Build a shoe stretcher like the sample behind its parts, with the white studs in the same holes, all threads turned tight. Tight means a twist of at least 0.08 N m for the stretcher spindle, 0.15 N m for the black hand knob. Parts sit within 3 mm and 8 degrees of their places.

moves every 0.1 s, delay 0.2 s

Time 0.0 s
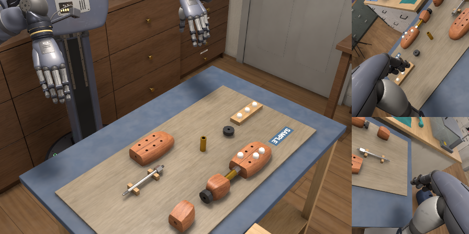C537 R419649472500600500542500409096t515488623i521606624m504606625r487607622l472604602e337638502 L510648549500600500458500591096t515512623i521394624m504394625r487393622l472396602e529640635

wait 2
Li501500500r500511501l500502501
Li502500500m501500500r500542494l502524507
Li502500500m502500500r502563467l506554496
Lr503549448l507560468
Ll505537455
Ll501510466
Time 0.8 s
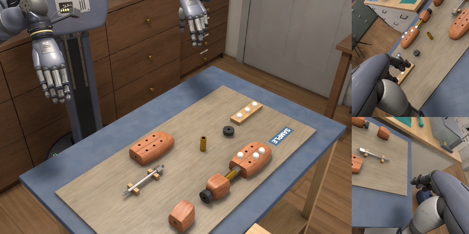C537 R419649472500600500542500409096t515488623i521606624m504606625r487607622l472604602e337638502 L510648549500600500458500591096t515512623i523395624m506394625r489458589l477452596e529640635

hold
Lr500500498l500498495
Lr500499496l501499497
Ri501500500r500489501l500498501
Ri502500500m501500500r500458494l502476507 Lr500500498l500500499
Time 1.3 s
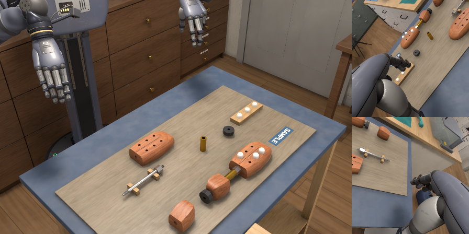C537 R419649472500600500542500409096t515488623i521606624m504606625r487607622l472604602e337638502 L510648549500600500458500591096t515512623i523394624m506394625r490460569l479461561e529640635

Rm502500500r502437467l506446496 Lr500500499
Rm502500500r503451448l507440468
Ri501500500r502479458l505463455
Rl501490466
Rl500501485
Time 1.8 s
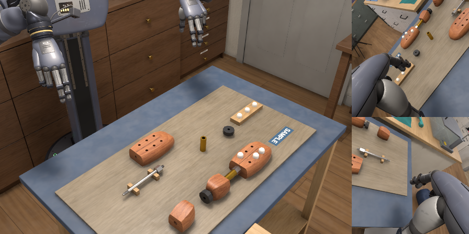C537 R419649472500600500542500409096t515488623i523605624m506606625r490539574l479538576e337638502 L510648549500600500458500591096t515512623i523394624m506394625r490460566l479461560e529640635

Rr500500498l501500496
R500497500r500500498l501500498 L500497500
R500490500r500500498e500491500 L500490500e500491500
R500482500r500500498l500501498e500482500 L500482500e500482500
R500477501l500501499e500477500 L500477500e500477500
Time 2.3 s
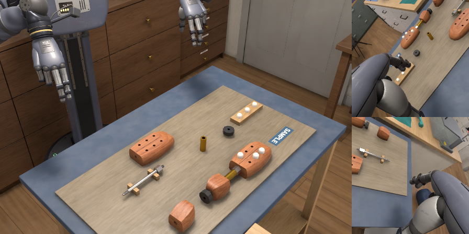C537 R419647472500600500542500409096t515488623i524605624m506606625r490539569l479538561e337636502 L510646549500600500458500591096t515512623i523394624m506394625r490460566l479461560e529639635

R499479501e499479500 L499479501e500478501
R500484500r500501499e499483500 L499484500e500482502
R500493500 L500492500e500490502
R500498500r500501499
hold
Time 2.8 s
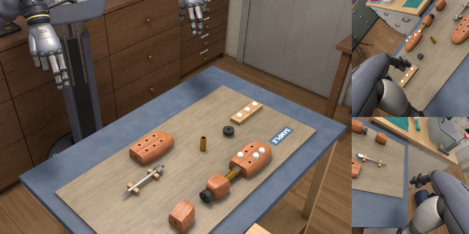C537 R419638472500600500542500409096t515488623i524605624m506606625r490540567l479539560e337627502 L510637549500600500458500591096t515512623i523394624m506394625r490460566l479461560e529629635

hold
hold
B503500500
B514500500
B529500500
B543500500
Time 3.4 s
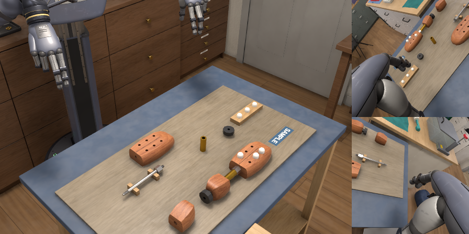C537 R419637472500600500542500409096t515488623i524605624m506606625r490540566l479539560e338627500 L510637549500600500458500591096t515512623i523394624m506394625r490460566l479461560e530629633

B553500500
B557500500
B554500500
B545500500
B532500500
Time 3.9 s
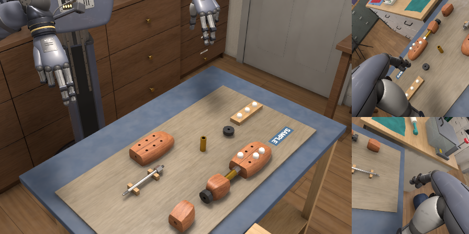C537 R430638448500600500542500409096t515488623i524605624m506606625r490540566l479539560e349627476 L521637525500600500458500591096t515512623i523394624m506394625r490460566l479461560e541629609

B516500500
hold
hold
hold
hold
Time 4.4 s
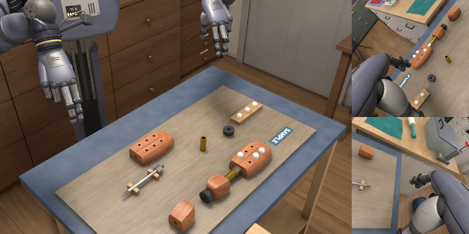C537 R434638438500600500542500409096t515488623i524605624m506606625r490540566l479539560e353627468 L526637515500600500458500591096t515512623i523394624m506394625r490460566l479461560e544629601

R501502497
hold
hold
hold
hold
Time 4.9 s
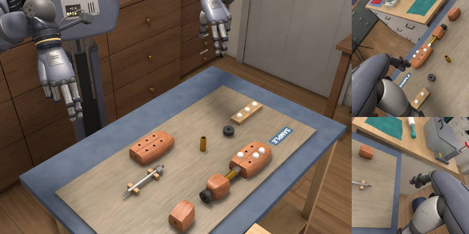C537 R434638438500600500542500409096t515488623i524605624m506606625r490540566l479539560e352627468 L526637515500600500458500591096t515512623i523394624m506394625r490460566l479461560e544629602

hold
L496504495500499500500t500495501i500507501m500505500
L490509490500498500500
L481517481499497501500t500495501m500505500
L474524473499495501500t500496501m500501500
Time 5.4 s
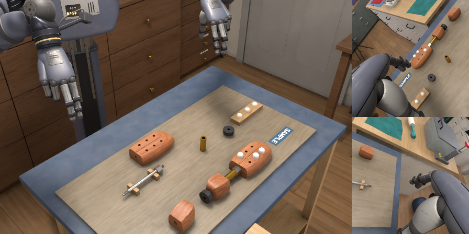C537 R434638438500600500542500409096t515488623i524605624m506606625r490540566l479539560e352627468 L525638514500600500457500590096t515509624i523399625m506397625r490460566l479461560e544631599

L470529468499494502500t500492502i500503501m500503501r500500499l500500499
L468530466499493502500t500498500i500501500m500501500
L467531466499493501500t500495501i500503501m500503500r500500499
L466531466498493501500t500492501i500504501m500505500r500500497l501500497
L466532466498493502500t500503499i501498500m500501500r500500501l500500501
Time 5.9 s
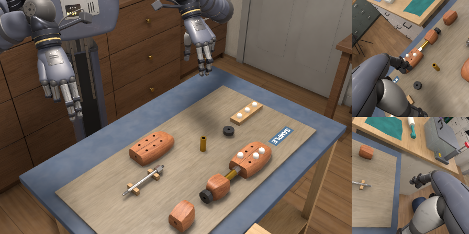C537 R434638438500600500542500409096t515488623i524605624m506606625r490540566l479539560e352627468 L510652499497600498448500586085t515502625i523403626m506401626r490460565l478461559e537644578

L467532465499493502500
L467531465499494501500l500500502
L467531466498494501500i500499499
L467531466498493502500
L467531467498493502500e469512472
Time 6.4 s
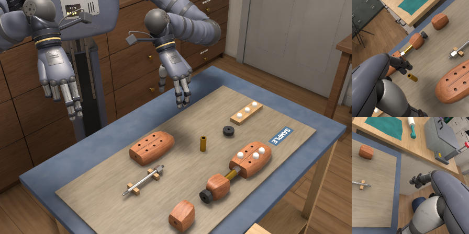C537 R434638438500600500542500409096t515488623i524605624m506606625r490540566l479539560e353627468 L492669480495600496438500579087t515504624i524402626m506402626r490460566l478461560e523655559

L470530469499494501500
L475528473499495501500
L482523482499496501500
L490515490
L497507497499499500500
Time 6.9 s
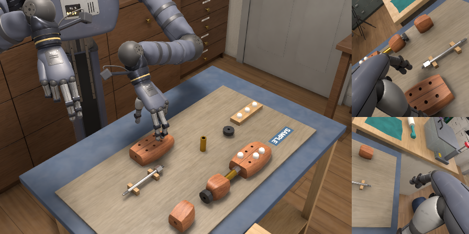C537 R434638438500600500542500409096t515488623i524605624m506606625r490540566l479539560e352627468 L476685464493600494430499571088t515505624i524402625m506402626r490460566l479461560e508661548

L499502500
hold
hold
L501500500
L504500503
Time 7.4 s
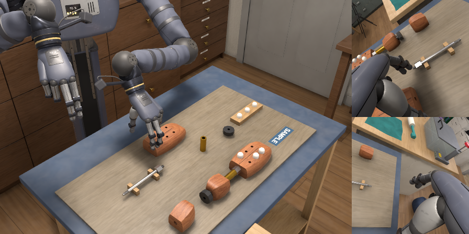C537 R434638438500600500542500409096t515488623i524605624m506606625r490540566l479539560e352627468 L475687463493599493429500570088t515505624i524402625m506402626r490460566l479461560e507662547

L508501508
L513503515
L518506520
L518510520
L516516517500499501500
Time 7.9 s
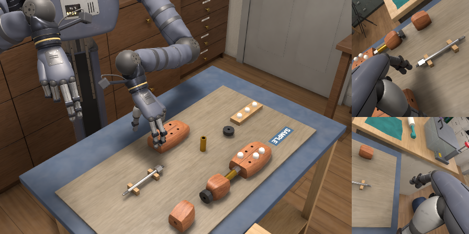C537 R434638438500600500542500409096t515488623i524605624m506606625r490540566l479539560e352627468 L479688467493599492429500570088t515505624i524402625m506402626r490460566l479461560e511663553

L510521511e508504517
L504525505
L501523502
L500519501
L500512500
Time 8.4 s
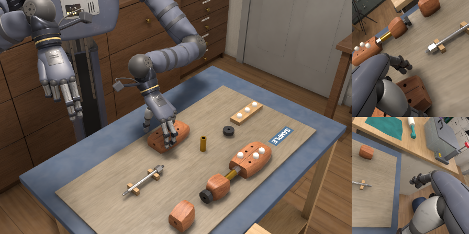C537 R434638438500600500542500409096t515488623i524605624m506606625r490540566l479539560e352627468 L485699473492599492428500570088t515505624i524402625m506402626r490460566l479461560e514666562

L500506500
L500502500
hold
hold
L500497500
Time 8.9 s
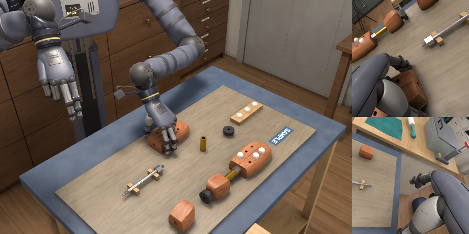C537 R434638438500600500542500409096t515488623i524605624m506606625r490540566l479539560e352627468 L485703473492599492428500570088t515505624i524402625m506402626r490460566l479461560e514667563

L500492500
L500482499500500500500
L500475500
L499472500
L499474500e505490491
L500479500
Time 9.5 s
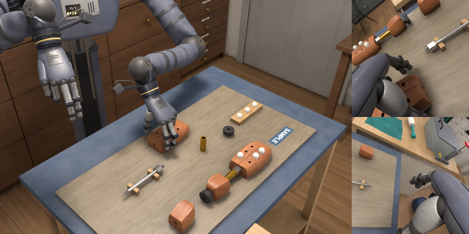C537 R434638438500600500542500409096t515488623i524605624m506606625r490540566l479539560e352627468 L485695473492599492428500570088t515505624i524402625m506402626r490460566l479461560e515665560

L501487500
L500494500
hold
hold
hold
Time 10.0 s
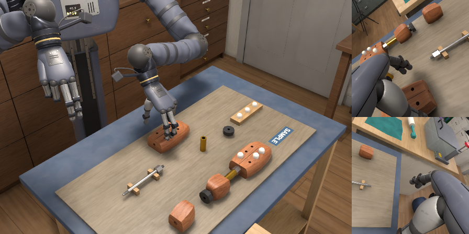C537 R434638438500600500542500409096t515488623i524605624m506606625r490540566l479539560e352627468 L485687473492599492428500570088t515505624i524402625m506402626r490460566l479461560e516662558

L503502503
L506505506500499499500
L507512508
L507519508500499500500
L506524506500499500500
L503526503
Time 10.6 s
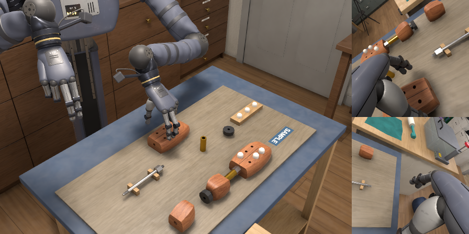C537 R434638438500600500542500409096t515488623i524605624m506606625r490540566l479539560e352627468 L487691475493599492428500569088t515505624i524402625m506402626r490460566l479461560e517664562

L501524501
L500519501
L500511500
L500507500
hold
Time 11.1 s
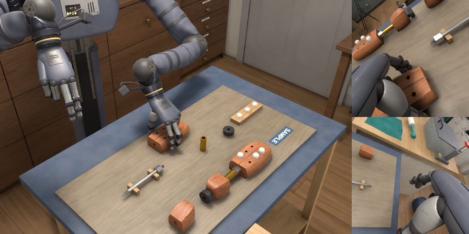C537 R434638438500600500542500409096t515488623i524605624m506606625r490540566l479539560e352627468 L488702477493599492427500568088t515505624i524402625m506402626r490460566l479461560e516667566

hold
hold
Rt500504501i500493501m500496500 Lt500495500i500505500m500504500
Rt500512501i500485501m500488500 Lt500487500i500513500m500512500
Ri500486500m500488500 Lt500488500i500513500
Rt500513500i500489500m500488500 Lt500496500i500513500m500512500
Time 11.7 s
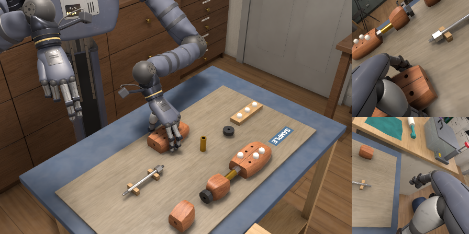C537 R434638438500600500542500409096t515491624i524600625m506604625r490540566l479539560e352627468 L488703477494599492427501569081t515502624i524405625m506405626r490460566l479461560e516667566

Rt500512500i500488500m500488500 Lt500488501i499504501m500504500r500500499l500500499
Rt500513500i500487500m500488500 Lt501474499i499508500m500509498r500500497l501500497
Rt500513500i500488500m500488500 Lt503462497i499512500m500513498
Rt500511500i500488500m500488500 Li499514500m500514498r500500497l501499497
Rt500510500i500489500m500488500 Lt502464495i499516499m500516497r500500497
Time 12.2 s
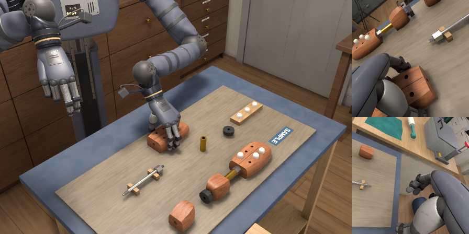C537 R434638438500600500542500409054t515511624i524578625m506583625r490540566l479539560e352627468 L488703477494599492427501569072t515498624i524412625m506410625r490460564l479461558e516667566

Rt500509500i500495500m500488500 Lr500500497l500500498
Rt500508500i500497500m500495500 Lt501465496r500500497l500500498
Rt500503500m500496500
Rm500499500 Lr500500497l500499498
Rt500504499i500497499m500496499r500500499l500500499
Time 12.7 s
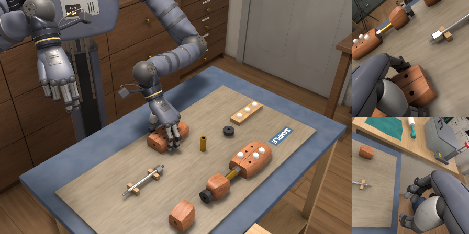C537 R434638438500600500542500409026t515526624i524566626m506567626r490540566l479539560e352627468 L488703477494599492427501569071t516497624i524412625m506410625r491460560l479460554e516667566

R501501500t500502500i500499500m500499500l500500499 L500501501
R506506500500499500500t500504499i500498499m500498499 L500499501m500516498r499499499l500499498
R512513500500497500500t500500501i500501500m500501500l500500501 L500494501
R522523500500495500500r500500501 L500484500e504493495
R531532500500493500500 L501473500500501500500r500499499e507490493
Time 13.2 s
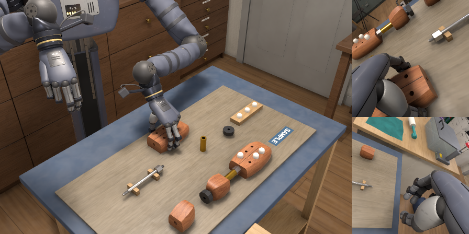C537 R437640438500600500543500410020t515529624i524564625m506564625r490540566l479539559e354628468 L488702477493599492427500569071t515497624i524412625m506410625r490459557l478459551e516667566

R537539500500491500500 L505463502501504501500e512486494
R540541499500491500500 L510455504503509503500e517481497
R541542500500491500500 L518449507505515506500r500498499e524474503
R541542500499490499500 L524448510507521507500e528469508
R541543501499490499500 L527447512508524508500e528467509
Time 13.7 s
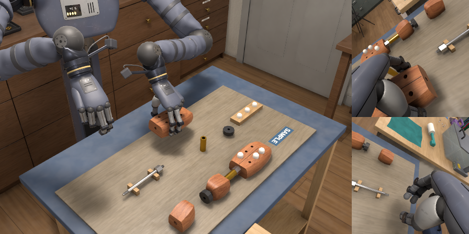C537 R456660438499600501556501417022t515528625i524565625m506565625r490540567l478539560e366636470 L492683479488599497436495577071t515497624i524412625m506410625r490458556l478458551e523658565

R540542500499491499500 L527447512508525509500
R536541500499492500500 L525448511507525509500
R531538499499493500500 L523452510507523508500
R522529500500495499500e517500504 L517464508505517506500
R513519500500497499500e508494500 L511477506503511503500
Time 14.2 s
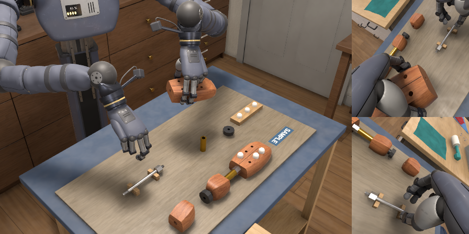C537 R476682437499600500569501428022t515528625i524565625m506565625r490540567l478539560e381642475 L505656485477596518477476594071t515497624i524412625m506410625r490457556l478458551e535642566

R504508499e503495499 L504489503502506501500
Re500499500
R499500500
L500500500
R500501500
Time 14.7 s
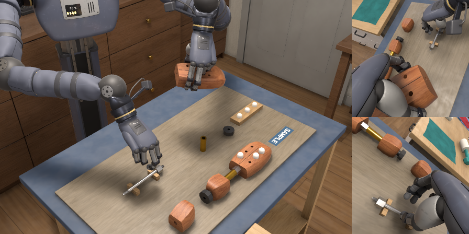C537 R479687437500600500571500429022t515528625i524565625m506565625r490540567l478539560e383640475 L508650487476594524488473596071t515497624i524412625m506410625r490457556l478458551e536638565

R499505499500499500500
R498512499500499499500
R498521499e497502500
R498527499e499501500
R499525499
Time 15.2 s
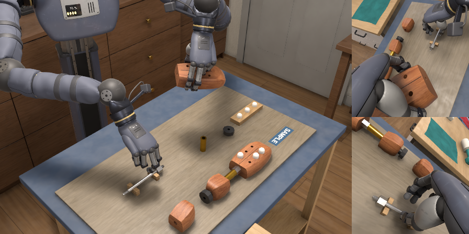C537 R479692437500600500571500430022t515528625i524565625m506565625r490540567l478539560e383642475 L508650487476594524488473596071t515497624i524412625m506410625r490457556l478458551e536638565

R499521500
R500514501
R500508501
R500503501
hold
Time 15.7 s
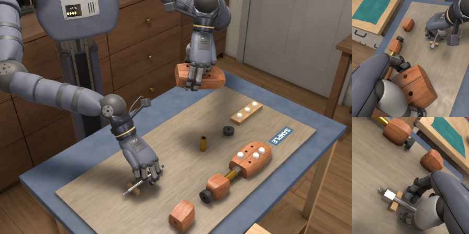C537 R478702437500600500571500430022t515528625i524565625m506565625r490540567l478539560e383644476 L508650487476594524488473596071t515497624i524412625m506410625r490457556l478458551e536638565

Lt503465496m499517498
hold
Rt500506499i500497500m500497500
Rt500507499i500496500m500496500
Rm500496500
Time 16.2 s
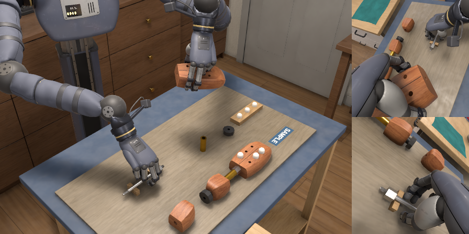C537 R478702437501600500571500430020t515530625i524565625m506564625r490540567l478539560e383644476 L508650487476594524488473596071t516497625i524412625m506410626r490457556l478458551e536638565

Rt500504500i500496500m500496500
Ri500496500m500496500
Ri500496500
Rt500504498i499499499m500498499r500500499l500500499
Rt501512496i499497499m500496498r500500497l501500497
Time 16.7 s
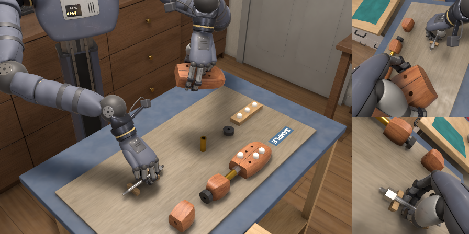C537 R478702437501600500571500430008t515536624i524559625m506559625r490540567l478539560e383644476 L508650487476594524488473596071t516497625i524412625m506410626r490457556l478458551e536638565

Rt502516494i499495498m500494497
R500497500i499493498m500493497r500500497l501501497
R500493500r500500497
R499485500i499493497m499492496r500500497l500500498
R497477500r500500497l500500498
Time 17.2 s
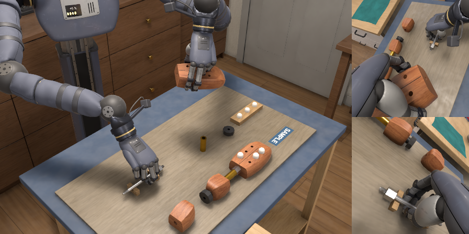C537 R478701437500600500571500430005t515539623i523558625m507558625r490540562l479540556e383644476 L508650487476594524488473596071t516497625i524412625m506410626r490457556l478458551e536638565

R490470500498503500500t501512496m499493497r500500497l500500498
R480465500497507500500 L498499500
R468464499495511500500t501514495m500493497r500501497l500501498 L494501495
R459465499493513500500e465493492 L488502488
R454466498492515500500 L479505478
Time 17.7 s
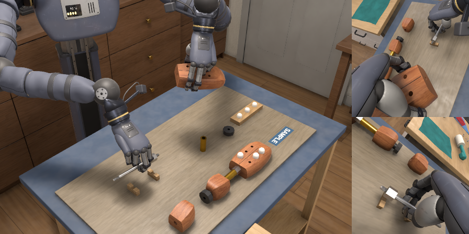C537 R470686436500600495565496424004t516538623i524558624m506558625r490540558l479540553e374638472 L508650486476594524488473596071t516497625i524412625m506410626r490457556l478458551e535639564

R453467498492516500500i499493498r500501499l500501499 L470507469
R453467498492516501500 L464509462
R453468498492516501500 L461509460
R453467498492516501500t500513495r499501499 L461510459
R455468499492516501500t500512496i499494498 L461509459
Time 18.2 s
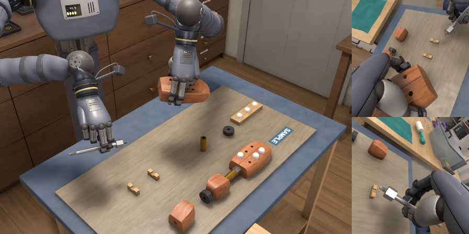C537 R446669435497598480541483410004t516538623i524558625m506558625r490542557l478542551e356633469 L492654470476594524488472595071t516497625i524412625m506410626r490457556l478458551e525639548

R465473500493514501500m499494497r500501499 L461510459
R479480501495511500500e493484497 L462510460
R498488502497507500500t501512496i499495498m500494498r500501500e506481495 L464509462
R512496503e516484495 L468508465
R516500504500501501500t501511496m500495498e518489496 L476506474
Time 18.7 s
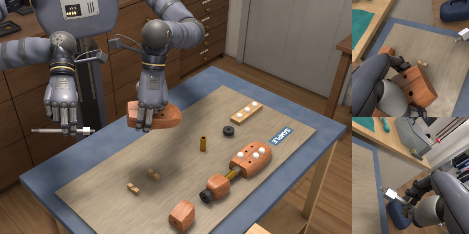C537 R431656435492595471521473406005t515538624i524558625m506558625r490543556l478542551e349625468 L471660448476594525488472595071t516497625i524412625m506410626r490457556l478458551e507637530

R512501503e513491497 L485504484
R506500502e505493498 L493501492
Rt500510497e501497499 Lt501465495
R500499501
hold
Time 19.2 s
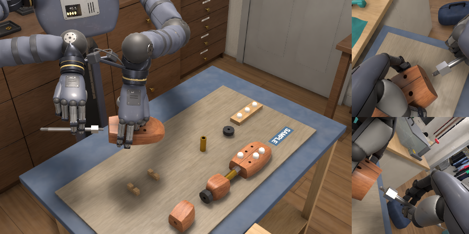C537 R436657436491595471520473406005t515538624i524558625m506558625r490543556l478542551e355621467 L464662440476594524488473595071t516497624i524412625m506410626r490457556l478458551e498634524

hold
Ri499496499
R501499501t501510497 L500499501
R504499500500499500500t501509497e501495499
R507499500500498500500e504493499
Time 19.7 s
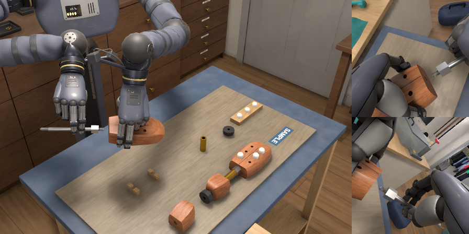C537 R436656436491595471520473406005t515538624i524558625m506558625r490543556l478542551e355621467 L464662440476594524488473596071t515496624i524411625m506409626r490457556l478458551e499634524

R509499500m500496498e507493499
R509500501500499500500t500508497i499496499e507495499
R506500501e504496499
R503499501
hold
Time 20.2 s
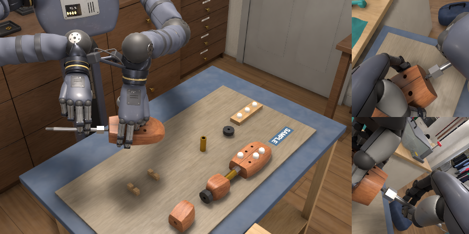C537 R440657435491595471522473406005t515537624i523558625m506558625r490543556l478542551e358618466 L464662440476594524488473595071t515496624i524411625m506409626r490457556l478458551e499634524

Rt501510497m500495498
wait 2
R499499501 Lt504466496m500518497
R497499500
R496499500
R496499500
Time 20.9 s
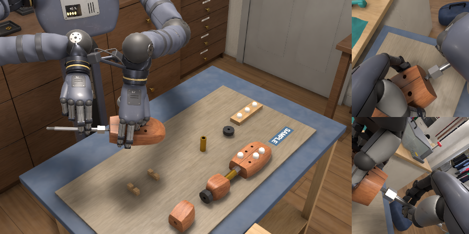C537 R440656435491595471522473406005t515538624i523558625m507558625r490543556l478542551e357618466 L464662440476594524488473595071t515496624i524411625m506409626r490457556l478458551e499634524

R497499500t500509497
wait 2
Rt500508497
hold
R500498501500499499500m499496498
R501498501500498499500t501509497
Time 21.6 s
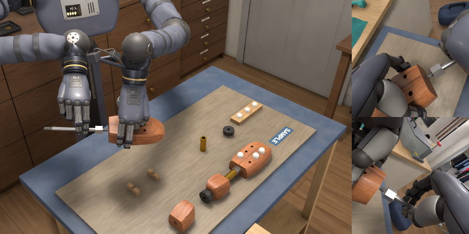C537 R439656435491595471522473406005t515537624i523558625m507558625r490543556l478542551e356618466 L464662440476594524488473596071t516496624i524411625m506410626r490457556l478458551e499634524

R502499501500498499500t501510497i500496498m499495498
R503499501501499499500t501511497i500495498
R503499502
hold
R501499501
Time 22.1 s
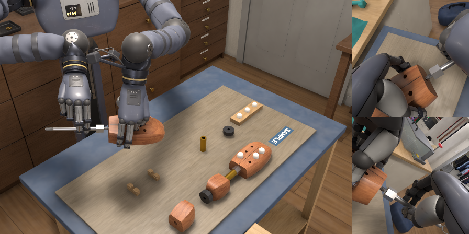C537 R440656436494596471524474407005t515538624i524558625m506558625r490543556l478542551e356618466 L464662440476594524488473595071t516496624i524411625m506410626r490457556l478458551e499634524

Rt500510497i499496499
Rt500509497
Rm500496498
Rt500507498i499496499
R502500501i499497499
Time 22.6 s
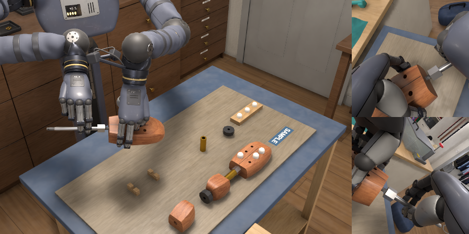C537 R440656436494596471524474407005t515538624i524558625m506558625r490543556l478542551e356618466 L464662440476594524488473595071t516496624i524411625m506410626r490457556l478458551e499634524

R504501501
R505501501500499499500t500507498i500497499m500497499
R504501501
Rt500506498i500498499
hold
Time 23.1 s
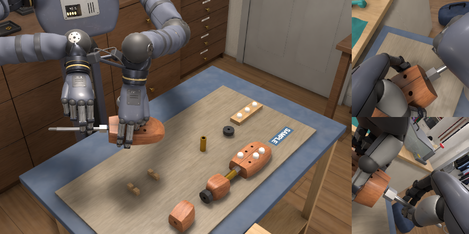C537 R442657436495596471525473407006t515537624i524558625m506558625r490543556l478542551e357618466 L464662440476594524488473595071t516496624i524411625m506410626r490457556l478458551e499634524

Rm500498499r500500501
Lt501466496
Rt500506498
Rt500502500i500499500m500499500r500500499
R500498501t500499500i500501500m500501500r500500499
Rt500498500i500502500m500502500
R499497501500500499500t500497500i500504500m500504500
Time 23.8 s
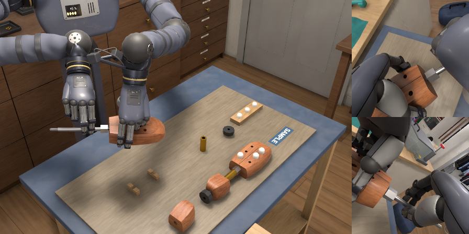C537 R442657436495596471525473407008t515536625i524559625m506558625r490543556l478542551e357618466 L464662440476594524488473595071t516496624i524411625m506410626r490457556l478458551e499634524

R494497499502501496500t500496500i500505500m500505500
R485496497504502492500t500487499i500512500m500512500r500499502l501498502
R471495495507504485500t500481499i500518500m500517500r500498506l500499503
R460493493511506478500t500485500i500513501r500499504l500498506
R456494493514507473500i500507500m500508500
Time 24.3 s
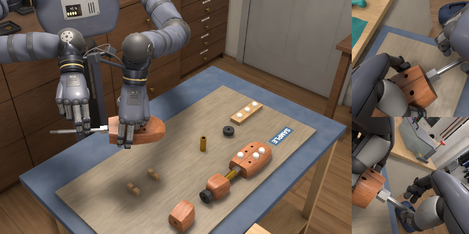C537 R437655435506597477519476405035t515522624i524572625m506571625r490542559l478540553e348619468 L464662440476594524488473595071t516496624i524411625m506410626r490457556l478458551e499634524

R460495493516508468500r500500502l500500503
R470498494518509463500l501500502
R479501496520510459500r500500502
R484505497522510457500r500500502
R486506497522510456500r500500502l500500501
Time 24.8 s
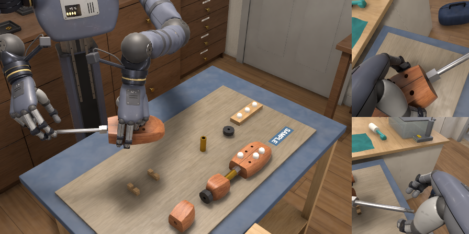C537 R421653433561579499496502400050t515514625i524579625m506579625r490541563l479539558e315624482 L464662440477594524488473595071t516496624i524411625m506410626r490457556l478458551e499634524

R488507498522511455500 Lt500465496
R490507499522511456500r500499501
R492506499519510461500r500499501
R495505500516508467500r500499501
R497505501513506472500
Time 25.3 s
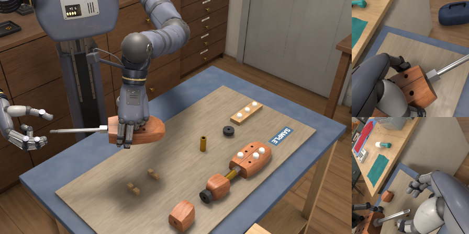C537 R416654431599512502496545411050t515514625i524579625m506579625r490540565l478539559e302630495 L464662440477594524488473595071t514497624i524411625m506410626r490457556l478458551e499634524

R498504502511505479500
R497503501507504486500
hold
hold
R501499500500500500500 Lt503465496
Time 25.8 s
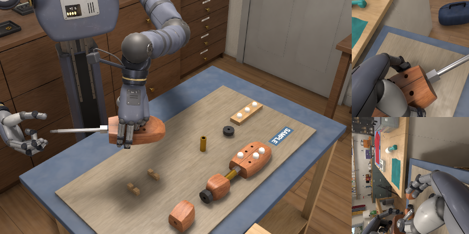C537 R414654431597479493507558419050t515514625i524579625m506579625r490540566l478539559e303643502 L464662440477594524488473595071t514497624i524411625m506410626r490457556l478458551e499634524

hold
Ri499501501
R500500501t500495501i498507502m499490496
Rt500486501i495516501m499475482
Rt501479499i495520499m499468464
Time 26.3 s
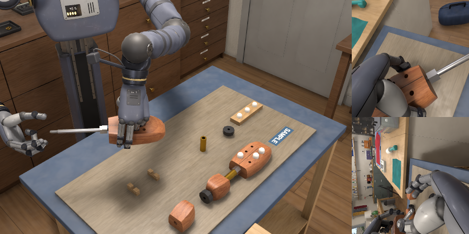C537 R415654431597479493507559419052t515513625i523582626m506577624r490540566l478539559e303643502 L464662440477594524488473595071t515497624i524411625m506410626r490457556l478458551e499634524

Rt500480498i494518497m500477461
Rm501491471
Rm501498486
Rm501499494
Rm500500498
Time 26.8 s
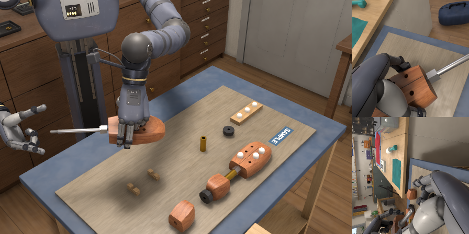C537 R415654431597479493507559419070t515489623i516604624m506544576r490540566l478539559e303643502 L464662440477594524488473595071t515497624i524411625m506410626r490457556l478458551e499634524

Rm500500499
R500498502t500511502i499494501 L499498501
R501495506t500517502i499488501 L497494504498500500500
R501492510t500515501i499489500 L494489509496499500500
R502487515t500511500i500493499 L491484514495499499500
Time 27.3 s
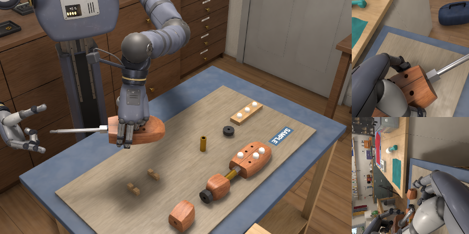C537 R415653432597479493507559419057t515498625i515596626m506544574r490540566l478539559e302644502 L463661440477595523488474596071t515497624i524411625m506410626r490457556l478458551e499634524

R503483519t500510499i500492499 L489480517494500499500
R503482521500501500500t500513500i500489500 L487478517493500499500
R503482520t500512500i500488500 L488479517493499499500e510500506
R503482520t500509500i500488500 L487479517493499499500
R504483519t501502500i501495500 L488480516493500499500
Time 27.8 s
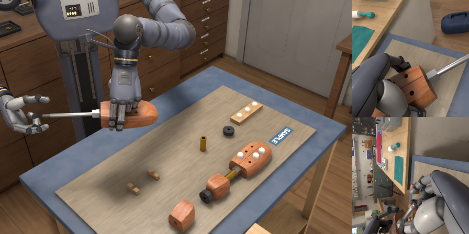C537 R416645441597479492506559419029t515517624i515580625m506544574r490540566l478539559e301647507 L457652448479597511486485598071t515497624i524411625m506410626r490457556l478458551e504636528

R507485518t500497500i500499500 L489483514494500500500
R510488516t500499500i500498500 L491485512495500500500
R513491513t500510498i501488498m500500498r500500499l501500499 L493488510497500500500e505495501
R515493512t500504500i500497500m500501500r500500501l501500500 L495489508497500500500e507492501
R516494512500501500500t501509499i501492499m500500499r500500499l500500499 L495490507497500500500e507491501
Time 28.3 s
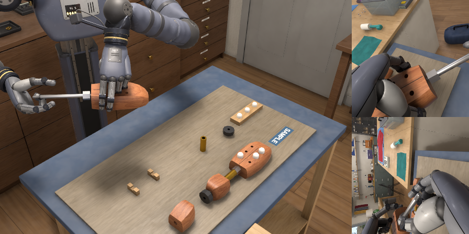C537 R420638450597479492506559419021t515521624i515571625m506543574r490540565l479539559e303651509 L452644455480598501486496599071t515497624i524411625m506410626r490457556l478458551e507636529

R516495511t500498501i499504501m500500501r500500501l500500501 L495490508497500500500e505492501
R517496510e521520498 L496492507e503495501
R518499508 L497495504499500500500e501498500
R518500505t500498500 L498497502499500500500
R517501503
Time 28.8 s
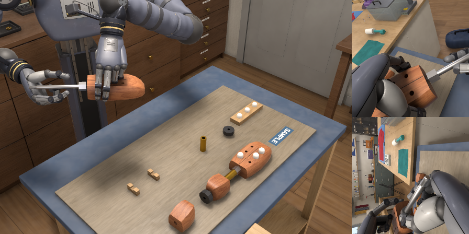C537 R429636455597479491505559419019t515523625i515571626m506544574r490540566l479539560e313661507 L450640458480598497485500599071t515497624i524411625m506410626r490457556l478458551e509633530

R514502503 L500499500
R511502503
R508501502
R505501501
R503500501
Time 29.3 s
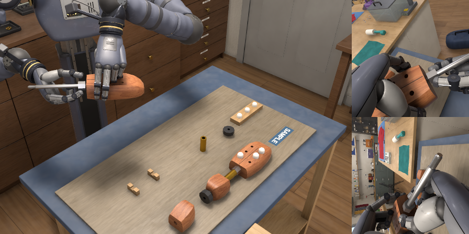C537 R436637456597479491505559419020t515522624i515571626m506544574r490540566l479539560e321667506 L450640458480598496485501599071t515497624i524411625m506410626r490457556l478458551e509633530

hold
hold
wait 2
Rt500506500i500493500
Rt500512500i501487500
Rt500512500i501487500 Lt504465496
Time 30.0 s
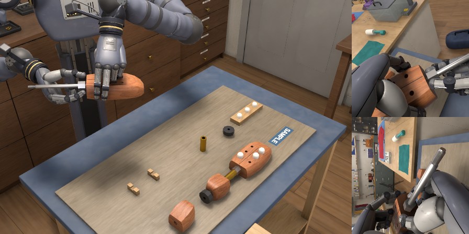C537 R437637457597479491505559419018t515524624i515570626m506544574r490540566l479539560e322667506 L450640458480598496485501599071t515497624i524411625m506410626r490457556l478458551e509633530

Rt500505500i500497499
Rt501504498i501492497m500500499r500500499l500500499
R500500501t502513495i503483493m500500497r500500497l500500497
Rt502521491i504475489
Rm500500497r500500497l501500497
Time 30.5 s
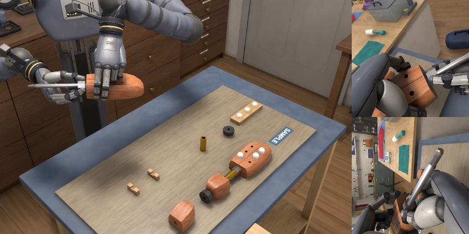C537 R437637456597479491505559419006t515533624i516563625m506544573r490540565l479539559e322667506 L450640458480598496486501599071t516497624i524412625m506410625r490457556l478458551e509633530

R500499501506501500500t502522492i505475490m500500497r500500497
R500500502524504499500m500500497r500500497l501501498
R500500503542506500500m500500497r500500497l500500498e520496478
R500498503552506504500m500500497r500500497l500500498
R500496502555504508500
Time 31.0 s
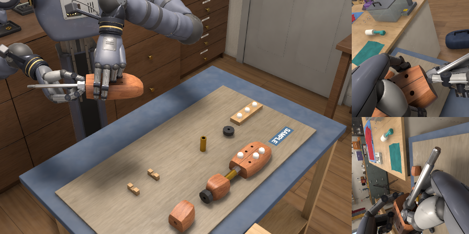C537 R437638456596483480502582442005t515533624i515561625m506544568r491540560l479540555e326667501 L449640458480598496486501599071t516497624i524412625m506410625r490457556l478458551e509633530

R501495501557503509500t503523491m500500497r500501498l500501498
R500495500558504509500
R500496500557503509500
R501496500557503509500m500501498r499501499l500501499e520470475
R501497499557503509500e508467478
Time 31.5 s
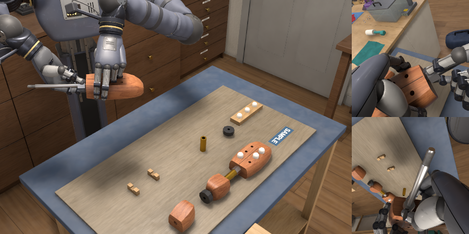C537 R437637456594524475488590541005t515533624i516561625m507544564r491541558l479541552e345656482 L450639458480598496486501599071t516497624i524412625m506410625r490457556l478458551e509633530

R499497497557504509500e507472483
R500498497557504508500r500501499e509482489
R501499496557505508500
R501500496557505509500 Lt501465495
R501501496557504508500
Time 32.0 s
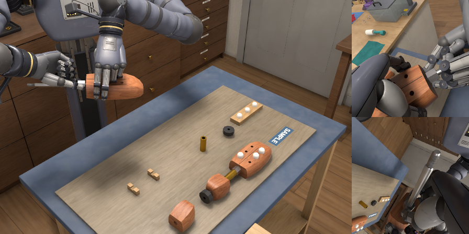C537 R437637456587549510485507599006t515532624i516561625m507545563r490542556l478541551e351644474 L450640458480598496485501599071t517497624i524412625m506410625r490457556l478458551e509633530

R500503497557504508500
R499503498557505508500
R499503498557505509500
R499504499557504509500
R500504500557504508500 Lt500465496
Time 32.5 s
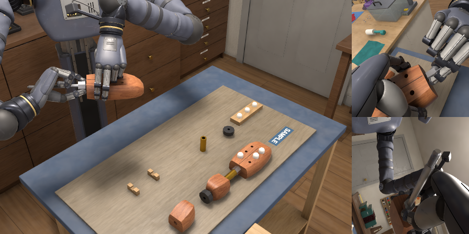C537 R437638455583529548498416554006t515532624i516561625m507545563r490542556l478541551e357655479 L450640458480598496485501599071t517497624i524411625m506410625r490457556l478458551e509633530

R500504501557505508500
R499504502557505509500
R498503503557504509500
R499503504557504508500
R499502505557505508500e463517545
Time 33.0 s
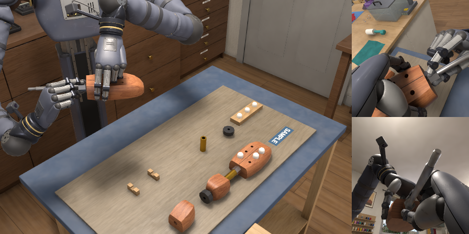C537 R437638456585487550513412454006t515532624i516561625m507545563r490542556l478541551e343672499 L450640458480598497485500599071t516497624i524411625m506410625r490457556l478458551e509633530

R499501505557505509500e466510540 Lt499465496
R499501505557504509500
R499500504555504509500
R500500504549504508500
R500500503530503505500
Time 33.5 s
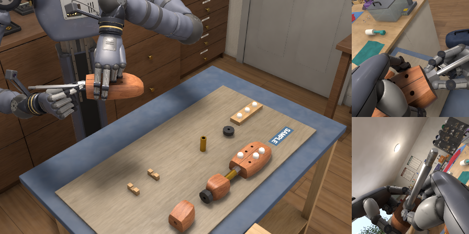C537 R437638456592464515515498401006t514533624i516561625m507545563r490542556l478541551e326677516 L449640458481598497485501599071t515497624i524412625m506410625r490457556l478458551e509633530

R500501501511501502500t505523491r500501499
Lt503464496m500516498
hold
Rt504518494i503482493
R500500501500500501500t501506498i501494498
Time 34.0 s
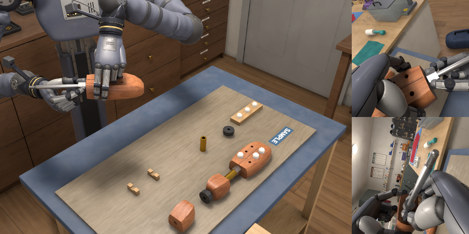C537 R437638456594465503513526404006t514533624i516561625m507545563r490543556l478541551e326677518 L450640458481598497485501599071t514497624i524412625m506410625r490457556l478458551e509633530

Rt500499500i500501500
R499499500501501500500t499498500i499502500
R499500500498500500500t500497500i500502500
R500500499481499497500t500496500i500503500
R500500497462497494500t501493500i500507500m500499505r500498504l500499502 Lt504464495
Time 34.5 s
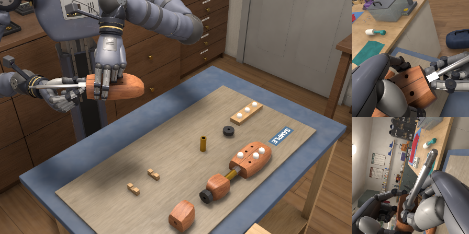C537 R437638457594466503512525404010t514530624i516564626m507545563r490543556l478541551e326677518 L450640458481598496485501599071t514497624i524412625m506410625r490457556l478458551e509633530

R501500496450496492500i499506500m500499506r500499503l500498505e513500486
R500500496445496492500m500500506r500498506l500499504
R501500497443496491500t500498501m500500506r500499504
R501497498443495491500m500499505l501500502
R501496499443495491500r500500502
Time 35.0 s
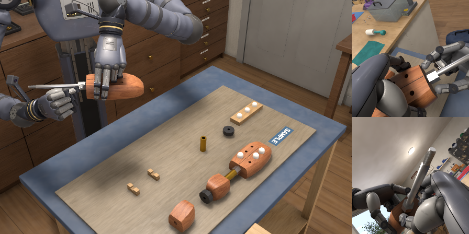C537 R437638456589473537515441421020t515523624i515571626m507544570r490540562l478540556e335676509 L450640458480598496485501599071t515497624i524412625m506410626r490457556l478458551e509633530

R500496499443495491500r500500502l500500502
R500495500443495491500r500500502l500500502
R500495501443495492500m500500501r500500502
R500495501443495492500r500500502
R499495502443495491500l500499501
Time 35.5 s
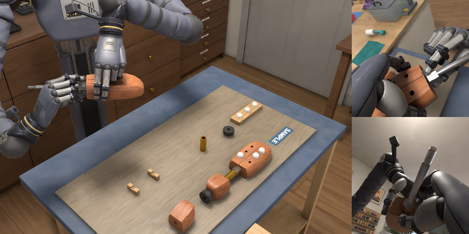C537 R438638456583512554505401513020t515522625i515571626m507543574r490540565l478540559e353663486 L450640458480598496485501599071t515497624i524412625m506410626r490457556l478458551e509633530

R499495503443495491500
R499496503443496492500e500473484
R499496504443496492500
R499496504444496491500t498501499l501500500
R499496504443495491500t495501499
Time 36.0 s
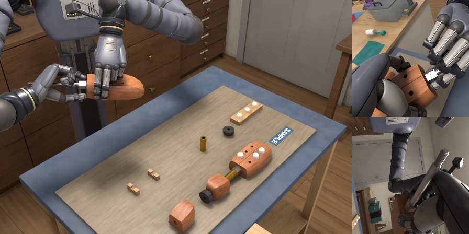C537 R437638456584546528489462592021t519521625i515572626m507543574r490540566l478539560e356647475 L450639458480598496485501599071t516496624i524411625m506409626r490457556l478458551e509633530

R499499505443496491500 Lt503466496m499518497
R499501505444496491500
R499502505444496492500
R499502504443496492500t501500500e471505511
R499503504443495491500e470510515
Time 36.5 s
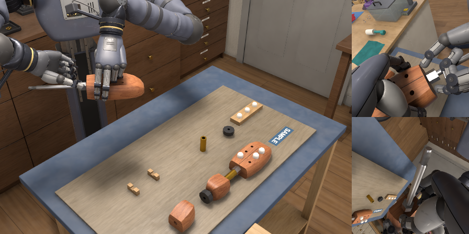C537 R437637456591539487484562577020t514522624i515571626m507543574r490540566l479539560e342643475 L450640458480598496485501599071t516496624i524411625m506410626r490457556l478458551e509633530

R499503503444495491500
R499504502444496492500
R499503500444497491500
R499503500445497491500
R499503501455497493500
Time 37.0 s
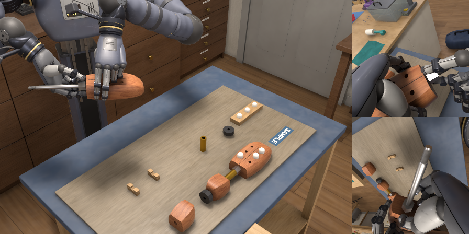C537 R437638456596500472495598483020t515522624i515571626m507543574r490540566l479539560e325649486 L450640458480598496485501599071t516496624i524411625m505410625r490457556l478458551e509633530

R500502501467498495500
R500502499473498496500 Lt501465496
R501502499474498496500e502531529
R501501499471498495500e519556550
R500502498467498494500e526559558
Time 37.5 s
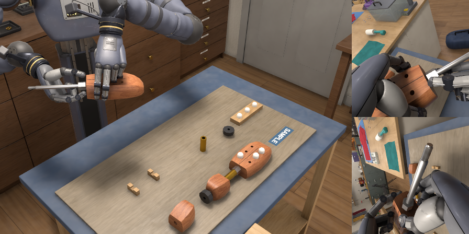C537 R437638457596476486506568427020t515522624i515572626m507543574r490540566l479539560e318660500 L450640458480598496485501599071t516497624i524411625m505410625r490457556l478458551e509633530

R499503497464499494500
R499502497473500495500
R499502498488500497500t499500500
R500500499497500499500
R500499500
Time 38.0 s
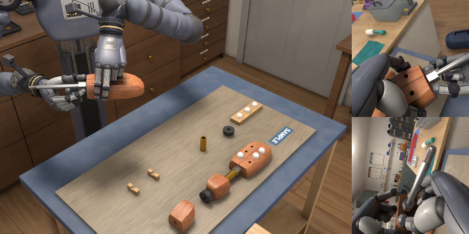C537 R437638457594466503512526404020t516522624i515571626m507543574r490540566l479539560e326677518 L450640458480598496485501599071t515497624i524411625m505410625r490457556l478458551e509633530

hold
hold
Rt500505500i500494500
Rt500512500i501487500
Ri501487500
Rt500510500i500496500
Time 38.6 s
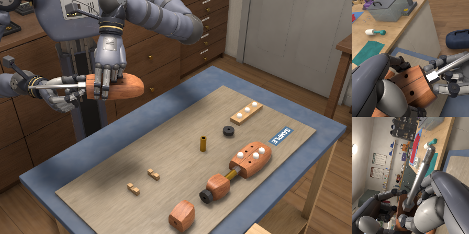C537 R437638456594466503512525404016t515525624i515568626m507543574r490540566l479539560e326677518 L450640458480598496485501599071t515497624i524411625m505410625r490457556l478458551e509633530

Rt501502498i501493497m500500499r500500499l500500499
Rt501511495i502484493m500500497r500500497l500500498
R500500501505500501500t502520491i504475489l500500497e504503503
R500499502521501503500t502521492m500500497r500500497
R500498503538502505500t503522492i504477490m500500497r500500497l501501497
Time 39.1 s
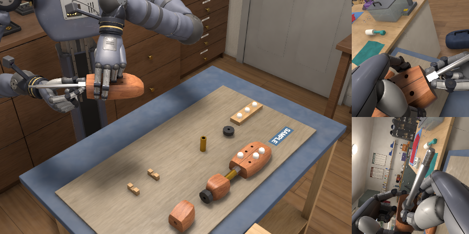C537 R437638456594466503512526404006t515531623i515561625m507543572r490540564l479539558e326678518 L450640458480598496486501599071t515497624i524412625m506410625r490457556l478458551e509633530

R500497504547502507500m500500497r500500497e521498477
R500497504549503508500m500500497r500500497l501501498e524490462
R500497502551503509500i504476490m500500497r500500497l500500498e531483451
R500497501554503509500
R500496500556504510500m500500497r499501498l500500498
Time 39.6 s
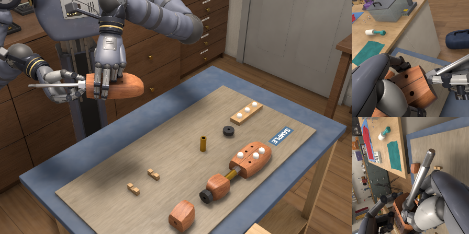C537 R437638457596483479503584446005t515532623i516561625m507543568r491540560l479540554e338675505 L450639458480598496485501599071t515497624i524412625m506410625r490457556l478458551e509633530

R501496499557503510500e530463452
R501497499557503510500t507520493i495476489m500501498l500501499e505450454
R499498497557503511500t509520493m500501498r500501499l500501499e489445460
R498498496558504511500e492453470
R499498496558504510500t509521492i500476489m500501499r500501499l500501499e503467480
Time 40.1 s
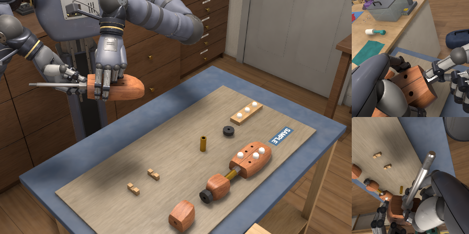C537 R438637457594525477487589544004t512533623i522560626m507544564r490541557l479541552e348654481 L450640458480598496485501599071t514497624i524412625m506410625r490457556l478458551e509633530

R501498496557504509500e512481488
R502499496556504509500i503477490r500501499
R501500496556504509500
R500501496557505508500
R500503496557505509500t503523491i504478491r500501500
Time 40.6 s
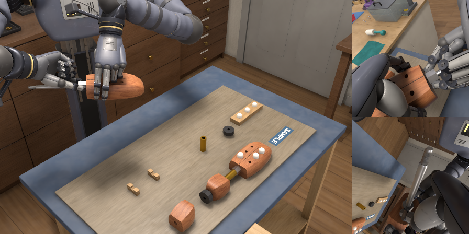C537 R438637456586549513484503599006t518531624i516560625m507545563r490542556l478542551e354645474 L450640458480598496485501599071t515497625i524412625m506410625r490457556l478458551e509633530

R500504497556504509500
R500504498556504509500
R500505499556505509500e495537525
R500505500557505510500
R500505501557505509500
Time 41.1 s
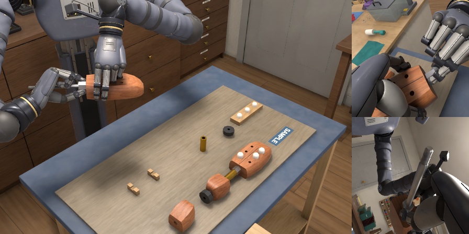C537 R438638456582528550497415552006t517532624i516560625m507545563r490543556l478542551e358658481 L450640458480598497485501599071t515497625i524412625m506410625r490457556l478458551e509633530

R499505502557505509500
R499505503557504509500
R499504504557504510500
R499504505557504510500
R499503506557505510500
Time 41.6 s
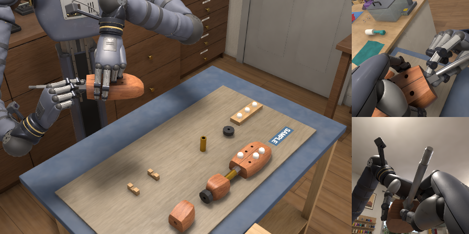C537 R438638456585485551513413452006t517532624i516560625m507545563r490543556l478542551e343675502 L450640458480598497485501599071t515497625i524412625m506410625r490457556l478458551e509633530

R499501506557505510500
R499500507556504510500
R499499507555504509500
R499500506540503507500e487494501
R500500504518501504500e493495496 Lt501465496m501516498
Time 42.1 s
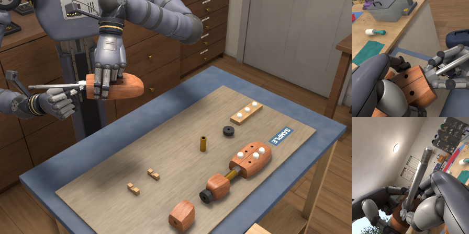C537 R437638456592464514515500401006t517532623i516560625m507545563r490543556l478542551e326677517 L450639458480598496485501599071t516497625i524412625m505410625r490457556l478458551e509633530

hold
R500499501500499500500
hold
R500499502t503521492i503478491
Rt501511497i501489497
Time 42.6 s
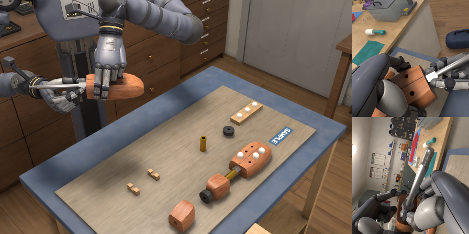C537 R437638456594465503513527405006t516532623i516561625m507545563r490543556l478542551e324676516 L450640458480598497485500599071t515497624i524412625m506410625r490457556l478458551e509633530

R500499501500500500500t501500500i501500500
Rt501499500i501502500
R500499501500499500500t501498500i501503500
R500500500488499498500t500496500i500503500
R501500498469498495500t499493500i499507500m500499503r500499502l500499502
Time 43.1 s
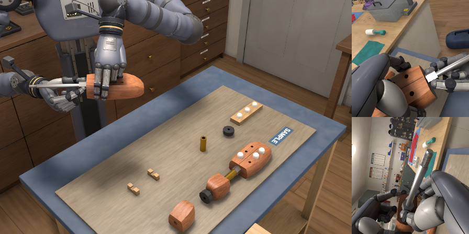C537 R437638456594465502513527405009t516530624i516563625m507545563r490543556l478542551e324675516 L450640458480598496485501599071t514497624i524412625m507410625r490457556l478458551e509633530

R501501497454497493500i499508500m500498507r500497504l500499503 Lt503465496m499517498
R501500496446496492500i499508500m500498507r500498506l501497504
R501499496444496491500i499506500m499500506l501499505
R501498498443496490500t500499501m499500505r500500502e540498469
R501497499443496490500r500500502l500500503
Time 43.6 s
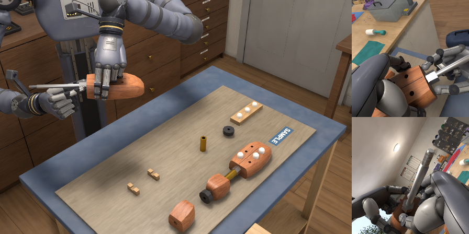C537 R437638456590468531517458411019t515523624i515573625m507543570r490540561l479539555e334678511 L450640458480598496485501599071t515497624i524412625m506410625r490457556l478458551e509633530

R501497499443496491500t500503500i501496500r500500503l500500502
R500496499443496491500t499508499i501491499m500501498r500500501l501500500 Lt504465496
R500495500443495491500t500512498i501487498m500500497r500500497l501500497
R500494501443495491500t499496500i499500500m500500501r500500502l500500501
R499494502443496492500i499504501m500500502r500500502
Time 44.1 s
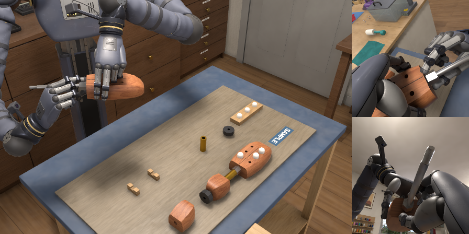C537 R438638456584502555507401493013t515528624i516569625m506544572r490540564l479539558e354666489 L450640458480598496485501599071t515497625i524412625m506410625r490457556l478458551e509633530

R499495503443496491500t499493501i500505501m500500502l500500502
R499496503443496491500t500497500i500502500m500500501r500500501l500500501e504469480
R499496503443496491500e497476486
R499496504443496491500i500499500e485478489
R499497505443496491500t497502500i500499500e474478491
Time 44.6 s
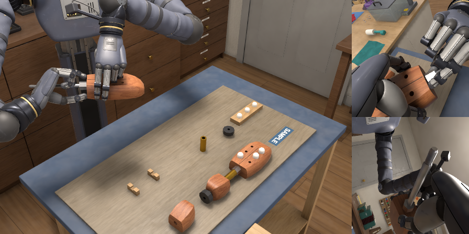C537 R438638456584541537491444582022t517520625i515572625m506543574r490540566l479539559e358649476 L450639458480598496485501599071t515497625i524412625m506410626r490457556l478458551e509633530

R499497505443496491500t493502500m500501501
R499500505443496491500t498501500
R499501505444496491500
R500502504444496491500t499500500
R500502504444496491500
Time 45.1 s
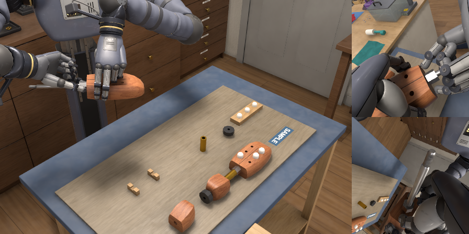C537 R438637456590543494484546587020t515522624i515571625m506544574r490540566l479539560e343642475 L450640458480598496485501599071t515497625i524412625m506410626r490457556l478458551e509633530

R499503503443496491500
R499504503443496491500i499500500e469517522
R499504502444496491500t501500500e472525528
R499503500444497491500
R500502499449497492500
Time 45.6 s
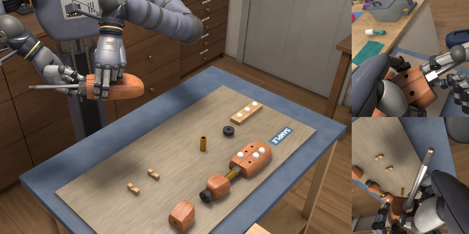C537 R438638457596508473493600503020t514522624i515571625m506544575r490540566l479539560e327649485 L450640458480598496485501599071t516497625i524412625m506410626r490457556l478458551e509633530

R500503500459497493500
R499502499466498494500i501499500
R501501500467498494500e502537537
R502501499467498494500i501498500e519556552
R500503498467498494500e524553554
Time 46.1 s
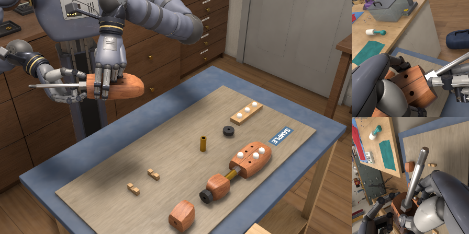C537 R437638457596477485506571430021t515522624i515572625m506544575r490540566l479539560e319662501 L450639458480598496485501599071t516497625i524412625m506410626r490457556l478458551e509633530

R500502497467499494500
R500501497477500495500
R500501498490500497500t499501500i499500500
hold
Rt499502500
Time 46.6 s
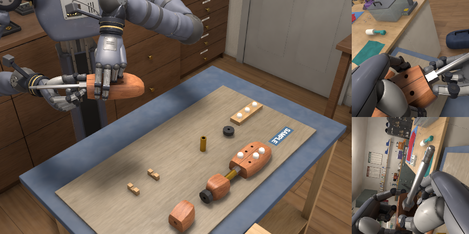C537 R437638457594466503513526404021t516521625i516571625m506544575r490540566l479539560e325677517 L450640458480598496485501599071t516497625i524412625m505410626r490457556l478458551e509633530

Ri499497500
Rt500501500i501489500
R500500500i501488500
Rt500505499i501493499
Rt501515497i501492496m500500498r500500498l500500498 Lt502465496
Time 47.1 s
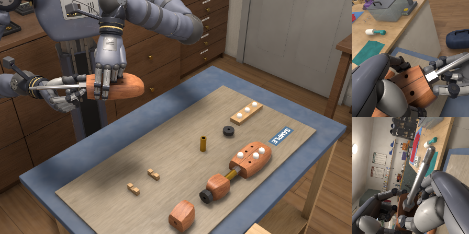C537 R437638457594465503513526404019t515520625i515565626m506544575r490540566l479539560e326677518 L450640458480598496485501599071t516497625i524412625m505410626r490457556l478458551e509633530

Rt502525494i503484493m500500497r500500497
R500499501501500501500t501520495i502487495m500500497l501500497
R500500499516501503500t501515497i501491497m500500497r500500497e510506504
R500500499535502505500t501518496i501488496m500500497r500500497l501501498
R501499501546503507500t503521495i501486495m500500497l500500498e521501481
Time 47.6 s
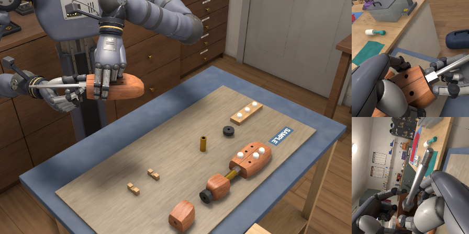C537 R437638457594466503513529405018t515521625i516564625m506544572r491540563l479539557e327677518 L450640458480598496485501599071t514497624i524412625m506410626r490457556l478458551e509633530

R501497501550504508500t505524494i502485495m500500497r500500497l500500498
R500496500553504509500m500500497l500500498
R500495501555503510500i502489496m500500497r499501497l500501498
R501495500556503510500t504517495i502485494m500500497l500501498
R501495500556503510500t505518495i503483494m500500497e534466452 Lt498467496i499519499m501519497
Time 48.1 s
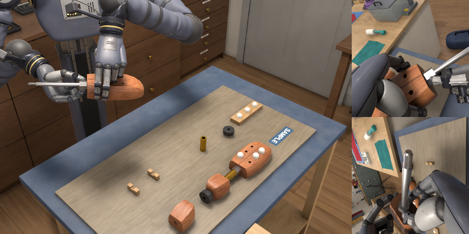C537 R437639456596488476502592461004t512531622i517557623m506544567r491540559l479540554e341673501 L450639457480598496485501599071t517495625i524410625m505409626r490457556l478458551e509633530

R502495499556503510500t505520494i503482493m500501498r500501499l500501499e515455454
R502495498556503510500t506521493i503481492l500501499e498448458
R500496496557503510500i503480491r500501499e495451467
R500497495557503510500e502462477
R501499494557503510500e508473484 L498497502
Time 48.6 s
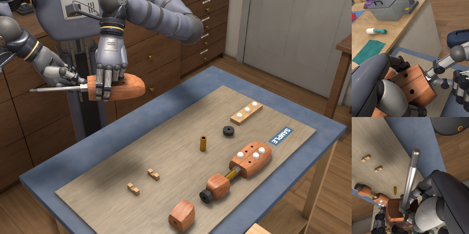C537 R438638457593530481486580558003t511533623i516557624m506545563r490542557l478542552e347652479 L450640457481598496484500599071t516495625i523410625m505409626r490457556l478458551e509633530

R502501494557504510500t506518494i495481491m500500499r500501499e515486490 Lt497468495
R502502494557504510500
R502502495557503510500
R502503496556503510500
R502505497556503510500
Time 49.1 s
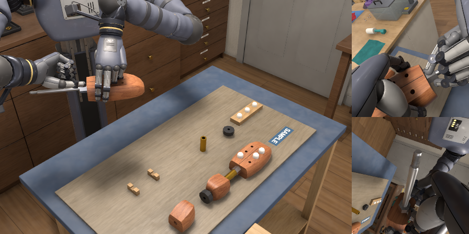C537 R437637456587546519484489598000t507539621i521559625m506545562r490543556l478542551e355646474 L450640458481598497484500599071t515496625i523410625m505409626r490457556l478458551e509633530

R502505498557503509500
R501506499557503509500
R501506499557503510500 Lt502465496i499516499m501517497
R501506500557503510500
R500506502557503509500e476541540
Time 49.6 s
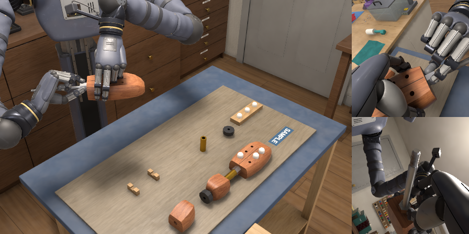C537 R438638455582522552498409541000t507539621i521559625m506545562r490543556l478542551e357659482 L450640458481598497485500599071t512497624i524413625m506410626r490457556l478458551e509633530

R500505503557503509500e470539545 Lt505464496
R500504504557503509500
R500503504557503509500
R500503505557504509500 Lt507464496i498514499m499516497
R500502505558504509500
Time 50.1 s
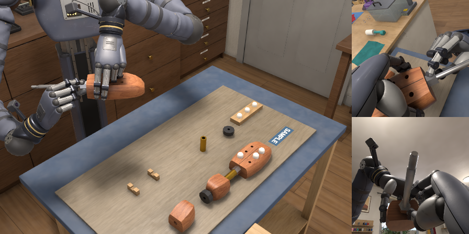C537 R438638455585481549514418444000t507539621i521559625m506545562r490543556l478542551e341676504 L450639458480598496486501599071t511498624i524413625m507411626r490457556l478458551e509633530

R500501505557503509500
R500499505555503509500
R500498505554503509500
R501498505554503509500e497496497
R501498505550503508500t510517494i499477490e505495485
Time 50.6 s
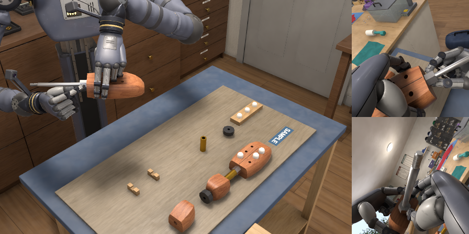C537 R438639455592463511515508401000t507538621i521558625m506545562r490543556l478542551e326677517 L450639458480598496486501599071t514497624i524412625m506410626r490457556l478458551e509633530

R500497504541503507500e515499483 Lt506465496i499516500
R501497502534503506500e526505486
R501497501531502505500t513517495e538510488
R501498502525501504500e538510491
R502498501513501502500
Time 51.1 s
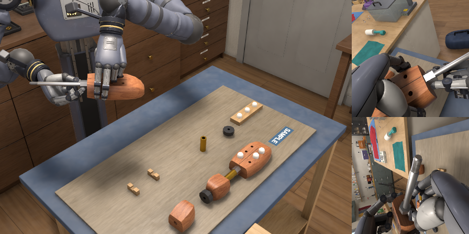C537 R437639456596478483506576435000t503539620i520557625m506545562r490543556l478542551e335677510 L450639458480598497486500599071t514496624i524411625m506410626r490457556l478458551e509633530

R502498500504501501500t516515496i500480491
hold
Rt517513496i500481491
Rt509507499i499489496
R501499500t501501500i500499500
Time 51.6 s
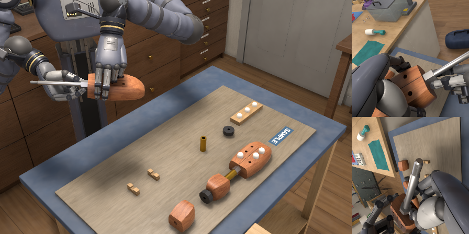C537 R437638456596484479503586449000t503540620i519557625m506545562r490543556l478542551e340678508 L450639458480598497486500599071t514496624i524411625m506410626r490457556l478458551e509633530

R500499499t500499500i501501500
R499499500t501497500i501502499
R498501502t501495501i500502499
R495504508t504489503i499506500m500499502r500499502l500499501
R489508516t507477504i499516500m500499507r500499504l501498503
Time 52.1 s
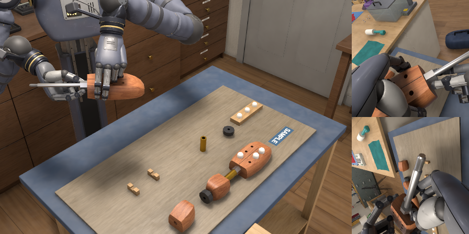C537 R437638456596484479503586449000t501540619i520561625m506545562r490543556l478542551e339678509 L450639458480598497486501599071t516497624i524411625m506410626r490457556l478458551e509633530

R482513526t511476503i498519499m500499508r500498507l501497504
R479515530t508485502i496512500m500499507l501499505
R481512526t505495501i497503500m500500505r500500504
R488508516r500500502l500500503
R495504507m500500502r500500502 Lt501465496i499517499
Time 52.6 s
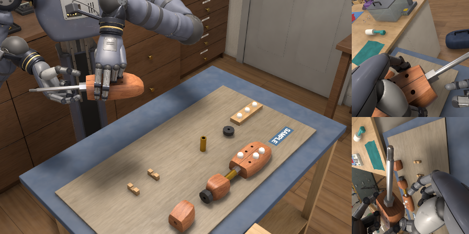C537 R429644467596484478503586449033t513514624i516581625m506543571r490540563l479539556e329681523 L450640458480598496485501599071t517496625i524411625m506410625r490457556l478458551e509633530

Rt501500500i499499500r500500502l500500502
Rr500500502
R500500500
Rt501499500i500501500
Rt500494501i502507501m499501509
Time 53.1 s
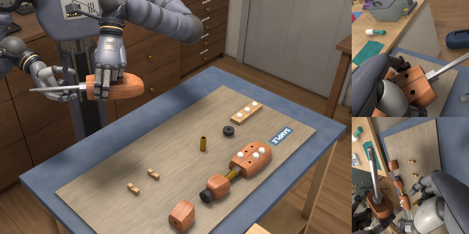C537 R427646470596484478503586449032t514515624i515579625m506543574r490541566l478539559e327681526 L450640458480598496485501599071t517497625i524411625m506410625r490457556l478458551e509633530

Rt500485501i504513501m498512532
Rt500479499i505521499m499541547 Lt500465496
Rt501480498i506519498m500554537
Ri505512498m502547517
Rm502526502
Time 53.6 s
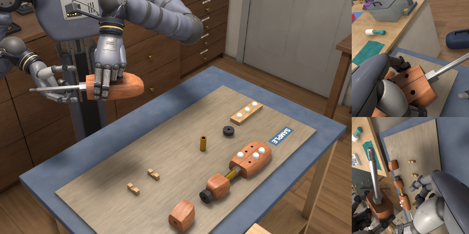C537 R427646470596484478503586449072t515496625i519598626m504568618r490541566l478539560e327681526 L450640458480598496485501599071t516497625i524411625m506410625r490457556l478458551e509633530

hold
Rm500504499
B500500501
B500500508
B500500521
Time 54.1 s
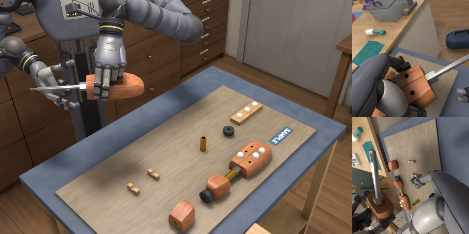C537 R427646470596484478503586449096t515487623i523606624m506606625r490541566l478539560e327681526 L450640458480598496485501599071t515497624i524412625m506410625r490457556l478458551e509633530

L501499501 B500500537
R502499501 L503499501 B500500550
R503499501500499500500 B500500561
B500500569
R500500501 B500500573
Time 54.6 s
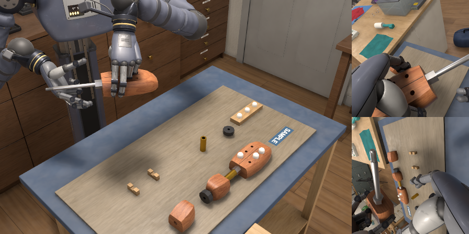C537 R441646473598484490509586450096t516487623i523606624m506606625r490541566l479539560e337681515 L465640464481598494474501596071t515497624i524412625m506410625r490457556l478458551e516633545

L500498502 B500500574
B500500572
L500499501500499500500 B500500568
B500500559
L499499499500500500500 B500500548
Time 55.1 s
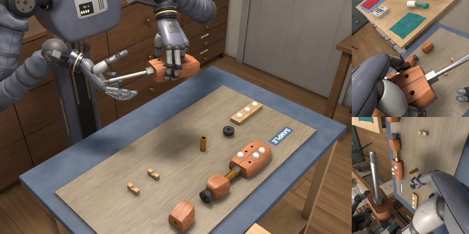C537 R470646487597484517522586454096t516487623i523606624m506606625r490541566l479539560e358681499 L496640484483598489449501586071t515497624i524412625m506410625r490457556l478458551e524633576

L498498499 B500500534
B500500519
R498500499 L498499499
R498500499500501500500 L498499499
hold
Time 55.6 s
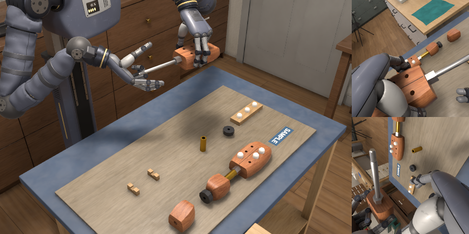C537 R483646497594484530528586458096t516487623i523606624m506606625r490541566l479539560e368681495 L509640497485598487438501578071t515497624i524412625m506410625r490457556l478458551e524633589

hold
hold
R505503497494496502500t499508501i500497501m500496500 L505498506
R510507493487491505500t499517501i500488501m500487500 L512498512
R518513486477484510500t500515501m500487501 L522497522
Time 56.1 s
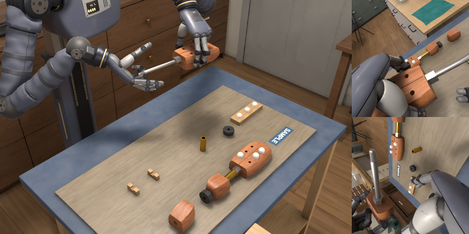C537 R483646496594485530527586457096t515488623i523606624m506606625r490541566l478539560e368680493 L508640497485598487438501578071t515497624i524412625m506410625r490457556l478458551e524633589

R526518482468478514500t500513500i500489499m500487500 L531496531
R531521478462474517500t500514500i500490500m500488500 L538495538
R533522478460472518500t500514500i500488500m500488500 L540495541499499500500
R534522480459471518500t500513500i500488500m500488500 L540495542
R534523481459471517500t500510500i500489500m500488500 L540495541
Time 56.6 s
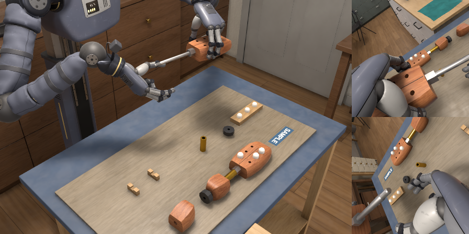C537 R495656488576529558532562428059t515512624i523587625m506585625r490541566l479539560e381663469 L523638511485598487438501578071t515497624i524412625m506410625r490457556l478458551e530634607

R534523483459471517500t500507500i500488500m500489500 L540494541
R535523484459471517500t501503499i500497499m500498499r500500499 L540494541
R535524486459471517500t501500500i500498500m500498500r500499500 L540494541500499500500e501494539
R533525487460473517500t500503500i500497500m500497500 L540495541e500492536
R527527490466477514500t501512497i500492499m500492498r500500498l500500498 L538495539
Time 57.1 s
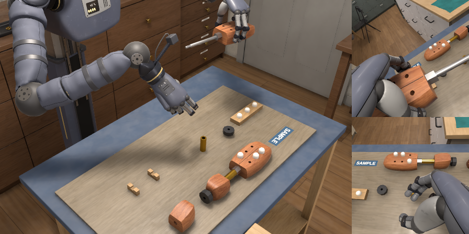C537 R511671478527587542561518423032t515524624i523572625m506572625r490541566l479539560e409649463 L545636533485598486437502578071t515497624i524412625m506410625r490457556l478458551e532633628

R521528493474482510500t500501500i500499500m500499500r500501500l501500500 L533495535
R512524496484489505500t499496501i500501501r500500501 L524495525
R504517499493495501500i500502501l500500501 L515496516
R500509501 L506498507t503465496
L501498502
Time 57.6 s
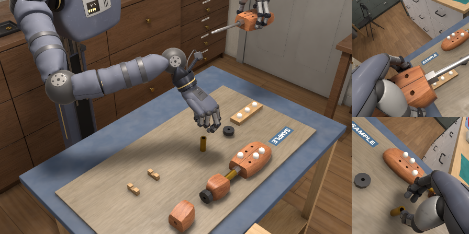C537 R521685471500600501582501443028t515526624i523569626m506569625r490540566l479539559e422646467 L562634551485598486436502577071t515497624i524412625m506410625r490457556l478458551e531631639

hold
L500499500499499500500
L500499500
hold
hold
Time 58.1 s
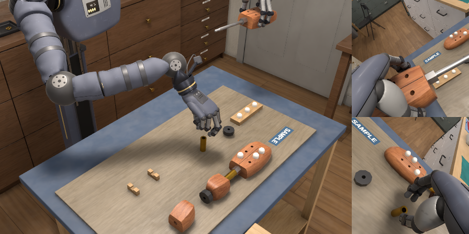C537 R521687472500600500582500443029t515525625i523569626m506569625r490540566l478539560e422647467 L563634551486598485436502577071t515497624i524412625m506410625r490457556l478458551e531631640

hold
hold
hold
L499498501
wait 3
R498504498
R497508497
R496515496
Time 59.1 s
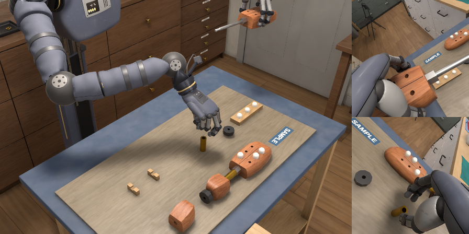C537 R521687472500600500582500443029t515525625i523569626m506569625r490540566l478539560e422647467 L563634552486598485436502577071t515497624i524412625m506410625r490457556l478458551e531631640

R496520497499500501500
R497521498
R499517499
R499512500
R500507500 L499499500
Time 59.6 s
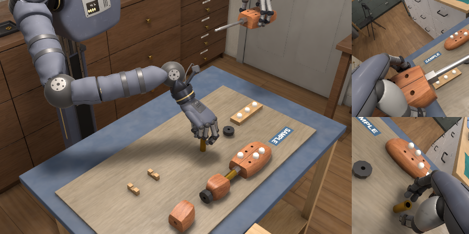C537 R520696470499600499582500443029t515525625i523569626m506569625r490540566l478539560e420651468 L563634552486598485436502577071t515497624i524412625m506410625r490457556l478458551e531631640

R500502500
hold
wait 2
Rt500506500i500495500m500496500
Rt500512500i500488500m500488500
Rt500507500i500493500m500494500
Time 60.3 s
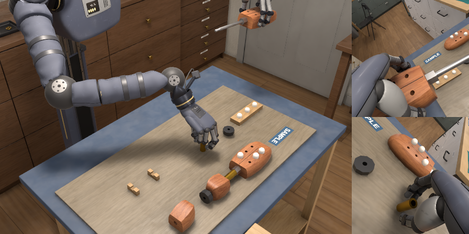C537 R520699470499600499582500443029t515525625i523569626m506569625r490540566l478539560e420652468 L563634552486598485436502577071t515497624i524412625m506410625r490457556l478458551e531631640

Rt501507498i500496499m500497499r500500499l500500499
Rt501512496i499495498m500497498r500500497l501500497
Rt501511497
Rt501510497i499493498m500495498r500500497l501501497
R499497500t501510497r500500497e500496497
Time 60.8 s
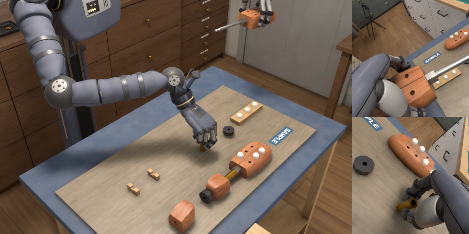C537 R520699470499600499582500443011t515535624i524561626m506561625r490540564l479539558e420652468 L563634552486598485436502577071t515497624i524412625m506410625r490457556l478458551e531631640

R499493500t501511496i499492497m500494497r500500497l500500498
R500483500m499494498r500500497l500500498
R499473501502501499500r500500497l500500498
R494462501506503496500t502513496l500501498
R486456501512506493500t502515495i498492497m500494497r500501498l500501498 L499499499
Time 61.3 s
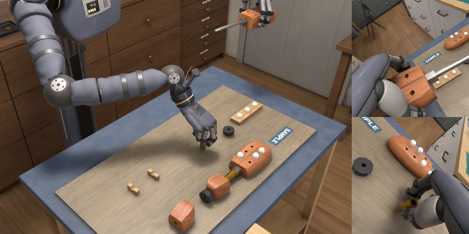C537 R520694470500600500582500443010t515535624i524560625m506560624r491540560l479540554e420649467 L563634552486598485436502577071t515497624i524412625m506410625r490457556l478458551e531631640

R475454501521510488500t502517494i498491497m500493497l500501498 L495500495
R467454501530513483500i498490497m500492497r499501499e450500484 L489501490
R461455502535516480500t503517494r499501499l500501499e439503487 L481504480499501501500
R458456503538517478500e433505493 L474506472498501502500
R458458505539517478500 L470509467498501503500
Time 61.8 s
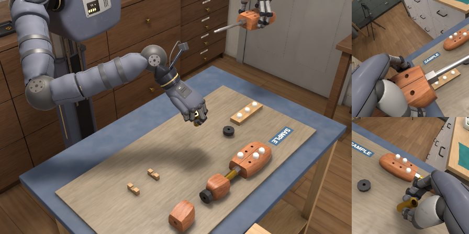C537 R510670472523592532572506431009t515536624i524560625m506560624r490541557l478541551e400648460 L561634549486598485436502577071t515497624i524412625m506410625r490457556l478458551e531632638

R459458506538517478500t502517494r500502499 L468509464498501503500
R462459507537517479500 L467510463498501503500
R466461509535515481500 L467510464498500502500
R477466511527511485500 L469509466498500502500
R489472511518508489500 L473507469498501502500
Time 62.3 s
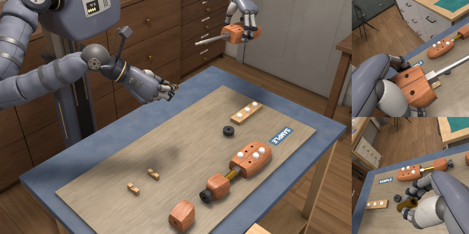C537 R490646476567538564555532423009t515536624i524560625m506560625r490543556l478542551e366649462 L544640530480596482437502578071t515497624i524412625m506410625r490457556l478458551e531637624

R500481509509504494500 L481506477
R505490507503501498500 L489504486499500501500
R505495504501500500500 L494501494
hold
R499500500
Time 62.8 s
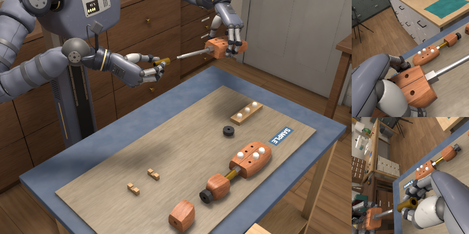C537 R487635481577514563553542426009t515536624i524560625m506560625r490543556l478542551e364651464 L533644517478596480437501578071t515497624i524412625m506410625r490457556l478458551e529640615

hold
R500500500
R503501504499501500500
R507502508499502501500
R510502510499502501500
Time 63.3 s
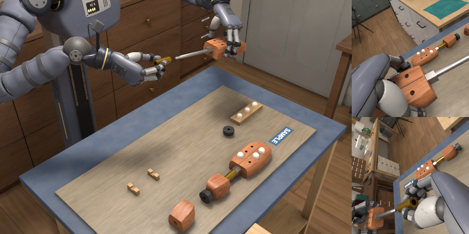C537 R488634481577514562553542426009t515536624i524560625m506560625r490543556l478542551e365652465 L533644517478596480437502578071t515497624i524412625m506410625r490457556l478458551e529640615

R510502510499502500500
R508502508
R505500505500501500500
hold
hold
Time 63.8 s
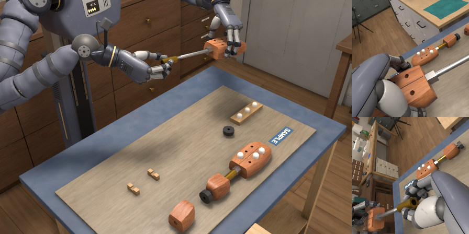C537 R492636485579515560550541424009t515536624i524560625m506560625r490543556l478542551e372657466 L533644518478596480437502578071t515497624i524412625m506410625r490457556l478458551e529640615

R499500501
hold
hold
R501499502
R504499504
R509500509
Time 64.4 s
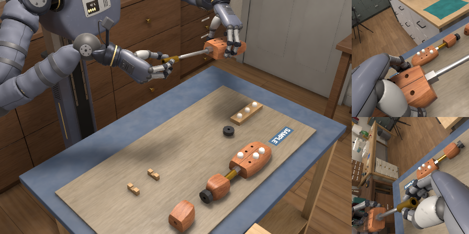C537 R493636486579515560550541424009t515536624i524560625m506560625r490543556l478542551e372657466 L533644517478596480437502578071t515497624i524412625m506410625r490457556l478458551e529640615

R515502513
R519503516
R520503517
R520503517e526509506
R519503517
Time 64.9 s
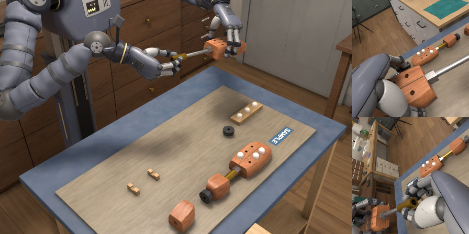C537 R501637492579515560550541424009t515536624i524560625m506560625r490543556l478542551e384663469 L533644517478596480437502578071t515497624i524412625m506410625r490457556l478458551e529640615

R517503515
R514502513
R509501509
R505500505
R502500502
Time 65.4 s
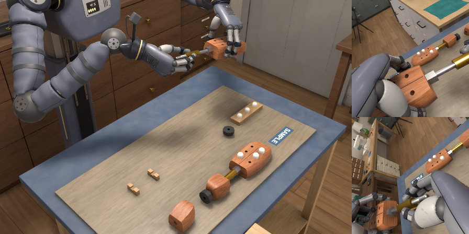C537 R509638499579515560550541424009t515536624i524560625m506560625r490543556l478542551e394666472 L533644518478596480437502578071t515497624i524412625m506410625r490457556l478458551e529640615

hold
Ri498489496m500492496
hold
Rt501512496i498492497m500494497
Rt500504499i499498499m500498499
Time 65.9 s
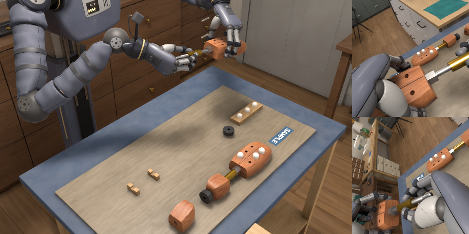C537 R510639500579515560550541424009t515536624i524560625m506559624r490543556l478542551e395667473 L533644517478596480437502578071t515497624i524412625m506410625r490457556l478458551e529640615

R498499499t500499500i500501500m500501500
Rt500498500i500502500m500502500
R497499499t500497500i500503500m500503500
R492498495t500496500i500504500m500504500
R485497488t501488500i500512500m500513500r500498503l501498502
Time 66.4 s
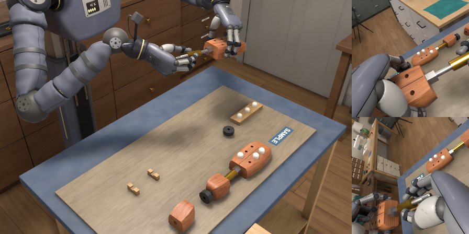C537 R509638499579515560550541424015t514533624i524562625m506562625r490543556l478542551e395666472 L533644517478596480437502578071t515497624i524412625m506410625r490457556l478458551e529640615

R474496477t501481500i500519500m500521500r500498506l500499503
R466496467498499501500t500478500i500520500m500520500r500498506l500498506
R470501459493497505500t500485500r500500502l500499504e456465476
R480508454487494510500r500500502e469459476
R494516449481492514500r500500502l500500502
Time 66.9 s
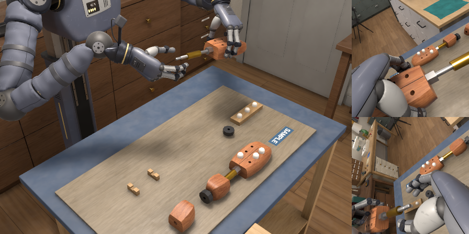C537 R497638486577520560550539423062t515509624i524586625m506586625r490541562l478540556e377657465 L533644518478596480438502578071t515497624i524412625m506410625r490457556l478458551e529640615

R504522447478490517500
R509524447476490519500r500500502
R509525447474490520500r500500502l501500501
R509526448474490520500
R509526449474489519500l501500501
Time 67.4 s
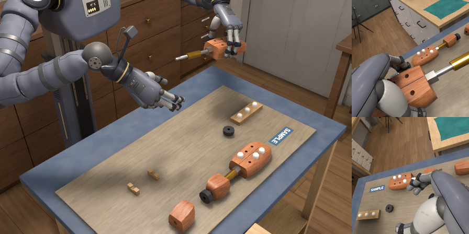C537 R497651457554564555554524419065t515507624i524587625m506587625r490541565l478539558e381643457 L533644517478596480437502578071t515497624i524412625m506410625r490457556l478458551e529640615

R509526449474489519500 L500498500499500501500
R509527449474490519500
R510528449474490519500
R510528450474490519500
R510529450473490519500
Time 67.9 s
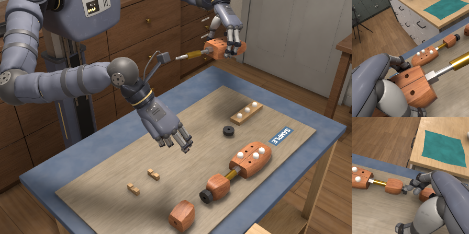C537 R500666429516596524564509424065t515507624i524587625m506587625r490541566l479539559e399637455 L533644517478595480437502578071t515497624i524412625m506410625r490457556l478458551e529640615

R510530452474490518500
R508531460478492516500
R506531469483494512500
R504526482489496507500
R502518493
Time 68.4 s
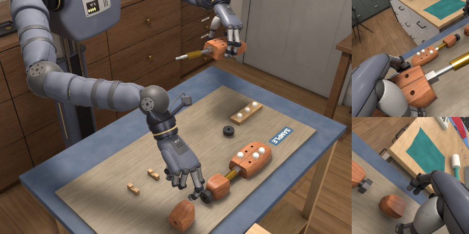C537 R503682404485598486574502433065t515507624i524587625m506587625r490541566l479539559e418634459 L533644517478595480437502578071t515497624i524412625m506410625r490457556l478458551e529640615

R501509500498499500500
R500503501
hold
hold
hold
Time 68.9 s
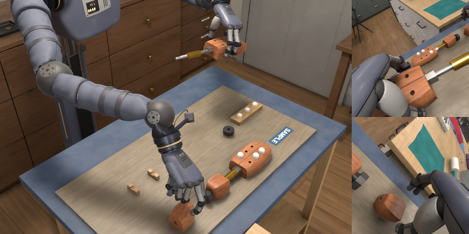C537 R503687402483597481575500434065t515507624i524587625m506587625r490541566l479539559e420636461 L533644517478595480437502578071t515497624i524412625m506410625r490457556l478458551e529640615

R500506501499500500500
R500512500
R500520500
R500524500
R500525501
R499520501
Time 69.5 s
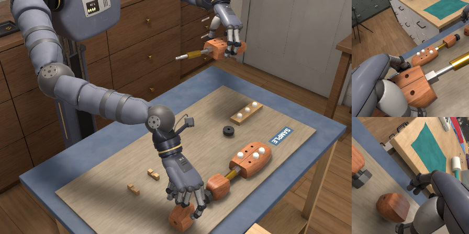C537 R503693402483597480575500434065t515507624i524587625m506587625r490541566l479539559e421639462 L533644517478595480437502578071t515497624i524412625m506410625r490457556l478458551e529640615

R500512501
R499506500
R499502500
R499501500
hold
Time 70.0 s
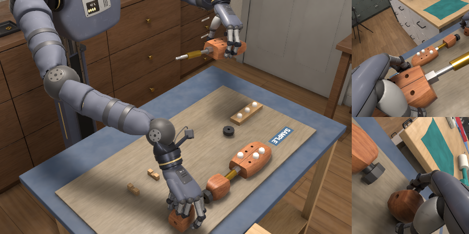C537 R503701402483597480575500434065t515507624i524587625m506587625r490541566l479539559e423641464 L533644517478595480437502578071t515497624i524412625m506410625r490457556l478458551e529640615

hold
Rt500505500i500496500m500496500
Rt500513500i500488500m500488500
Rt500513500i500488500m500488500
Rt500511500i500488500m500488500
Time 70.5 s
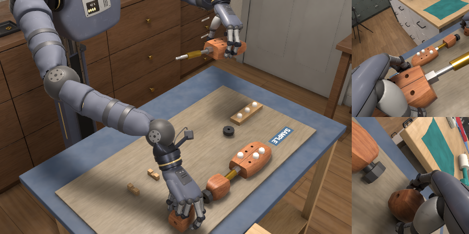C537 R503701402483597480575500434055t515512624i524582625m506582625r490541566l479539559e423641464 L533644517478595480437502578071t515497624i524412625m506410625r490457556l478458551e529640615

Rt500503500i499499500m500499500
Rt501514498i499497499m500497499r500500498l500500498
Rt502523495i498493498m500493497r500500497
Rt502523495i499490498m500490497r500500497l500500497
R500499500t501523495i499486498m500487497r500500497
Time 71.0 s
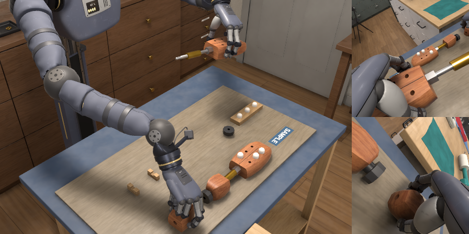C537 R503701402483597480575500434048t515516624i524578625m506579625r490541564l479540558e423641464 L533644517478595480437502578071t515497624i524412625m506410625r490457556l478458551e529640615

R500496500r500500497l501501498
R500492501r500500497l501501498
R500483501r500500497l500501498e494492494
R499474502500499500500
R497467508500494500500t502524495i498488498r500501497l500500498 Lt504465496m500517498
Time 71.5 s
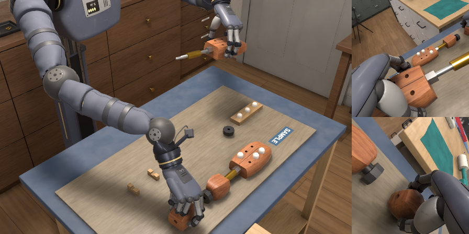C537 R503698402483597480575500434047t515516624i524577625m506578625r490541560l479541554e422640463 L533644517478595480437502578071t515497624i524412625m506410625r490457556l478458551e529640615

R495466518500488501500
R491471533501479501500l500501498
R488478545502471502500
R486482553503466502500r499501499l500501499
R486484557503464503500e465493491
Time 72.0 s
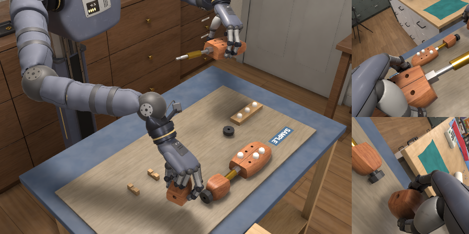C537 R500683414488596476591501459047t515516624i524577625m506578625r490541557l478542552e406637456 L533644517478595480437502578071t516497625i524412625m506410626r490457556l478458551e529640615

R486484558502463503500
R486484558503463502500 L500499501
R485485557503463502500
R485485557503463503500
R486484557503462503500
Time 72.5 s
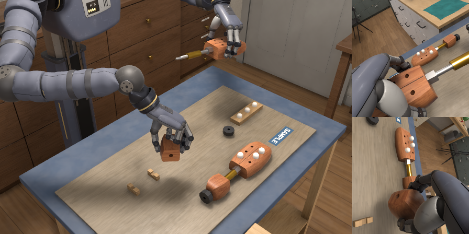C537 R493674444500597475597506524047t515516624i524577625m506578625r490542556l478542551e392634453 L533644517478595480437502578071t516497625i524412625m506410626r490457556l478458551e529640615

R487484556503462503500
R487484557503463502500
R487484557503463502500
R487484557503463503500
R487484557503463503500e524497502 Lt502465496
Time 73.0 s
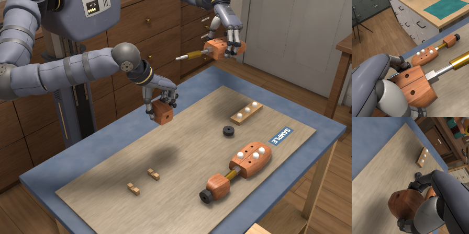C537 R486666474510598482560508579047t515516624i524577625m506578625r490542556l478542551e393633453 L533644517478595480437502578071t516497625i524412625m506410626r490457556l478458551e529640615

R487484557503463503500
R488484555503463503500 L501499501
R494486549502468502500 L504505502500504500500
R502489541502474502500 L510512503500509500500
R513493529502483502500 L519523504500516501500
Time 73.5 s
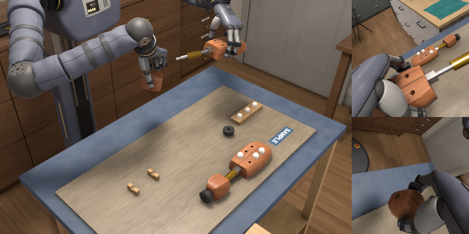C537 R480659503514599494499507600047t515516624i524577625m506578625r490542556l478542551e408632455 L534644518478595481439502579071t516497625i524412625m506410626r490457556l478458551e529640616

R524496517501492501500 L527532505499522501500
R528499509 L531537506499525500500
R528499506 L530536506499524500500
R521499504 L522527505499519500500
R513499502 L513516503499513500500
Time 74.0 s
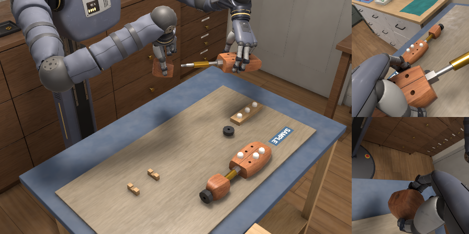C537 R492657512512599497483505598047t515516624i524577625m506578625r490542556l478542551e425632462 L547661520471595490473502596071t516497625i524412625m506410626r490457556l478458551e528644618

R505499501 L505506502
L501500501500502499500
hold
hold
R504501500
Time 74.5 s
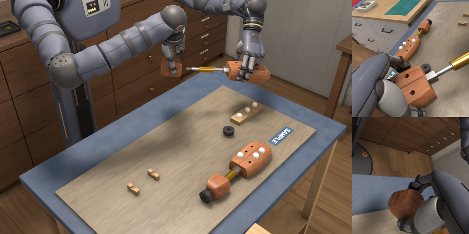C537 R495657513513599497483505599047t515516624i524577625m506578625r490542556l478542551e428631463 L551666521471595493485502599071t515497625i524412625m506410626r490457556l478458551e527644616

R508503501
R511503502 L500498500500500501500
R512502502
R509501501 L499498500
R505501501
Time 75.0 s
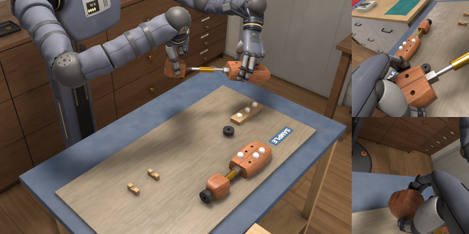C537 R500658513513599497484505599047t515516624i524577625m506578625r490542556l478542551e431631465 L551666521471595494485502599071t515497625i524412625m506410626r490457556l478458551e528644615

R502500501
hold
hold
hold
hold
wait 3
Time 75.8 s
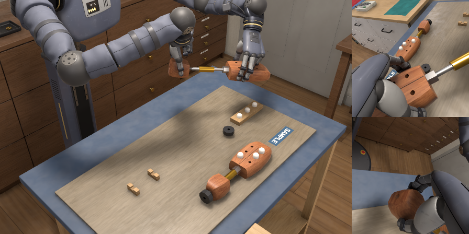C537 R501658514513599497484505599047t515516624i524577625m506578625r490542556l478542551e433631466 L551666521471595494485502599071t515497625i524412625m506410626r490457556l478458551e528644615

hold
R501499500501500500500
R503499500
R505500501
R507500501t501523495i500488498r500501500
R508500502
R506500501
R503500501
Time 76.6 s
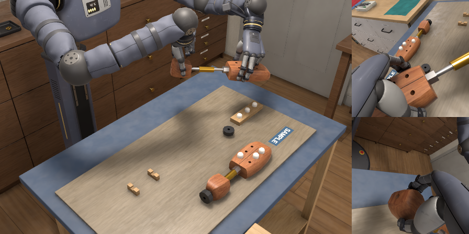C537 R504658514513599498484504599047t515516624i524577625m506578625r490543556l478542551e435631468 L551666521471595494485502599071t515497625i524412625m506410626r490457556l478458551e528644615

R501500501
hold
hold
R501499501500501500500
R504500501500502501500e502495500
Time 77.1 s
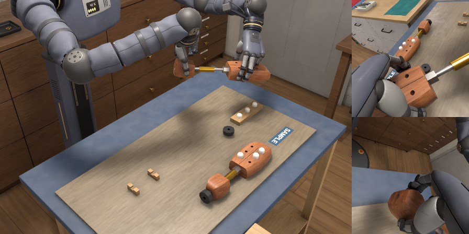C537 R506659514513599498484504599047t515516624i525577625m506578625r490543556l478542551e436631468 L551666521471595494485502599071t515497624i524412625m506410626r490457556l478458551e528644615

R509501502e507495504
R515501503500501500500
R519502504
R521502504
R518502504
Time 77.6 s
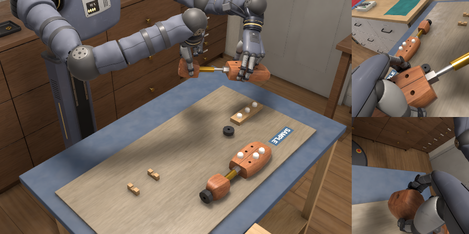C537 R512659515512599498486504599047t515516624i525577625m506578625r490543556l478542551e441629472 L551666521471595494485502599071t515497624i524412625m506410626r490457556l478458551e528644615

R513502503
R508501502t503524495
R504500501
R501500501
hold
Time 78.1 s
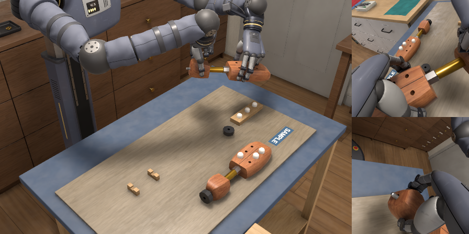C537 R518660516512599498486504599047t515516624i525577625m506578625r490543556l478542551e446627476 L551666521471595494485502599071t515497624i524412625m506410626r490457556l478458551e528644615

hold
R500499500t501512498i499494499m499494498
R500498500t499500500i500499500m500499500
Rt500499500i500501500m500501500
R500497500t500498500i500503500m500503500
R500494501t500497500i500504500m500504500
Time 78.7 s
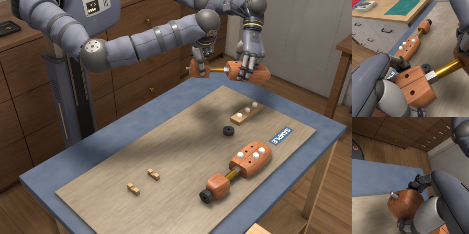C537 R519660516512599498486504599050t515513624i525578625m506579625r490543556l478542551e446627476 L551666521471595493485502599071t515497624i524412625m506410626r490457556l478458551e528644615

R500489501t500493500i500508500m500508500r500499502l500499501
R496480500t500493500i499507500m500506500r500498504l501498505
R493472499t500496500r500499503l500499503
R491472498r500499506l501498503
R490478499l501498503 L500497502
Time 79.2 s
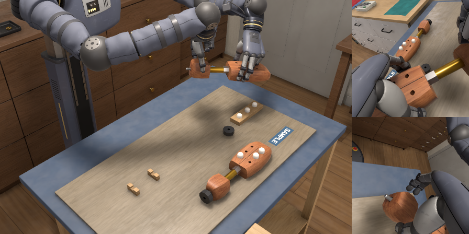C537 R518652516512599498486504599066t515506624i524587625m506587625r490541560l478540555e446624476 L551666521471595494485502599071t515497624i524412625m506410626r490457556l478458551e528644615

R487486498r500499505 L503493507500498500500
R482493497500501500500r500500502e487499487 L507487515500495501500
R473497495500503500500r500500502l500500501e479503481 L512478529500491501500
R468499492500506500500l500500501e471507477 L516469540500487501500
R477504489501516501500 L518463546500485500500
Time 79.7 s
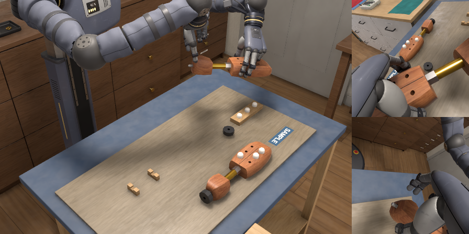C537 R509645515512599497488504599066t515506624i524587625m506587625r490540565l479538558e440622470 L554662528471595492478502597071t515497624i524412625m506410626r490457556l478458551e528643621

R494511487502527501500l500501501 L519461548500485501500
R513520485503538501500 L521462549500485501500
R526526483503545501500 L522463548500484501500e499480537
R532528482503549501500 L520464547500485501500
R533527482503550500500 L518466543499486501500
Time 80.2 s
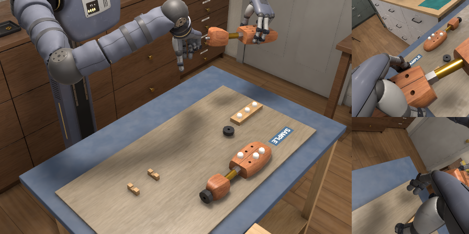C537 R509653507508600495541501591066t515506624i524587625m506587625r490540566l478539559e427629462 L565643552475595484451502587071t515497624i524412625m506410626r490457556l478458551e529635642

R533527483503549500500 L513473533499490501500
R533527482503549500500 L508482521500493501500
R534527481503550500500 L504491509
R534528481502550500500 L502497503
R534528482502549500500
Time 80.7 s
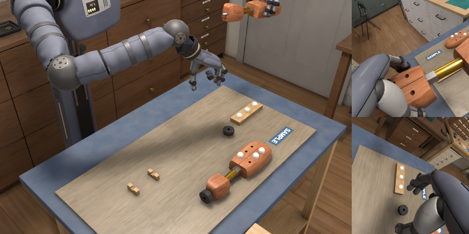C537 R526667498502600497597499524066t515506624i524587625m506587625r490540566l478539559e429634464 L571631567477595479437502578071t515497624i524412625m506410626r490457556l478458551e528629651

R532528484502547500500e528509526
R525528487501539500500e527507526
R518527490500529500500
R510523494500516500500
R504516497500507500500
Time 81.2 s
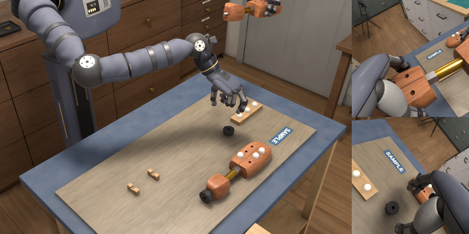C537 R541682490500600500588500452066t515506624i524587625m506587625r490540566l478539559e441639477 L571631568477595480437502578071t515497624i524412625m506410626r490457556l478458551e528629651

R500508499
hold
hold
hold
R500505499499498500500t500505500i500496500m500496500
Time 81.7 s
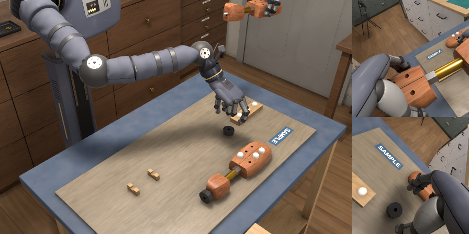C537 R542687489500600500584500446066t515506624i524587625m506587625r490540566l478539559e443641479 L571631567477595480437502578071t515497624i524412625m506410626r490457556l478458551e528629651

R500512499499497500500i500495500m500495500
R499522500t499505500i500495500m500495500
R499527500500498500500t499505500i500495500m500495500
R500527500i500495500m500495500
R500521500t500501500i500499500m500499500
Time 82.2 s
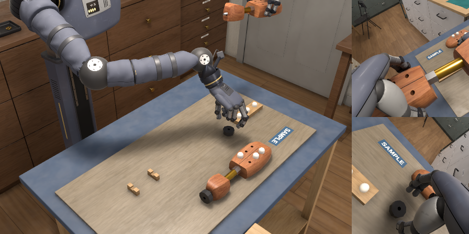C537 R542695489500600500586500449054t515512624i524581625m506581625r490540566l478539559e442644481 L571631567477595480437502578071t515497624i524412625m506410626r490457556l478458551e528629651

R499514500t501506500i499497500m500497500r500500499
R499507500t500502500i500499500m500499500r500500499
Rt500504500i500497500m500497500
Rt500499500i501500500m501500500r500500501
R500500500i500501500m500501500
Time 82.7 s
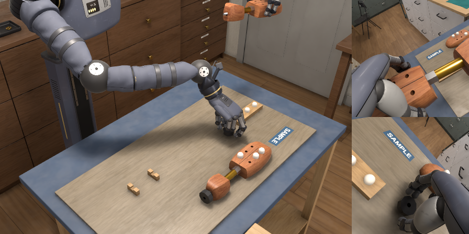C537 R542702489500600500586500450044t515517624i524577625m506577625r490540565l478539559e442647482 L571631567477595480437502578071t515497624i524412625m506410626r490457556l478458551e528629651

Ri500501500m500501500
hold
Rt500504500i500496500m500496500
Rt500512500i500488500m500488500
R499499500t500512500i500488500m500488500
Rt500502500i500499500m500499500
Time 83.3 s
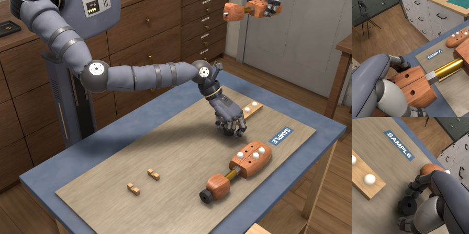C537 R542702489500600500586500450037t515521624i524573626m506573625r490540566l478539559e442647483 L571631567477595480437502578071t515497624i524412625m506410626r490457556l478458551e528629651

Rt501510497i499498498m500498498r500500498l501500499
Rt502518495i498494498m500494497r500500497l501500497
Rt502520494i498490497m499490496r500500497
R499497500t501519495i499489498m499489497r500500497l501500497
R499492500i499488498r500500497
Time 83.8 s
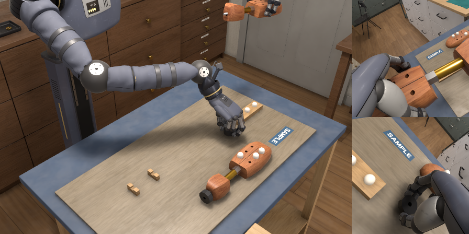C537 R542702489500600500586500450030t516526624i523570625m506571625r490540564l479539557e442647482 L571631567477595480437502578071t515497624i524412625m506410626r490457556l478458551e528629651

R499481500r500500497l500500498
R498471499500500499500r500500497l500500498e498487490
R491462498502498495500t501513497i499493498m500493498l500500498e487488479
R481458495505497490500r500501497l500501498e471494469
R468458491508494483500t501514496
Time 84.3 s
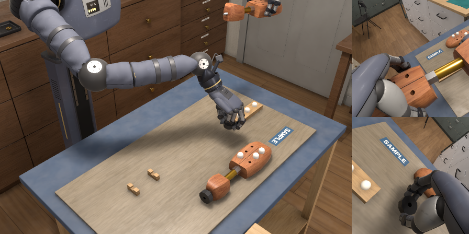C537 R541691489503600501587498451029t515525624i524569625m506570625r490540559l479539553e440643478 L571631568477595479437502578071t515497624i524412625m506410626r490457556l478458551e528628651

R457459488511492477500t501517496i499492498m500492497l500501499
R450461486513491474500t501519495i499491498m500491497r500501499l500501499
R448461486514491472500t501520495i499490498m500490497
R449461487514491472500r499501499l500501499
R450462488513491472500r499501499e419488488
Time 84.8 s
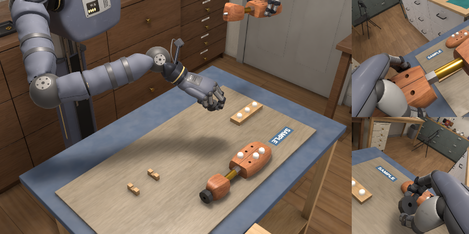C537 R521669483541589521586470459029t515525624i524569625m506570625r490541557l478541551e403646459 L571631567477595480437502578071t515497624i524412625m506410626r490457556l478458551e528629651

R451463488513490472500
R451463488514490472500
R451463486514490471500
R452464486514491471500
R456467486510490471500
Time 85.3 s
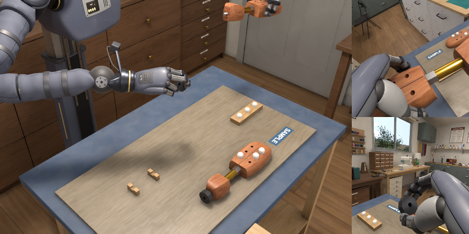C537 R496648478571551548570439462029t514525624i524569625m506570625r490542556l478542551e367633455 L571631567477595479437502578071t515497624i524412625m506410626r490457556l478458551e528628651

R462472490503489471500
R473480494490488469500
R486489497477489468500
R496496500466490466500t503520494m500490496r500501499
R502500502460491465500
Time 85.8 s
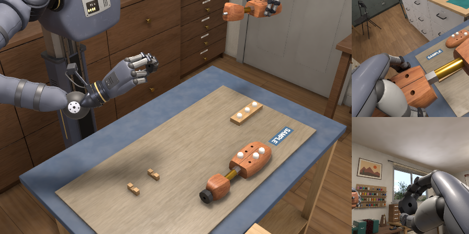C537 R480633474577516562534408480029t514525624i524569625m506570625r490542556l478542551e361629456 L571631567477595480437502578071t515497624i524412625m506410626r490457556l478458551e528628651

R503502503458491465500
R503502503457491465500
R503501503457492465500
R504500503458492465500
R504500503458492465500e527489495
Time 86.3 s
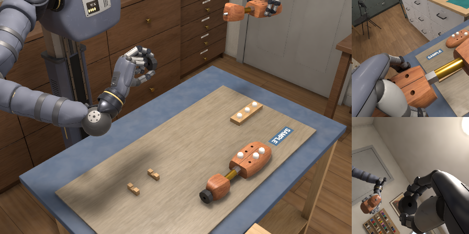C537 R481634476577514562471420553029t515525624i524569625m506570625r490543556l478542551e380635454 L571631567477595480437502578071t515497624i524412625m506410626r490457556l478458551e528628651

R503500503457492465500
R503500502457492465500
R503500503457492466500
R503500503458492466500
R502500503458492465500 L498498499
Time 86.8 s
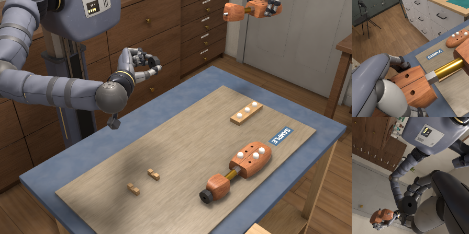C537 R483634477577514563436509576029t515525624i524569625m506570625r490543556l478542551e389628451 L571631567477595480437501578071t515497624i524412625m506410626r490457556l478458551e528629651

R502500503457492465500 L495500494
R502500502457493465500e479486498 L489502487
R502500502458493465500 L481504477
R502500502458492465500 L474506467
R502500502458492465500 L469508459
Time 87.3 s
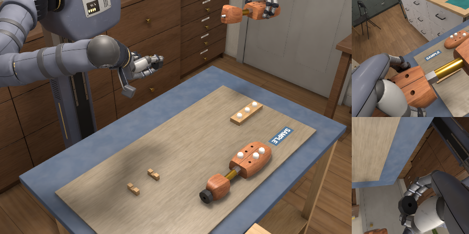C537 R485634479577514563463589526029t515525624i524569625m506570625r490543556l478542551e381622450 L567632562477595480437502578071t515497624i524412625m506410626r490457556l478458551e529630649

R502500502458493465500 L467509457
R502501503458493465500 L466509457499500500500
R502501503458493466500 L467509458
R502500503460494467500 L469508459
R502500502462494469500 L470508461
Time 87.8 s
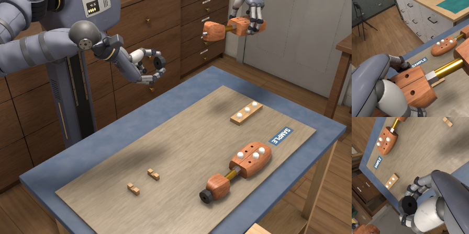C537 R487634480576514563525584451029t515525624i524569625m506570625r490543556l478542551e365622453 L550638540477595479437502578071t515497624i524412625m506410626r490457556l478458551e530635636

R502501502466494472500 L473507465
R502501502470495474500 L476506470
R502500503473495476500 L479505473
R501500503478496481500 L483504479
R501501501483498487500 L488502485
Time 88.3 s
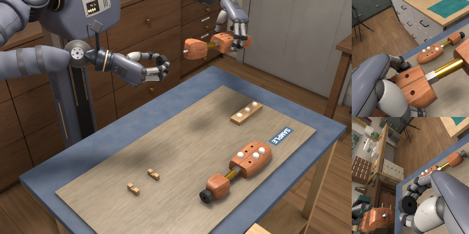C537 R488634481576513563560520423029t515525624i524569625m506570625r490543556l478542551e358627456 L536643522477595480437502578071t515497624i524412625m506410626r490457556l478458551e530638621

R500500500491499493500t502516496i498491498m500492498 L494500492
Rt502513497i498493498m500493498 L498499498
hold
Ri499493498
hold
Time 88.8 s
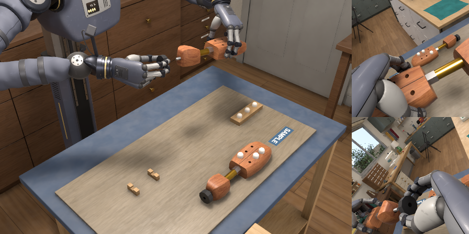C537 R488634482576514563563500423030t515525624i523569625m506570625r490543556l478542551e357632458 L533644517477595479437502578071t515497624i524412625m506410626r490457556l478458551e530639617

hold
R503501503
R506501506499500500500e508512501
R511502509e513517501 Le501497502
R513503511e516519501
R513502510499500501500e517519502
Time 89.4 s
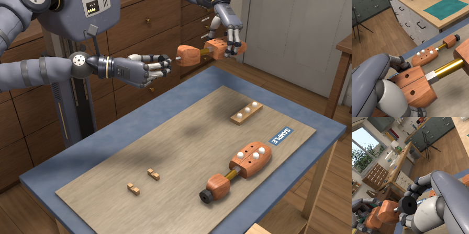C537 R490635483577514563563500423030t515525624i523569625m506570625r490543556l478542551e361636458 L533644517477595479437502578071t515497624i524412625m506410626r490457556l478458551e530639617

R510502508
R506501506
R503501504t500513497
Re502505502
hold
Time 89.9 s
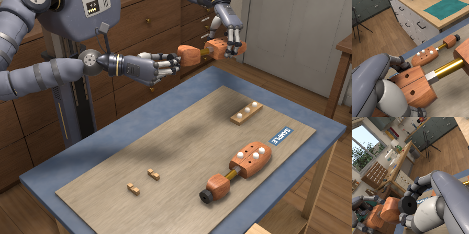C537 R496636487576516563564500423030t515525624i523569625m506570625r490543556l478542551e367643459 L533644517477595479437502578071t515497624i524412625m506410626r490457556l478458551e530638617

hold
hold
R500499501
R501498503500499500500e503504501
R502499504e504507502
R502500503e504507502
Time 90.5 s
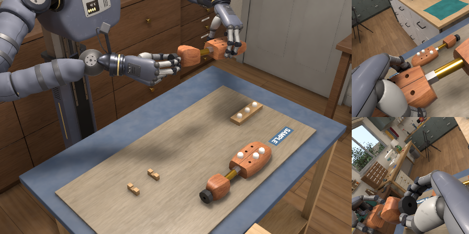C537 R496636488576516563564500423030t514525624i523569625m506570625r490543556l478542551e367644460 L533644517477595479437502578071t515497624i524412625m506410626r490457556l478458551e530638617

R501500502
hold
hold
R500500500516504512500
R500501500533507524500
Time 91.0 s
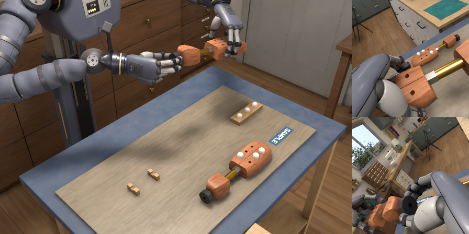C537 R497636489576516563564500423030t514525624i523569625m506570625r490543556l478542551e368646460 L533644517477595479437502578071t515497624i524412625m506410626r490457556l478458551e530638617

R499501500542508532500t502515496
R499501501544508535500t503517495i499492498m500492497
R499500501544508537500t503519495i499491498m500490497
R499500501545507538500t503520495
R500499501545507537500t503519495
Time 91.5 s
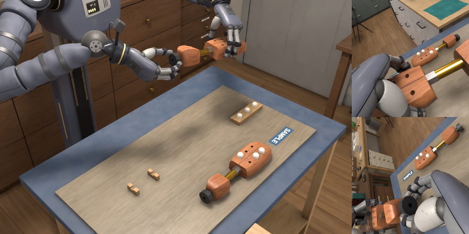C537 R497637488578512562536572441029t514525624i524569625m506570625r490543556l478542551e379640455 L533644517477595479437502578071t515497624i524412625m506410626r490457556l478458551e530638617

R500499501545507537500
R499500501545507537500
R499500501545507537500
R499500501545507536500
R500500501545507536500
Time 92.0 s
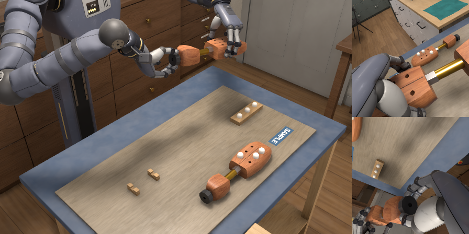C537 R497637488577513562470594517029t515525624i524569625m506570625r490543556l478542551e396638455 L533644517477595479438502578071t515497624i524412625m506410626r490457556l478458551e530638617

R500500501545507537500
R500500501545508537500
R499500501545508536500
R499500500545508536500
R499499500545508537500
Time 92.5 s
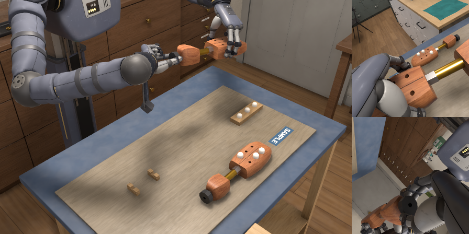C537 R497637489577514562436516575029t515525624i524569625m506570625r490543556l478542551e404644458 L533644518477595479437502578071t514497624i524412625m506410626r490457556l478458551e530638617

R499499501545508537500
R499500501545508536500
R499500501545508536500
R499499501545508536500
R499499501545508537500
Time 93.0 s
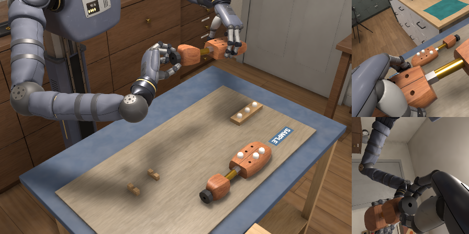C537 R497637488577514563470421554029t515525624i524569625m506570625r490543556l478542551e393655463 L533644517477595479437502578071t515497624i524412625m506410626r490457556l478458551e530638617

R499499501545508537500
R499499500545509536500 Lt504465496
R499500501545509536500
R499500501545508537500
R500499501545508537500
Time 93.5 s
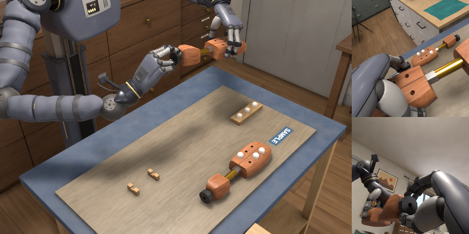C537 R497637488577513562535410475029t515525624i524569625m506570625r490543556l478542551e373658466 L533644517477595479437502578071t516497625i524412625m506410626r490457556l478458551e530638617

R500499501544508537500
R500500501544508537500
R500500501545508537500e515502498
R500500500545508537500
R500500500541507535500
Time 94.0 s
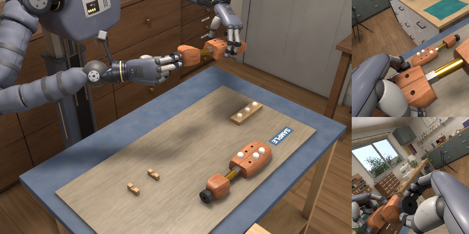C537 R497636489577513563564494423029t515525624i524569625m506570625r490543556l478542551e371660469 L533644518477595479437502578071t515497624i524412625m506410626r490457556l478458551e530638617

R499500501526504523500
hold
R499501500t503516496i499492498m499491497
Rt502513497i499494498m499492497
hold
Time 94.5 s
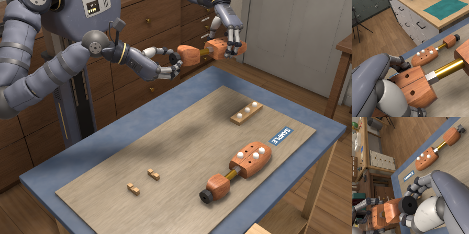C537 R497637489577513562547554430029t515525624i524569625m506570625r490543556l478542551e379657465 L533644517477595479438502578071t515497624i524412625m506410626r490457556l478458551e530638617

R500500500i499494499
Rm500493498
R501500500
hold
hold
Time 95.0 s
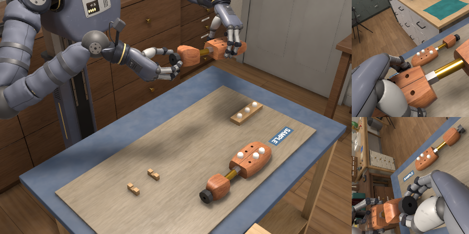C537 R497637489577513562547554430029t515525624i524569625m506570625r490543556l478542551e379657465 L533644517477595480438502578071t515497624i524412625m506410626r490457556l478458551e530638617

hold
R499500500501500501500t501507499i499497499m500496499
Rt500499500i500499500m500499500
Rt500499500i500502500m500501500
R500499501498500498500t500498500i500503500m500503500
R500499501485498488500t500497500i500504500m500504500
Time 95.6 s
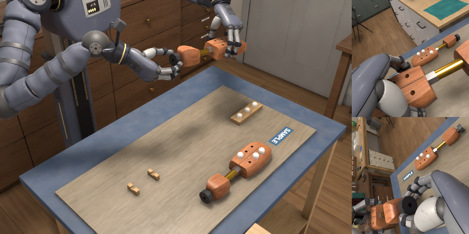C537 R497637488577513563547555431032t515523624i524569625m506570625r490543556l478542551e379657465 L533644517477595479437502578071t515497624i524412625m506410626r490457556l478458551e530638617

R500500500470495475500t500494500i500506500m500506500r500499502l500499501
R499500500460493467500m500504500r501497503l501497503
R498500500456492464500r500498506l500499504
R499500500455492462500r500499504l500499503
R500500500454493461500m501500500l500501504
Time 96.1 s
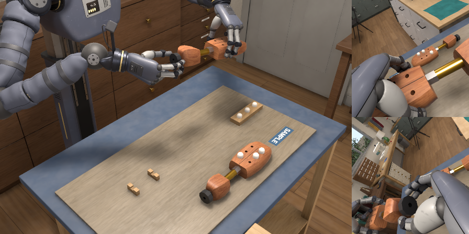C537 R497637489577514563563500423044t515517624i524577625m506577625r490541558l478540553e370660469 L533643517477595479437502578071t516497625i524412625m506410626r490457556l478458551e530638617

R500500500454493461500r500500502l501499504e510492491
R499500500454492462500r500500502l501499504
R499500501455491463500r500500502
R499500501455492463500r500500502
R499500502455492463500r500500502
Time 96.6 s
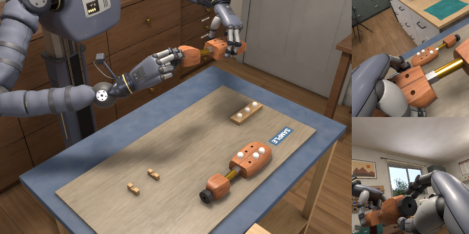C537 R497637488577514562537411473045t515517624i524577625m507577625r490540563l479539559e376657465 L533644517477595479437502578071t516497625i524412625m506410626r490457556l478458551e530638617

R499499501455491463500r500500502
R500498501454491463500
R500498501454492463500
R499498501455492463500
R499499500455491463500
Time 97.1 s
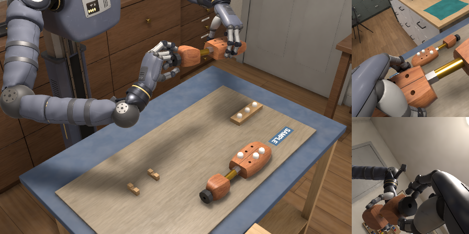C537 R498637488577513562472420553045t515517624i524577625m507577625r490540566l479539560e396652462 L533644517477595479437502578071t516497625i524412625m506410626r490457556l478458551e530638617

R499499500454491463500
R500499501454492463500
R499499501454492463500
R499499501454492463500
R499499500455493463500
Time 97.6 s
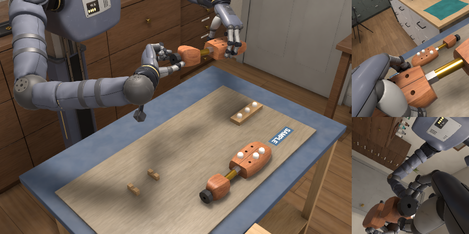C537 R498637489577513562436515576045t515517624i524577625m507577625r490540566l479539560e403642457 L533644517477595479437502578071t516497625i524412625m506410626r490457556l478458551e530638617

R499499500455493463500
R499499500454492463500
R499499500454492463500
R499499500455493463500
R499500500455493463500
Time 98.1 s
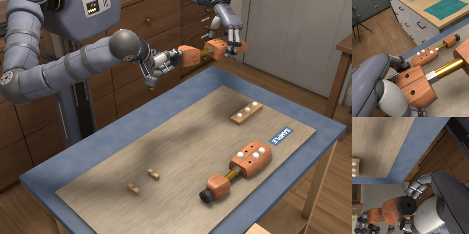C537 R497637489577513563470594517045t515517624i524577625m507577625r490540566l479539560e393637454 L533644517477595479437502578071t516497625i524412625m506410626r490457556l478458551e530638617

R499500500454493463500
R499500500454493463500
R500500500455492463500
R500500500455492463500
R499500500455493463500
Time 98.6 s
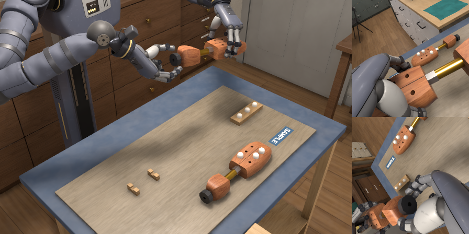C537 R497637489577513563537571440045t515517624i524577625m507577625r490540566l479539560e376640456 L533644517477595479437502578071t516497625i524412625m506410626r490457556l478458551e530638617

R499501501458493465500e481532520
R499502501474496478500 Lt502465495
R500502499491499492500
hold
R500501499501501500500
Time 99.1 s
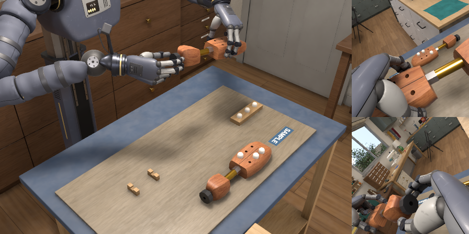C537 R497637489577514563564495423045t515517624i524577625m507577625r490540566l479539560e368650462 L533643517477595479437502578071t515497624i524412625m506410626r490457556l478458551e530638617

hold
hold
hold
hold
Rt500509500i500492500m500491500
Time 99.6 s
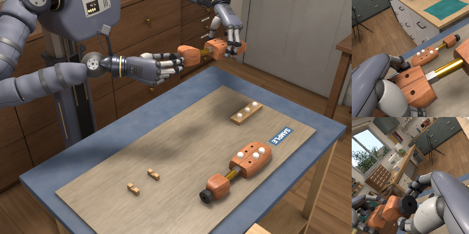C537 R497637489577513562563495423045t515517624i524577625m507577625r490540566l479539560e368650463 L533644517477595479437502578071t515497624i524412625m506410626r490457556l478458551e530638617

Rt500512500i500488500m500488500
Rt500502500i500497500m500498500
Rt501505499i499500500m499499499r500500499l500500499
Rt501514496i499497498m499496497r500500497l501500498
Rt502520494i499491497m499491496l501500497
R500499499509501507500t501517495m500491497r500500497e503500499
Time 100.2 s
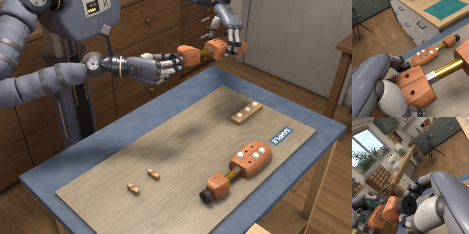C537 R497637489577513562563495423031t515525624i523571625m506571625r490540565l479539559e368650463 L533644517477595479437502578071t515497624i524412625m506410626r490457556l478458551e530638617

R500499499524503519500t501518495i499489498m500489497r500500497l501500497
R500500499536506529500i499490498r500500497
R500500499542507535500r500500497l500500498
R500500500545507537500r500500497l500500498
R499500500545507538500
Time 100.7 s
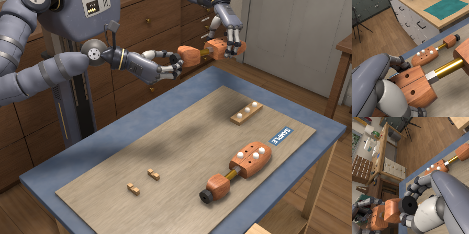C537 R498637488577512563549552430029t515526624i524569625m506570625r490540560l479539555e375646458 L533644517477595479437502578071t516497624i524411625m506410626r490457556l478458551e530638617

R499500501545507538500r500501498l500501498
R499499501545507538500e534489495
R500499500545507538500
R500499500545507537500r499501499l500501499
R500500500546507537500
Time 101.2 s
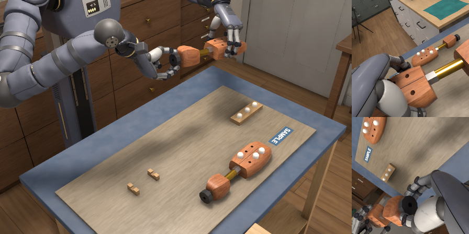C537 R498637488577513562485599498029t515526624i524569625m506570625r491541557l479540552e392640455 L533643517478595479437502578071t515497624i524412625m506410626r490457556l478458551e530638617

R499500500546507537500
R499500500545507537500r500502499l500501499
R499500501545507537500
R499500501545507537500
R499500500545508537500
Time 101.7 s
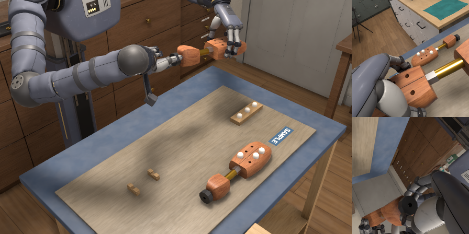C537 R498637488577513563438539568029t515526624i524569625m506570625r490543556l478541551e404643458 L533644517477595479437502578071t515497624i524412625m506410626r490457556l478458551e530638617

R499500500545508537500
R499500500545508537500
R499499500545508537500
R499499501546508537500
R499499501546508537500
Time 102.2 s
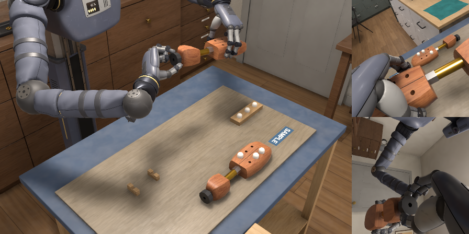C537 R498637488577513563457438565029t515526624i524569625m506570625r490543556l478542550e400653463 L533644517477595479437502578071t515497624i524412625m506410626r490457556l478458551e530638617

R498499501545508537500
R498499501545508537500
R499500501545508537500
R499500501545508537500
R499499501545508537500
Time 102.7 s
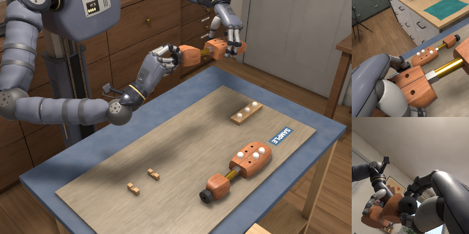C537 R498637488576513563522403492029t515526624i524569625m506570625r490543556l478542550e380660467 L533644517477595479437502578071t516497624i524411625m506410626r490457556l478458551e530638617

R499499501545508538500
R499499501545507538500
R499499501545507537500
R499499501545508537500
R499500501544508538500e515493491
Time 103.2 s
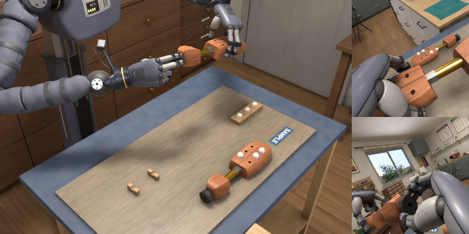C537 R498637488576512564564473428029t515526624i524569625m506570625r490543556l478542550e369658467 L533644517477595479437502578071t516496624i524411625m506410626r490457556l478458551e530638617

R499500501544507538500
R499500500534505530500
R499500500517503516500
hold
Lt501465496
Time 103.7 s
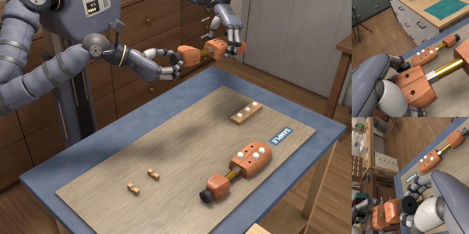C537 R498637488577512563548554431029t515526624i524569625m506570625r490543556l478542550e378654463 L533644517477595479437502578071t515497624i524411625m506410626r490457556l478458551e530638617

hold
Rt501509498i499495499m500495498
R500500500501500500500t500501500i500500501m500499500
Rt500499500i500502500m500502500
R499500500501500501500t500498500i500503500m500503500
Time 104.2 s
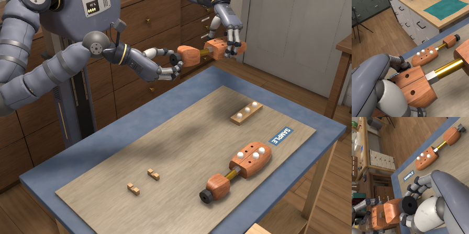C537 R498637488577512563547555431030t514525624i524570625m506570625r490543556l478542550e378654463 L533644517477595479437502578071t515497624i524412625m506410626r490457556l478458551e530638617

R499500500492499494500t500497500i500504500m500504500
R500500500477496481500t500494500i500505500m500505500r500499502l500499501
R499500501464494470500m500503500r500497503l501498505
R499499501457493464500t501496500r500498506l500499504
R499500500455493462500r500499504l501498504
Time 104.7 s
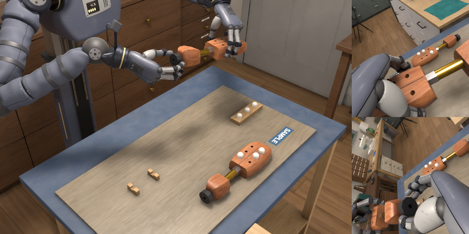C537 R498637488577513563560521423042t514519624i524576625m506576625r490541558l478540552e372657466 L533644518477595479437502578071t515497624i524412625m506410626r490457556l478458551e530638617

R499500500454493462500l501499504
R499501500454493462500i500501500r500500502l501500504
R499500501454492462500r500500502e517502497
R500500501455492462500r500500502
R500500501455492462500r500500502l500500501
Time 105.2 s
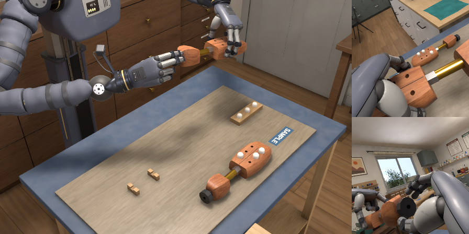C537 R498637488577513562548423457045t515517624i524577625m506576625r490540563l479539559e372658467 L533644517477595479437502578071t515497624i524412625m506410626r490457556l478458551e530638617

R499500501455492462500r500500502
R499500501455491463500r500500502
R499499501455491463500
R499498501455492462500
R499498501455492462500
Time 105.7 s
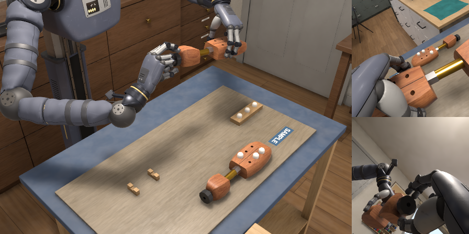C537 R498637488577513563484409538045t515517624i524577625m506576625r490540566l479539560e392658465 L533644517477595479437502578071t515497624i524412625m506410626r490457556l478458551e530638617

R500498501454492463500
R500499501454492463500
R499499501455492463500
R499499501455492463500
R499499500454493463500 Lt503465496m500517497
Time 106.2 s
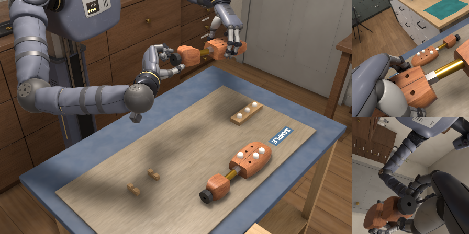C537 R498637488577512563437493578045t515517624i524577625m506576625r490540566l479539560e405647460 L533644517477595479437502578071t515497624i524412625m506410626r490457556l478458551e530638617

R499499500454493463500
R499499500455493463500
R499499500455492463500
R499499500455492463500
R499499500455493462500
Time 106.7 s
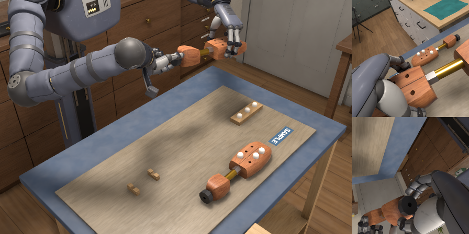C537 R498637488577513563458584534045t515517624i524577625m506576625r490540566l479539560e399640456 L533644517477595479437502578071t515497624i524412625m506410626r490457556l478458551e530638617

R499500500455493462500
R499500500454493463500
R499500500454493463500
R499500501455493463500
R499500500456493462500
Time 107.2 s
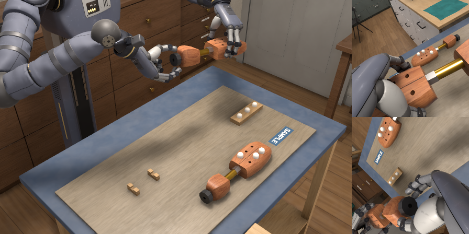C537 R498637488577513563524585453045t515517624i524577625m506576625r490540566l479539560e382641456 L533644517477595479437502578071t515497624i524412625m506410626r490457556l478458551e530638617

R500500500455493462500
R499500500455493462500
R499501501465494471500e486527519
R499503500483498486500
hold
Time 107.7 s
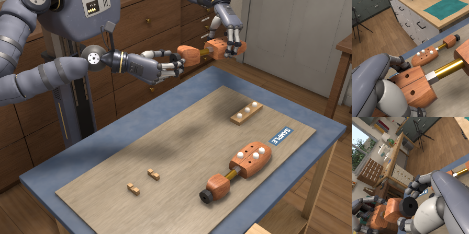C537 R497637489576513564564500423045t515517624i524577625m506576625r490540566l479539560e369651462 L533643517477595479437502578071t515497624i524412625m506410626r490457556l478458551e530638617

hold
hold
R500500499500500500500t500508500i500492500m500492500
Rt500512500i500488500m500488500
Rt500508500i500492500m500493500
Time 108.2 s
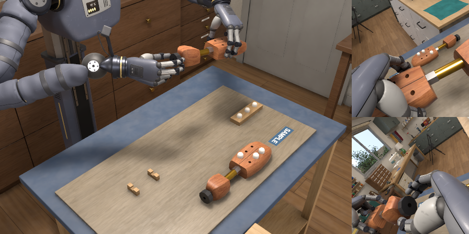C537 R497637489577513563564495423041t515519624i524575625m506574625r490540566l479539560e369653464 L533644517477595479437502578071t515497624i524412625m506410626r490457556l478458551e530638617

Rt500507498i499498499m500498498r500500499l500500499
Rt502519495i498494498m500493497r500500497l500500497
Rt503529490i498488496m500487494l501500497
R500499500509502506500r500500497e503502500
R500500499524505518500t503529490i498484496m499484494r500500497l501501498e510499497
R499500500536506529500t502525492i498486496m499485495l501500498
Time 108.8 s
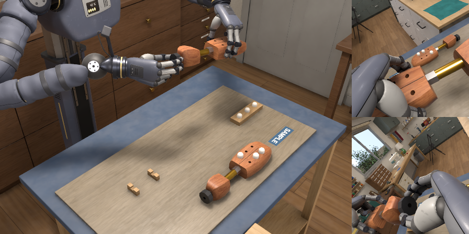C537 R498637488577513563564497423029t515526624i524569625m507570625r490540563l479539557e369653464 L533644517477595479437502578071t515497624i524412625m506410626r490457556l478458551e530638617

R499500501542507534500t501519495i499489498m499488497r500500497l500500498
R499500501544507537500t502523493i499488497m500487496l500500498
R499501501545507537500t502526492i498487497m500486495r500501497l500500498
R499500501545506537500t503529490i498486496m500484494l500501498e535483490
R499500500545506537500r500501498
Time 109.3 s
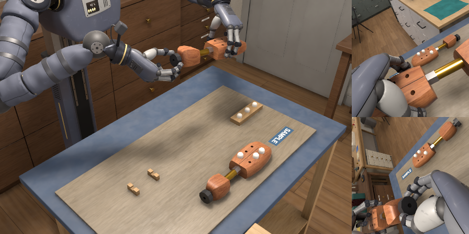C537 R498637488578511562533576444029t515525624i524569625m506569625r490540559l479540554e383647458 L533644517477595479437502578071t515497624i524412625m506410626r490457556l478458551e530638617

R499499500545506538500l500501499
R500500501545507538500m499485494r499501499l500501499
R500500501545507537500
R499500501545507536500
R499499501545507536500t503528490r500501499
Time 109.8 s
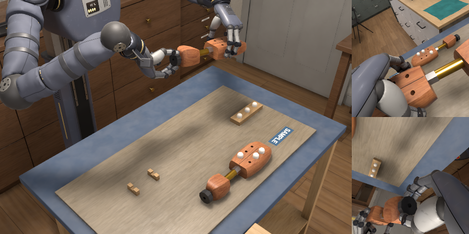C537 R498637488578513562467592522029t515525624i525568625m506569625r490542557l478541551e399643457 L533644517477595479437502578071t515497624i524412625m506410626r490457556l478458551e530638617

R499499501545507537500
R499500500545507537500
R500500500545507536500
R500500501545507536500
R499499501545507536500
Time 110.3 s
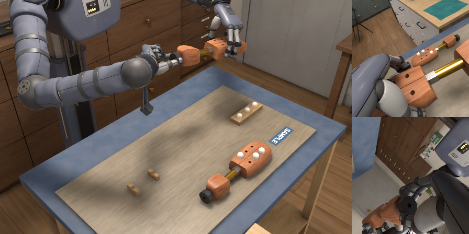C537 R498637489577513563436510576028t516525624i525568625m506569625r490543556l478541551e406648461 L533644517477595479437502578071t515497624i524412625m506410626r490457556l478458551e530638617

R499499501545507537500
R499499500545507537500
R499500500545508536500t502527491i497487496
R499500500545508536500
R499499501545508537500
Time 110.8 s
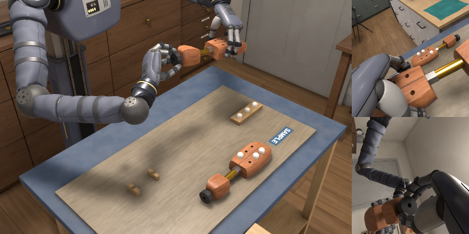C537 R498637489576513564472418550028t516525624i525568625m506569625r490543556l478541551e395660467 L533644517477595479437502578071t515497624i524412625m506410626r490457556l478458551e530638617

R499499501545507537500
R499499501545507537500
R499499501545508537500
R499499501544508537500
R499499501544508536500
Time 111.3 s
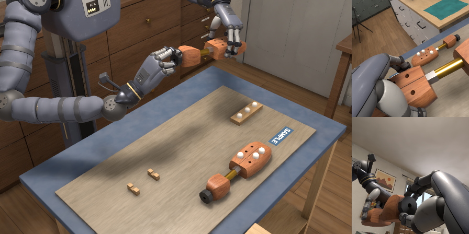C537 R498637488576512564538412471029t515525624i524569625m506569625r490543556l478541551e374662469 L533644517477595479437502578071t516497625i524411625m506410626r490457556l478458551e530638617

R499500501544508537500
R499501500545507537500t502524492i499488496m500487495e499481487
R499500500540506533500t503519495i499491498m500489497
R499501500531505527500m500489496
R499501500525504522500t507523493i498490497m499486495
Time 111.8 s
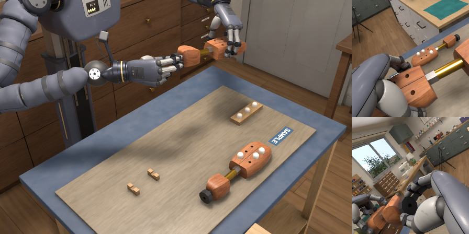C537 R498637489577510563564498423029t512525624i524568625m506570625r490543556l478541551e370654464 L533644518477595480437502578071t515497624i524412625m506410626r490457556l478458551e530638617

R500500500524504520500t508526492i498489497m499485495
R500500500518503516500t510529490i498488496m499484494
R499500500509501508500t511529490i498487496
R499500500t512529490
Rm499484494
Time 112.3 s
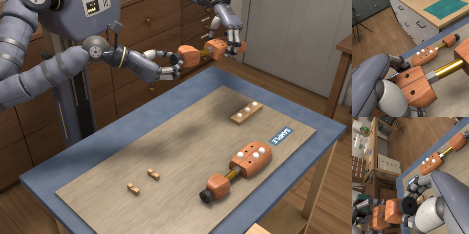C537 R498637489577512562550550429028t510526623i525567625m507569625r490543556l478541551e375650461 L533644518477595480437501578071t515497624i524412625m506410626r490457556l478458551e530638617

R499499500500500501500
Rt513528491i497488497m499485494
hold
R499500500t507514497i498494499m499492498
R498500499t499500500i500499500m500499500
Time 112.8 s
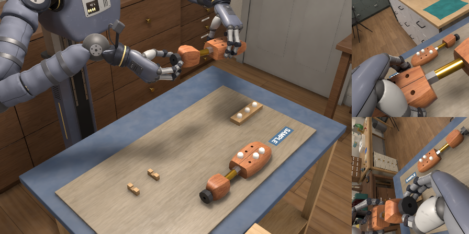C537 R498637489577512562550550429028t511526624i525568625m507569625r490543556l478541551e375650461 L533644517477595480437501578071t515497624i524412625m506410626r490457556l478458551e530638617

Rt499498500i500501500m500501500
R498499499t500498500i500502500m500503500
R498499499t500497500i500503500m500504500
R498499499t502492500i500507500m500508500r500499502l500499501
R496499498t503491500i499508500r500497503l500499504 L498502499
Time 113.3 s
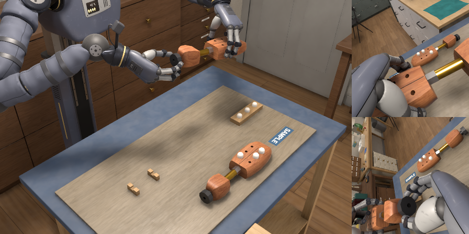C537 R497637488577512562549551429033t510523624i525570625m506572626r490543556l478541551e375649460 L533644517477595480437502578071t515497624i524412625m506410626r490457556l478458551e530638617

R492498495t504494501r500498506l500499503 L495509496500499500500
R485497489i499503500r500499504l501499505 L489521491500498499500
R477496481t502500500l501499504e467473495 L483534486501498498500
R470495476r500500502l501499504 L479544482501497498500
R467495473r500500502l500500502 L477549480501496498500
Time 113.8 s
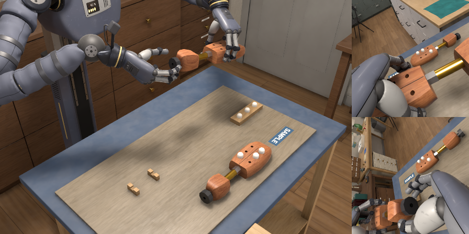C537 R493637485577512562549551429050t514514625i524578625m507580626r490540562l478540556e366643459 L531650515479596479436502577071t514497624i524412625m506410626r490457556l478458551e528643615

R466495473r500500502 L476551480501496497500
R466495473r500500502l500500501 L476551480501497497500
R469495475r500500502 L478547482501497498500e484520484
R474495479 L482540485501497498500e486516486
R478496482 L485535487501497498500e486515488
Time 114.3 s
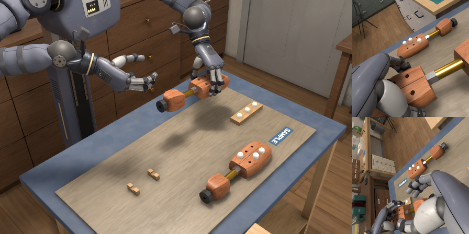C537 R475634470577512562549551429049t515515624i524579626m507579626r490540565l478539559e344614461 L519678504485597482432503573071t515497624i524412625m506410626r490457556l478458551e520656608

R482497485 L488535489e486515490
R486497489 L490535491500499499500e486514494
R491498494 L494529495t504465496i498516499e489511498
L497520499e494507501
L500511501
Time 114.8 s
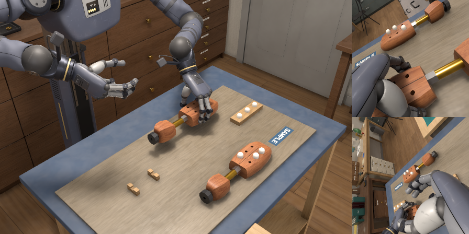C537 R465632462577512562549551429049t515515624i524579626m507579626r490540566l479539560e339599466 L512698498489598484429504571071t515497624i524412625m506410626r490457556l478458551e513663603

L500504501
hold
L499499500
hold
hold
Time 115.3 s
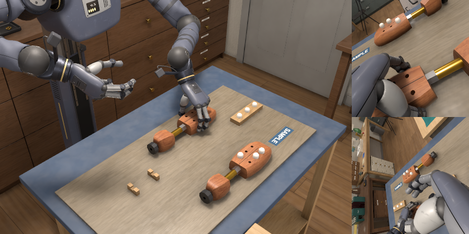C537 R465632462577512562549551429049t515515624i524579626m507579626r490540566l479539560e339599466 L512702498489598483429504570071t516497625i523411625m505410626r490457555l478458551e512664604

hold
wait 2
R499499501
Lt502465495
hold
R500499501
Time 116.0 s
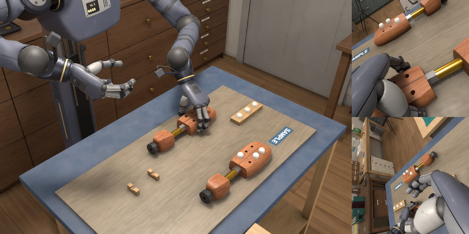C537 R465632462577512563549551430049t515515624i524579626m507579626r490540566l479539560e339599466 L512703498489598484429504570071t516497624i523411625m505410626r490457555l478458551e512664603

hold
L500499501500500500500t501477499i500511500m501511499
Lt500495500i500503500m500503500
Lt500501500i500499500m500499500
L500498500t500502500i500498500m500498500
Lt500503500i500497500m500497500
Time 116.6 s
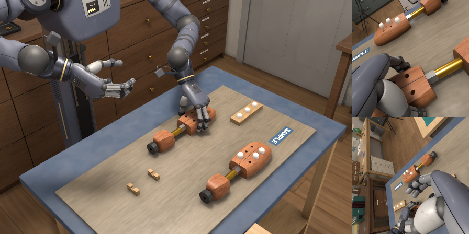C537 R465632462577512563549551429049t515515624i524579626m507579626r490540566l479539560e339599466 L512703498490598484429504570073t516498624i524410625m505409626r490457556l478458551e512664603

L500498501t500505500i500495500m500495500r500501501l500500501
L500497501t500508500i500491500m500492500r500502503l500501504
L500493500t500506500r500502506l500501503
L500486500t500502500m501497499r500500505l501502505
L500476500r500500503l500500503
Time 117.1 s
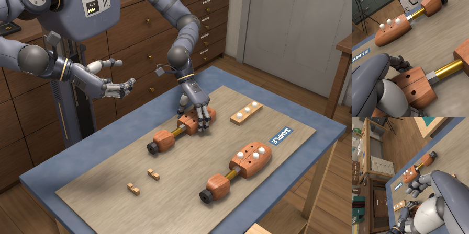C537 R465632462577512563549551429049t515515624i524579626m507579626r490540566l479539560e339599466 L512701498489598483429504570090t515507624i524401625m506401626r490459558l478459553e512663603

L500472500r500500502l500500503
L500477501r500500502l500500502
L500485500r500500502
L500493500r500500502
Ll501500501
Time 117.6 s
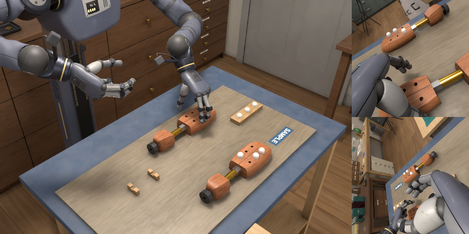C537 R465632462577512563549551429049t515515624i524579626m507579626r490540566l479539560e339599466 L512690498489598483429504570092t516507624i524400625m506400625r490459563l478460558e515660602

Lr500501501
Lr500501501
Ll500501501
hold
hold
L501500500
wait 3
Lm500502500
Lt499502500i497498500m499521497
Lt500504499i494496499m498542482
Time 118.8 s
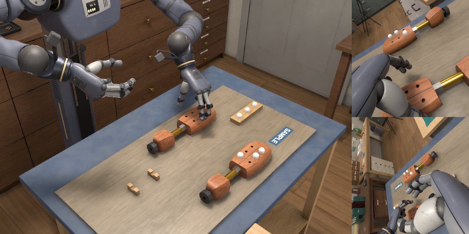C537 R465632462577512563549551429049t515515624i524579626m507579626r490540566l479539560e339599466 L512689498489598484429504570092t516507624i524400625m506400625r490460566l479461560e515660601

Lt500504499i493496499m499548460
Lt500503499i495497499m501532456
Lm501513470
Lm501503488
hold
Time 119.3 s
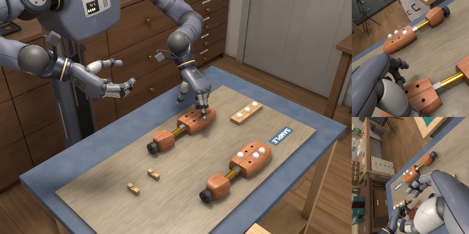C537 R465632462577512563549551429049t515515624i524579626m507579626r490540566l479539560e339599466 L512689498489598484429504570072t515511623i516395624m506455581r490460566l479461560e515660601

hold
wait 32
L505500501t500492502i500508502
L512501503501499499500t500485501i499516501
L522502506502499498500t500485499i499516497
L530503507503499497500t500490495i500512492e509491507
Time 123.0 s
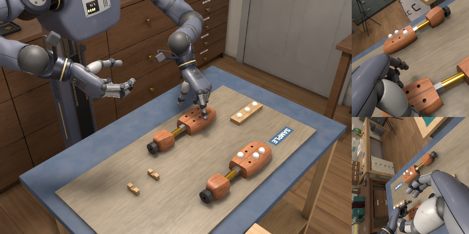C537 R465632462577512563549551429049t515515624i524579626m507579626r490540566l479539560e339599466 L514689498490598484429504570059t515504625i515403626m506457575r490460566l479461560e515659602

L536504508503500496500t500491490i501512483e511489508
L538504509503500496500t500489484i501511486
L539504510503499496500t501489487i501510492
L539503509504499496500t501488492i501509498
L539504509504499496500t501490498i501505500
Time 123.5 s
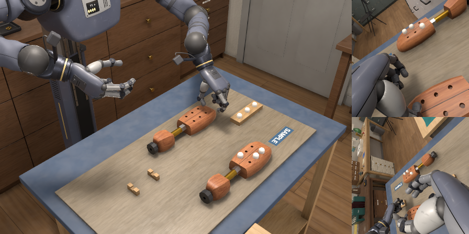C537 R465632462577512563549551429049t515515624i524579626m507579626r490540566l479539560e339599466 L533691503496599489428505570028t516484609i516425608m506457575r490460566l479461560e520655606

L538504509503499496500t500496499i500505500
L533509508503500497500i500503500
L528512506502500497500t500501500
L518518504t501498500
L509522503501500499500t500501500i500501500
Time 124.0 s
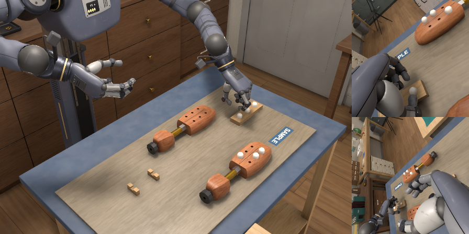C537 R465632462577512562549551429049t515515624i524579626m507579626r490540566l479539560e339599466 L552695507502600495428505569017t516477606i517433608m506457575r490460566l479461560e522652607

L503521501501500499500t500498499i500503499m500500498r500500499l500499498
L500516500t500499500i500501500m500500499r499500500l500500499
L499510500t500496499i500502499m500500498r500500499l500500499
L500505501t501498500i500498500m500500501r500500501l500500501
hold
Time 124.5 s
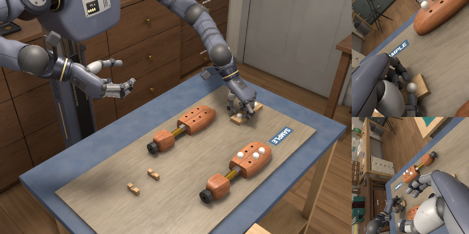C537 R465632462577512562549551429049t515515624i524579626m507579626r490540566l479539560e339599466 L554704508504600497428505569013t517474606i517435607m506457573r490460565l478461559e520655606

L500500500t500500501
Le502497500
hold
Lt500501501
Lt500496500i500504500
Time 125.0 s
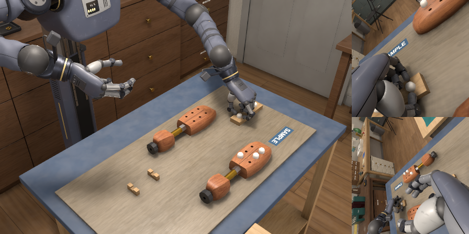C537 R465632462577512563549551429049t515515624i524579626m507579626r490540566l479539560e339599466 L554704508504600496428505569013t517473606i517433607m506457574r490460566l478461560e520654606

Lt500495500
Li500505500
Li500505500
Li501505500
Lt500502500i500501500
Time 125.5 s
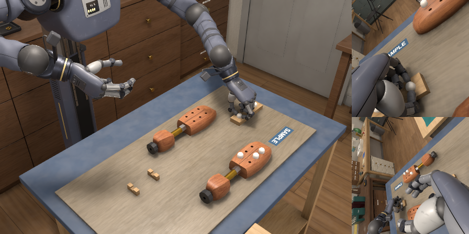C537 R465632462577512563549551429049t515515624i524579626m507579626r490540566l479539560e339599466 L554704508504600496428505569006t517469606i518438608m506457574r490460566l478461560e520654606

Lt501500499i501502499m500500498r500500498l501500498
Lt501498498m500500497r500500497
Lt501496499i501504499m500500497r500500497l501500497
L500498500m500500497r500500497
L500495500m500500497r500500497l500500498
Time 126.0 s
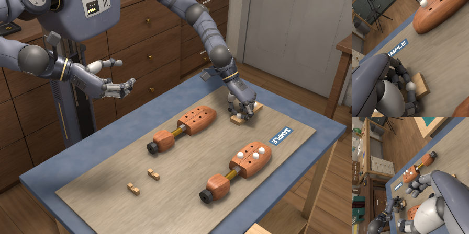C537 R465632462577512563549551429049t515515624i524579626m507579626r490540566l479539560e339599466 L554705508504600496428505569005t518468606i519439608m506457571r490460563l479461557e520654606

L500490500t500498500i500502499m500500497r500500497l500500498
L500487500r500499498l500499498
L500485500m500499499
L497484500
L488481498
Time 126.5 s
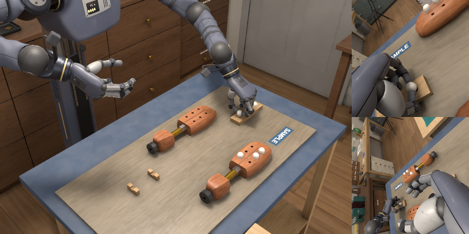C537 R465632462577512563549551429049t515515624i524579626m507579626r490540566l479539560e339599466 L554700508504600496428505569006t518468607i518439608m506456568r490459560l479460554e522653607

L477480496
L461484494
L448490492
L441494490500500500500e491508488
L440495490e490508484
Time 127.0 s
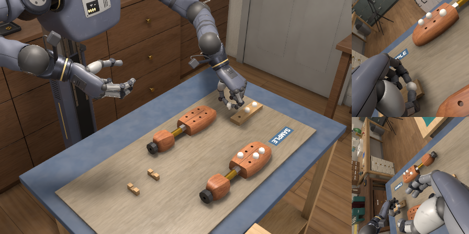C537 R465632462577512563549551429049t515515624i524579626m507579626r490540566l479539560e339599466 L538691505504600496428506569006t518468607i518439608m506456568r490459560l479460554e521653605

L442497491i500503498l500500501e488509482
L448500492t500498498i500504498e486510482
L463505494t500496498i501505498m500500499r500499499l500500499e488508487
L477510496t500497499i501504499
L490511498t500498499
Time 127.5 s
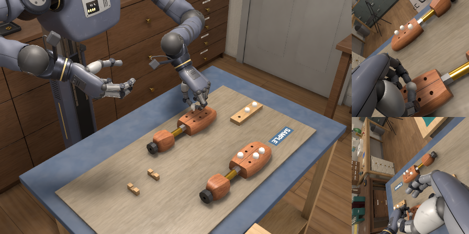C537 R465632462577512563549551429049t515515624i524579626m507579626r490540566l479539560e339599466 L511691501504600496428506569005t518468606i518439608m506456567r490459560l478460554e514658597

L497509500i500503499r500500501l501500501
Lm500500501
hold
L500500500
hold
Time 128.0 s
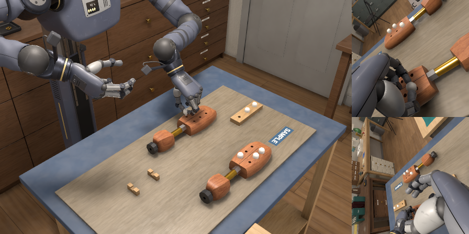C537 R465632462577512563549551429049t515515624i524579626m507579626r490540566l479539560e339599466 L508694501504600496428506569006t518468607i518439608m506456567r490459560l479460555e513660596

hold
L502501499501500500500
L503502499503500501500
L502504499
L501505500
L500504500
hold
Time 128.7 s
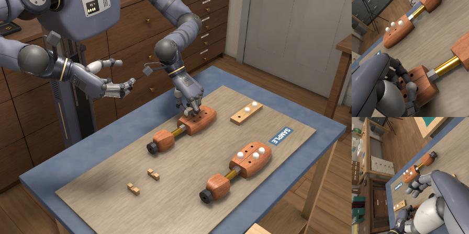C537 R465632462577512563549551429049t515515624i524579626m507579626r490540566l479539560e339599466 L509696500503600499428503569006t518468607i518439608m506456567r490459560l479460555e512660595

hold
hold
L500502500
L500504500
L500505501
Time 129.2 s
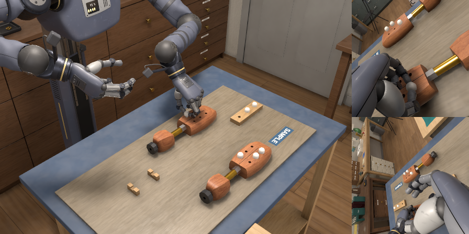C537 R465632462577512563549551429049t515515624i524579626m507579626r490540566l479539560e339599466 L509696500503600499428503569006t518468607i518439608m506456567r490459560l479460555e512660596

L500504501
L500503500
hold
L500500500
hold
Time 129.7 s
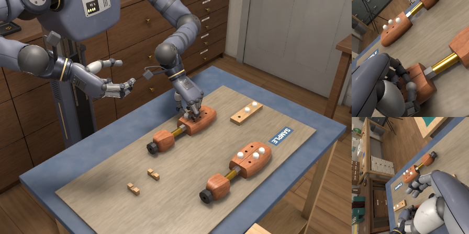C537 R465632462577512563549551429049t515515624i524579626m507579626r490540566l479539560e339599466 L509698500503600499428503569006t518468607i518439608m506456567r490459560l479460555e512661596

Lt499499499
Lt500499500i500501500
Lt500501500i500499500
Lt500503501i500498500
Lt500504500i500497500
Lt500505501i499496500
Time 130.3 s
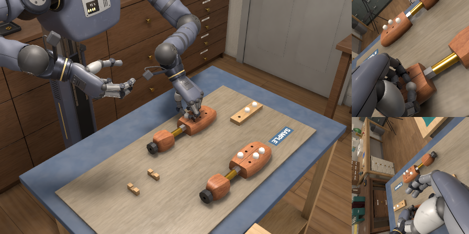C537 R465632462577512563549551429049t515515624i524579626m507579626r490540566l479539560e339599466 L509698500503600499428503569008t518470607i518438608m506456568r490459560l479460555e512661596

Lt500502499i499496499m500501503r500500502l500500502
Lm500501505r500500503
L500498500m500500505
L500493500r499500502l500500502
L500487500m500500502r499500502
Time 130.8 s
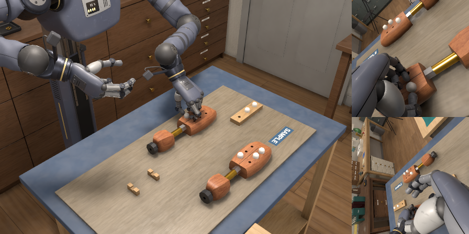C537 R465632462577512563549551429049t515515624i524579626m507579626r490540566l479539560e339599466 L509698500503600499428503569013t518473606i517433608m506457572r490459563l479460556e512661596

L501487500
L504489501l500501501
L514491505r500501501
L527491508
L541495512499500500500r500501501l501500501e516490519
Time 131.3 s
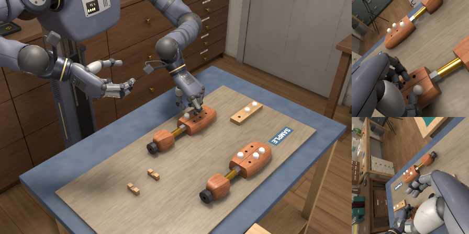C537 R465632462577512563549551430049t515515624i524579626m507579626r490540566l479539560e339599466 L511692501503600499428503569013t518473606i517433608m506457574r490459565l478460559e514658596

L551500515l501500501e517489525
L556503517499500500500e514490526
L557503517e512490523
L556503517499500499500
L555503517
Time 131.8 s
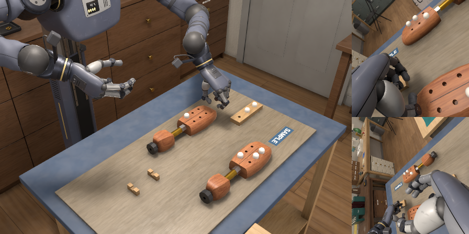C537 R465632462577512563549551429049t515515624i524579626m507579626r490540566l479539560e339599466 L537692508503600498428504569013t518473606i517433608m506457574r490460566l479461560e521653607

L550507515
L542512513499500500500
L526518508
L513522504
L504521501
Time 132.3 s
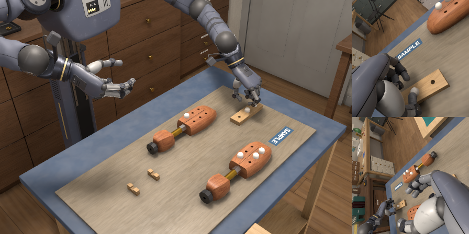C537 R465632462577512562549551429049t515515624i524579626m507579626r490540566l479539560e339599466 L561697515503600497428505570013t518473606i517433608m506457574r490460566l479461560e524651613

L501516501
L500510500
L500505500
hold
hold
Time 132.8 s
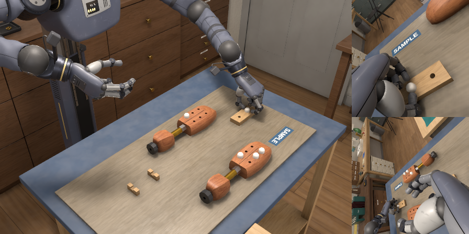C537 R465632462577512563549551429049t515515624i524579626m507579626r490540566l479539560e339599466 L562704516504600496428505570013t518473606i517433608m506457574r490460566l479461560e522653612

L500501500
hold
hold
Lt500501501
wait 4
Lt499501501
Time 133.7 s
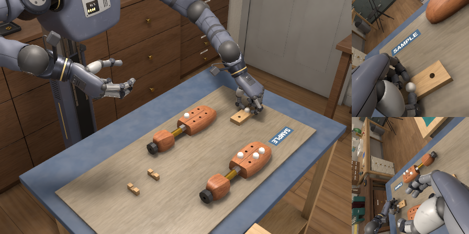C537 R465632462577512563549551429049t515515624i524579626m507579626r490540566l479539560e339599466 L562704516504600496428505570013t517473606i517433608m506457574r490460566l479461560e522653612

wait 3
Lt500499501i500501500
Lt501496500i501505500
hold
Lt501496500i501505500
Lt500497500i500505500
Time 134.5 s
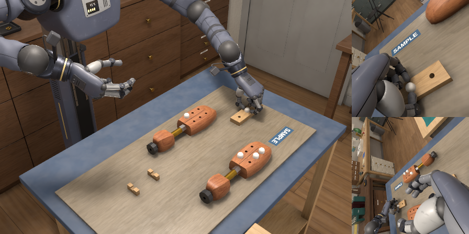C537 R465632462577512563549551429049t515515624i524579626m507579626r490540566l479539560e339599466 L562704516504600496428505569009t517471606i518437608m506457574r490460566l479461560e522653612

Li500505500
Lt500501499i500501499
Lt500498499i500502498m500500498r500500498l500500498
Lm500500497r500500497
L500499500t500496499i500504499m500500497l501500497
L500496500i501504499m500500497r500500497
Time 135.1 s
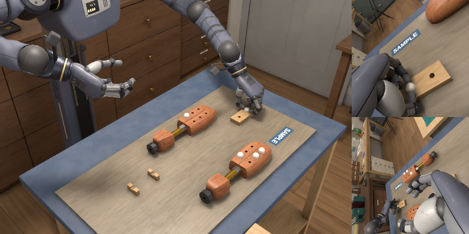C537 R465632462577512563549551429049t515515624i524579626m507579626r490540566l479539560e339599466 L562705516504600496428505569006t517469606i518440607m506457573r490460565l479461559e522653612

L500492500i501505498m500500497r500500497l501499498
L500488500m500500497l500500498
L500485500m500500497r500500497l500500498e505492502
L500484500
L493483497m500499497r500499498l500499498
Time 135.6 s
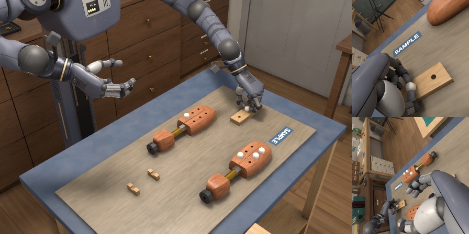C537 R465632462577512563549551429049t515515624i524579626m507579626r490540566l479539560e339599466 L562701516504600496428505569005t518468606i518440608m507457568r490460561l479460555e523652613

L482480493
L467481487
L455487483r500499499l500499499
L446493480500500500500
L443495478e491507479
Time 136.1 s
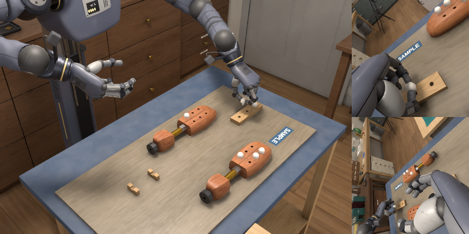C537 R465632462577512563549551429049t515515624i524579626m507579626r490540566l479539560e339599466 L552692512504600496428505569005t518468606i518440608m507456565r490459558l478459553e523651610

L446497479
L450499481
L461504486
L475509491
L489511496
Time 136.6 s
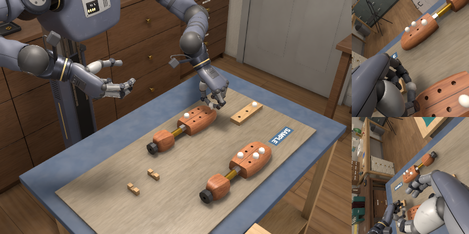C537 R465632462577512563549551429049t515515624i524579626m507579626r490540566l479539560e339599466 L524690501504600496428506569005t518468606i518440608m507456565r490459558l478458552e517656599

L497510499
L500506500
hold
L500500500
hold
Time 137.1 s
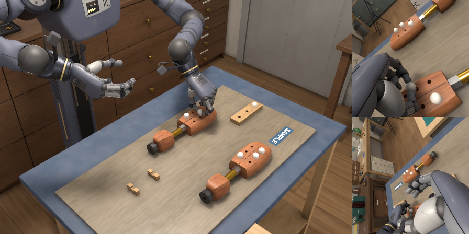C537 R465632462577512563549551429049t515515624i524579626m507579626r490540566l479539560e339599466 L520694500504600496428505569005t518468606i518440608m507456565r490459558l478458552e515658598

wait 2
L500501500501500499500
L500503500
L500506499
hold
L500502500
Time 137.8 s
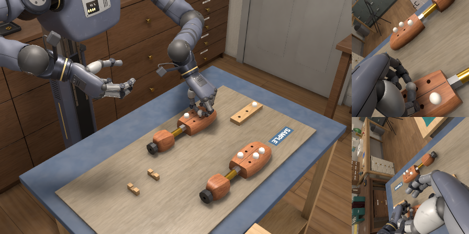C537 R465632462577512563549551429049t515515624i524579626m507579626r490540566l479539560e339599466 L520696500505600497428505570005t518468606i518440608m507456565r490459558l478458552e515658598

hold
hold
L500502501
L500504501
L501505500
L501505500
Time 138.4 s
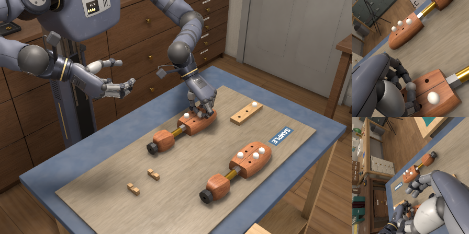C537 R465632462577512563549551429049t515515624i524579626m507579626r490540566l479539560e339599466 L520697500505600497428505569005t518468606i518440608m507456565r490459558l478458552e514658598

L500503500
hold
hold
hold
hold
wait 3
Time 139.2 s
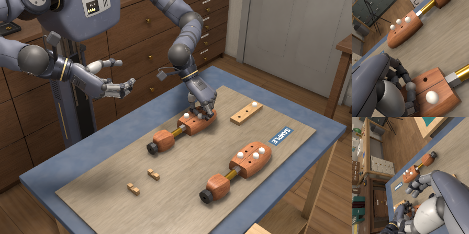C537 R465632462577512563549551429049t515515624i524579626m507579626r490540566l479539560e339599466 L520698500505600497428505569005t518468606i518440608m507456565r490459558l478458552e514659598

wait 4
Lt500499499i501503498r500499500
Lt500499500i500501500r500499500
Lt500501500i500499500r500501500
Lt500503501i500498500r500501500
Lt500504500i500497499
Lt499505500i499495500m500500501r500500501l500500501
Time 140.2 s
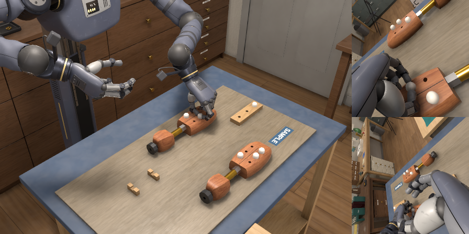C537 R465632462577512563549551429049t515515624i524579626m507579626r490540566l479539560e339599466 L520698500505600497428505569007t518469606i518438608m507456565r490459558l478459552e514659598

Lt499505500i499496500m500501505r500500502
Lm500501507r500501506l501503503
L500498500t500502500m500500506l500501503
L500492500m500500504r500500504
L500487500t500499500m500500503r500500502l500500502
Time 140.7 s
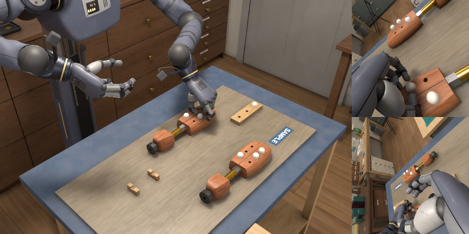C537 R465632462577512563549551429049t515515624i524579626m507579626r490540566l479539560e339599466 L520698500505600497428505569015t517475606i517433608m507457570r490460562l478460554e514659598

L501487501t500498500r500500502e506492499
L505489503l501500502
L515490508
L527492513r500500501l500500502
L540496520
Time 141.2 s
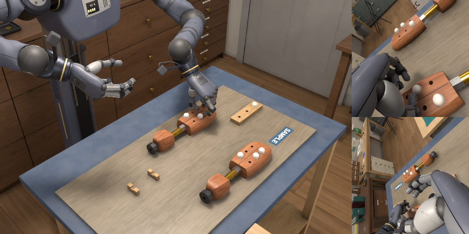C537 R465632462577512563549551430049t515515624i524579626m507579626r490540566l479539560e339599466 L521693500505600497428505569014t517474606i517433608m507457574r490460565l478460557e517656599

L549500524
L553503526l501501501
L553503527e511489527
L553503527499500500500e510489525
L551504525e508490521
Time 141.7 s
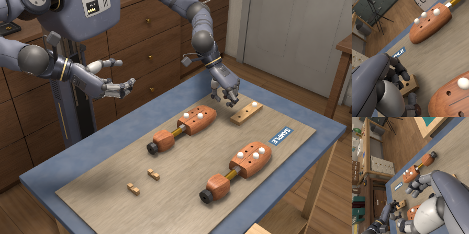C537 R465632462577512563549551429049t515515624i524579626m507579626r490540566l479539560e339599466 L545692512504600497428505570014t517473606i517433608m507457574r490460566l479461560e523651612

L545508522
L536513518
L523520511
L511522505
L503519502500500500500
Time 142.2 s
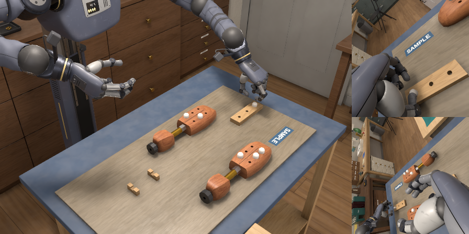C537 R465632462577512562549551429049t515515624i524579626m507579626r490540566l479539560e339599466 L568697523504600496428506570014t517473606i517433608m507457574r490460566l479461560e525649619

L500515501
L500509500
L500504499
hold
hold
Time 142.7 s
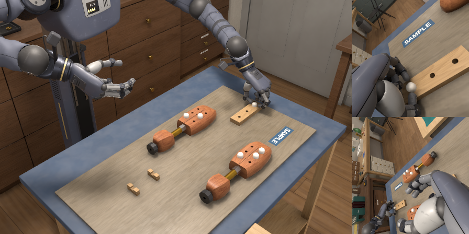C537 R465632462577512563549551429049t515515624i524579626m507579626r490540566l479539560e339599466 L570704524504600496428506570014t517473606i517433608m507457574r490460566l479461560e524651619

hold
L500501500
Lt501500501
hold
hold
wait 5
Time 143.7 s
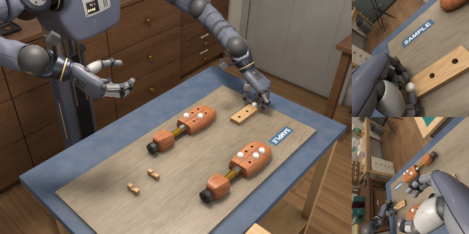C537 R465632462577512563549551429049t515515624i524579626m507579626r490540566l479539560e339599466 L570704524504600496428505570013t517473606i517433608m507457574r490460566l479461560e524651618

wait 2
Lt501495500i501505500
hold
Li501505500
Li500505500
Li500505500
Lt500501499i500501499r500500499
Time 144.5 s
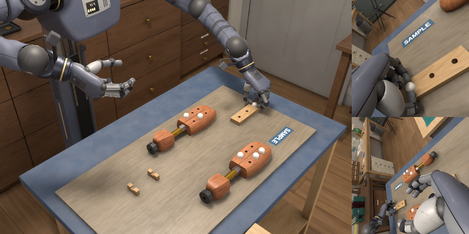C537 R465632462577512563549551429049t515515624i524579626m507579626r490540566l479539560e339599466 L570704524504600496428505570007t517469606i518438608m507457574r490460566l479461560e524651618

Lt500498499i500502498m500500497r500500497l500500498
Lt500498499
L500500501t501496499i501504498m500500497r500500497l501500497
L500497500m500500497r500500497
L500494500t500497499i501505498m500500497r500500497l501500497
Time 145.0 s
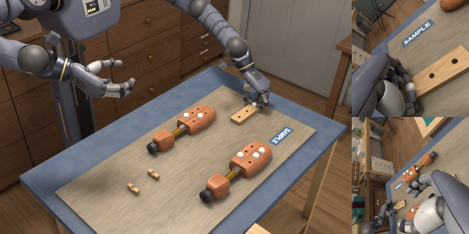C537 R465632462577512563549551429049t515515624i524579626m507579626r490540566l479539560e339599466 L570705524504600496428505570006t518469606i518439608m507457571r490460564l479461558e524652619

L500489500m500500497r500500497
L500486500m500500497r500500497l500500498
L500484499
L495483498m500499498r499499498l500499499
L485480494
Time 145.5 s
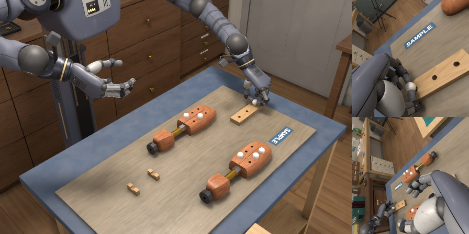C537 R465632462577512563549551429049t515515624i524579626m507579626r490540566l479539560e339599466 L570700524504600496428506569005t518468606i518440608m507456567r491460559l479461554e525650619

L472481489
L458486482m500500499r500498499l500499499e499501492
L447492477
L443494475
L443496476
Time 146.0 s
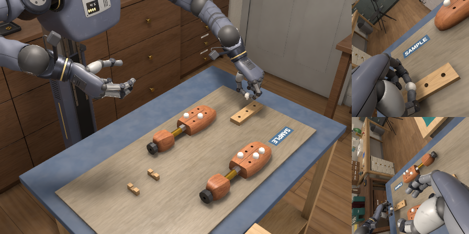C537 R465632462577512563549551429049t515515624i524579626m507579626r490540566l479539560e339599466 L556691518504600496428506569005t518468606i518439608m507456565r490459558l479460553e525650616

L445498477
L453501480
L467506486e492506483
L481510492
L492510497
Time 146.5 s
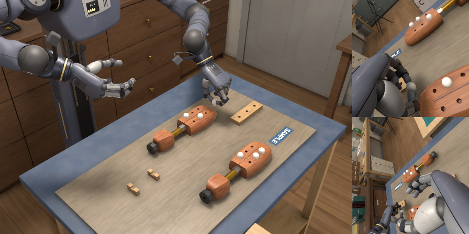C537 R465632462577512563549551429049t515515624i524579626m507579626r490540566l479539560e339599466 L528690506504600496428506569005t518468606i518439608m507456564r490458557l479459552e519655605

L498508500
L501504501
hold
hold
L500500500501500499500
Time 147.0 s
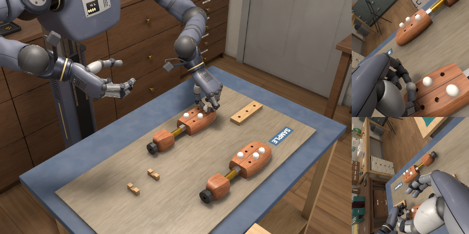C537 R465632462577512563549551429049t515515624i524579626m507579626r490540566l479539560e339599466 L525694505504600496428506569005t518468606i518439608m507456564r490458557l479459552e518657604

L499501500502500498500
L499504500
L500506501
hold
L500501500
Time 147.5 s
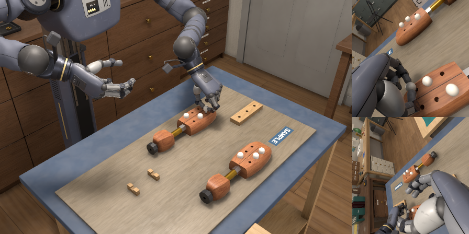C537 R465632462577512563549551429049t515515624i524579626m507579626r490540566l479539560e339599466 L525695505506600498428506570005t518468606i518439608m507456564r490458557l479459552e518657603

hold
hold
L500501500
L500502500
L500504500
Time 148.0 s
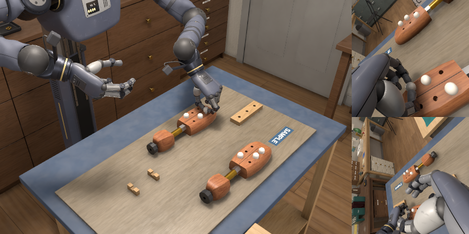C537 R465632462577512563549551429049t515515624i524579626m507579626r490540566l479539560e339599466 L525696505506600498428506570005t518468606i518439608m507456564r490458557l479459552e517657603

L500504500
L500504500
L500503501
hold
hold
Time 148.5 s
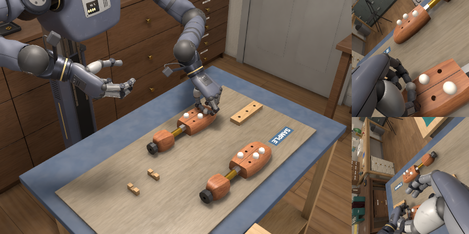C537 R465632462577512563549551429049t515515624i524579626m507579626r490540566l479539560e339599466 L525698505506600498428505570005t518468606i518439608m507456564r490458557l479459552e517658603

hold
Lt499499499i500503499
Lt500500501i500501500
Lt500502500i500499500
Lt500503500i500497500
Lt500504501i500496499
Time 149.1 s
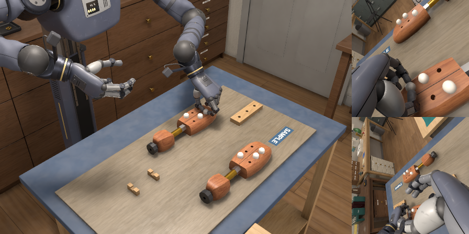C537 R465632462577512563549551429049t515515624i524579626m507579626r490540566l479539560e339599466 L525698505506600498428506570006t518469607i518439608m507456564r490458557l479459552e517658604

Lt499507500i499493500m500500502r500500502l500500502
Lt499504500i499494500m500501506l501502503
Lt499503499m500500506r500503504l501502503
Lm500500506r500503504l501502503
Ll500500502
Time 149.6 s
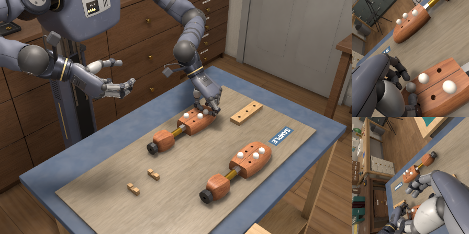C537 R465632462577512563549551429049t515515624i524579626m507579626r490540566l479539560e339599466 L525698505506600498428506570017t517475607i517431608m507456569r490458559l479461555e517658604

L500496500m500500503r500500502l500500502
L500490500r500500502
L500485500l500500502
L499485500r500500502
L497479502r500499501
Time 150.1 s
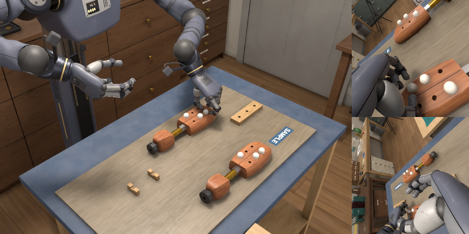C537 R465632462577512563549551429049t515515624i524579626m507579626r490540566l479539560e339599466 L525695505506600498428506569018t517476606i517430608m507456574r490461564l479462558e518657603

L494466504r500499501e508486497
L491454506e510481495
L488448509e510480494
L488454509501500500500
L492466506
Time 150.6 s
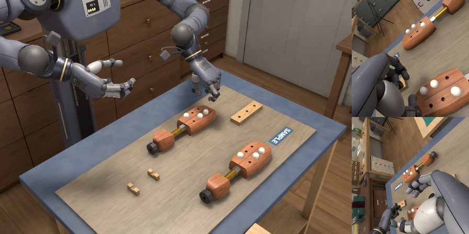C537 R465632462577512563549551430049t515515624i524579626m507579626r490540566l479539560e339599466 L522678507506600498428506570018t517476606i517430608m507456574r490460566l479461559e522650602

L495480503
hold
L500498501
hold
hold
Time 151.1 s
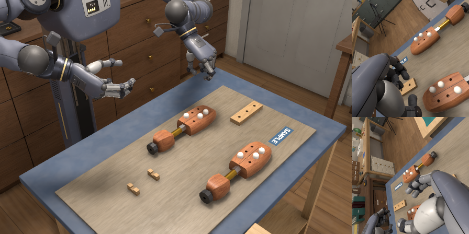C537 R465632462577512563549551429049t515515624i524579626m507579626r490540566l479539560e339599466 L519666509506600499428505569018t517476606i517430608m507456574r490460566l479461559e523646600

hold
hold
hold
hold
hold
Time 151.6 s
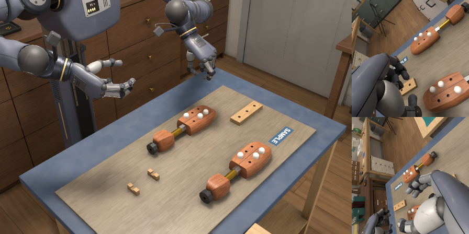C537 R465632462577512563549551429049t515515624i524579626m507579626r490540566l479539560e339599466 L519666510506600499428505570018t517476606i517430608m507456574r490460566l479461559e523646600

hold
hold
hold
hold
hold
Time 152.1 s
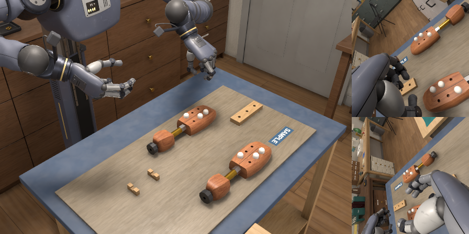C537 R465632462577512563549551429049t515515624i524579626m507579626r490540566l479539560e339599466 L519666510506600499428505570018t517476606i517430608m507456574r490460566l479461559e523646600

done
